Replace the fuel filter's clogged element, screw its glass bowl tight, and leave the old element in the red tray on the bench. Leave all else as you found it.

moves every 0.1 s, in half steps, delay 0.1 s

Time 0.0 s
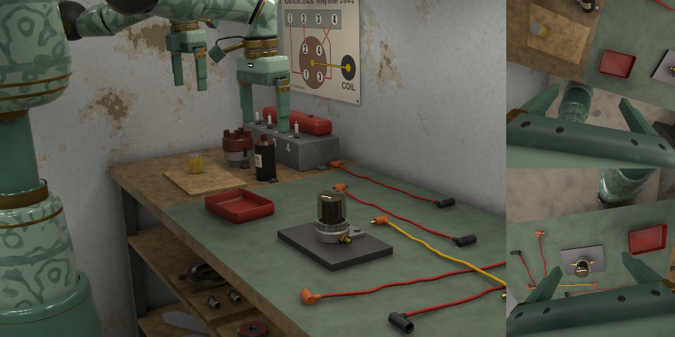C516 R502561544501600500447500585110e457493488 L459552619500600500553500415110e390511637

hold
Le502498510
L500498500e505492524
Le506488531
R497498501
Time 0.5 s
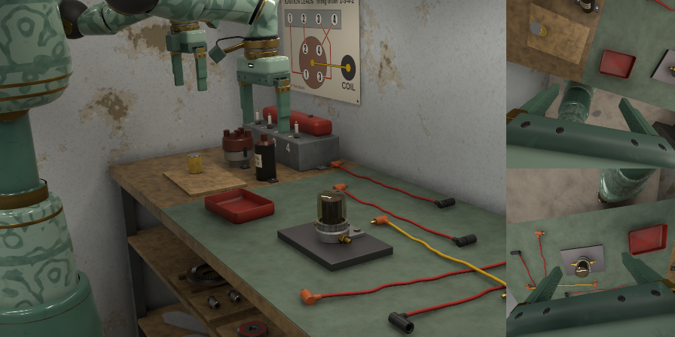C516 R502561544501600500447500584110e457493488 L459552619500600501553501415110e391509641

hold
hold
hold
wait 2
B500498500
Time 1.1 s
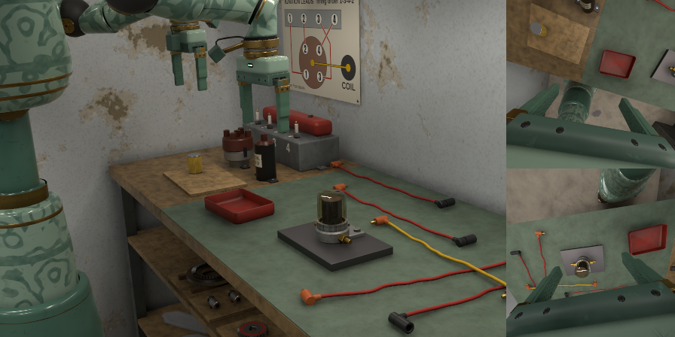C516 R502561544501600500447500584110e457493488 L459552619500600500553500415110e391509641

B500494499
R501500498 B500489498
B499483496
B499477495
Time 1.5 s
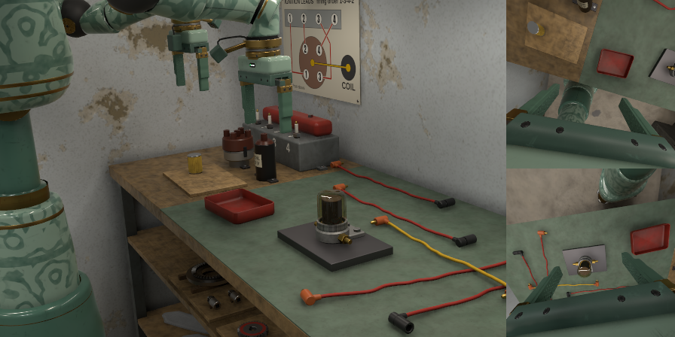C516 R504560539501600500447500585110e459493483 L462552615500600500553500415110e394509637

B500472495
B499468494
B499464493
B499461492
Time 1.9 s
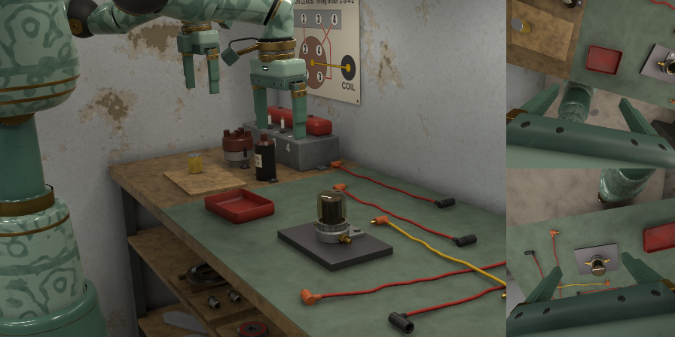C516 R510561525501600500449500586110e464493470 L469552602500600500551500414110e402509625

B499458492
B499456492
B499454491
B498455491
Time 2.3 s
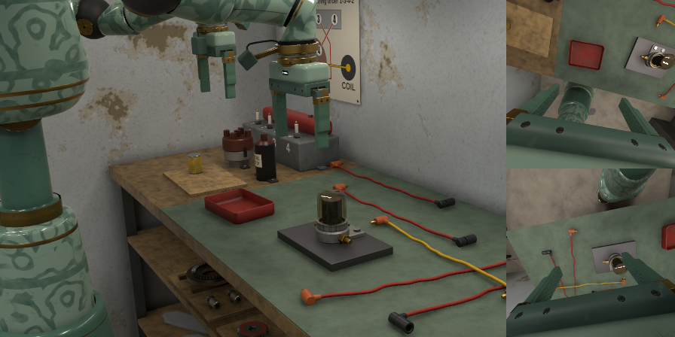C516 R519561505501600500451500587110e471493451 L480552583500600500549500413110e413509608

B498456491
B499457492
B499458492
B499461493
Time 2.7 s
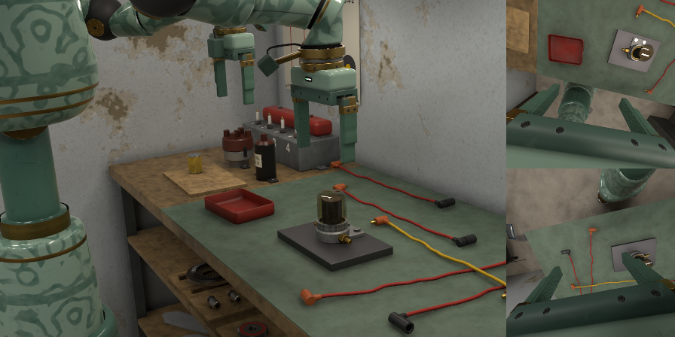C516 R526561485501600500453500588110e477493433 L489552564500600500547500412110e423509591

B499465493
B499470494
B499473495
B500479496
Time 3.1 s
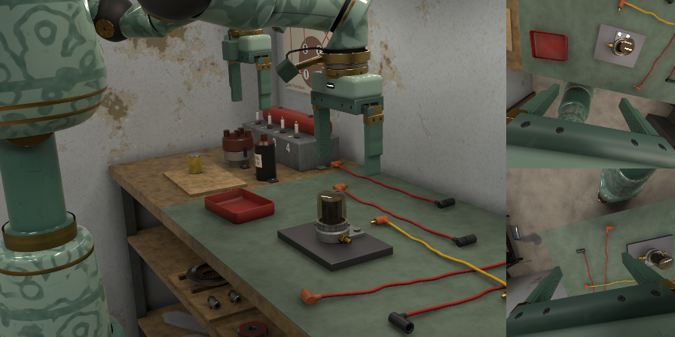C516 R531561470501600500455500589110e481493419 L496552549500600501545501411110e430509578

B500485497
B500490498
hold
hold
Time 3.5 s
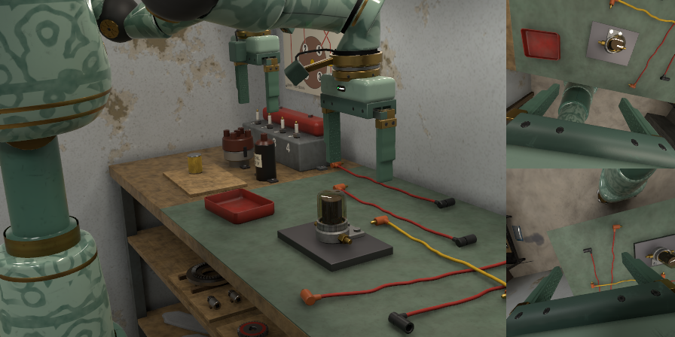C516 R533561465501600500455500589110e483493414 L498552545500600501544501410110e432509573

hold
R497498525500512500500 L500500524501508492496
R499496550500528500495 L504500550503518484489
R498494578500542500500 L507502578502528477500
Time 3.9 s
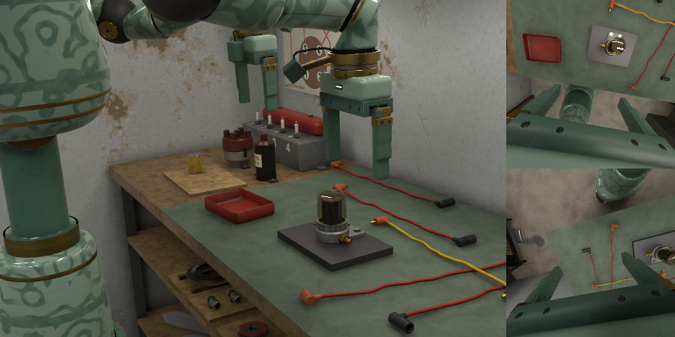C516 R533560470501600500464500593110e484495418 L498552550506600501539499408099e430511578

R496492597500550500491 L508502595502534470493
R496492606500554500500 L506502604502536466500
R497492604498556499497 L507502602502536466493
R496492601498556499500 L508500600504536467500
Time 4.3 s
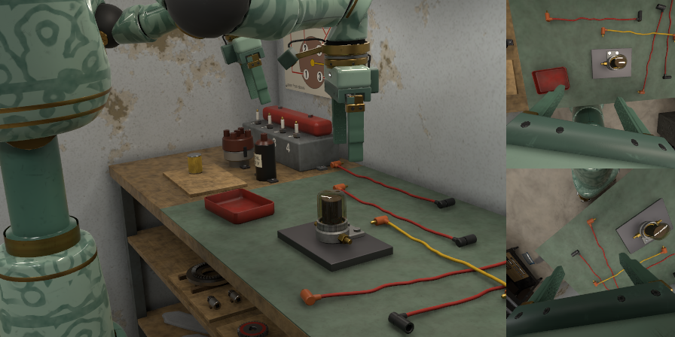C516 R532559492500600500503500600098e490500434 L500553571529596498512494401085e418513597

R496492601500554500497 L506500599504536467493
R495492603500554500500 L506498599504536467500
R495492605500556500496 L504498594504536467497
R495492603500556500500 L503498576503528473500
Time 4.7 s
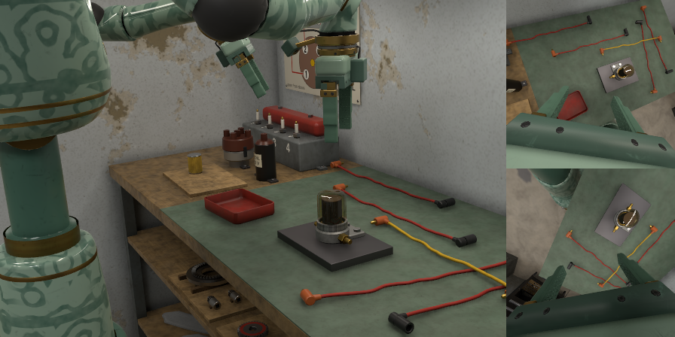C516 R532558514500600499543501590091e493502453 L501553591549587490484497401075e404511613

R497492604501556498496 L502498554502520481500
R499494600501554498500 L502500525502510490500
R497496595501552498500
R496496577501542498500 L500500500500500500500
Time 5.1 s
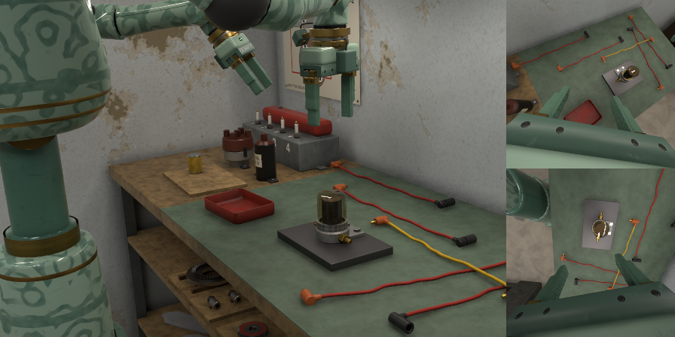C516 R531556536499600499575501566087e494499475 L502553599555582486475500403075e400509616

R497498556501530498500
R499498528501516498500
R499500508501506498497
R501500498501500498497
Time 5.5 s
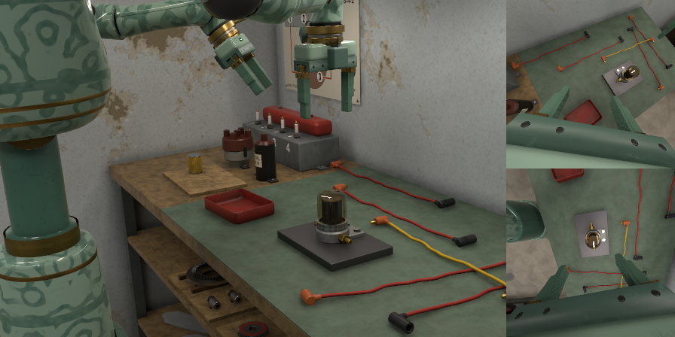C516 R531556544500600499584501554084e493497483 L502553599555582486475500403075e400509616

R501500498
hold
hold
R500502500e497508503 L498502499
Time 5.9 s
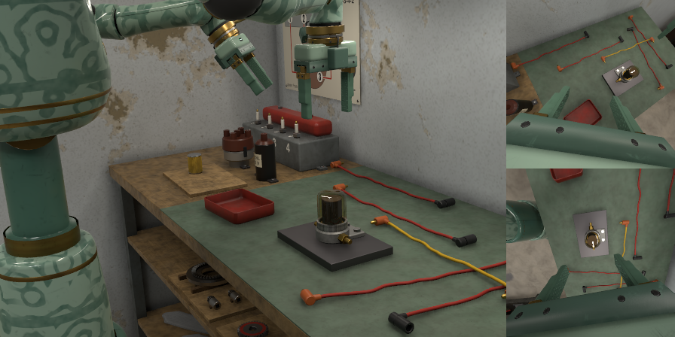C516 R531556544500600499584500554084e493497483 L502553599555582486475500403075e400509616

R500512500e492520503 L498512499e499508506
R498526499e491536505 L498526499e500518509
R498540499e491546505 L500538500e501530507
R498550499e490552507 L500548500e500538504
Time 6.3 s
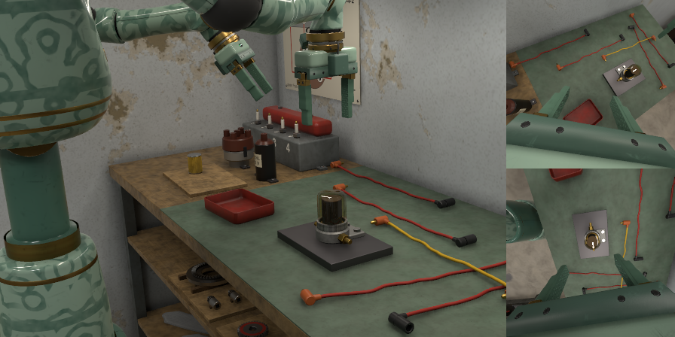C516 R531562544500600500584500554084e491504484 L502559599555582486475500403075e400513617

R500548500e490550507 L500548500e500540504
R498546499e493550506 L500546500e501540503
R498542499e494548504 L500542500e501540503
R500540500502500501500e497546503 L498540499e500538504
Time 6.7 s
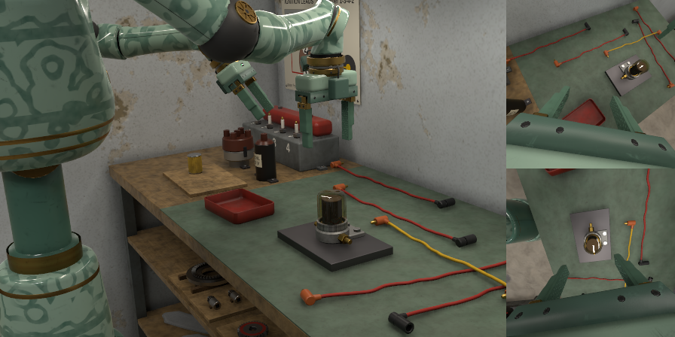C516 R531572544500600499584500554084e489515485 L502569599555582486475500403075e400522618

R500540500e496546505 L498538499e500538504
R500538500e496546505 L500536500e500538504
R498540499e496548505 L498540499e500538504
R498540499e494548504 L498540499e500540504
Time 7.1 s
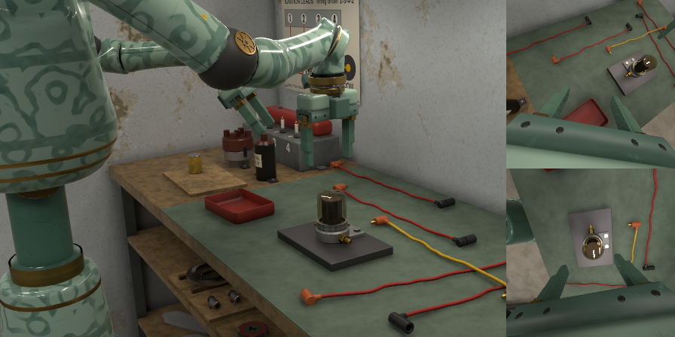C516 R531581544500600500584500554084e488525486 L502578599555582486475500403075e400530619

R498538499e493548506 L500538500e500538504
R500536500e492548507 L500536500e502536505
R500530500e491548509 L501528498e500534509
R497518501e489542510 L501516498e502526510
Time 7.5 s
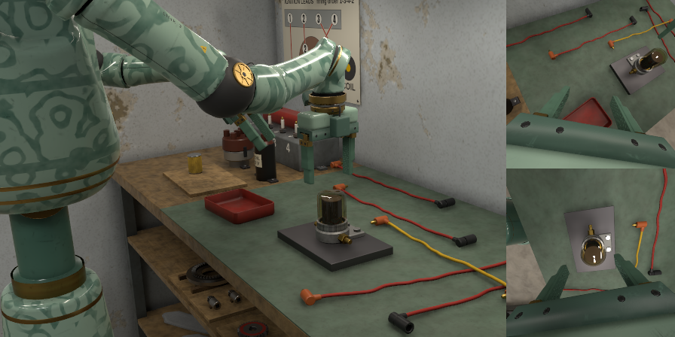C516 R531589544500600500584500554084e486535487 L502586599555582486475500403075e400538620

R498504499e490520509 Le499510506
hold
hold
hold
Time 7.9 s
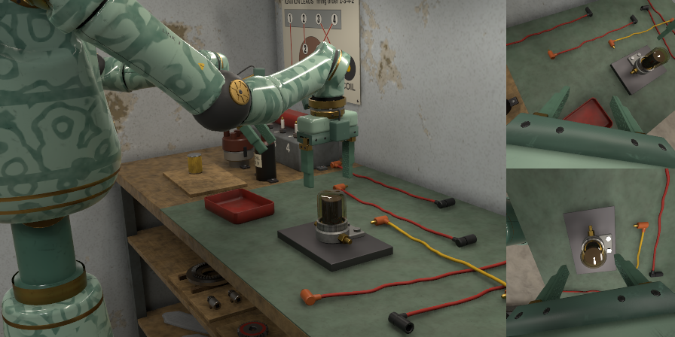C516 R531589544500600500584500554084e485538488 L502586599555582486475500403075e401539621

hold
R504516502
R505530502 L498500499
R505540502
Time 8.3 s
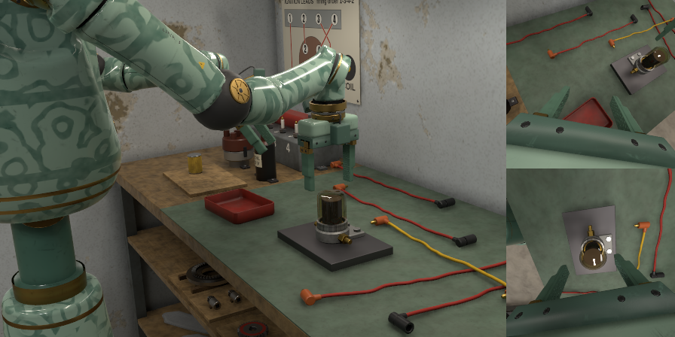C516 R532593544500600500584500554084e485537489 L502586599555582486475500403075e401539621

R505548502
R504550502
R500546500
R498538499501500498500
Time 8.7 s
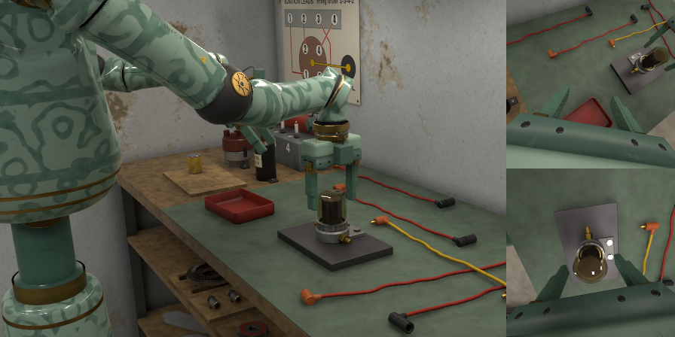C516 R533603545499600500584501554084e485536491 L502586599555582486475500403075e400539621

R498530499
R500516500
hold
hold
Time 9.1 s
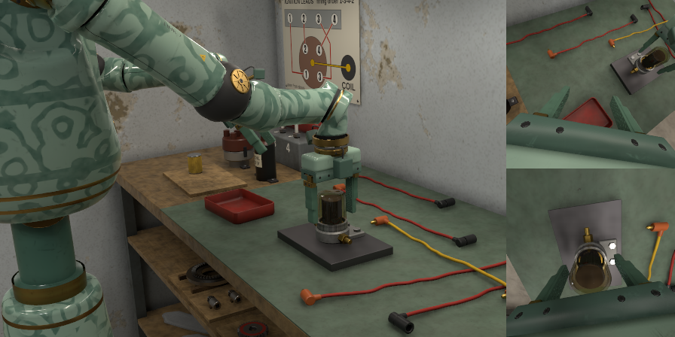C516 R533607545500600500584500554084e485535492 L502586599555582486475500403075e400539621

R498500499500500500460
R498500499500500500460
R500500500500500500460
R500500500500500500490
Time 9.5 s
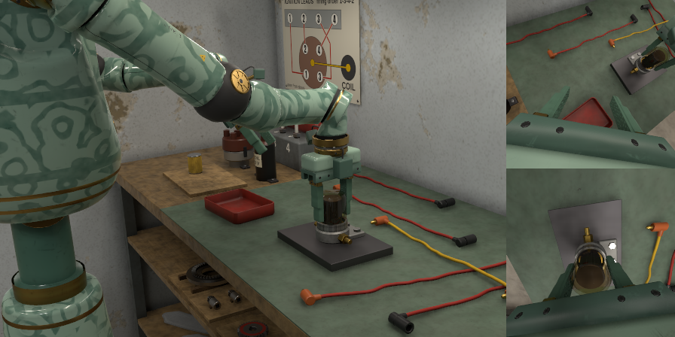C516 R532607545500600500584500554055e485535492 L502586599555582486475500403075e400539621

R500498500500500500490
R500498500500500500490
hold
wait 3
R500498500500452500500
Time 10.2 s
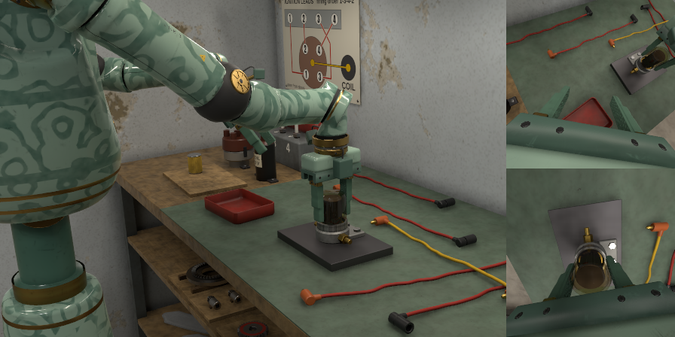C516 R532607545500600500584500554055e485535492 L502586599555582486475500403075e400539621

R500498500500402500500
R500498500500380500500
R500498500501378503500
R498498499501380503500
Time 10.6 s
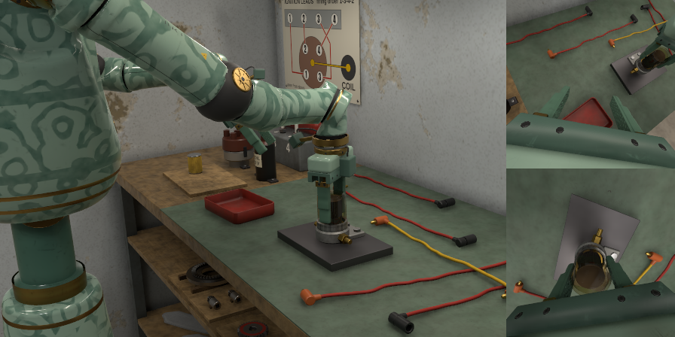C516 R533607545501600500531500595055e486535492 L502586599555582486475500403075e400539621

R499498497501380503500
R499498497501382503500e513494490
R499498497501382503500
R499498497501382503500
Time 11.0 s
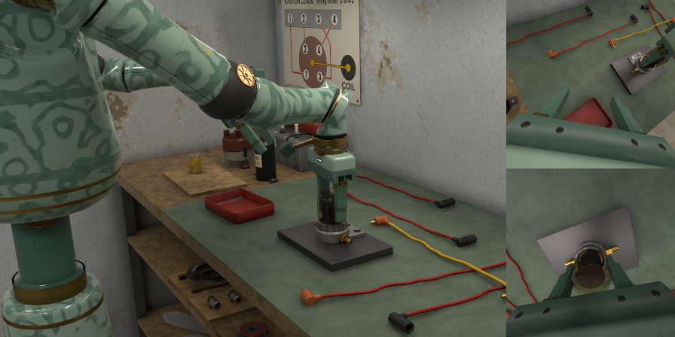C516 R532607545501600500445500584055e488534490 L502587599555582486475500403075e400539621

R500498496501380503500
R500498496501382503500
R502498496501382503500
R502498496499382502500
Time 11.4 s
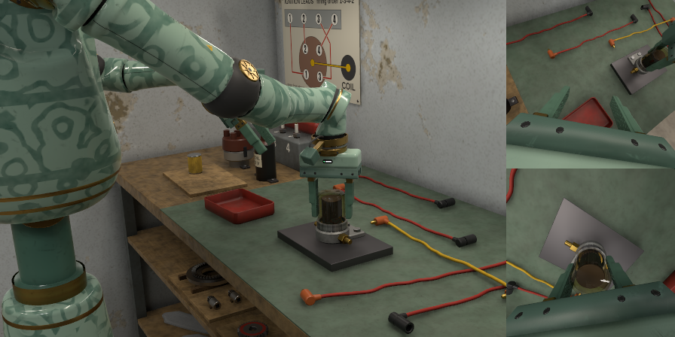C516 R532607545501600501401501511055e489533489 L502586599555582486475500403075e400539621

R502498495499380502500
R502498495499382502500
R502498495498382504500
R504498495498382504500
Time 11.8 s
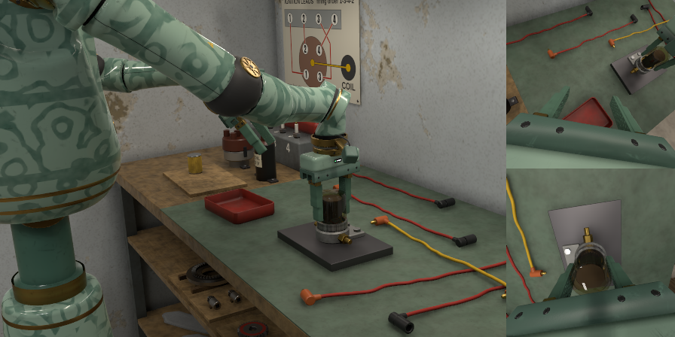C516 R532607545501600501429501429055e490533489 L502586599555582486475500403075e400539621

R504498495499380502500
R504498495499380502500e510486502
R504498495499380502500
R506498496499382502500
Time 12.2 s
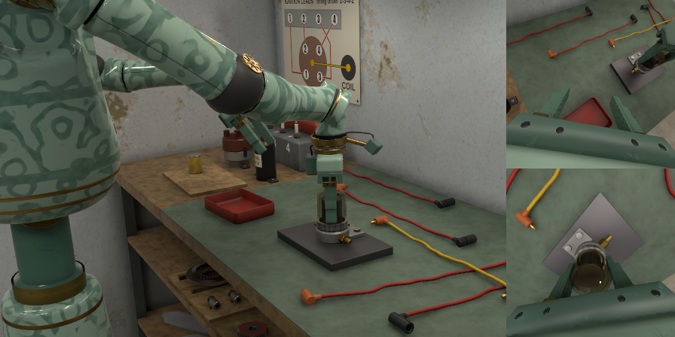C516 R532607545500600501511501401055e491531488 L502586599555582486475500403075e400539621

R505498498497390501500
R505498498497432501500
R505498498497474501514
hold
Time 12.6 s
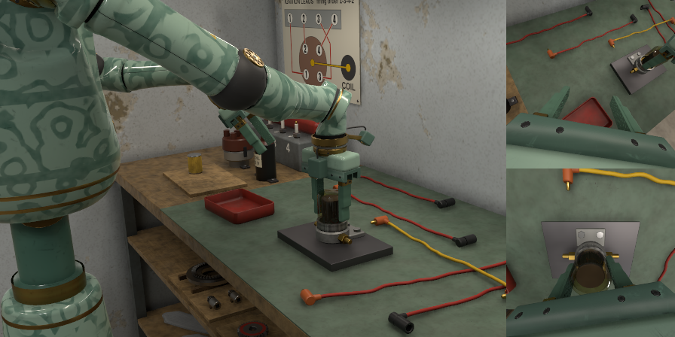C516 R532607545500600501568500427058e492530488 L502586599555582486475500403075e400539621

hold
hold
R498498499500508500500
R498498499500548500500
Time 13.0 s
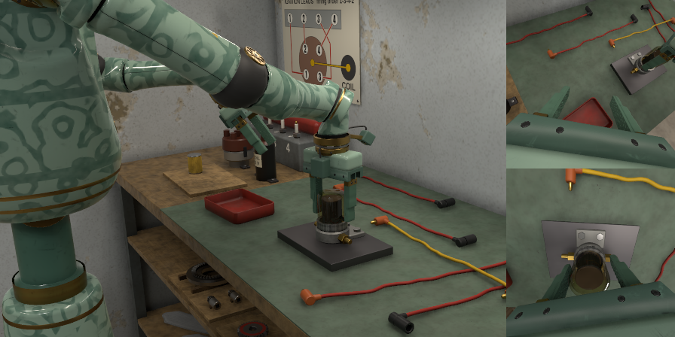C516 R533607545500600500568500427069e492530489 L502586599555582486475500403075e400539621

R498500499500592500500
R500500500498612499500
R498500499498616499500
R498500499500618500500
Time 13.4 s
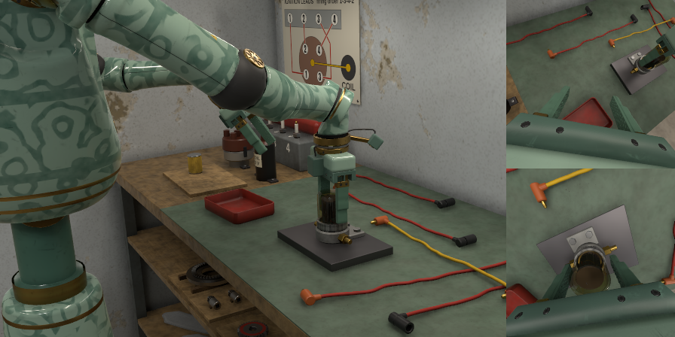C516 R533607545500600500509500400069e491531490 L502586599555582486475500403075e400539621

R498500499500616500500
R500498500498616499500e501502498
R500498500498616499500
R500498500498616499500
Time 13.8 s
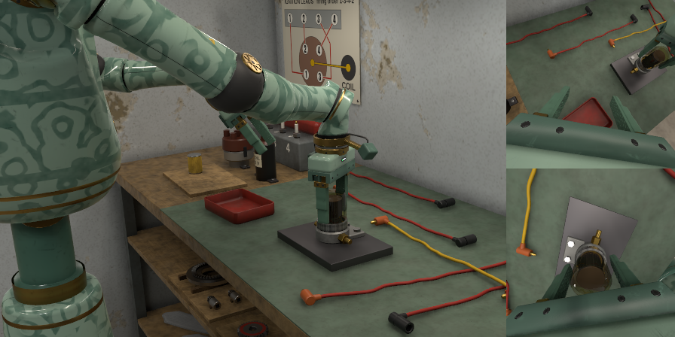C516 R533607545500600500429500429069e491532489 L502587599555582486475500403075e400540621

R498500499498616499500
R498500499498616499500
R498500499500616500500
R498500499501614498500
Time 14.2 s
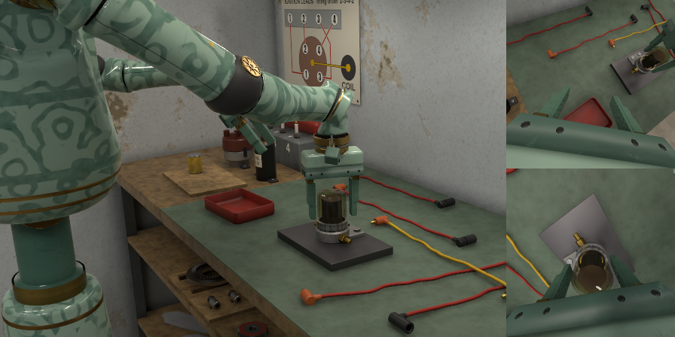C516 R533607545500600500400500509069e489533490 L502586599555582486475500403075e400539621

R498500499498614499500
R500498500498616499500
R500498500498616499500e498498505
R498500499500616500500
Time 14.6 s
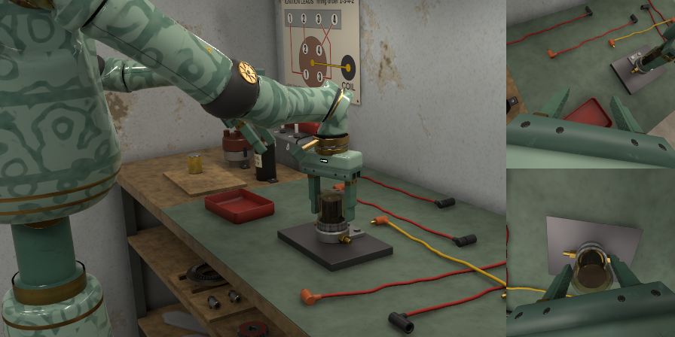C516 R533607545500600500442500581069e488534490 L502586599555582486475500403075e400539621

R498500499500616500500
R498500499498616499500
R500498500498616499500
R500498500499614497500
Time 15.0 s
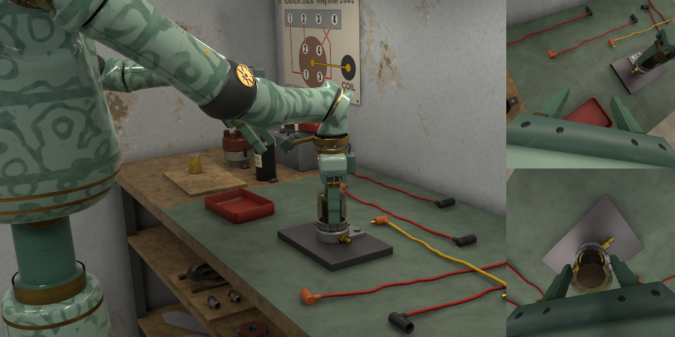C516 R533607545500600500525500597069e486535492 L502587599555582486475500403075e400539621

R498500499499606497500
R498500499500568500500
R500500500500524500460
R500498500500504500460
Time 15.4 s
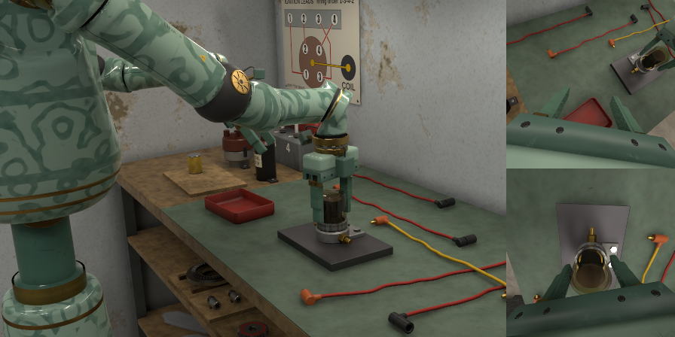C516 R532607545500600500577500564066e485535493 L502586599555582486475500403075e400539621

R500498500500500500460
R500498500500498500490
R500498500500490500490
R500498500500452500490
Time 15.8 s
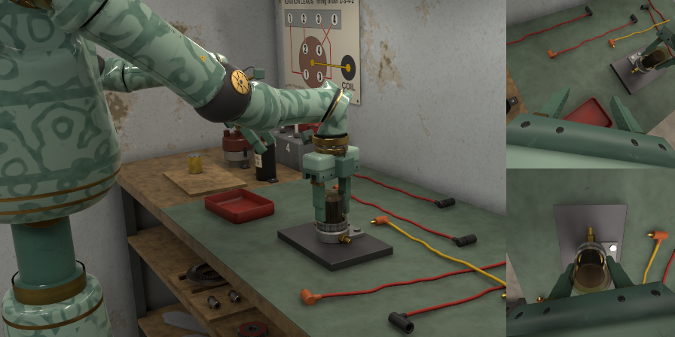C516 R533607545500600500576500565055e485536492 L502586599555582486475500403075e400539621

R500498500500408500500e512494492
R500498500500388500500
R498498499502386501500
R498498499502384501500
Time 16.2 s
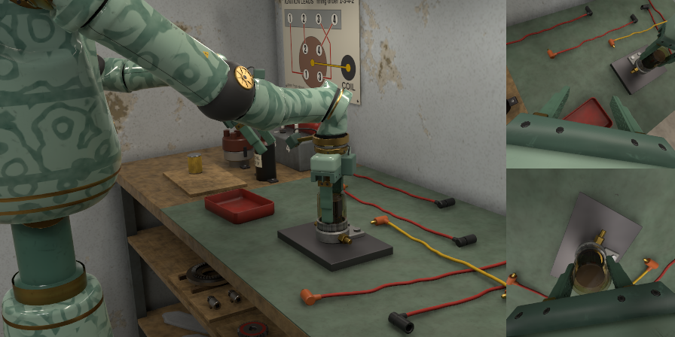C516 R533607545501600500521500598055e487535491 L502587599555582486475500403075e400539621

R499498497501382503500
R499498497501384503500
R499498497501384503500
R499498497501384503500
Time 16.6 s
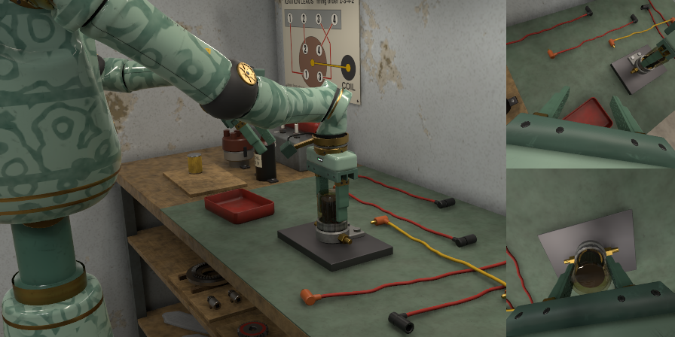C516 R533607545501600500438500579055e488534490 L502587599555582486475500403075e400539621

R500498496501384503500
R500498496501384503500
R500498496501384503500
R502498495501384503500e512488497
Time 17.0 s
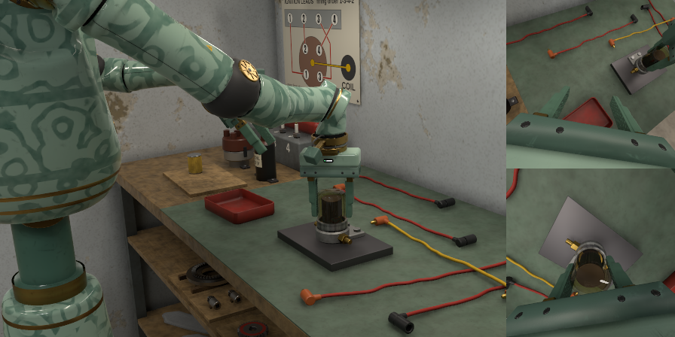C516 R532607545501600501400501503055e489533489 L502587599555582486475500403075e400539621

R502498495499384502500
R502498495499384502500
R504498495498386504500
R504498495498386504500
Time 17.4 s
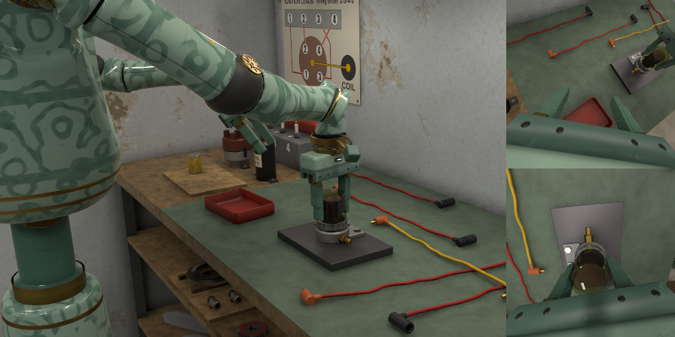C516 R532607545501600501433501426055e491532488 L502586599555582486475500403075e400539621

R504498495499386502500
R504498495499386502500
R506498496499384502500
R506498496499384502500
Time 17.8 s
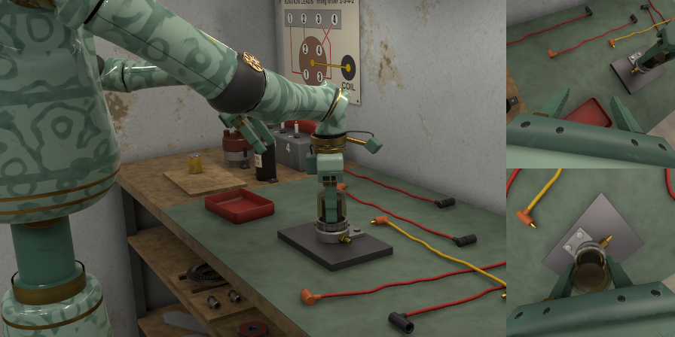C516 R532607545500600501512501401055e491531488 L502586599555582486475500403075e400539621

R505498498497392501500
R505498498497432501500
R505498498497476501500
hold
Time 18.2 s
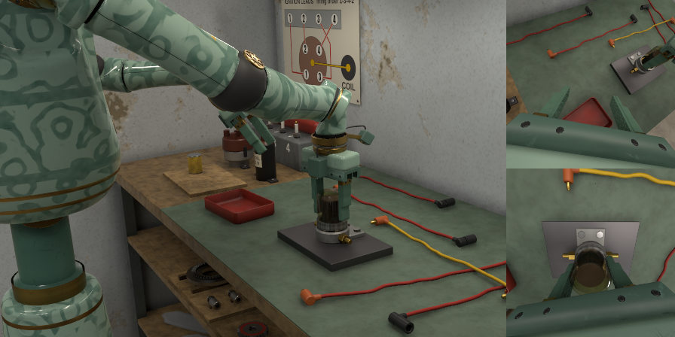C516 R532607545500600501568500427055e492531488 L502586599555582486475500403075e400539621

hold
R505498498497500501514
hold
hold
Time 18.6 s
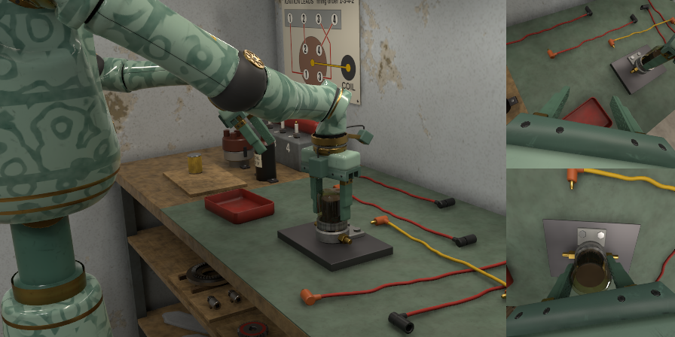C516 R533607545500600500569500428069e492531488 L502586599555582486475500403075e400539621

hold
R498498499500510500500
R498498499500550500500
R500500500500592500500
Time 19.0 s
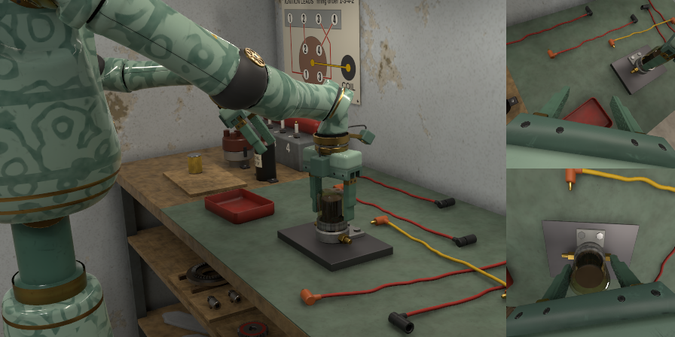C516 R532606545500600500563500423069e492531489 L502586599555582486475500403075e400539621

R500500500498612499500e500500500
R498500499498614499500
R498498499500616500500
R498500499500616500500
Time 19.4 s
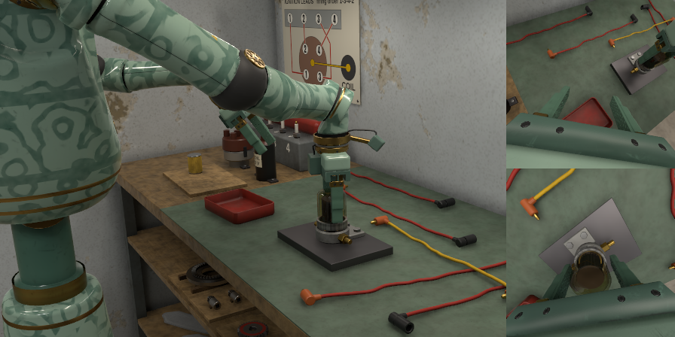C516 R532607545500600500487500401069e491531489 L502587599555582486475500403075e400539621

R501500498498616499500
R500500500498616499500
R497498501498616499500
R497498501498616499500
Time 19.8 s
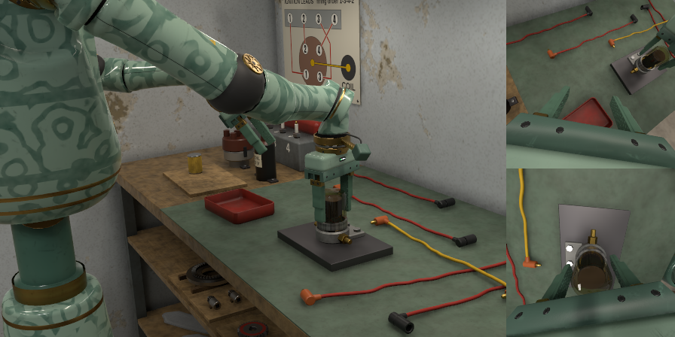C516 R533607545500600500416500446069e490532489 L502586599555582486475500403075e400539621

R498500499498616499500e498500499
R498500499500616500500
R501498498501614498500
R498500499498614499500
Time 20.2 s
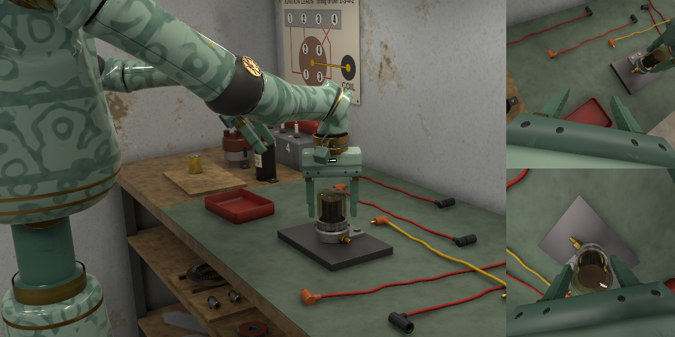C516 R533606545500600501404500529069e490533489 L502587599555582486475500403075e400539621

R498500499498616499500
R499498502500616500500
R500498500500616500500
R499500497498616499500
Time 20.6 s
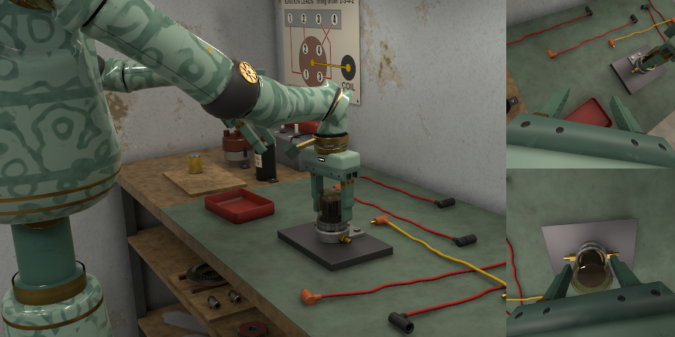C516 R533606545500600500460500592069e488534490 L502586599555582486475500403075e400539621

R498500499498616499500
R500500500499616497500
R500500500499616497500
R497498501500606500500e497500503
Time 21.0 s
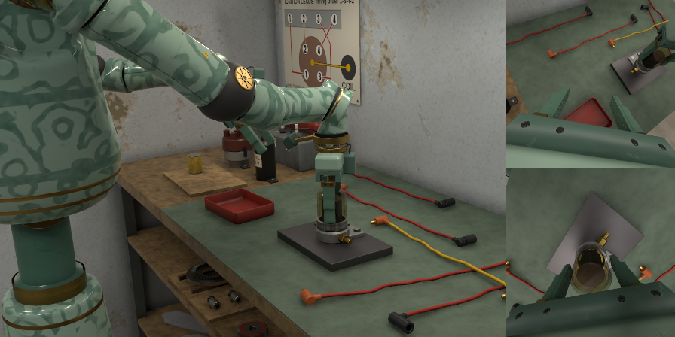C516 R533607545500600500545500590069e486536492 L502586599555582486475500403075e400539621

R498498499500568500500
R501500498500526500460
R498500499500504500460
R500498500500500500460
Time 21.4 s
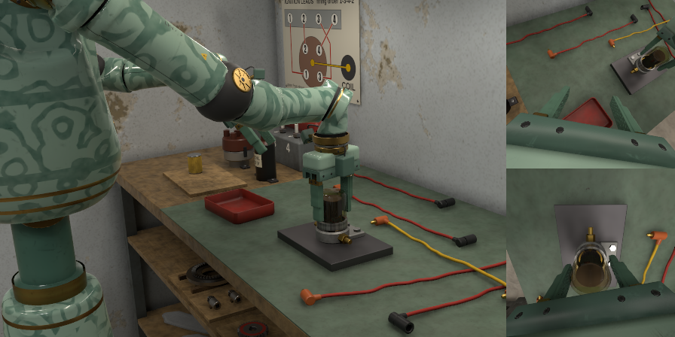C516 R533607545500600500577500564056e486535492 L502586599555582486475500403075e400539621

R500498500500498500490
R500498500500490500490
R500498500500452500490
R500498500500408500500
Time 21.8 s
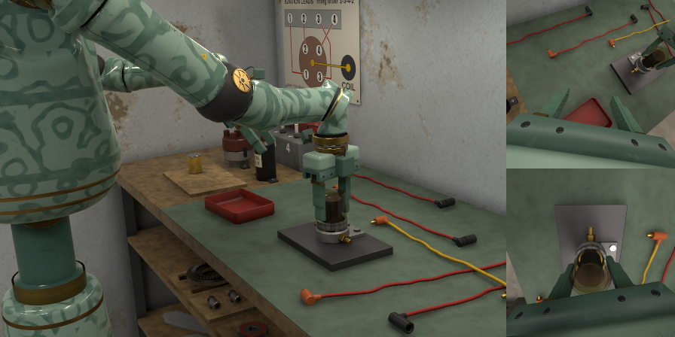C516 R533607545500600500572500569055e486535491 L502586599555582486475500403075e400539621

R500498500500388500500
R498498499500384500500
R498498499502384501500
R499498497501384503500
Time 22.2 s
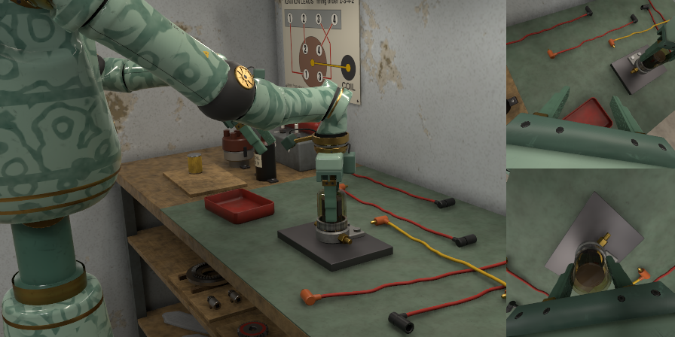C516 R533606545501600500498500600055e487535490 L502587599555582486475500403075e400539621

R499498497501384503500
R499498497501384503500
R499498497501386503500e512492492
R500498496501386503500
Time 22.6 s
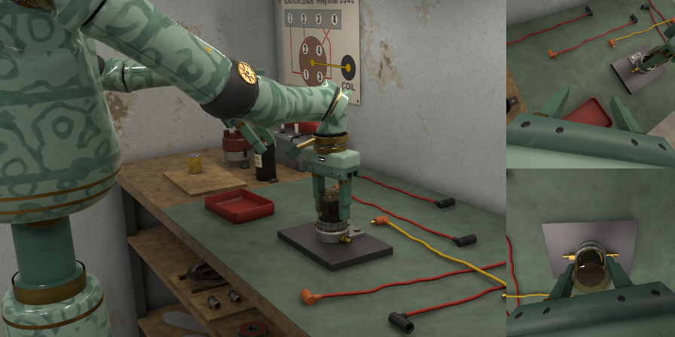C516 R532606545501600500423501563055e489534489 L502587599555582486475500403075e400539621

R500498496501384503500
R500498496501384503500
R502498495501386503500
R502498495499384502500
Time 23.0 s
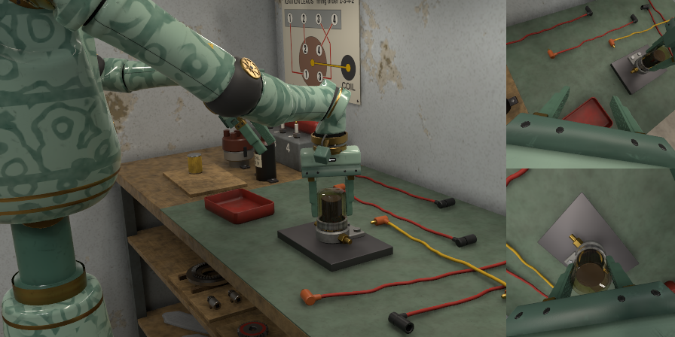C516 R532606545501600501402501483055e490533488 L502586599555582486475500403075e400539621

R502498495499382502500
R504498495498384504500
R504498495498386504500
R504498495499386502500
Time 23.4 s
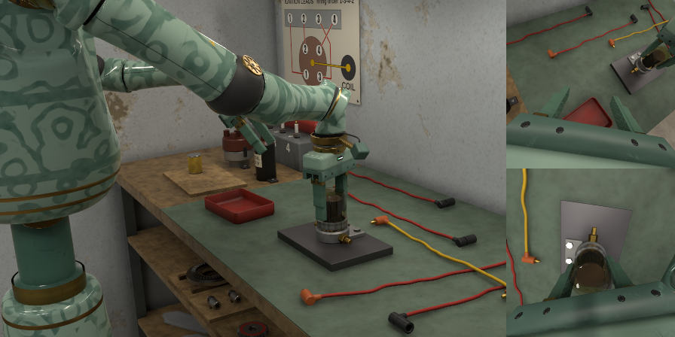C516 R532606545501600501450501413055e491532488 L502586599555582486475500403075e400539621

R504498495499384502500
R506498496499382502500
R506498496499384502500
R505498498497392501500e507484508
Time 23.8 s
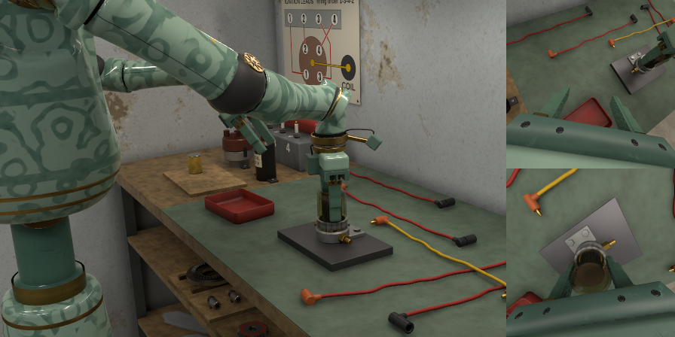C516 R532606545500600501533501406055e492531488 L502586599555582486475500403075e400539621

R505498498497432501500
R505498498497476501500
hold
hold
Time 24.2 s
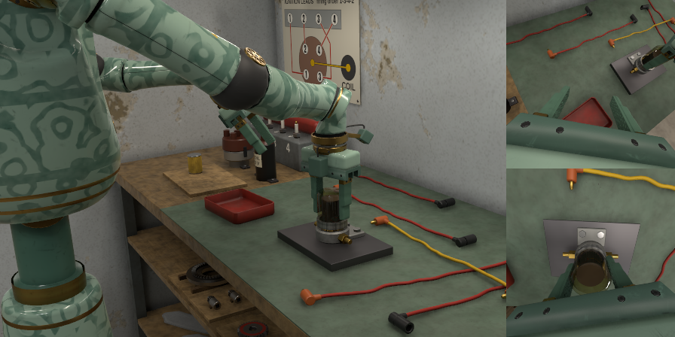C516 R532606545500600501569500427055e492530487 L502586599555582486475500403075e400539621

R505498498497502501513
hold
hold
hold
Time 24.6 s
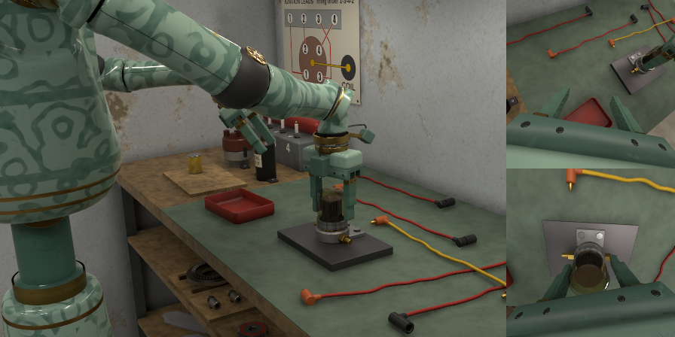C516 R533606545500600500568500427068e493530488 L502587599555582486475500403075e400539621

R498498499500508500500
R498498499500548500500
R500500500500592500500
R500500500498612499500
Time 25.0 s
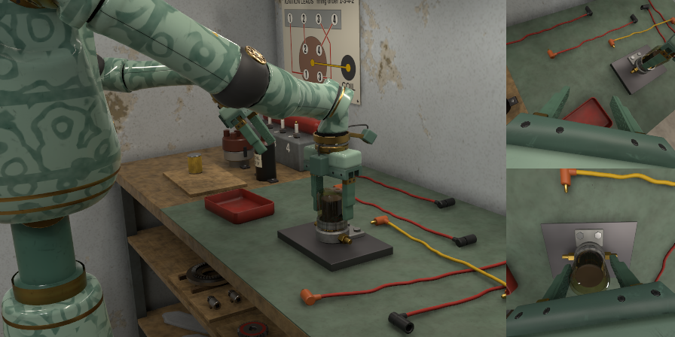C516 R532606545500600500549500413068e492530488 L502586599555582486475500403075e400539621

R497500501498616499500
R498498499498618499500
R498500499500616500500
R500500500501616498500
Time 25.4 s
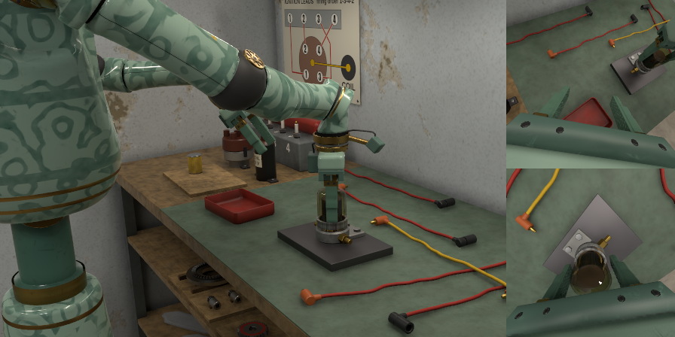C516 R532606545499600500464500407068e491531489 L502586599555582486475500403075e400539621

R500500500498616499500
R501498498498616499500
R498498499498616499500
R498500499498616499500e499502497
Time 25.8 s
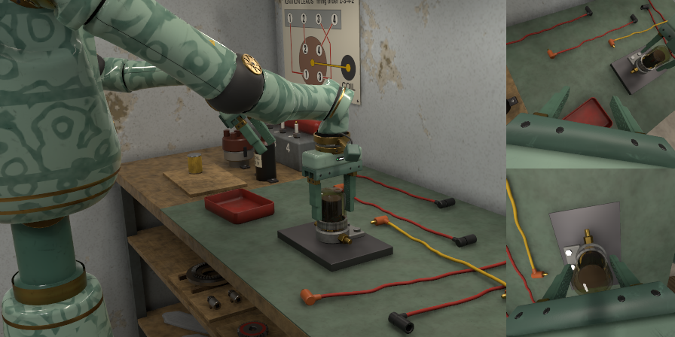C516 R533606545500600500406500466068e490533489 L502587599555582486475500403075e400539621

R497500501500618500500
R500498500500616500500
R498500499498618499500
R498500499498616499500
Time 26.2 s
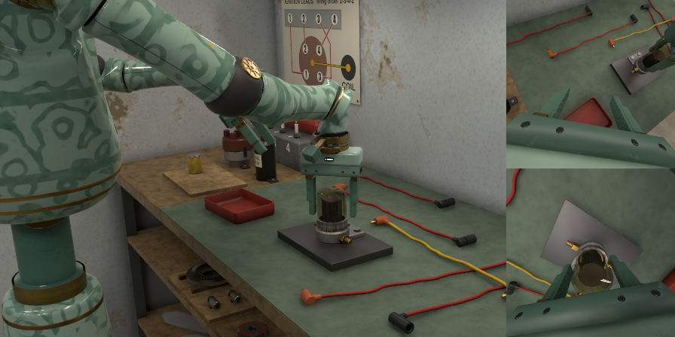C516 R533606545500600500414500551068e489533489 L502586599555582486475500403075e400539621

R498500499498618499500
R500498500498616499500
R500500500499616497500
R498500499501616498500
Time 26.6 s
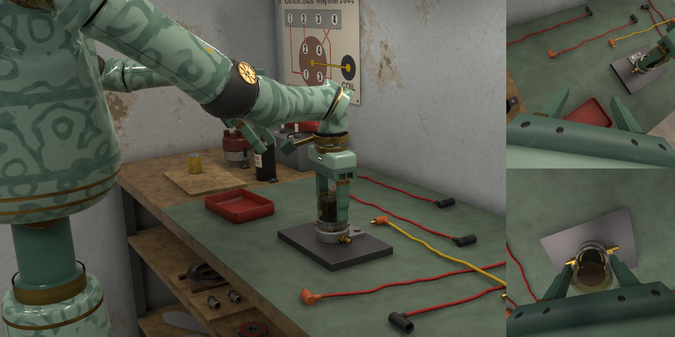C516 R533606545500600500484500599068e487534491 L502586599555582486475500403075e400539621

R498500499501608498500
R500498500500568500500
R498500499500524500460
R500498500500504500460
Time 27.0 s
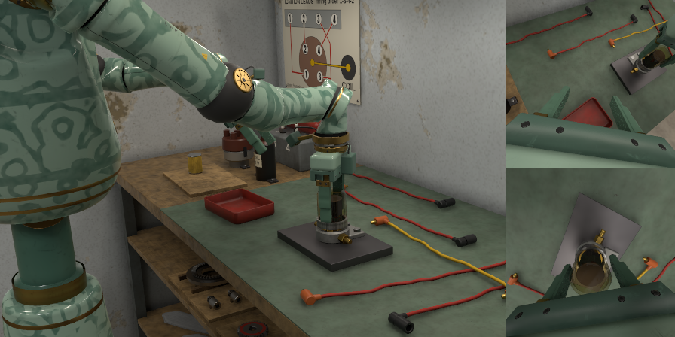C516 R533606545500600500545500589068e486536491 L502586599555582486475500403075e400539621

R498500499500500500460
R498500499500498500490
R500498500500490500490
R500498500500452500490e509492495
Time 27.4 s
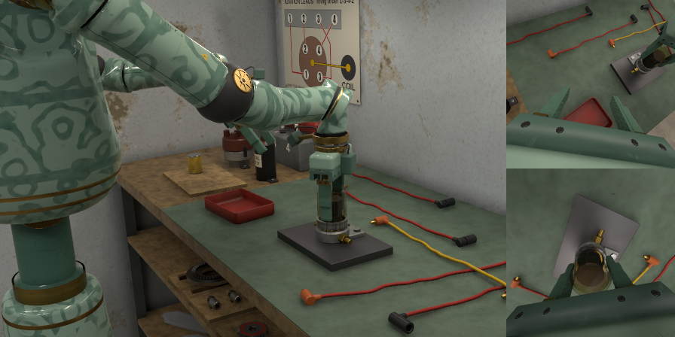C516 R533606545500600500544500590055e486536491 L502587599555582486475500403075e400539621

R501498498500408500500
R501498498500388500500
R499496497500384500500
R499496497502384501500
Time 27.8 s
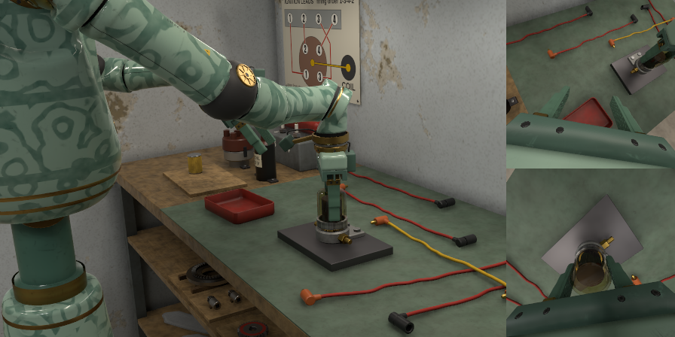C516 R533606545501600500479500598055e488534490 L502587599555582486475500403075e400539621

R499496497501386503500
R499496497501384503500
R502494496501384503500
R502494496501384503500
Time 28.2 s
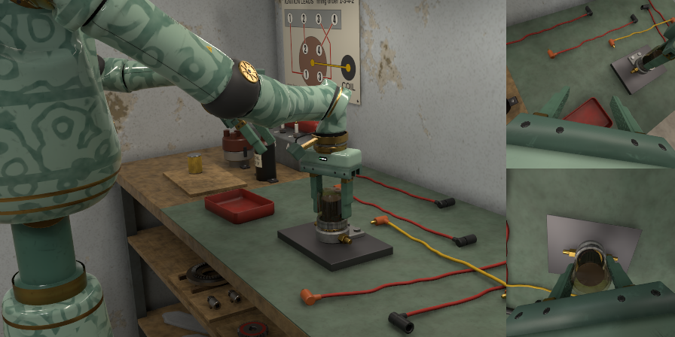C516 R532606545501600500412501547055e489534489 L502587599555582486475500403075e400539621

R502494496501386503500
R502494496501386503500
R502492496501384503500e513488495
R502492495499384502500
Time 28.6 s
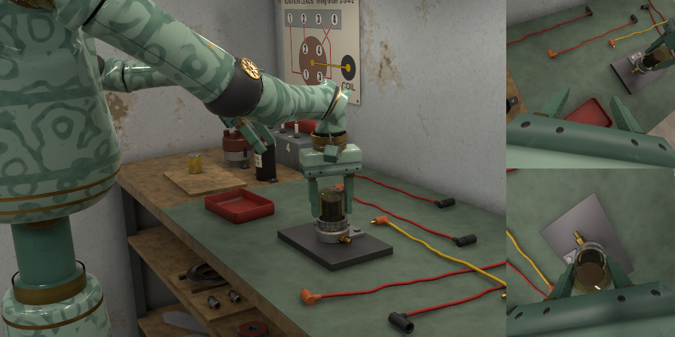C516 R532606545501600501407501464055e490533488 L502586599555582486475500403075e400539621

R504492495498384504500
R504492495498384504500
R504490495499384502500
R504490495499384502500
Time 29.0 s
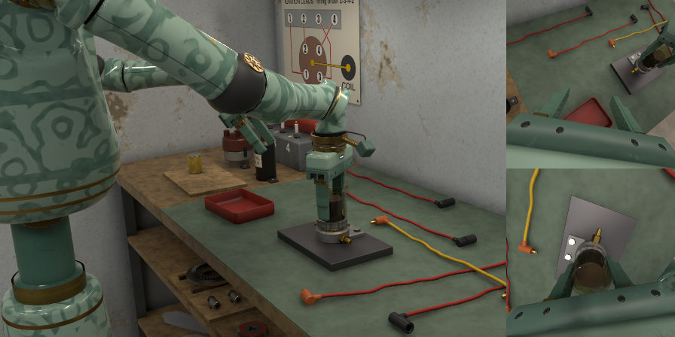C516 R532606545501600501467501406055e491532487 L502586599555582486475500403075e400539621

R506490496499384502500
R506490496499384502500
R505488498499384502500
R505488498499384502500
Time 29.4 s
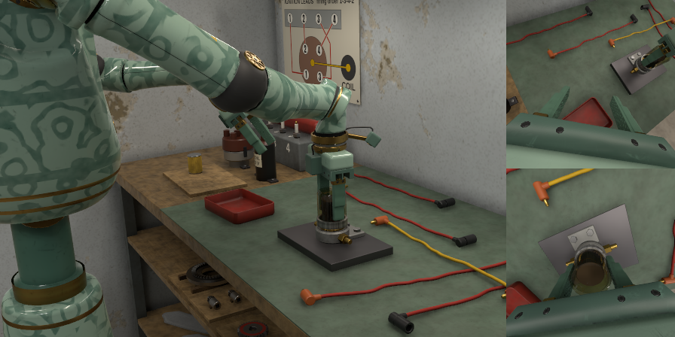C516 R532606545500600501550501414055e492531487 L502586599555582486475500403075e400539621

R505488498497392501500
R505488498497430501500
hold
R499498502
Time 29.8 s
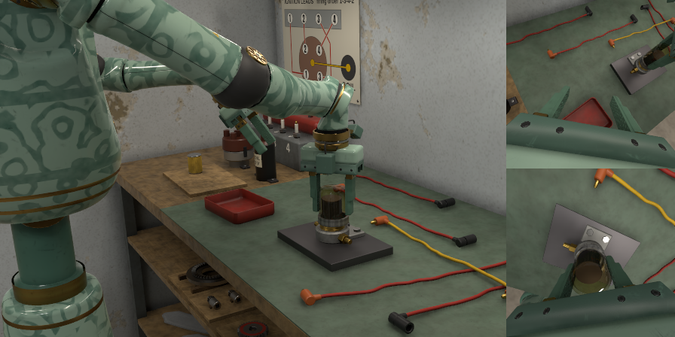C516 R533604545500600499592500460055e493530488 L502586599555582486475500403075e401539621

hold
R498496499500498500500
R498486499500494500500
R500472500502488501500
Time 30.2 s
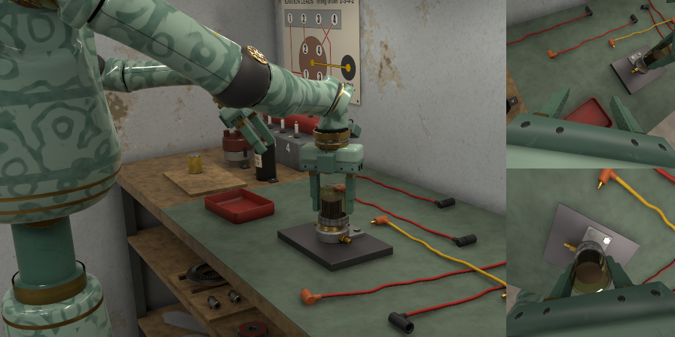C516 R533604545500600499592500461055e493530487 L502587599555582486475500403075e400539621

R500456500502480501500e518488480
R498444499500474500500e522484479
R498440499500472500500
R500442500499474502500
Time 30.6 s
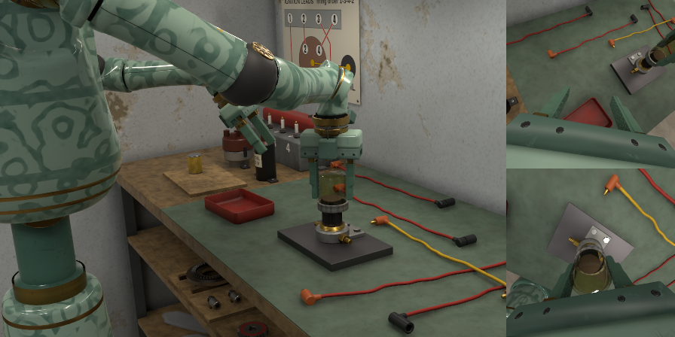C516 R532594545500600500597500476055e497527482 L502587599555582486475500403075e400539621

R500456500499480502500
R500470500499484502500
R500484500
R501492498500498500500
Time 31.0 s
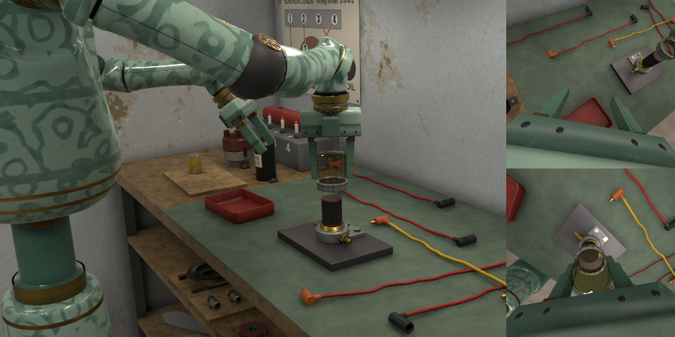C516 R532586545500600500600500490055e499525481 L502587599555582486475500403075e400539621

hold
R498498499
R499498497 L502500496
R508498482500504500500 L511500481
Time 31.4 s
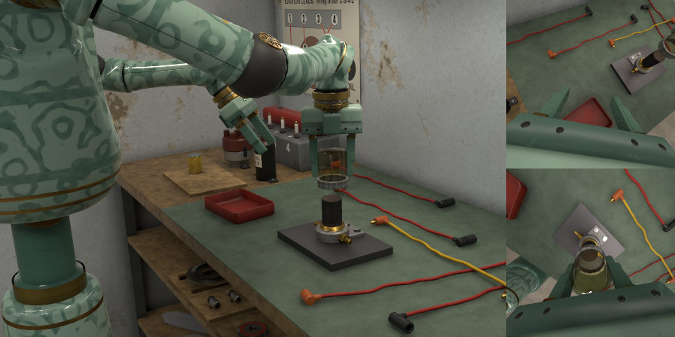C516 R533586545500600500600500490055e499525481 L502587599555582486475500403075e401539621

R522498461500508500500 L525500459
R534496439500512500500 L538502434
R541494422500516500500 L549502421
R545494415500520500500 L554502414
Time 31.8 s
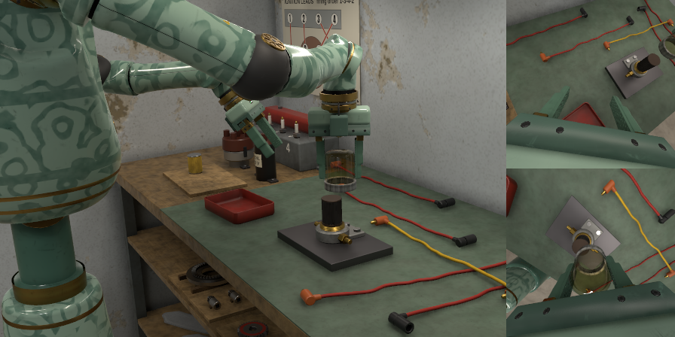C516 R538585535500600500599500484055e501525471 L508587589555582486475500403075e409542614

R547494416500522500500 L553502412
R545494415500524500500 L552502414
R545492415500526500500 L552502414
R544492417500526500500 L551502415
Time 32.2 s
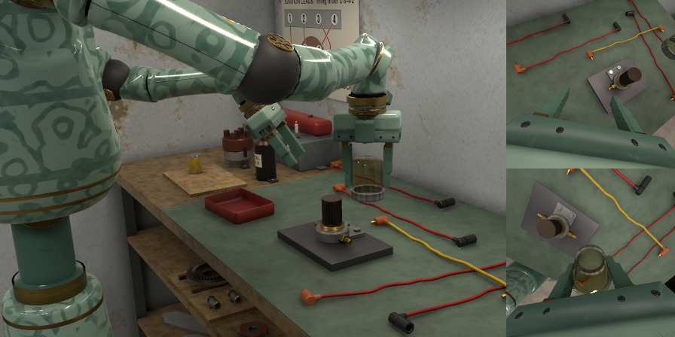C516 R548584517500600500594500467055e503524459 L520588570555582486475500403075e423543600

R547494416498528499500 L552504414
R547494416498530499500 L551506415
R541494422500530500500 L547510420
R532494438500526500500 L538512436
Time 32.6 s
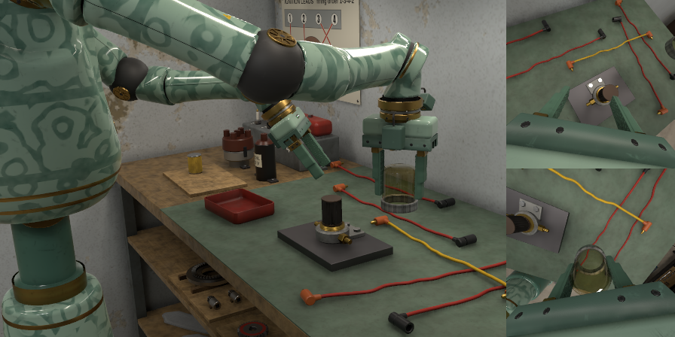C516 R558584499500600500585500448055e504521451 L531589552555582486475500403075e435539584

R522494455498520499500 L527512455
R512496479 L513506480
hold
R499498502500500500500
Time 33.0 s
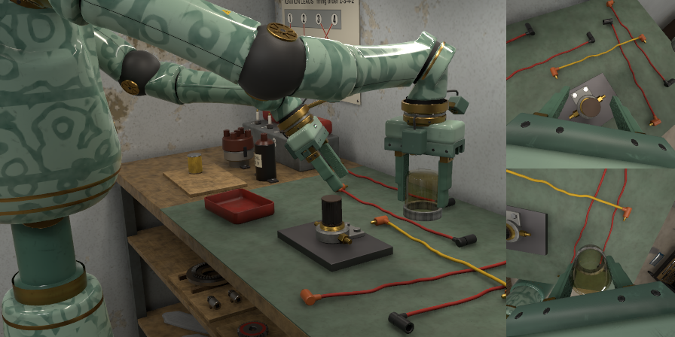C516 R562583491500600499578500438055e504520449 L537591544555582486475500403075e439537578

hold
L498502499
R498498499 L498514495
L495528491499500502500
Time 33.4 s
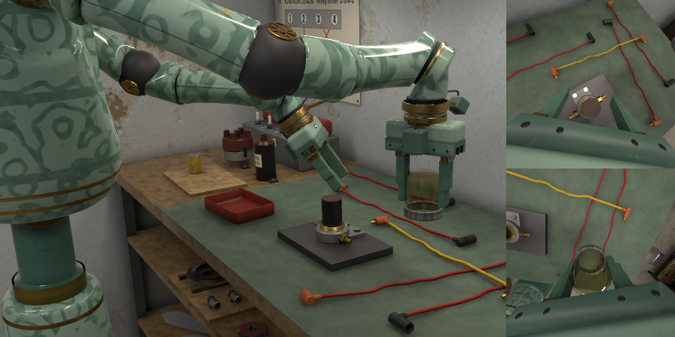C516 R563583491500600500578500438055e504520449 L536592544555582486475500403075e439537577

L493538490
L493544490
L495548496
L496544498
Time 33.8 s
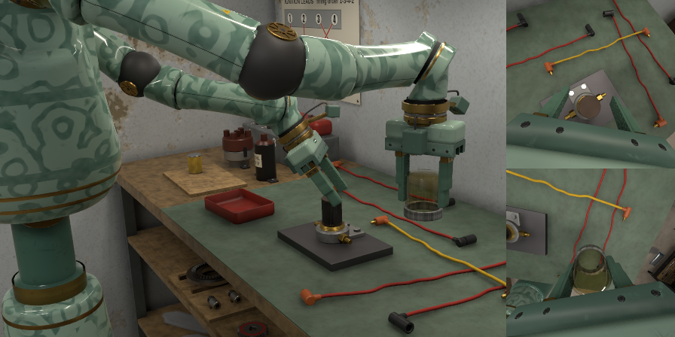C516 R562583491500600499578500438055e504520449 L535601542555583486475500403075e439537572

L498536499
L498528499
L500516500
hold
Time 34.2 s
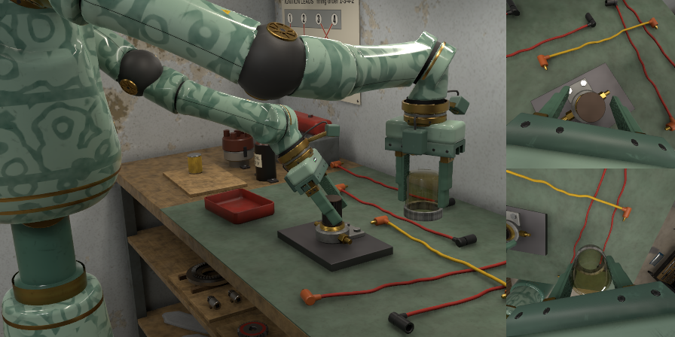C516 R562583491500600499578500438055e504520449 L535608542555582486475500403075e441535568

hold
L497498501500498500460
L497498501500498500460
L498498499500500500460
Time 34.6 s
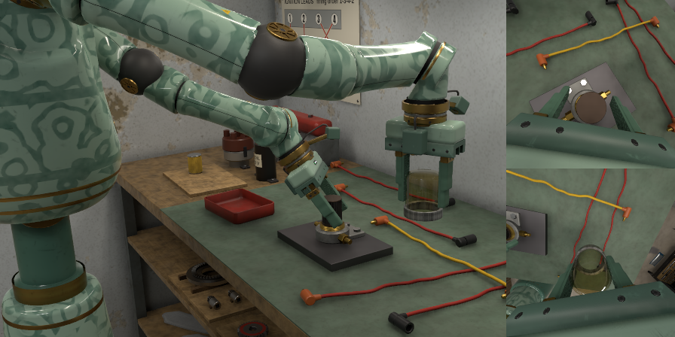C516 R562583491499600499578500438055e504520449 L535608542555582486476500403048e441535568

L500498500500500500461
hold
hold
hold
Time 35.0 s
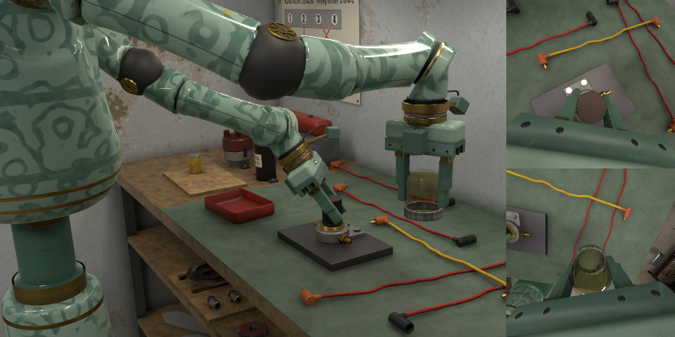C516 R562583491499600499578500438055e504520449 L535608542555582486476500403039e441535568

hold
hold
L498498499
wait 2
L498484499
L498468499
L498456499
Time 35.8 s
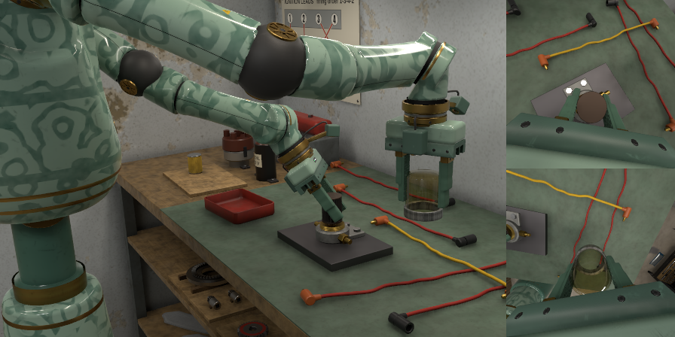C516 R562583491499600500578500438055e504520449 L535605542555583486476500403039e440537571

L500450500
L500456500
L500468500e500498520
L498482499e501498513
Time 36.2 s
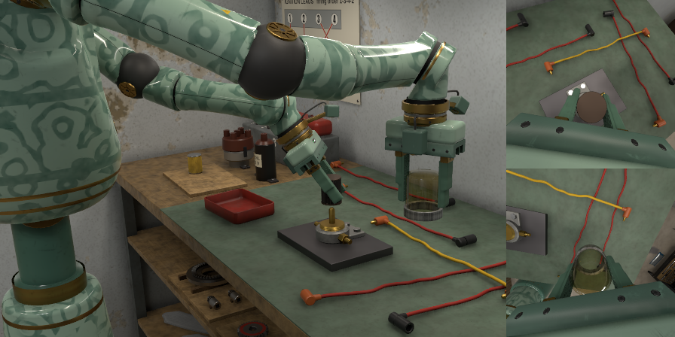C516 R562583491499600500578500438055e504520449 L535596541555582486476500403039e439537575

hold
hold
hold
L486502518498496499500
L469504541498492499500
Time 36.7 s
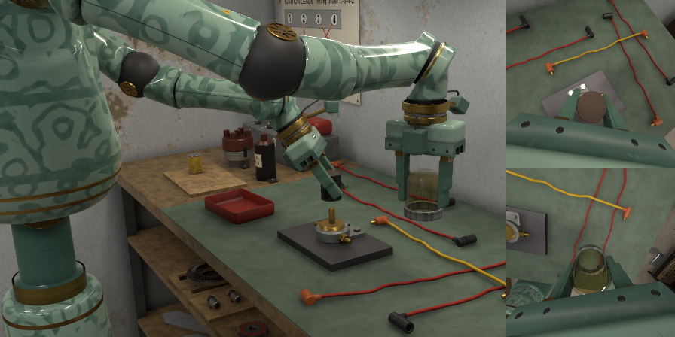C516 R562583491500600500578500438055e504520449 L535596542555582486476500403039e437538577

L451506561500486500500
L441506574500482500500
L435508581500480500500
L435510582502480501500
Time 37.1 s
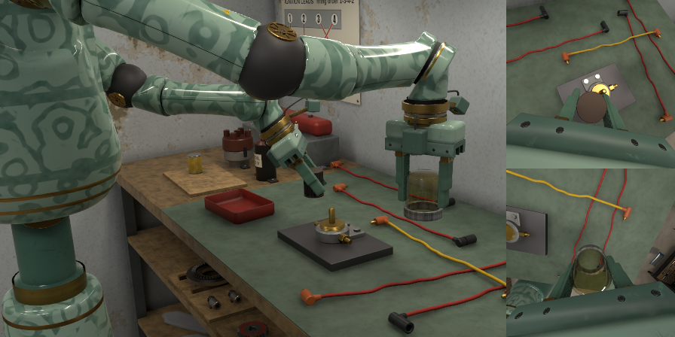C516 R562583491499600500578500438055e504520449 L524597556556582492487499401039e424547589

L436510583502480501500
L436510583501480498500e432516549
L435510581500480500500e432512549
L435508582500480500500e432508544
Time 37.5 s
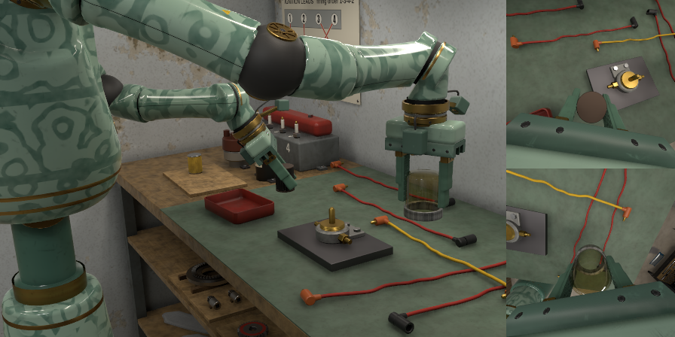C516 R562583491499600500578500438055e504520449 L511599573557582501502500400039e409551599

L435508582500478500500e432506540
L435508581500478500500
L435510581500480500500
L439508578502482501500
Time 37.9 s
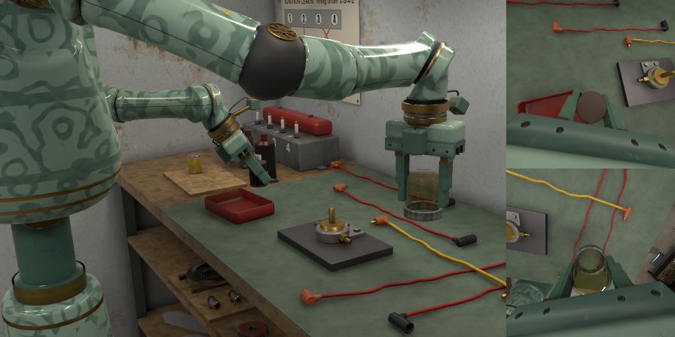C516 R562583491499600500578500438055e504520449 L497601591556582509518499402039e394551608

L451506561502486501500
L465504544500490500500
L481502522501494498500
L493500506
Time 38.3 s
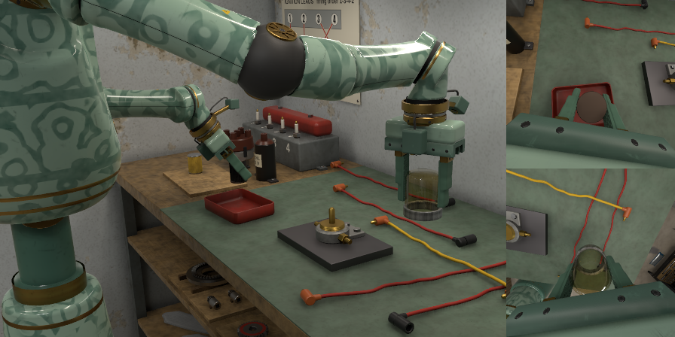C516 R562583491500600500578500438055e504520449 L487602603555582515527499404039e386550611

hold
hold
hold
hold
L501526498
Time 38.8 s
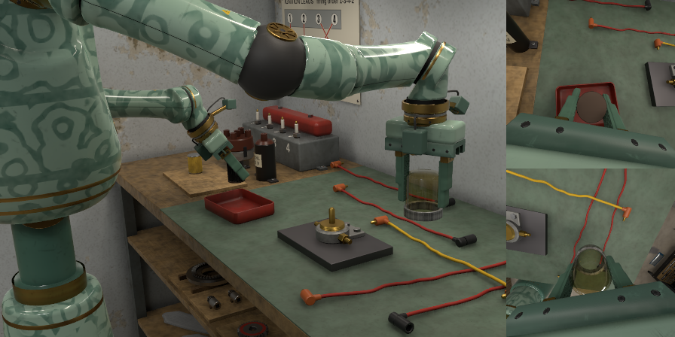C516 R562583491500600499578500438055e504520449 L487602603555582515527500404039e386550611

L502554496
L500568496
L498568495
L498554495
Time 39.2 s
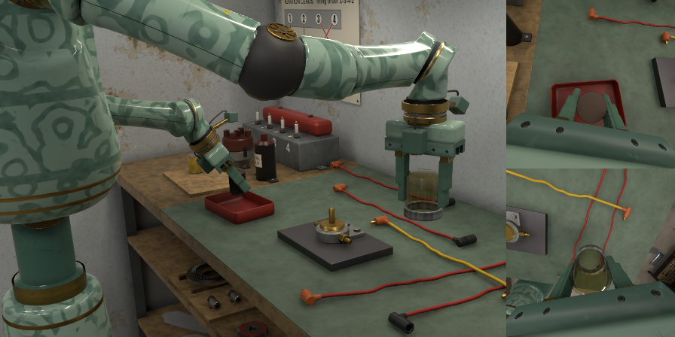C516 R562583491500600499578500438055e504520449 L488614602555582515527500404039e388553607

L497536497500500500519
L498516499
L498504499
Le504496506
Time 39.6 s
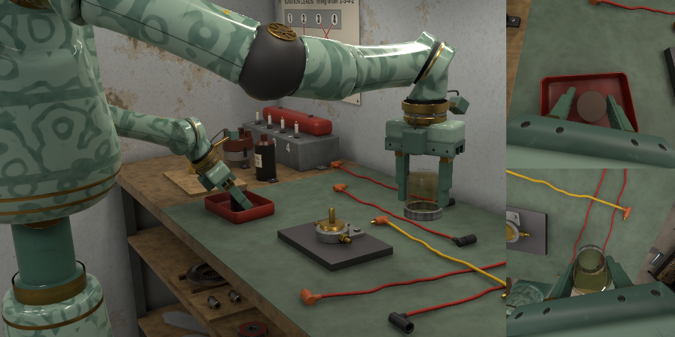C516 R562583491500600499578500438055e504520449 L488620602555582515527500404058e389553606

L498500499
hold
hold
L500474500500500500503
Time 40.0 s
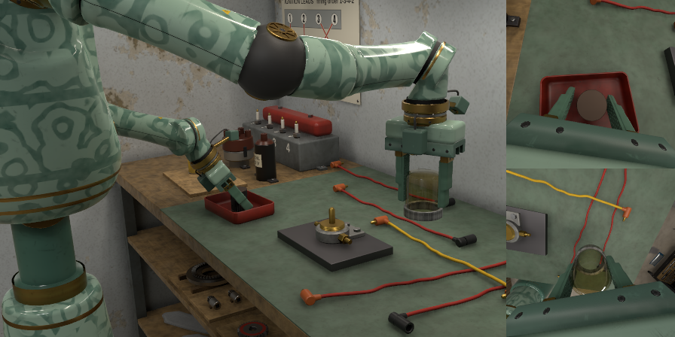C516 R562583491500600499578500438055e504520449 L487620602555582515527500404058e389553606

L500446500500500500508
L498420505
L493410516500498500510
L481432548500488500500
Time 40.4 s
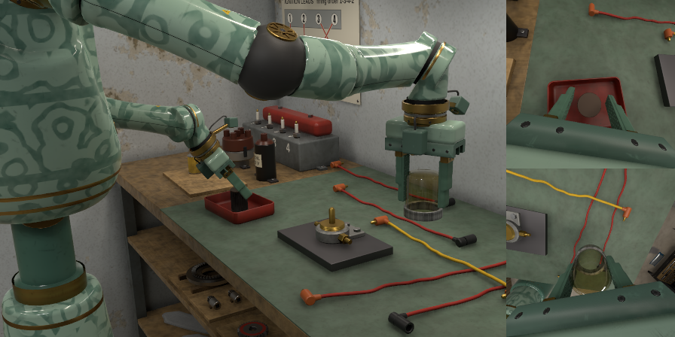C516 R562583491499600499578500438055e504520449 L487608603555582515527500404058e386550611

L466464581499478502511
L459486598499472502500
L458498604500472500500e469476530
L458500604500474500500
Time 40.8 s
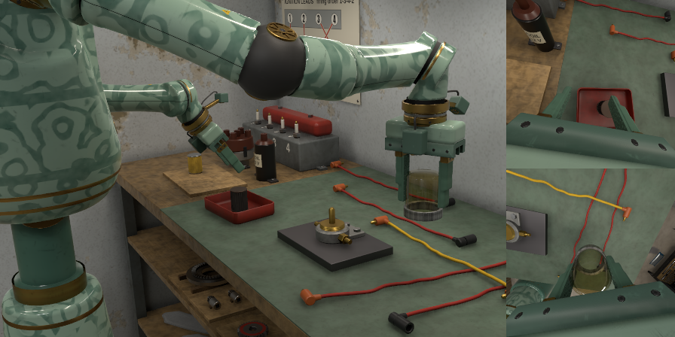C516 R562583491499600500578500438055e504520449 L480601620551582524543500410069e380546617

L456500603500474500500
L454500602500474500503
L456500603500474500500
L456500603500474500500
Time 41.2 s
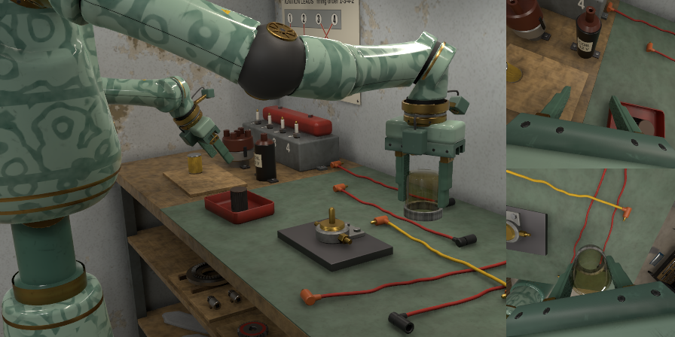C516 R562583491500600500578500438055e504520449 L471601642546583533559499419072e374541622

L455500600500474500500
L455500600502472501500
L455500600502472501503
L455500600500474500500
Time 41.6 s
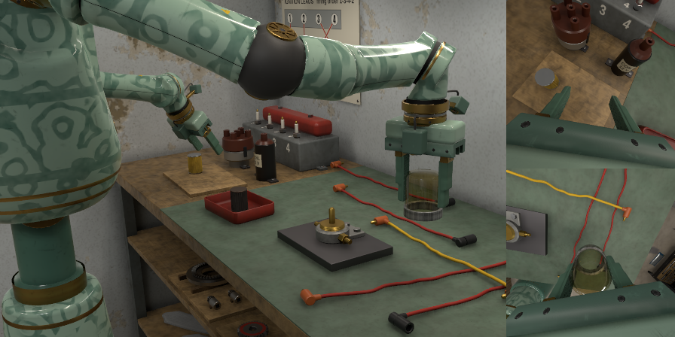C516 R562583491500600499578500438055e504520449 L462602664538583542574500433075e372538625

L458500595500476500500e507480518
L465498578500480500500
L475498555500486500500
L486500527500492500500
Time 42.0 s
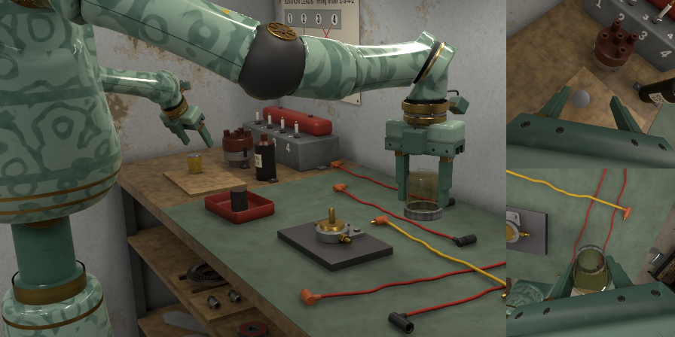C516 R562583491500600499578500438055e504520449 L454602683531583547584499446075e374535628

L494498508
hold
hold
hold
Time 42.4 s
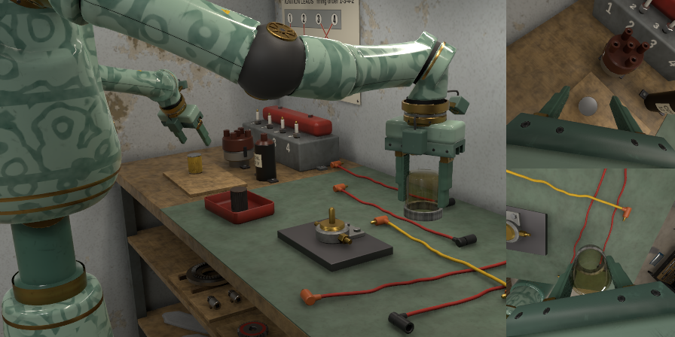C516 R562583491500600499578500438055e504520449 L453602685530583547585499448075e374534629

hold
L501500498
hold
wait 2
L502514501
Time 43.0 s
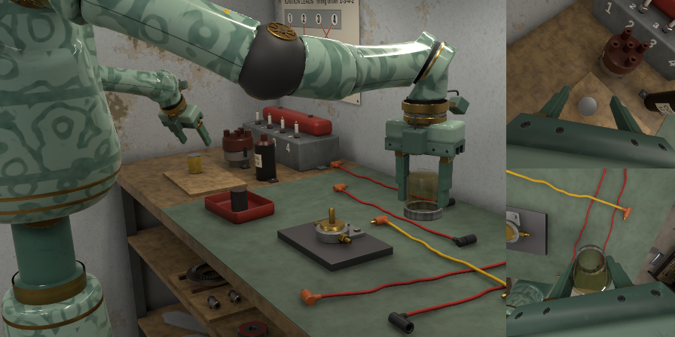C516 R562583491500600499578500438055e504520449 L453602685530583547585500448075e374535628

L503530499502500501500
L501542498
L500548500
L500550500
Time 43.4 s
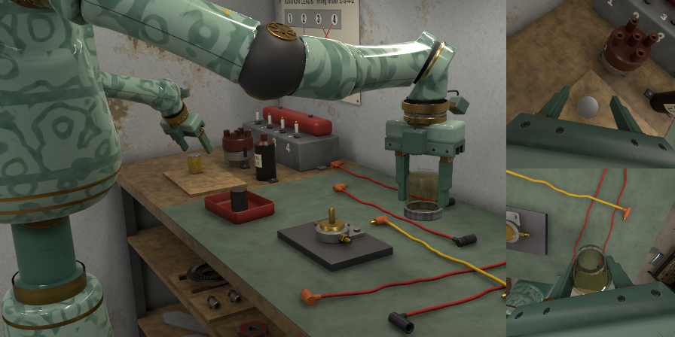C516 R562583491500600499578500438055e504520449 L453611685529583548585500448075e379538626

L498546499
L498538499
L498528499
L498514499
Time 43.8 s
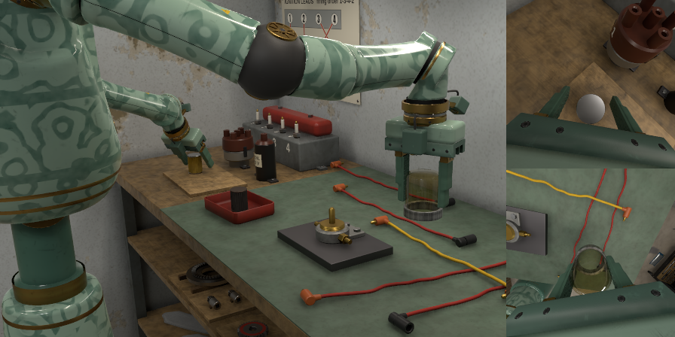C516 R562583491500600499578500438055e504520449 L454619685529583548585500447075e383540623

L498504499
hold
L500498500500500500460
L500498500500500500460
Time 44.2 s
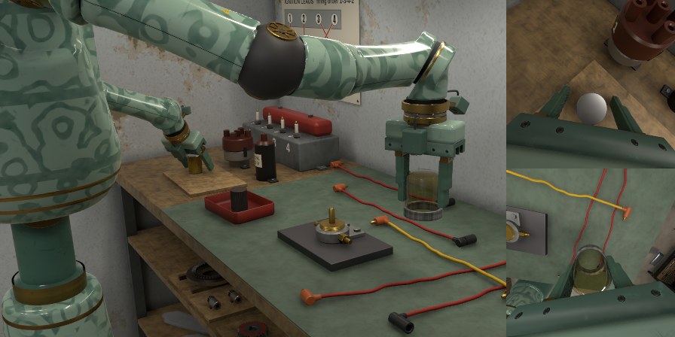C516 R562583491500600499578500438055e504520449 L453620685529583548585500447060e384541623

L500498500500500500460
L498500499500500500490
L498498499500500500490
L498498499500500500490
hold
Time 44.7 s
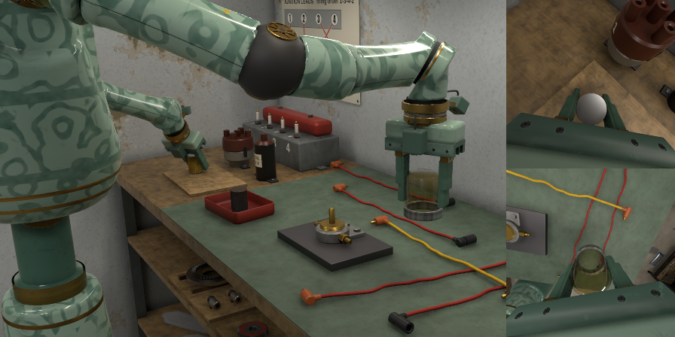C516 R562583491500600499578500438055e504520449 L453620685529583548585500447039e383541623

hold
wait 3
L500480500
L500458500
L498440499
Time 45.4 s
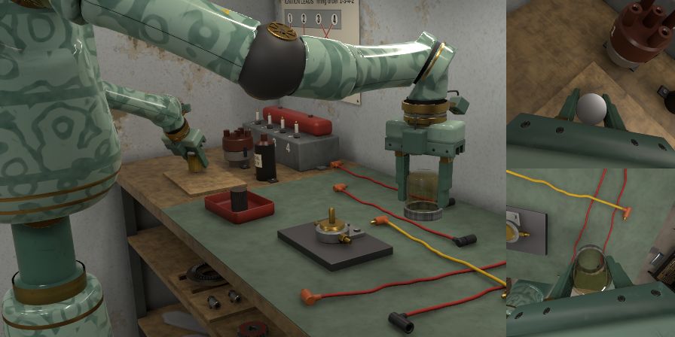C516 R562583491499600499578500438055e504520449 L454615685529583548585500447039e381540624

L498430499
L500438500
L500456500
L500478500
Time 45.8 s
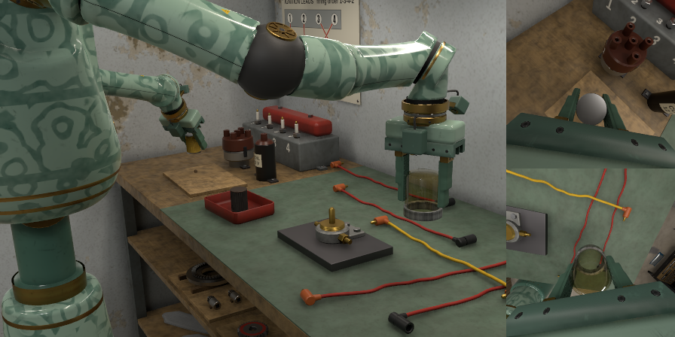C516 R562583491500600499578500438055e504520449 L453603685529583548585500448039e375536627

L500492500
hold
hold
L512498477500506500500
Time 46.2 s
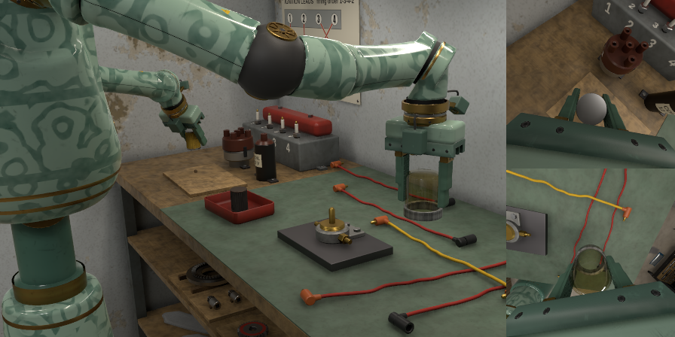C516 R562583491500600499578500438055e504520449 L453602685529583548585500448039e375535628

L528496453500512500500
L543496429500518500500e501508494
L552496414500522500500e506510492
L555496406500524500500
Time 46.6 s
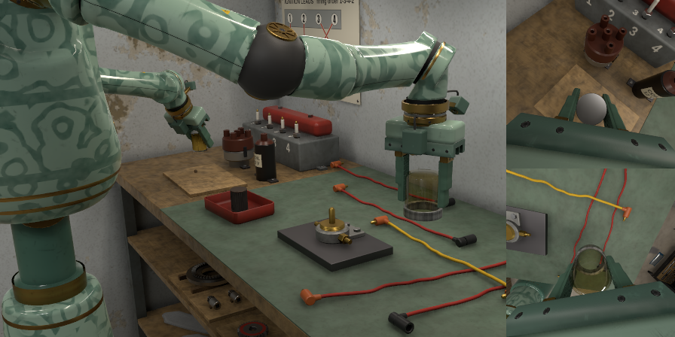C516 R562583491499600499578500438055e504520449 L462601671535583544578501438039e376537626

L556494405500524500500
L555494406500524500500
L555494406500524500500
L555496406498524499500
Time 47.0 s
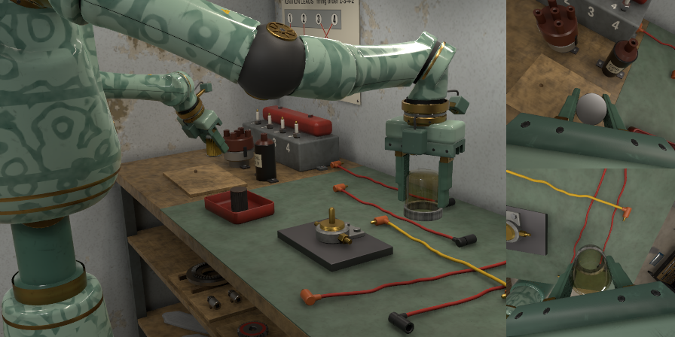C516 R562583491500600499578500438055e504520449 L474600651542583537566501424039e380542622

L555494406498524499500
L555494406500524500500
L555496406500524500500
L554494404500524500500e542512479
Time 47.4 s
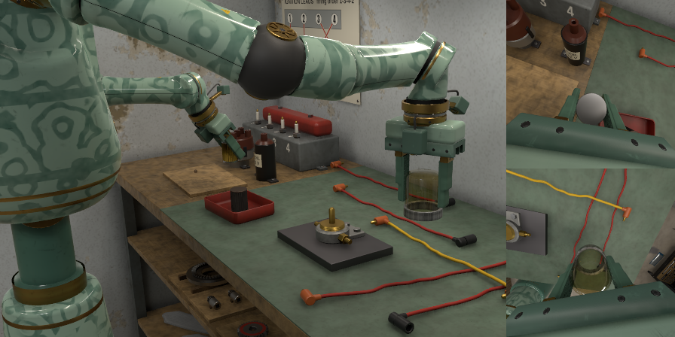C516 R562583491500600499578500438055e504520449 L486599630548583529551500414039e387546617

L553494406500524500500
L553494406500524500500
L553494406497524501500
L553494406497524501500
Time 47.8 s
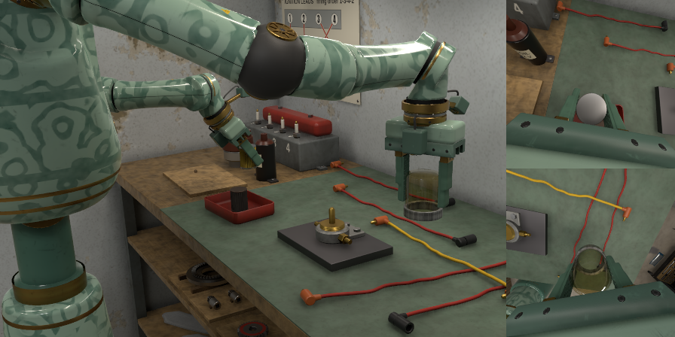C516 R562583491500600499578500438055e504520449 L498598610553583520535500406039e397548611

L553494406500524500500
L554494404501524498500
L551494405500524500500
L551494405500524500500
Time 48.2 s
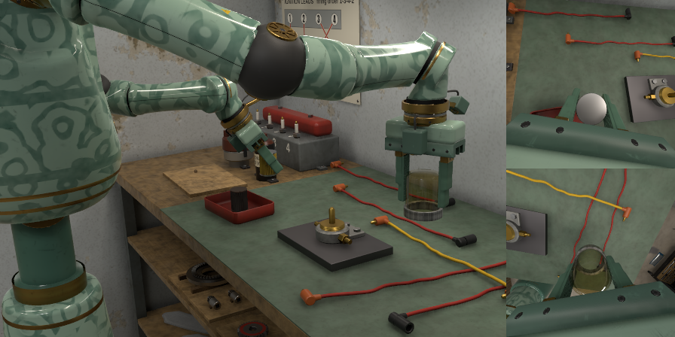C516 R562583491500600499578500438055e504520449 L509597589555583510517501402039e409549603

L551494405498524499500e559488465
L554492404498524499500
L553492406500524500500
L551494405500526500500
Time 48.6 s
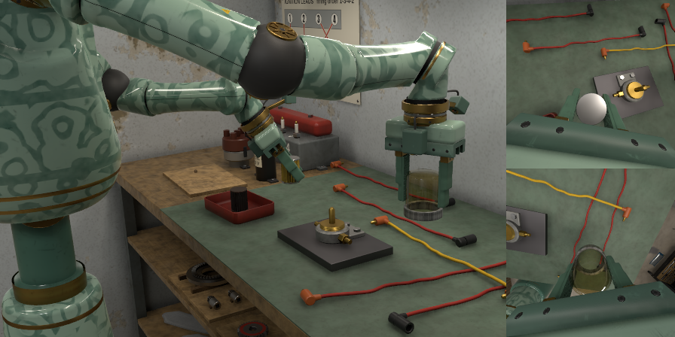C516 R562583491500600499578500438055e504520449 L521596569556583500499500400039e422546594

L551496405498524499500
L551502407498524499500
L546508411500522500500
L537510427500518500500
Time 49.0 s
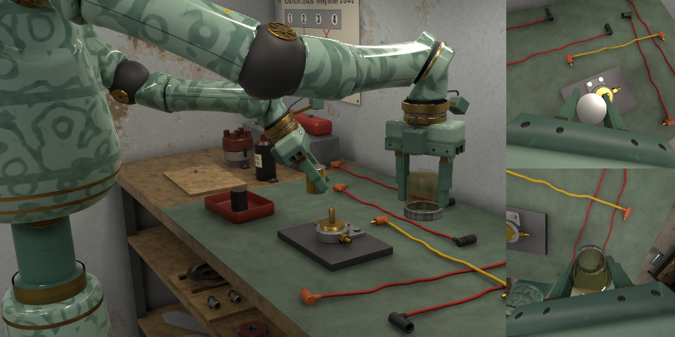C516 R562583491500600499578500438055e504520449 L532597549555583490481500402039e435540580

L526508448498512499500
L511504474498506499500
L503500493
hold
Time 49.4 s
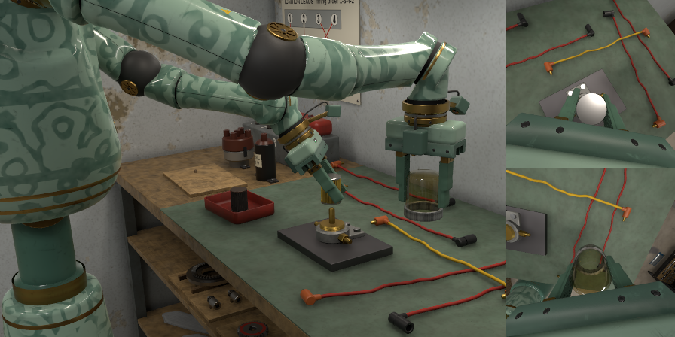C516 R562583491500600499578500438055e504520449 L536598541554583486476500403039e439536574

hold
L499510502
L499520502
L500522500
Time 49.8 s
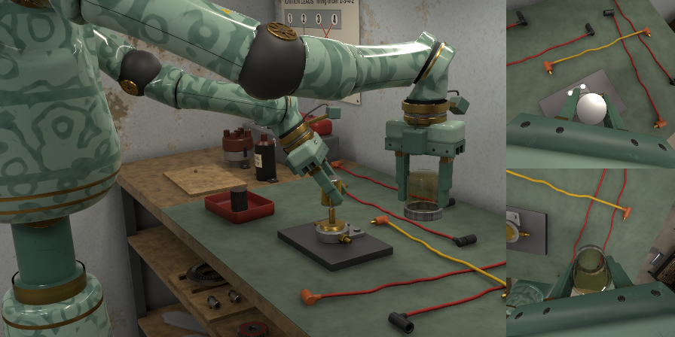C516 R562583491500600499578500438055e504520449 L536600542554583486476500403039e440536573

L497522501
L497528501
L498534499
L498530499
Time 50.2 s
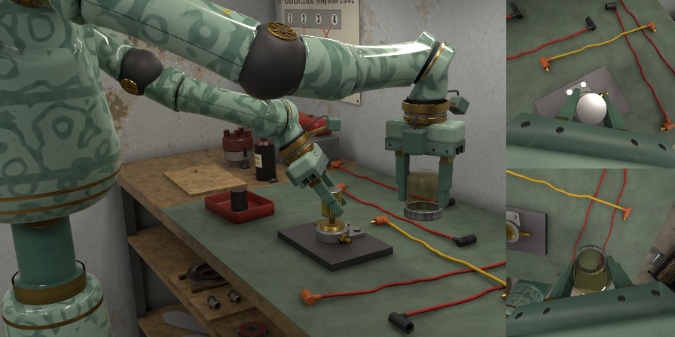C516 R562583491500600499578500438055e504520449 L536606542555583486476499403039e441535569

L498520499
L499510502
L497504501
hold
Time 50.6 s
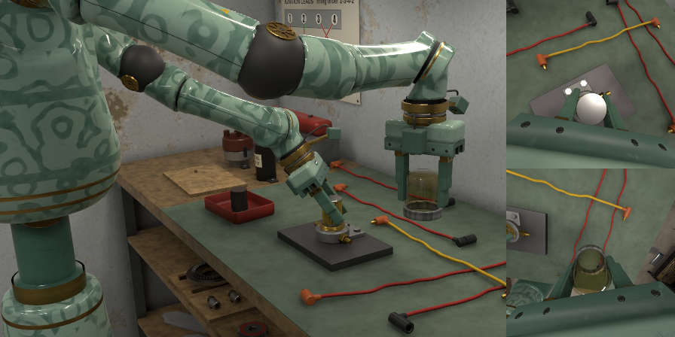C516 R562583491500600500578500438055e504520449 L536609541555582486476500403039e442533566

hold
L497502501502500501531
R498498504 L497498501502500501535
R489498519500492500500 L495474502
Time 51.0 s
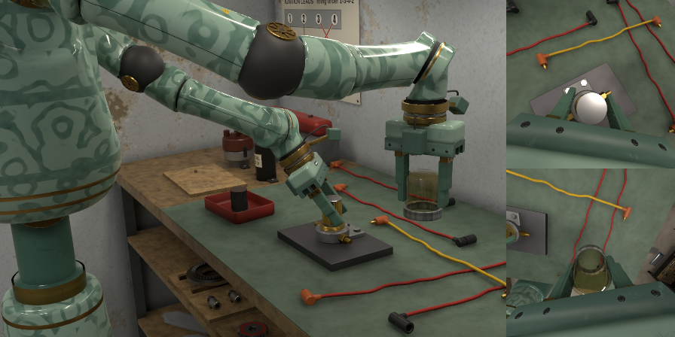C516 R562583491499600500578500438055e504520449 L536609541555583487476501403074e442534567

R476500540500484500500 L489450504497500501507
R463500562500476500500 L479426513e470528568
R457500577500472500500 L472416524500500500505e467524573
R454502583500470500500 L462436551
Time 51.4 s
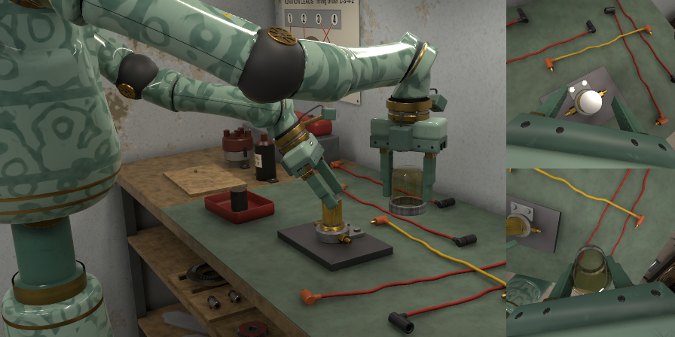C516 R556584503500600499587500451055e503522454 L532595544555583486476500403086e436540580

R453502584502470501500 L453462575500500500506
R453502584502472501500 L450478587
R451502585500474500500 L449484593500502500505
R451502585500476500500 L449486593
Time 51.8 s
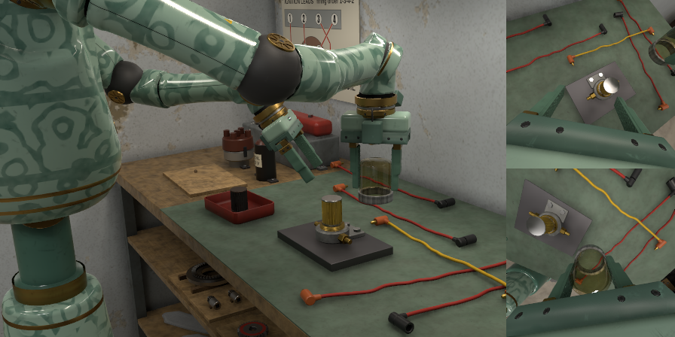C516 R546585521500600499596500471055e502525464 L522589562555583486475500403097e424544596

R452504584500478500500 L448486591500500500505
R454508583502482501500 L450484592
R457512577503486499500 L449486593500500500505
R464510561501490498500 L450486592
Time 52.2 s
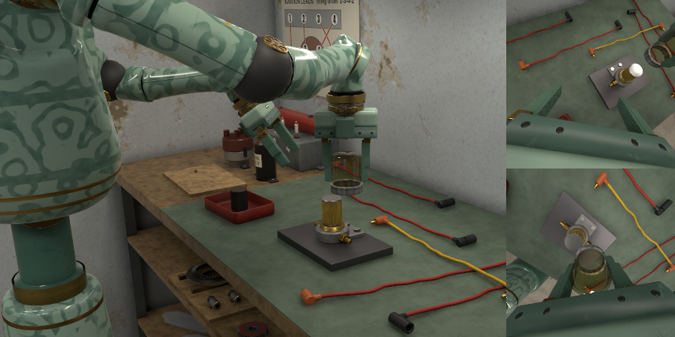C516 R536587539499600500599501485055e500526477 L511586581555582486475500403107e412543611

R474508543 L450486587499500502503
R488504523500498500500 L460488570
L473490549500500500500
L487494525
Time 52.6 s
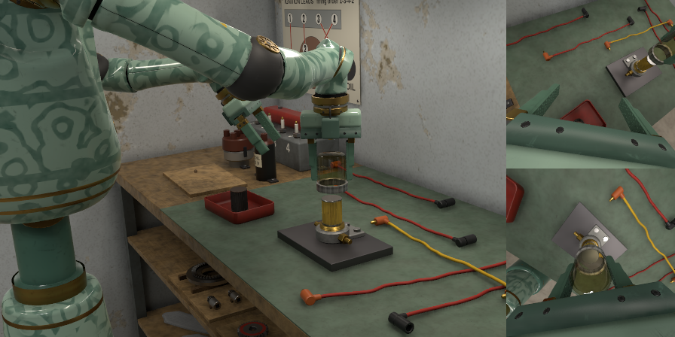C516 R532588545500600499599500487055e498526482 L503584597555583486475500403110e402539620

hold
hold
hold
R496514500
R496528500500502500500
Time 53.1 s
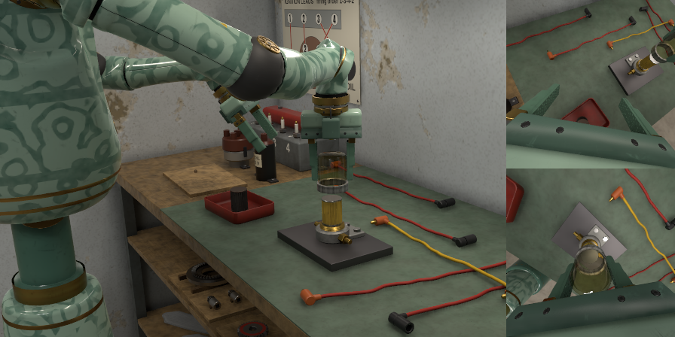C516 R533588545500600500599500487055e498526482 L502584598554583486475500403110e402539621

R496538500500510500500
R497544501500518500500
R498546499501522498500
R498542499501520498500
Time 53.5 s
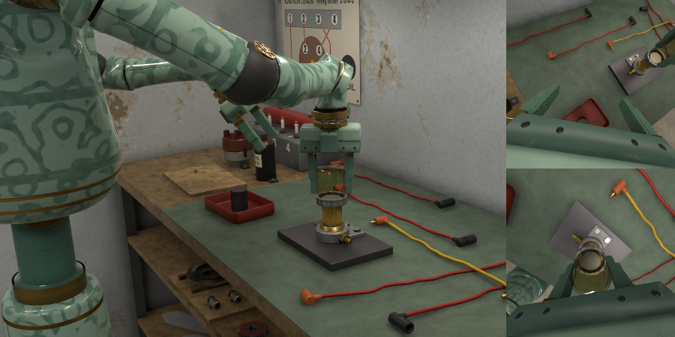C516 R532597545499600499598501478055e495529485 L502584598554583486475500403110e402539621

R500534500501516498500
R500524500500510500500
R498518499
R498514499
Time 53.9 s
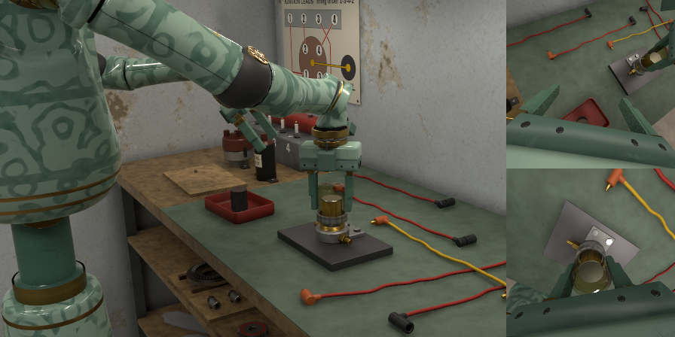C516 R532605545499600499595500468055e493530488 L502584598554583486475500403110e402539621

R498508499
hold
hold
R499502502500550500500
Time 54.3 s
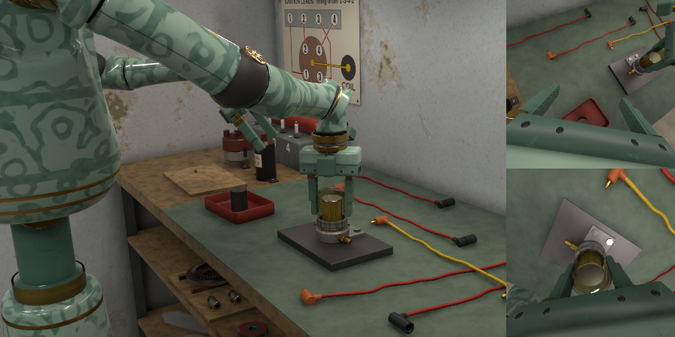C516 R532606545500600499595500468055e492530488 L502584597554583486475500403110e402539621

R499502502501600498500
R499502502501620498500
R500502500499620497500
R502502501499620497500e499498502
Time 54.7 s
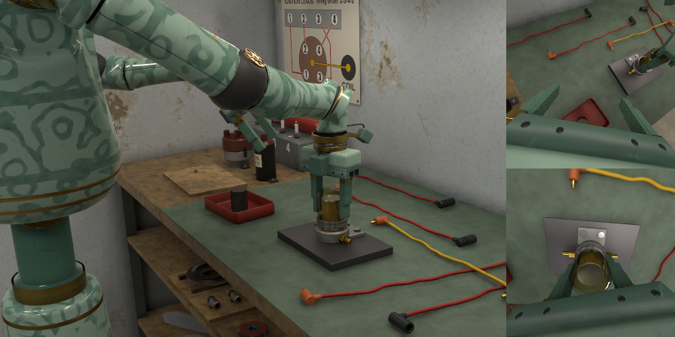C516 R532606545499600500553500415055e492531489 L502584597554583486475500403110e402539621

R502502501499622497500
R500502500497620497500
R501502498496620498500
R501502498496620498500
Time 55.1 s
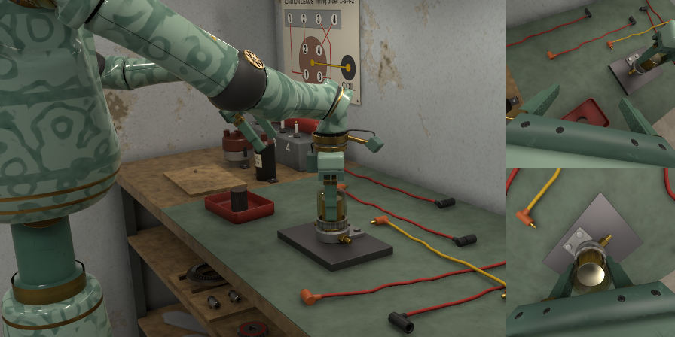C516 R532606545499600501468501405055e491532488 L502584597554583486475500403110e402539621

R501502498495620498500
R501502498494622499500
R499502497494620499500
R499502497494620499500
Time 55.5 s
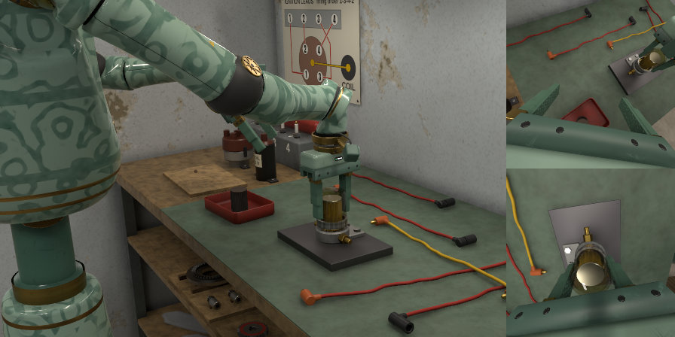C516 R532606545500600502406501466055e490533488 L502584597554583486475500403110e402539621

R497502497495620502500
R497502497495620502500e497496512
R497502497495620502500
R496502498497620503500
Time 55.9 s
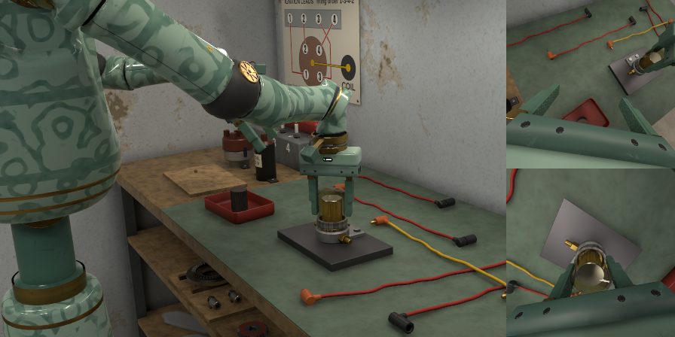C516 R532606545501600501414500552055e489534489 L502584597554583486475500403110e402539621

R495502498497618503500
R495502498497620503500
R495502498497622503500
R494502499497620503500
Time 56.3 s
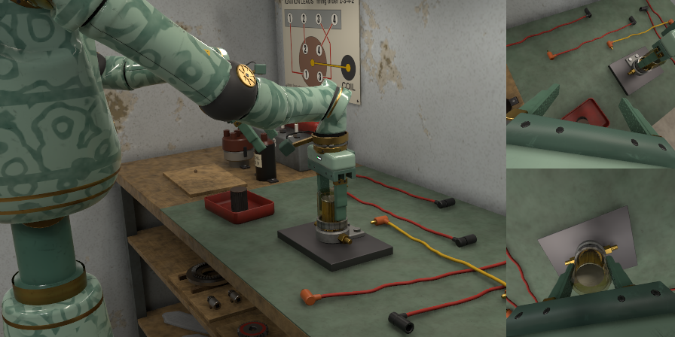C516 R533606545501600501486500599055e487535490 L502584597554583486475500403110e402539621

R494504499497620503500
R494504499498618504500e496498509
R494504499498612504500
R493502501498572504500
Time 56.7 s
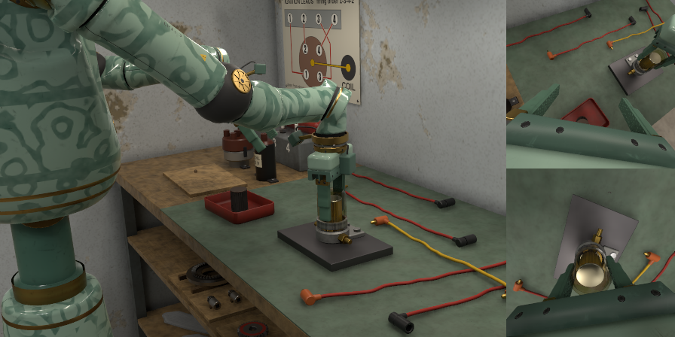C516 R533606545501600500567499574055e485536491 L502584597554583486475500403110e402539621

R495504502498526504514
hold
hold
hold
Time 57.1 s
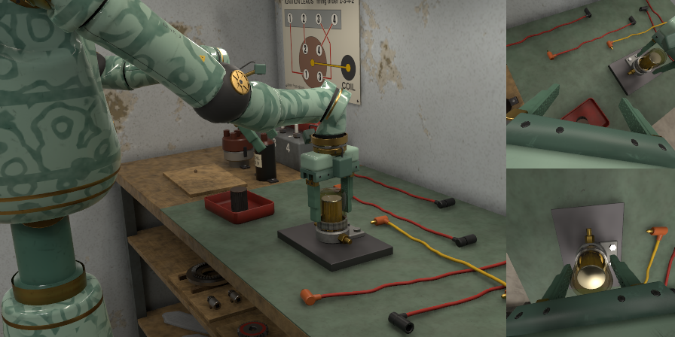C516 R532607545500600500581500558069e485535493 L502584598554583486475500403110e401539621

R499498497500492500500
R499498497500452500500
R499500497500408500500
R500498500502386501500
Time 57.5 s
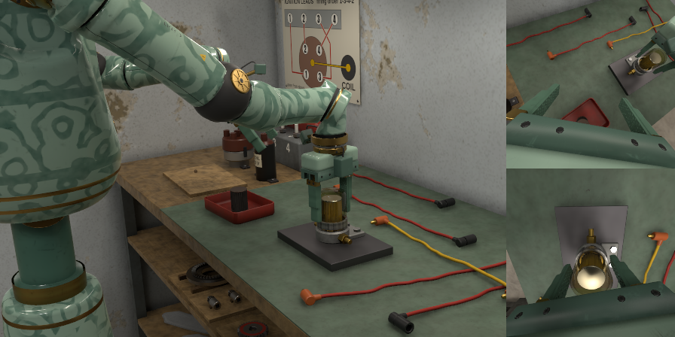C516 R532607545500600499565500576069e486535492 L502584597554583486475500403110e402539621

R500498500501382503500
R501498498501380503500
R500500500502380501500e512492492
R500500500502380501500
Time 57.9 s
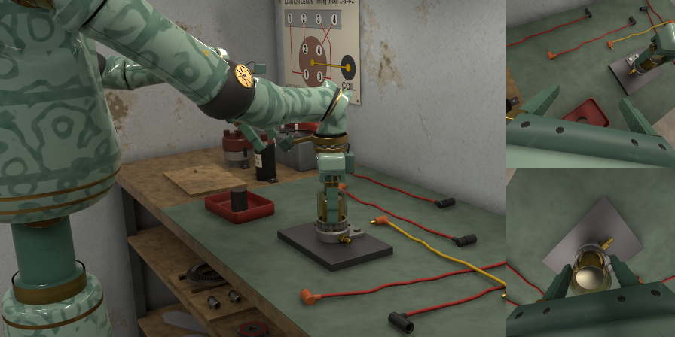C516 R532607545500600500482500598069e488534491 L502584598554583486475500403110e402539621

R501498498499382502500
R498498499501380503500
R497498501502382501500
R500500500502382501500
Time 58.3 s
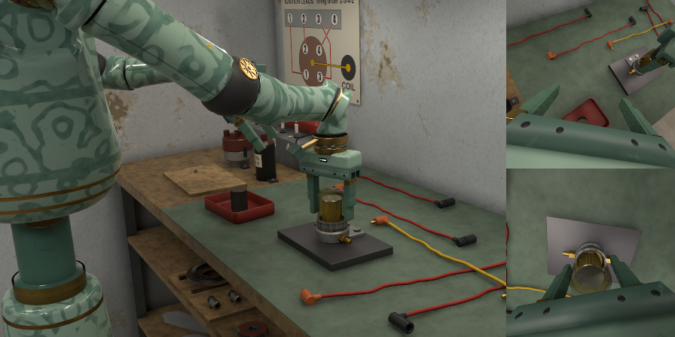C516 R532607545500600500412500548069e489533490 L502584598554583486475500403110e402539621

R501500498502382501500
R500498500502382501500
R499500497500380500500
R500498500500382500500
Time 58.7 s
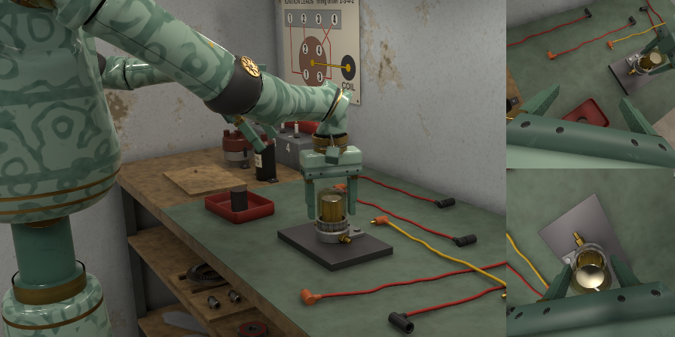C516 R532607545500600500408500462069e490532489 L502584598554583486475500403110e402539621

R500498500501382503500
R500500500501380503500
R500500500502382501500
R500498500502382501500e510494493
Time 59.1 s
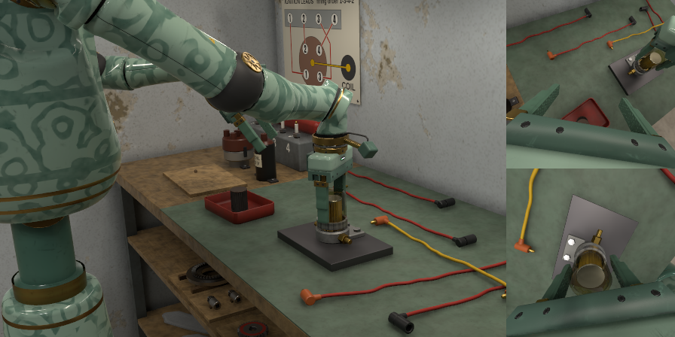C516 R532607545499600500471499404069e491531490 L502584598554583486475500403110e402539621

R500498500502388501500
R500500500500430500500
R500498500500474500460
R498498499500496500460
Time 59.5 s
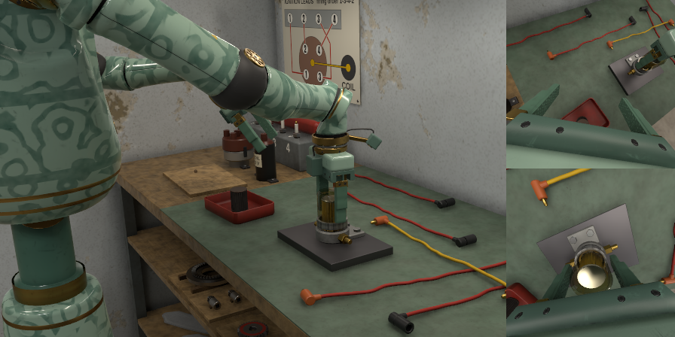C516 R532607545500600499535499406069e492530489 L502584597554583486475500403110e402539621

R499498497500502500460
R498500499500502500490
R498500499500508500490
R498500499500550500490
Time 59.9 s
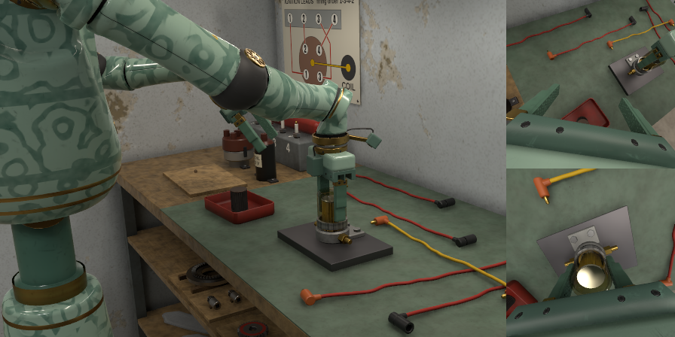C516 R532607545500600499534500406055e492531489 L502584598554583486475500403110e402539621

R498500499501594498500
R498500499499614497500
R498500499499618497500
R498500499496620498500
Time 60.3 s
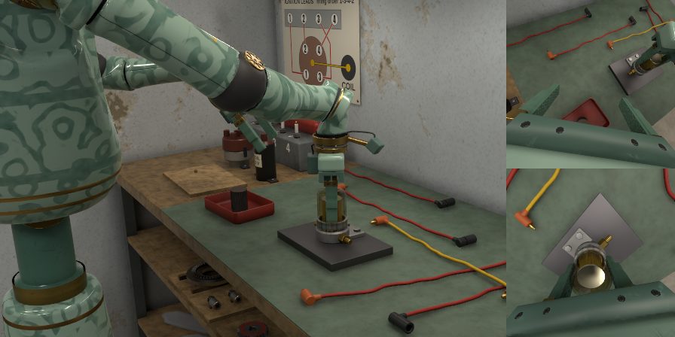C516 R532607545499600500467500406055e491532489 L503584598554583486475500403110e402539621

R498500499496618498500
R498500499496618498500
R498500499496620498500e498498505
R498500499496620500500
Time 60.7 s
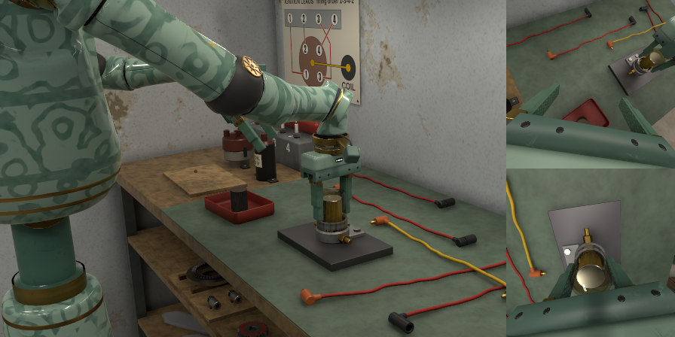C516 R532607545500600501406500465055e490533489 L502584597554583486475500403110e402539621

R498500499496620500500
R498500499496620500500
R498500499496618500500
R498500499496618500500
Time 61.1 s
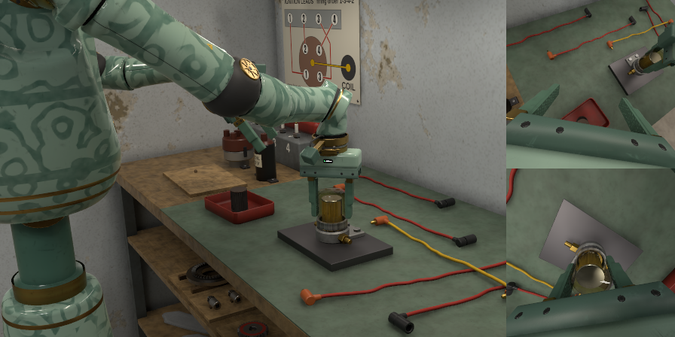C516 R532607545500600501414500552055e489534490 L502584597554583486475500403110e402539621

R498500499496620500500
R498500499497620501500
R496500498497620501500
R496500498496618500500e498498510
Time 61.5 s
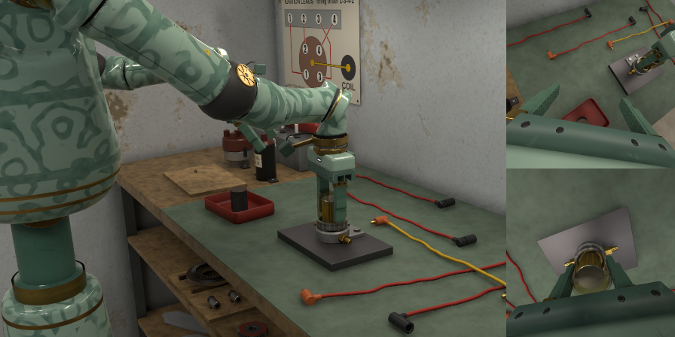C516 R532607545501600501487499599055e487535490 L502584597554583486475500403110e402539621

R496500498497618501500
R496500498497618503500
R496500500497612503500
R496500500497570503500
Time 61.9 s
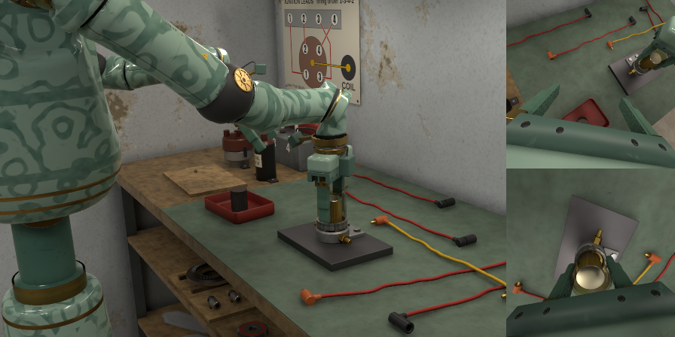C516 R532607545501600501568499573055e485536491 L502584598554583486475500403110e402539621

hold
R496500498497504503500
hold
hold
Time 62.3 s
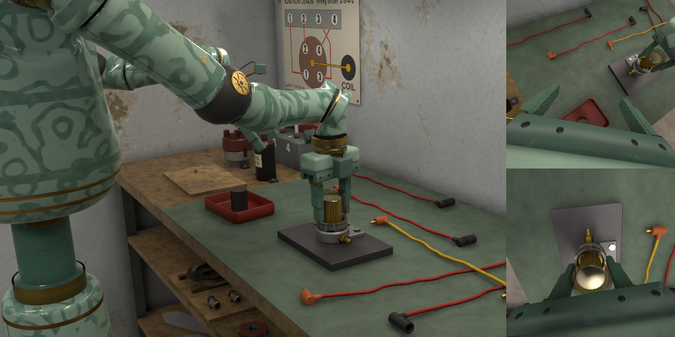C516 R532607545501600501582499557055e485536491 L502584597554583486475500403110e402539621

R496500500497498503514
hold
R498498499
hold
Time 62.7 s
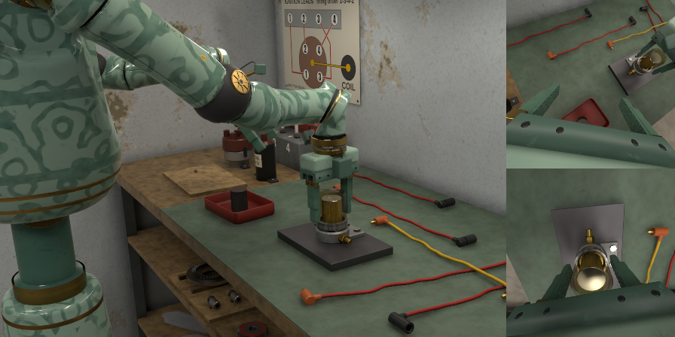C516 R532607545500600500581500558069e485535492 L502584598554583486475500403110e401539621

R499498497500492500500
R501500498500452500500
R501500498501406503500
R500498500501384503500
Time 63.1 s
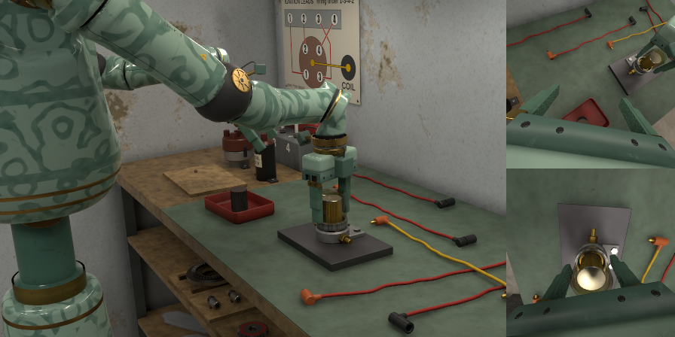C516 R532607545500600500556501583069e486535492 L502584597554583486475500403110e402539621

R500498500502382501500
R500498500502380501500
R500498500502380501500e512494492
R498500499502382501500
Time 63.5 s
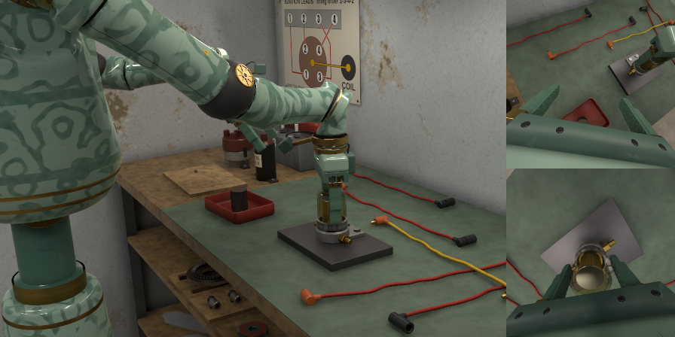C516 R532607545500600500471500596069e488534491 L502584597554583486475500403110e402539621

R499500497500382500500
R498500499499380502500
R500498500501380503500
R500498500501382503500
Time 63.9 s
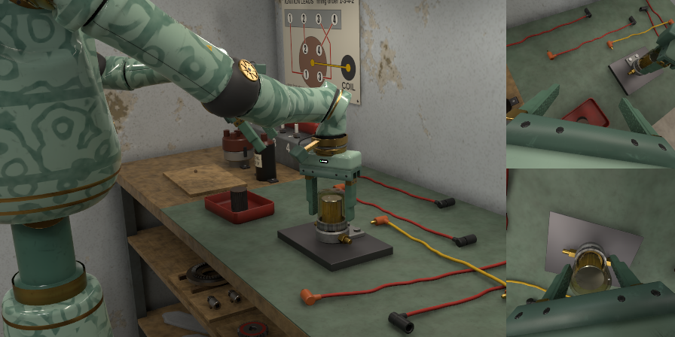C516 R532607545500600499407500538069e489533490 L502584598554583486475500403110e402539621

R500498500502382501500
R500500500502382501500
R501500498502380501500
R501500498500382500500
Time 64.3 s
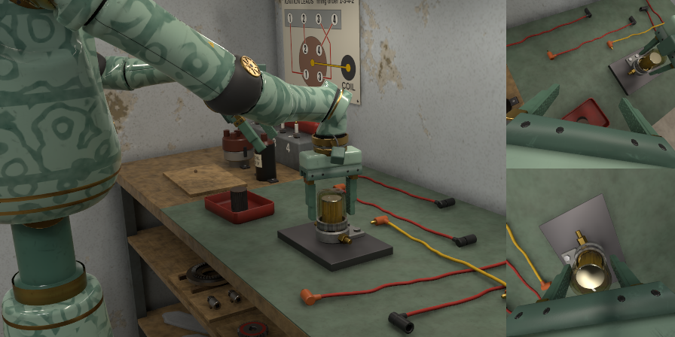C516 R532607545500600500412500452069e490532490 L502584598554583486475500403110e402539621

R500498500500380500500
R500498500502382501500e508490497
R500498500501382503500
R498500499501382503500
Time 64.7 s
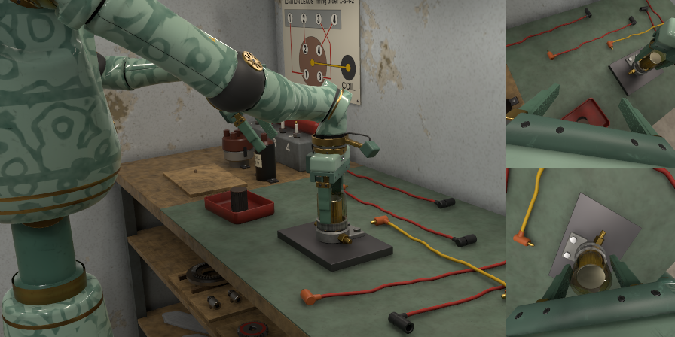C516 R532607545500600499482499402069e491530490 L502584598554583486475500403110e402539621

R497500501502388501500
R500498500502430501500
R500498500500474500460
R500498500500496500460
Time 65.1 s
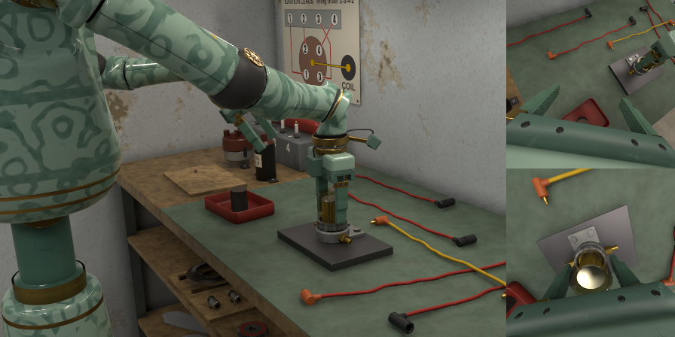C516 R532607545500600499535500406054e491530490 L502584597554583486475500403110e402539621

R500498500500502500460
R500498500500502500490
R500500500500508500490
R500500500501550498490
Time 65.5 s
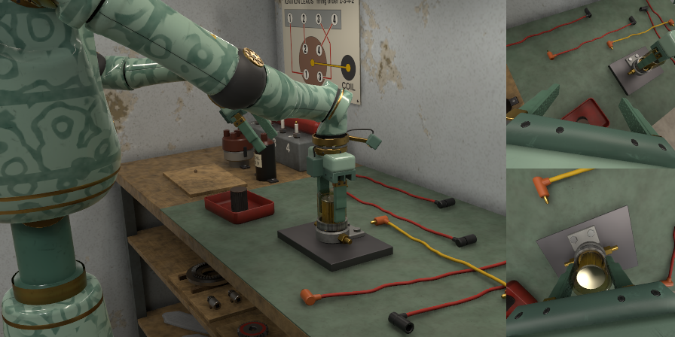C516 R532607545499600500533500406054e491530490 L502584597554583486475500403110e402539621

R498500499499594497500
R498500499499614497500
R498500499499620497500
R498500499496620498500
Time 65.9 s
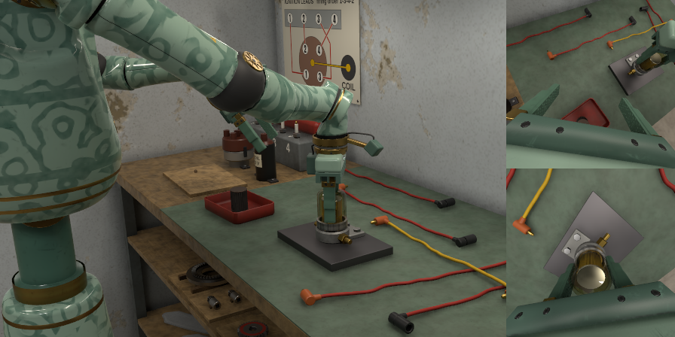C516 R532607545499600501456500410054e490532489 L503584598554583486475500403110e402539621

R498500499496618498500e501500503
R498500499496620498500
R498500499495618498500
R498500499494618499500
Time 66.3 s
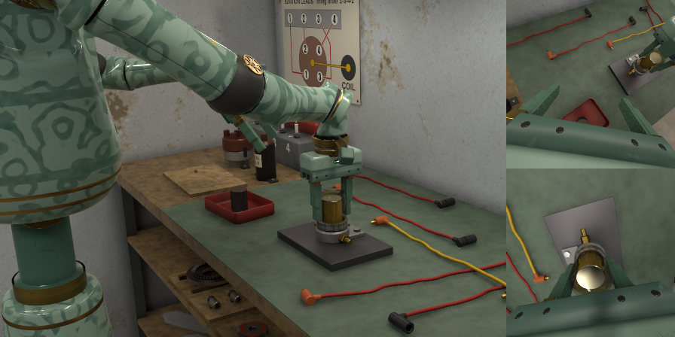C516 R532607545500600501403500476054e490533489 L502584597554583486475500403110e402539621

R498500499496620500500
R498500499496618500500
R496500498495618502500
R496500498495620502500
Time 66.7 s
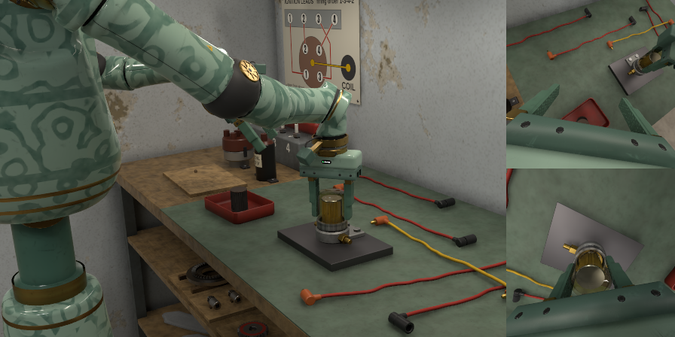C516 R532607545501600501420500560054e489534489 L502584597554583486475500403110e402539621

R496500498495620502500
R496500498497620503500
R496500498497618503500
R496500500497618503500e498496510
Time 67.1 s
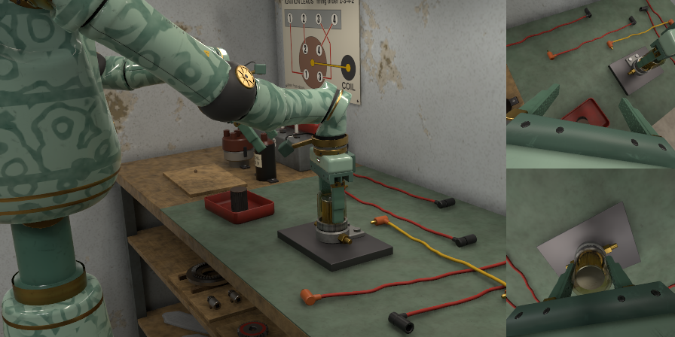C516 R532607545501600501498499600054e487535490 L502584597554583486475500403110e402539621

R496500500497618503500
R496500500497620503500
R496500500497612503500
R496500500497570503500
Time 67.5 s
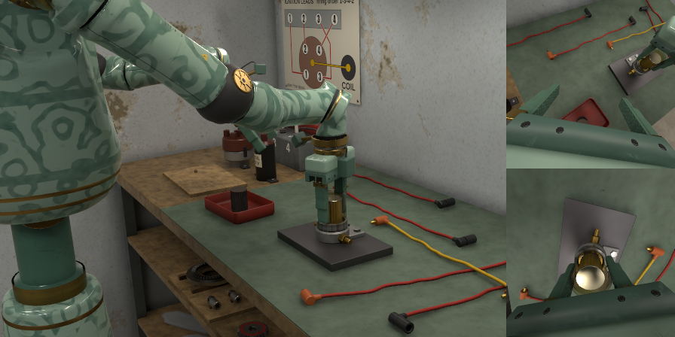C516 R532607545501600501575499566054e486536491 L502584597554583486475500403110e402539621

hold
hold
hold
R496500500498500504514
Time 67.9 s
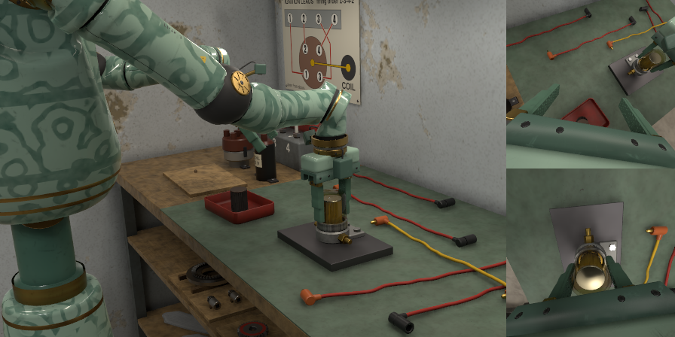C516 R532607545501600501582499558054e485536492 L502584597554583486475500403110e402539621

hold
hold
hold
R499498497500474500500
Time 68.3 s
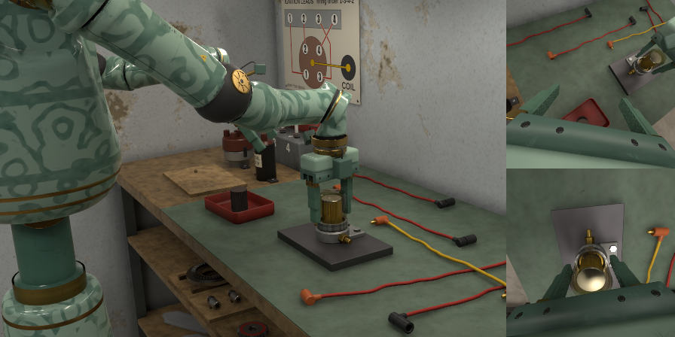C516 R532607545500600500582500558068e485536492 L502584598554583486475500403110e402539621

R499498497500428500500
R499500497500396500500
R500500500500386500500
R500500500501386503500
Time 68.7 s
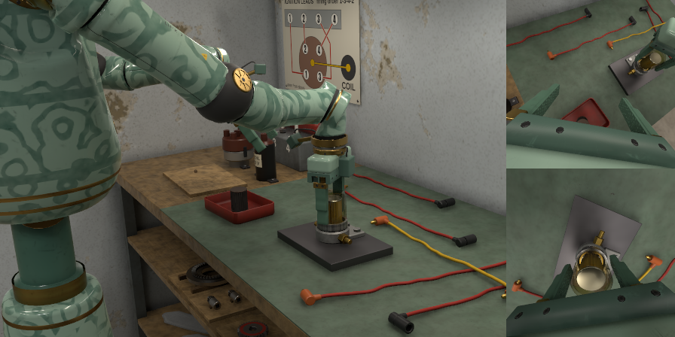C516 R532608545500600500528500596068e486535491 L502584598554583486475500403110e402539621

R500498500501386503500
R500498500502384501500e511490496
R500498500502384501500
R501500498500386500500
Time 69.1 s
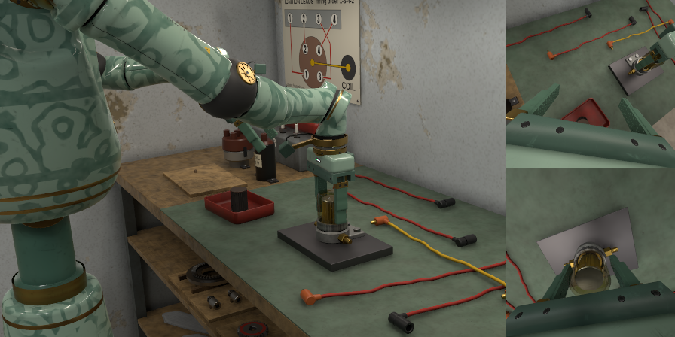C516 R532607545500600500446500584068e488533491 L502584598554583486475500403110e402539621

R501500498500386500500
R500498500501384503500
R500498500501384503500
R500498500502384501500
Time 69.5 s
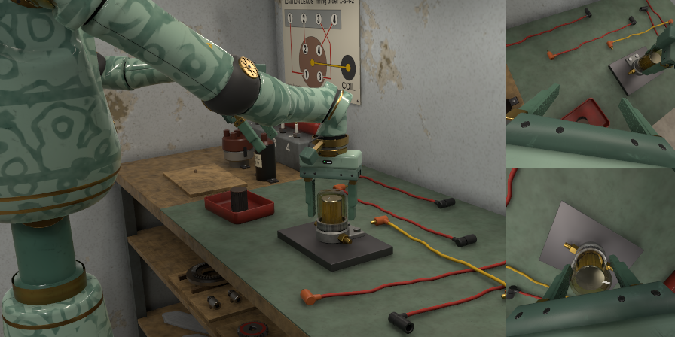C516 R532607545500600500401500514068e489532491 L502584597554583486475500403110e402539621

R498500499502386501500
R498500499500386500500
R500498500500386500500
R500498500502386501500
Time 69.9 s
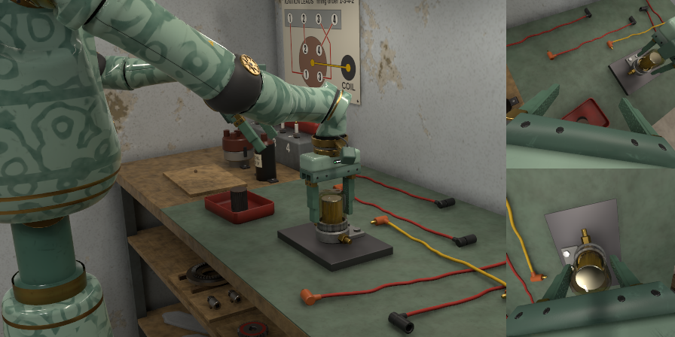C516 R532607545500600500425500434068e490532490 L502584597554583486475500403110e402539621

R501500498502386501500e511492496
R501500498502386501500
R500498500500386500500
R498498499499386502500
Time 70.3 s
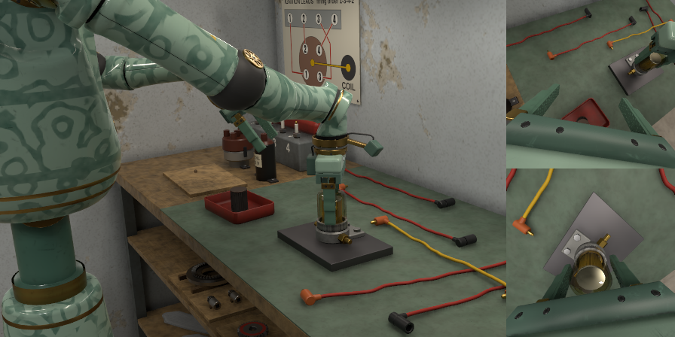C516 R532608545500600500500500400068e491531489 L502584597554583486475500403110e402539621

R500498500501384503500
R500498500502410501500
R500500500500454500500
R498500499500490500492
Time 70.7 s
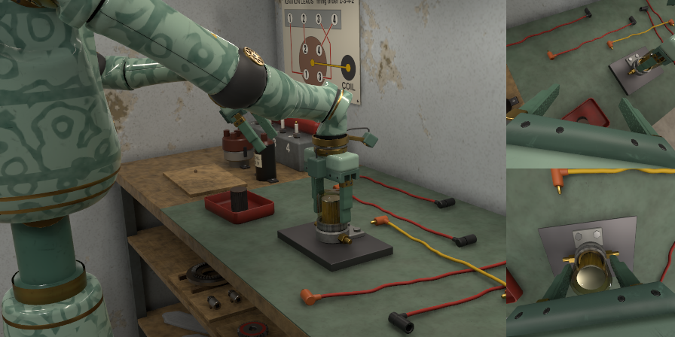C516 R532608545500600499559500419068e491530490 L502584597554583486475500403110e402539621

hold
hold
R500500500500500500492
hold
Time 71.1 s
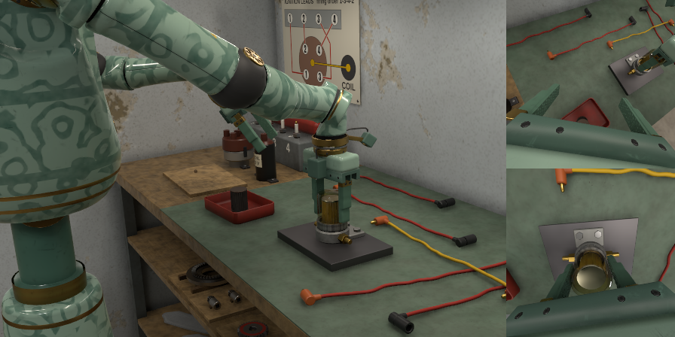C516 R532607545500600499559500419055e491530490 L502584597554583486475500403110e402539621

R500500500500500500492
hold
hold
R500500500500526500500
R500500500500574500500
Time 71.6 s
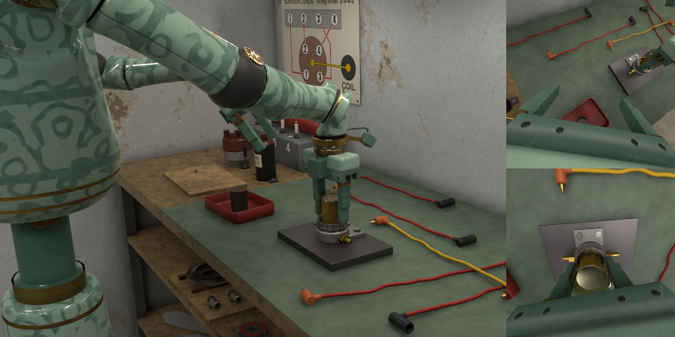C516 R532607545500600500557500418055e491530490 L502584597554583486475500403110e402539621

R500500500499608497500
R500500500499618497500
R500500500499618497500
R500500500496618498500e499500502
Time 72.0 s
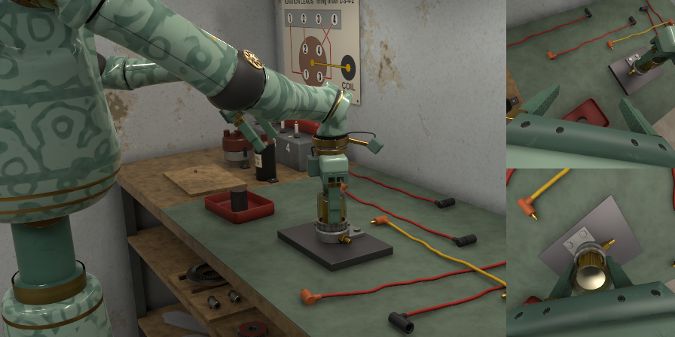C516 R532608545499600500483500401055e490531490 L502584597554583486475500403110e402539621

R500500500496620498500
R499500497496620498500
R499500497496620498500
R499500497496620500500
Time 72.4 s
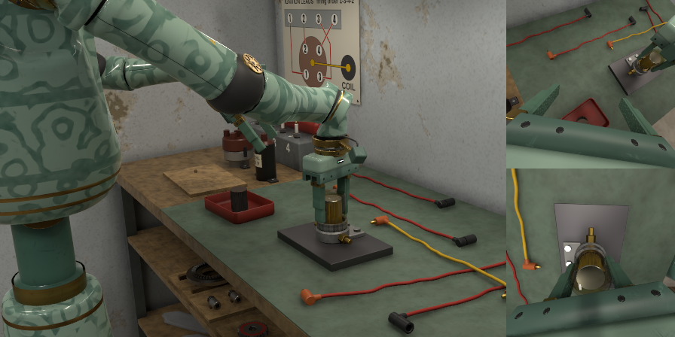C516 R532608545500600501413500451055e490533489 L502584597554583486475500403110e402539621

R499500497496618500500
R498500499496618500500
R496500498495620502500
R496500498495620502500
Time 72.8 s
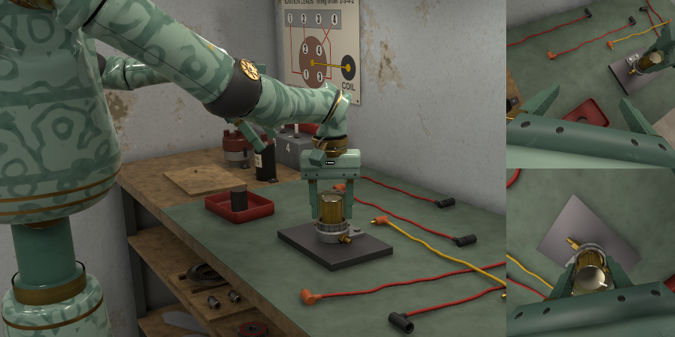C516 R532608545501600501407500537055e489534490 L502584597554583486475500403110e402539621

R496500498497620501500e499496508
R496500498497618501500
R496500498497620501500
R496500498497620501500
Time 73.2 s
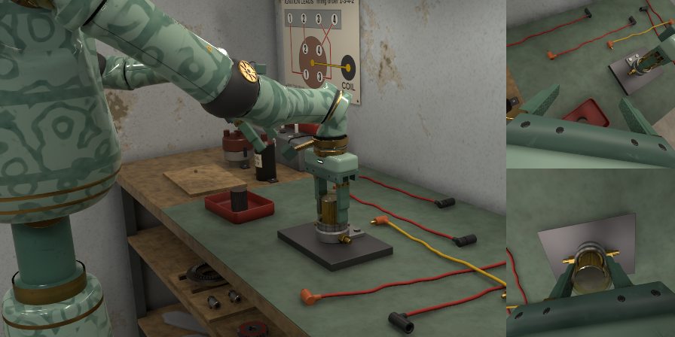C516 R532608545501600501471499596055e488534490 L503584597554583486475500403110e402539621

R496500500497618501500
R496500500497618501500
R496500500497604501500
R496500500497582501500
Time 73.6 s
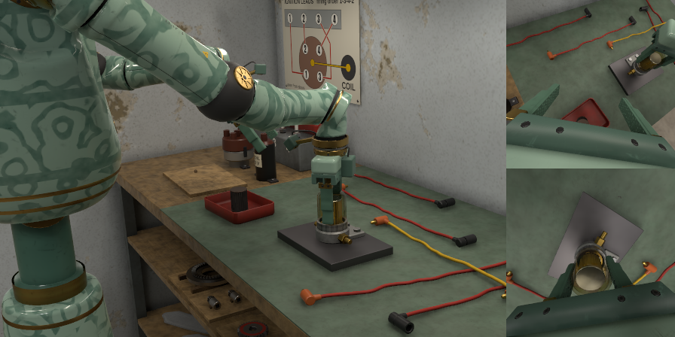C516 R532608545501600501554499584055e486535491 L502584597554583486475500403110e402539621

R496500500497564501500
R496500500497560503500
R496500500497548501500
R498500499497530501500
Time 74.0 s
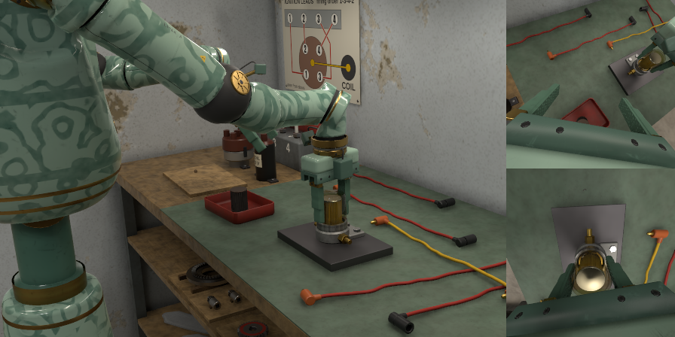C516 R532608545500600501585499553055e485536492 L502584597554583486475500403110e402539621

hold
hold
hold
R499500497497504501519
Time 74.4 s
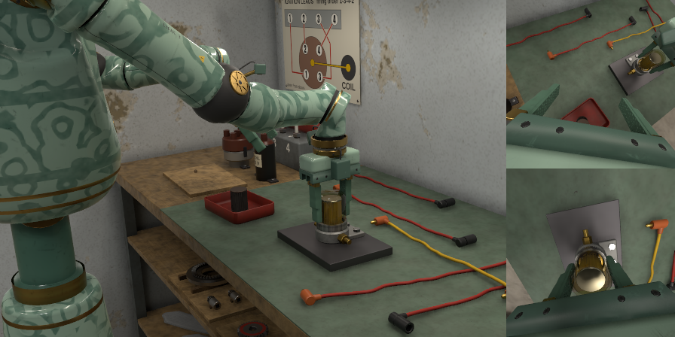C516 R532608545501600501587499549055e485536492 L502584597554583486475500403110e402539621

R499496497497500501500
R498476499499492502500e508498493
R500450500499484502500e510502483
R499424497499474502500e509504480
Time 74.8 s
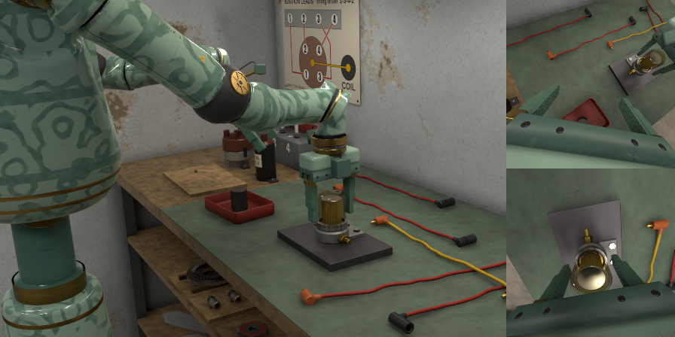C516 R532604545500600500585500553074e486536490 L502584598554583486475500403110e402539621

R496406498499466502524e509502480
R491402491500458500500e507502479
R484406486500452500511e505504480
R483424484499456502500
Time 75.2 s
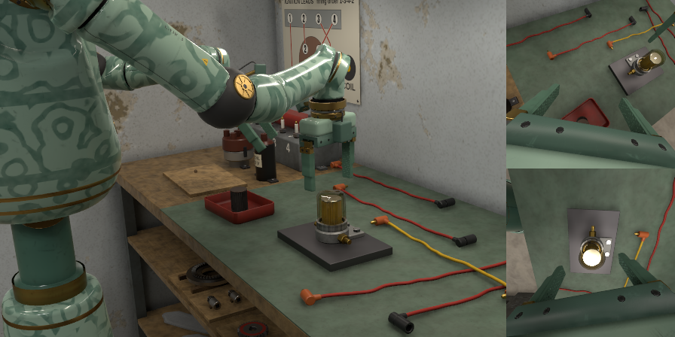C516 R530585544501600500568499574109e487537485 L502584598554583486475500403110e402539621

R486446487499466502500
R494472493499482502500
hold
R498498499
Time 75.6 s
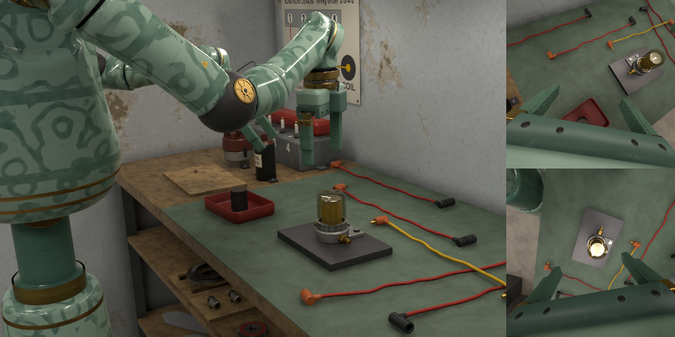C516 R528575542500600500552500586109e488538484 L502584597554583486475500403110e402539621

hold
hold
hold
hold
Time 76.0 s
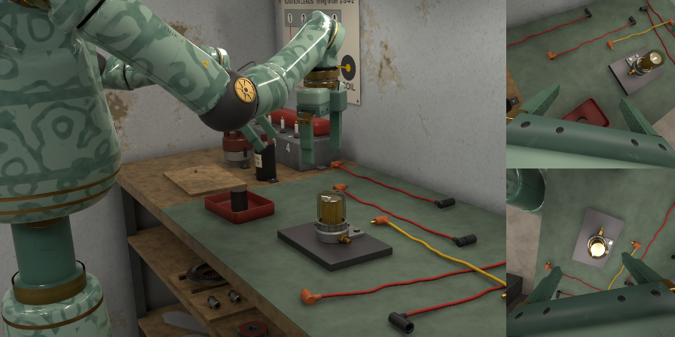C516 R528575542500600500552500586109e488538484 L502584597554583486475500403110e402539621

hold
hold
hold
hold
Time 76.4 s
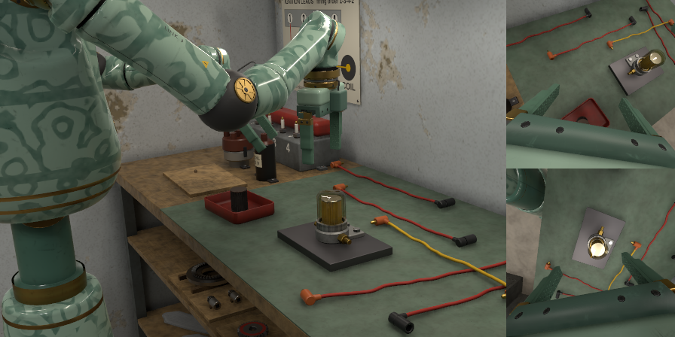C516 R528575542500600500552500586109e488537484 L502584597554583486475500403110e402539621

hold
hold
hold
hold
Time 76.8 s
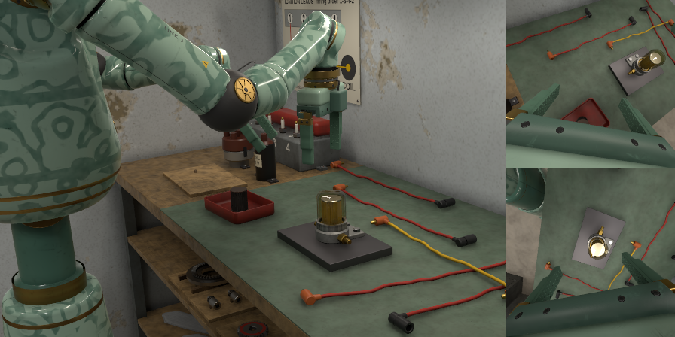C516 R528575542500600500552500586109e488537484 L502584597554583486475500403110e402539621

done
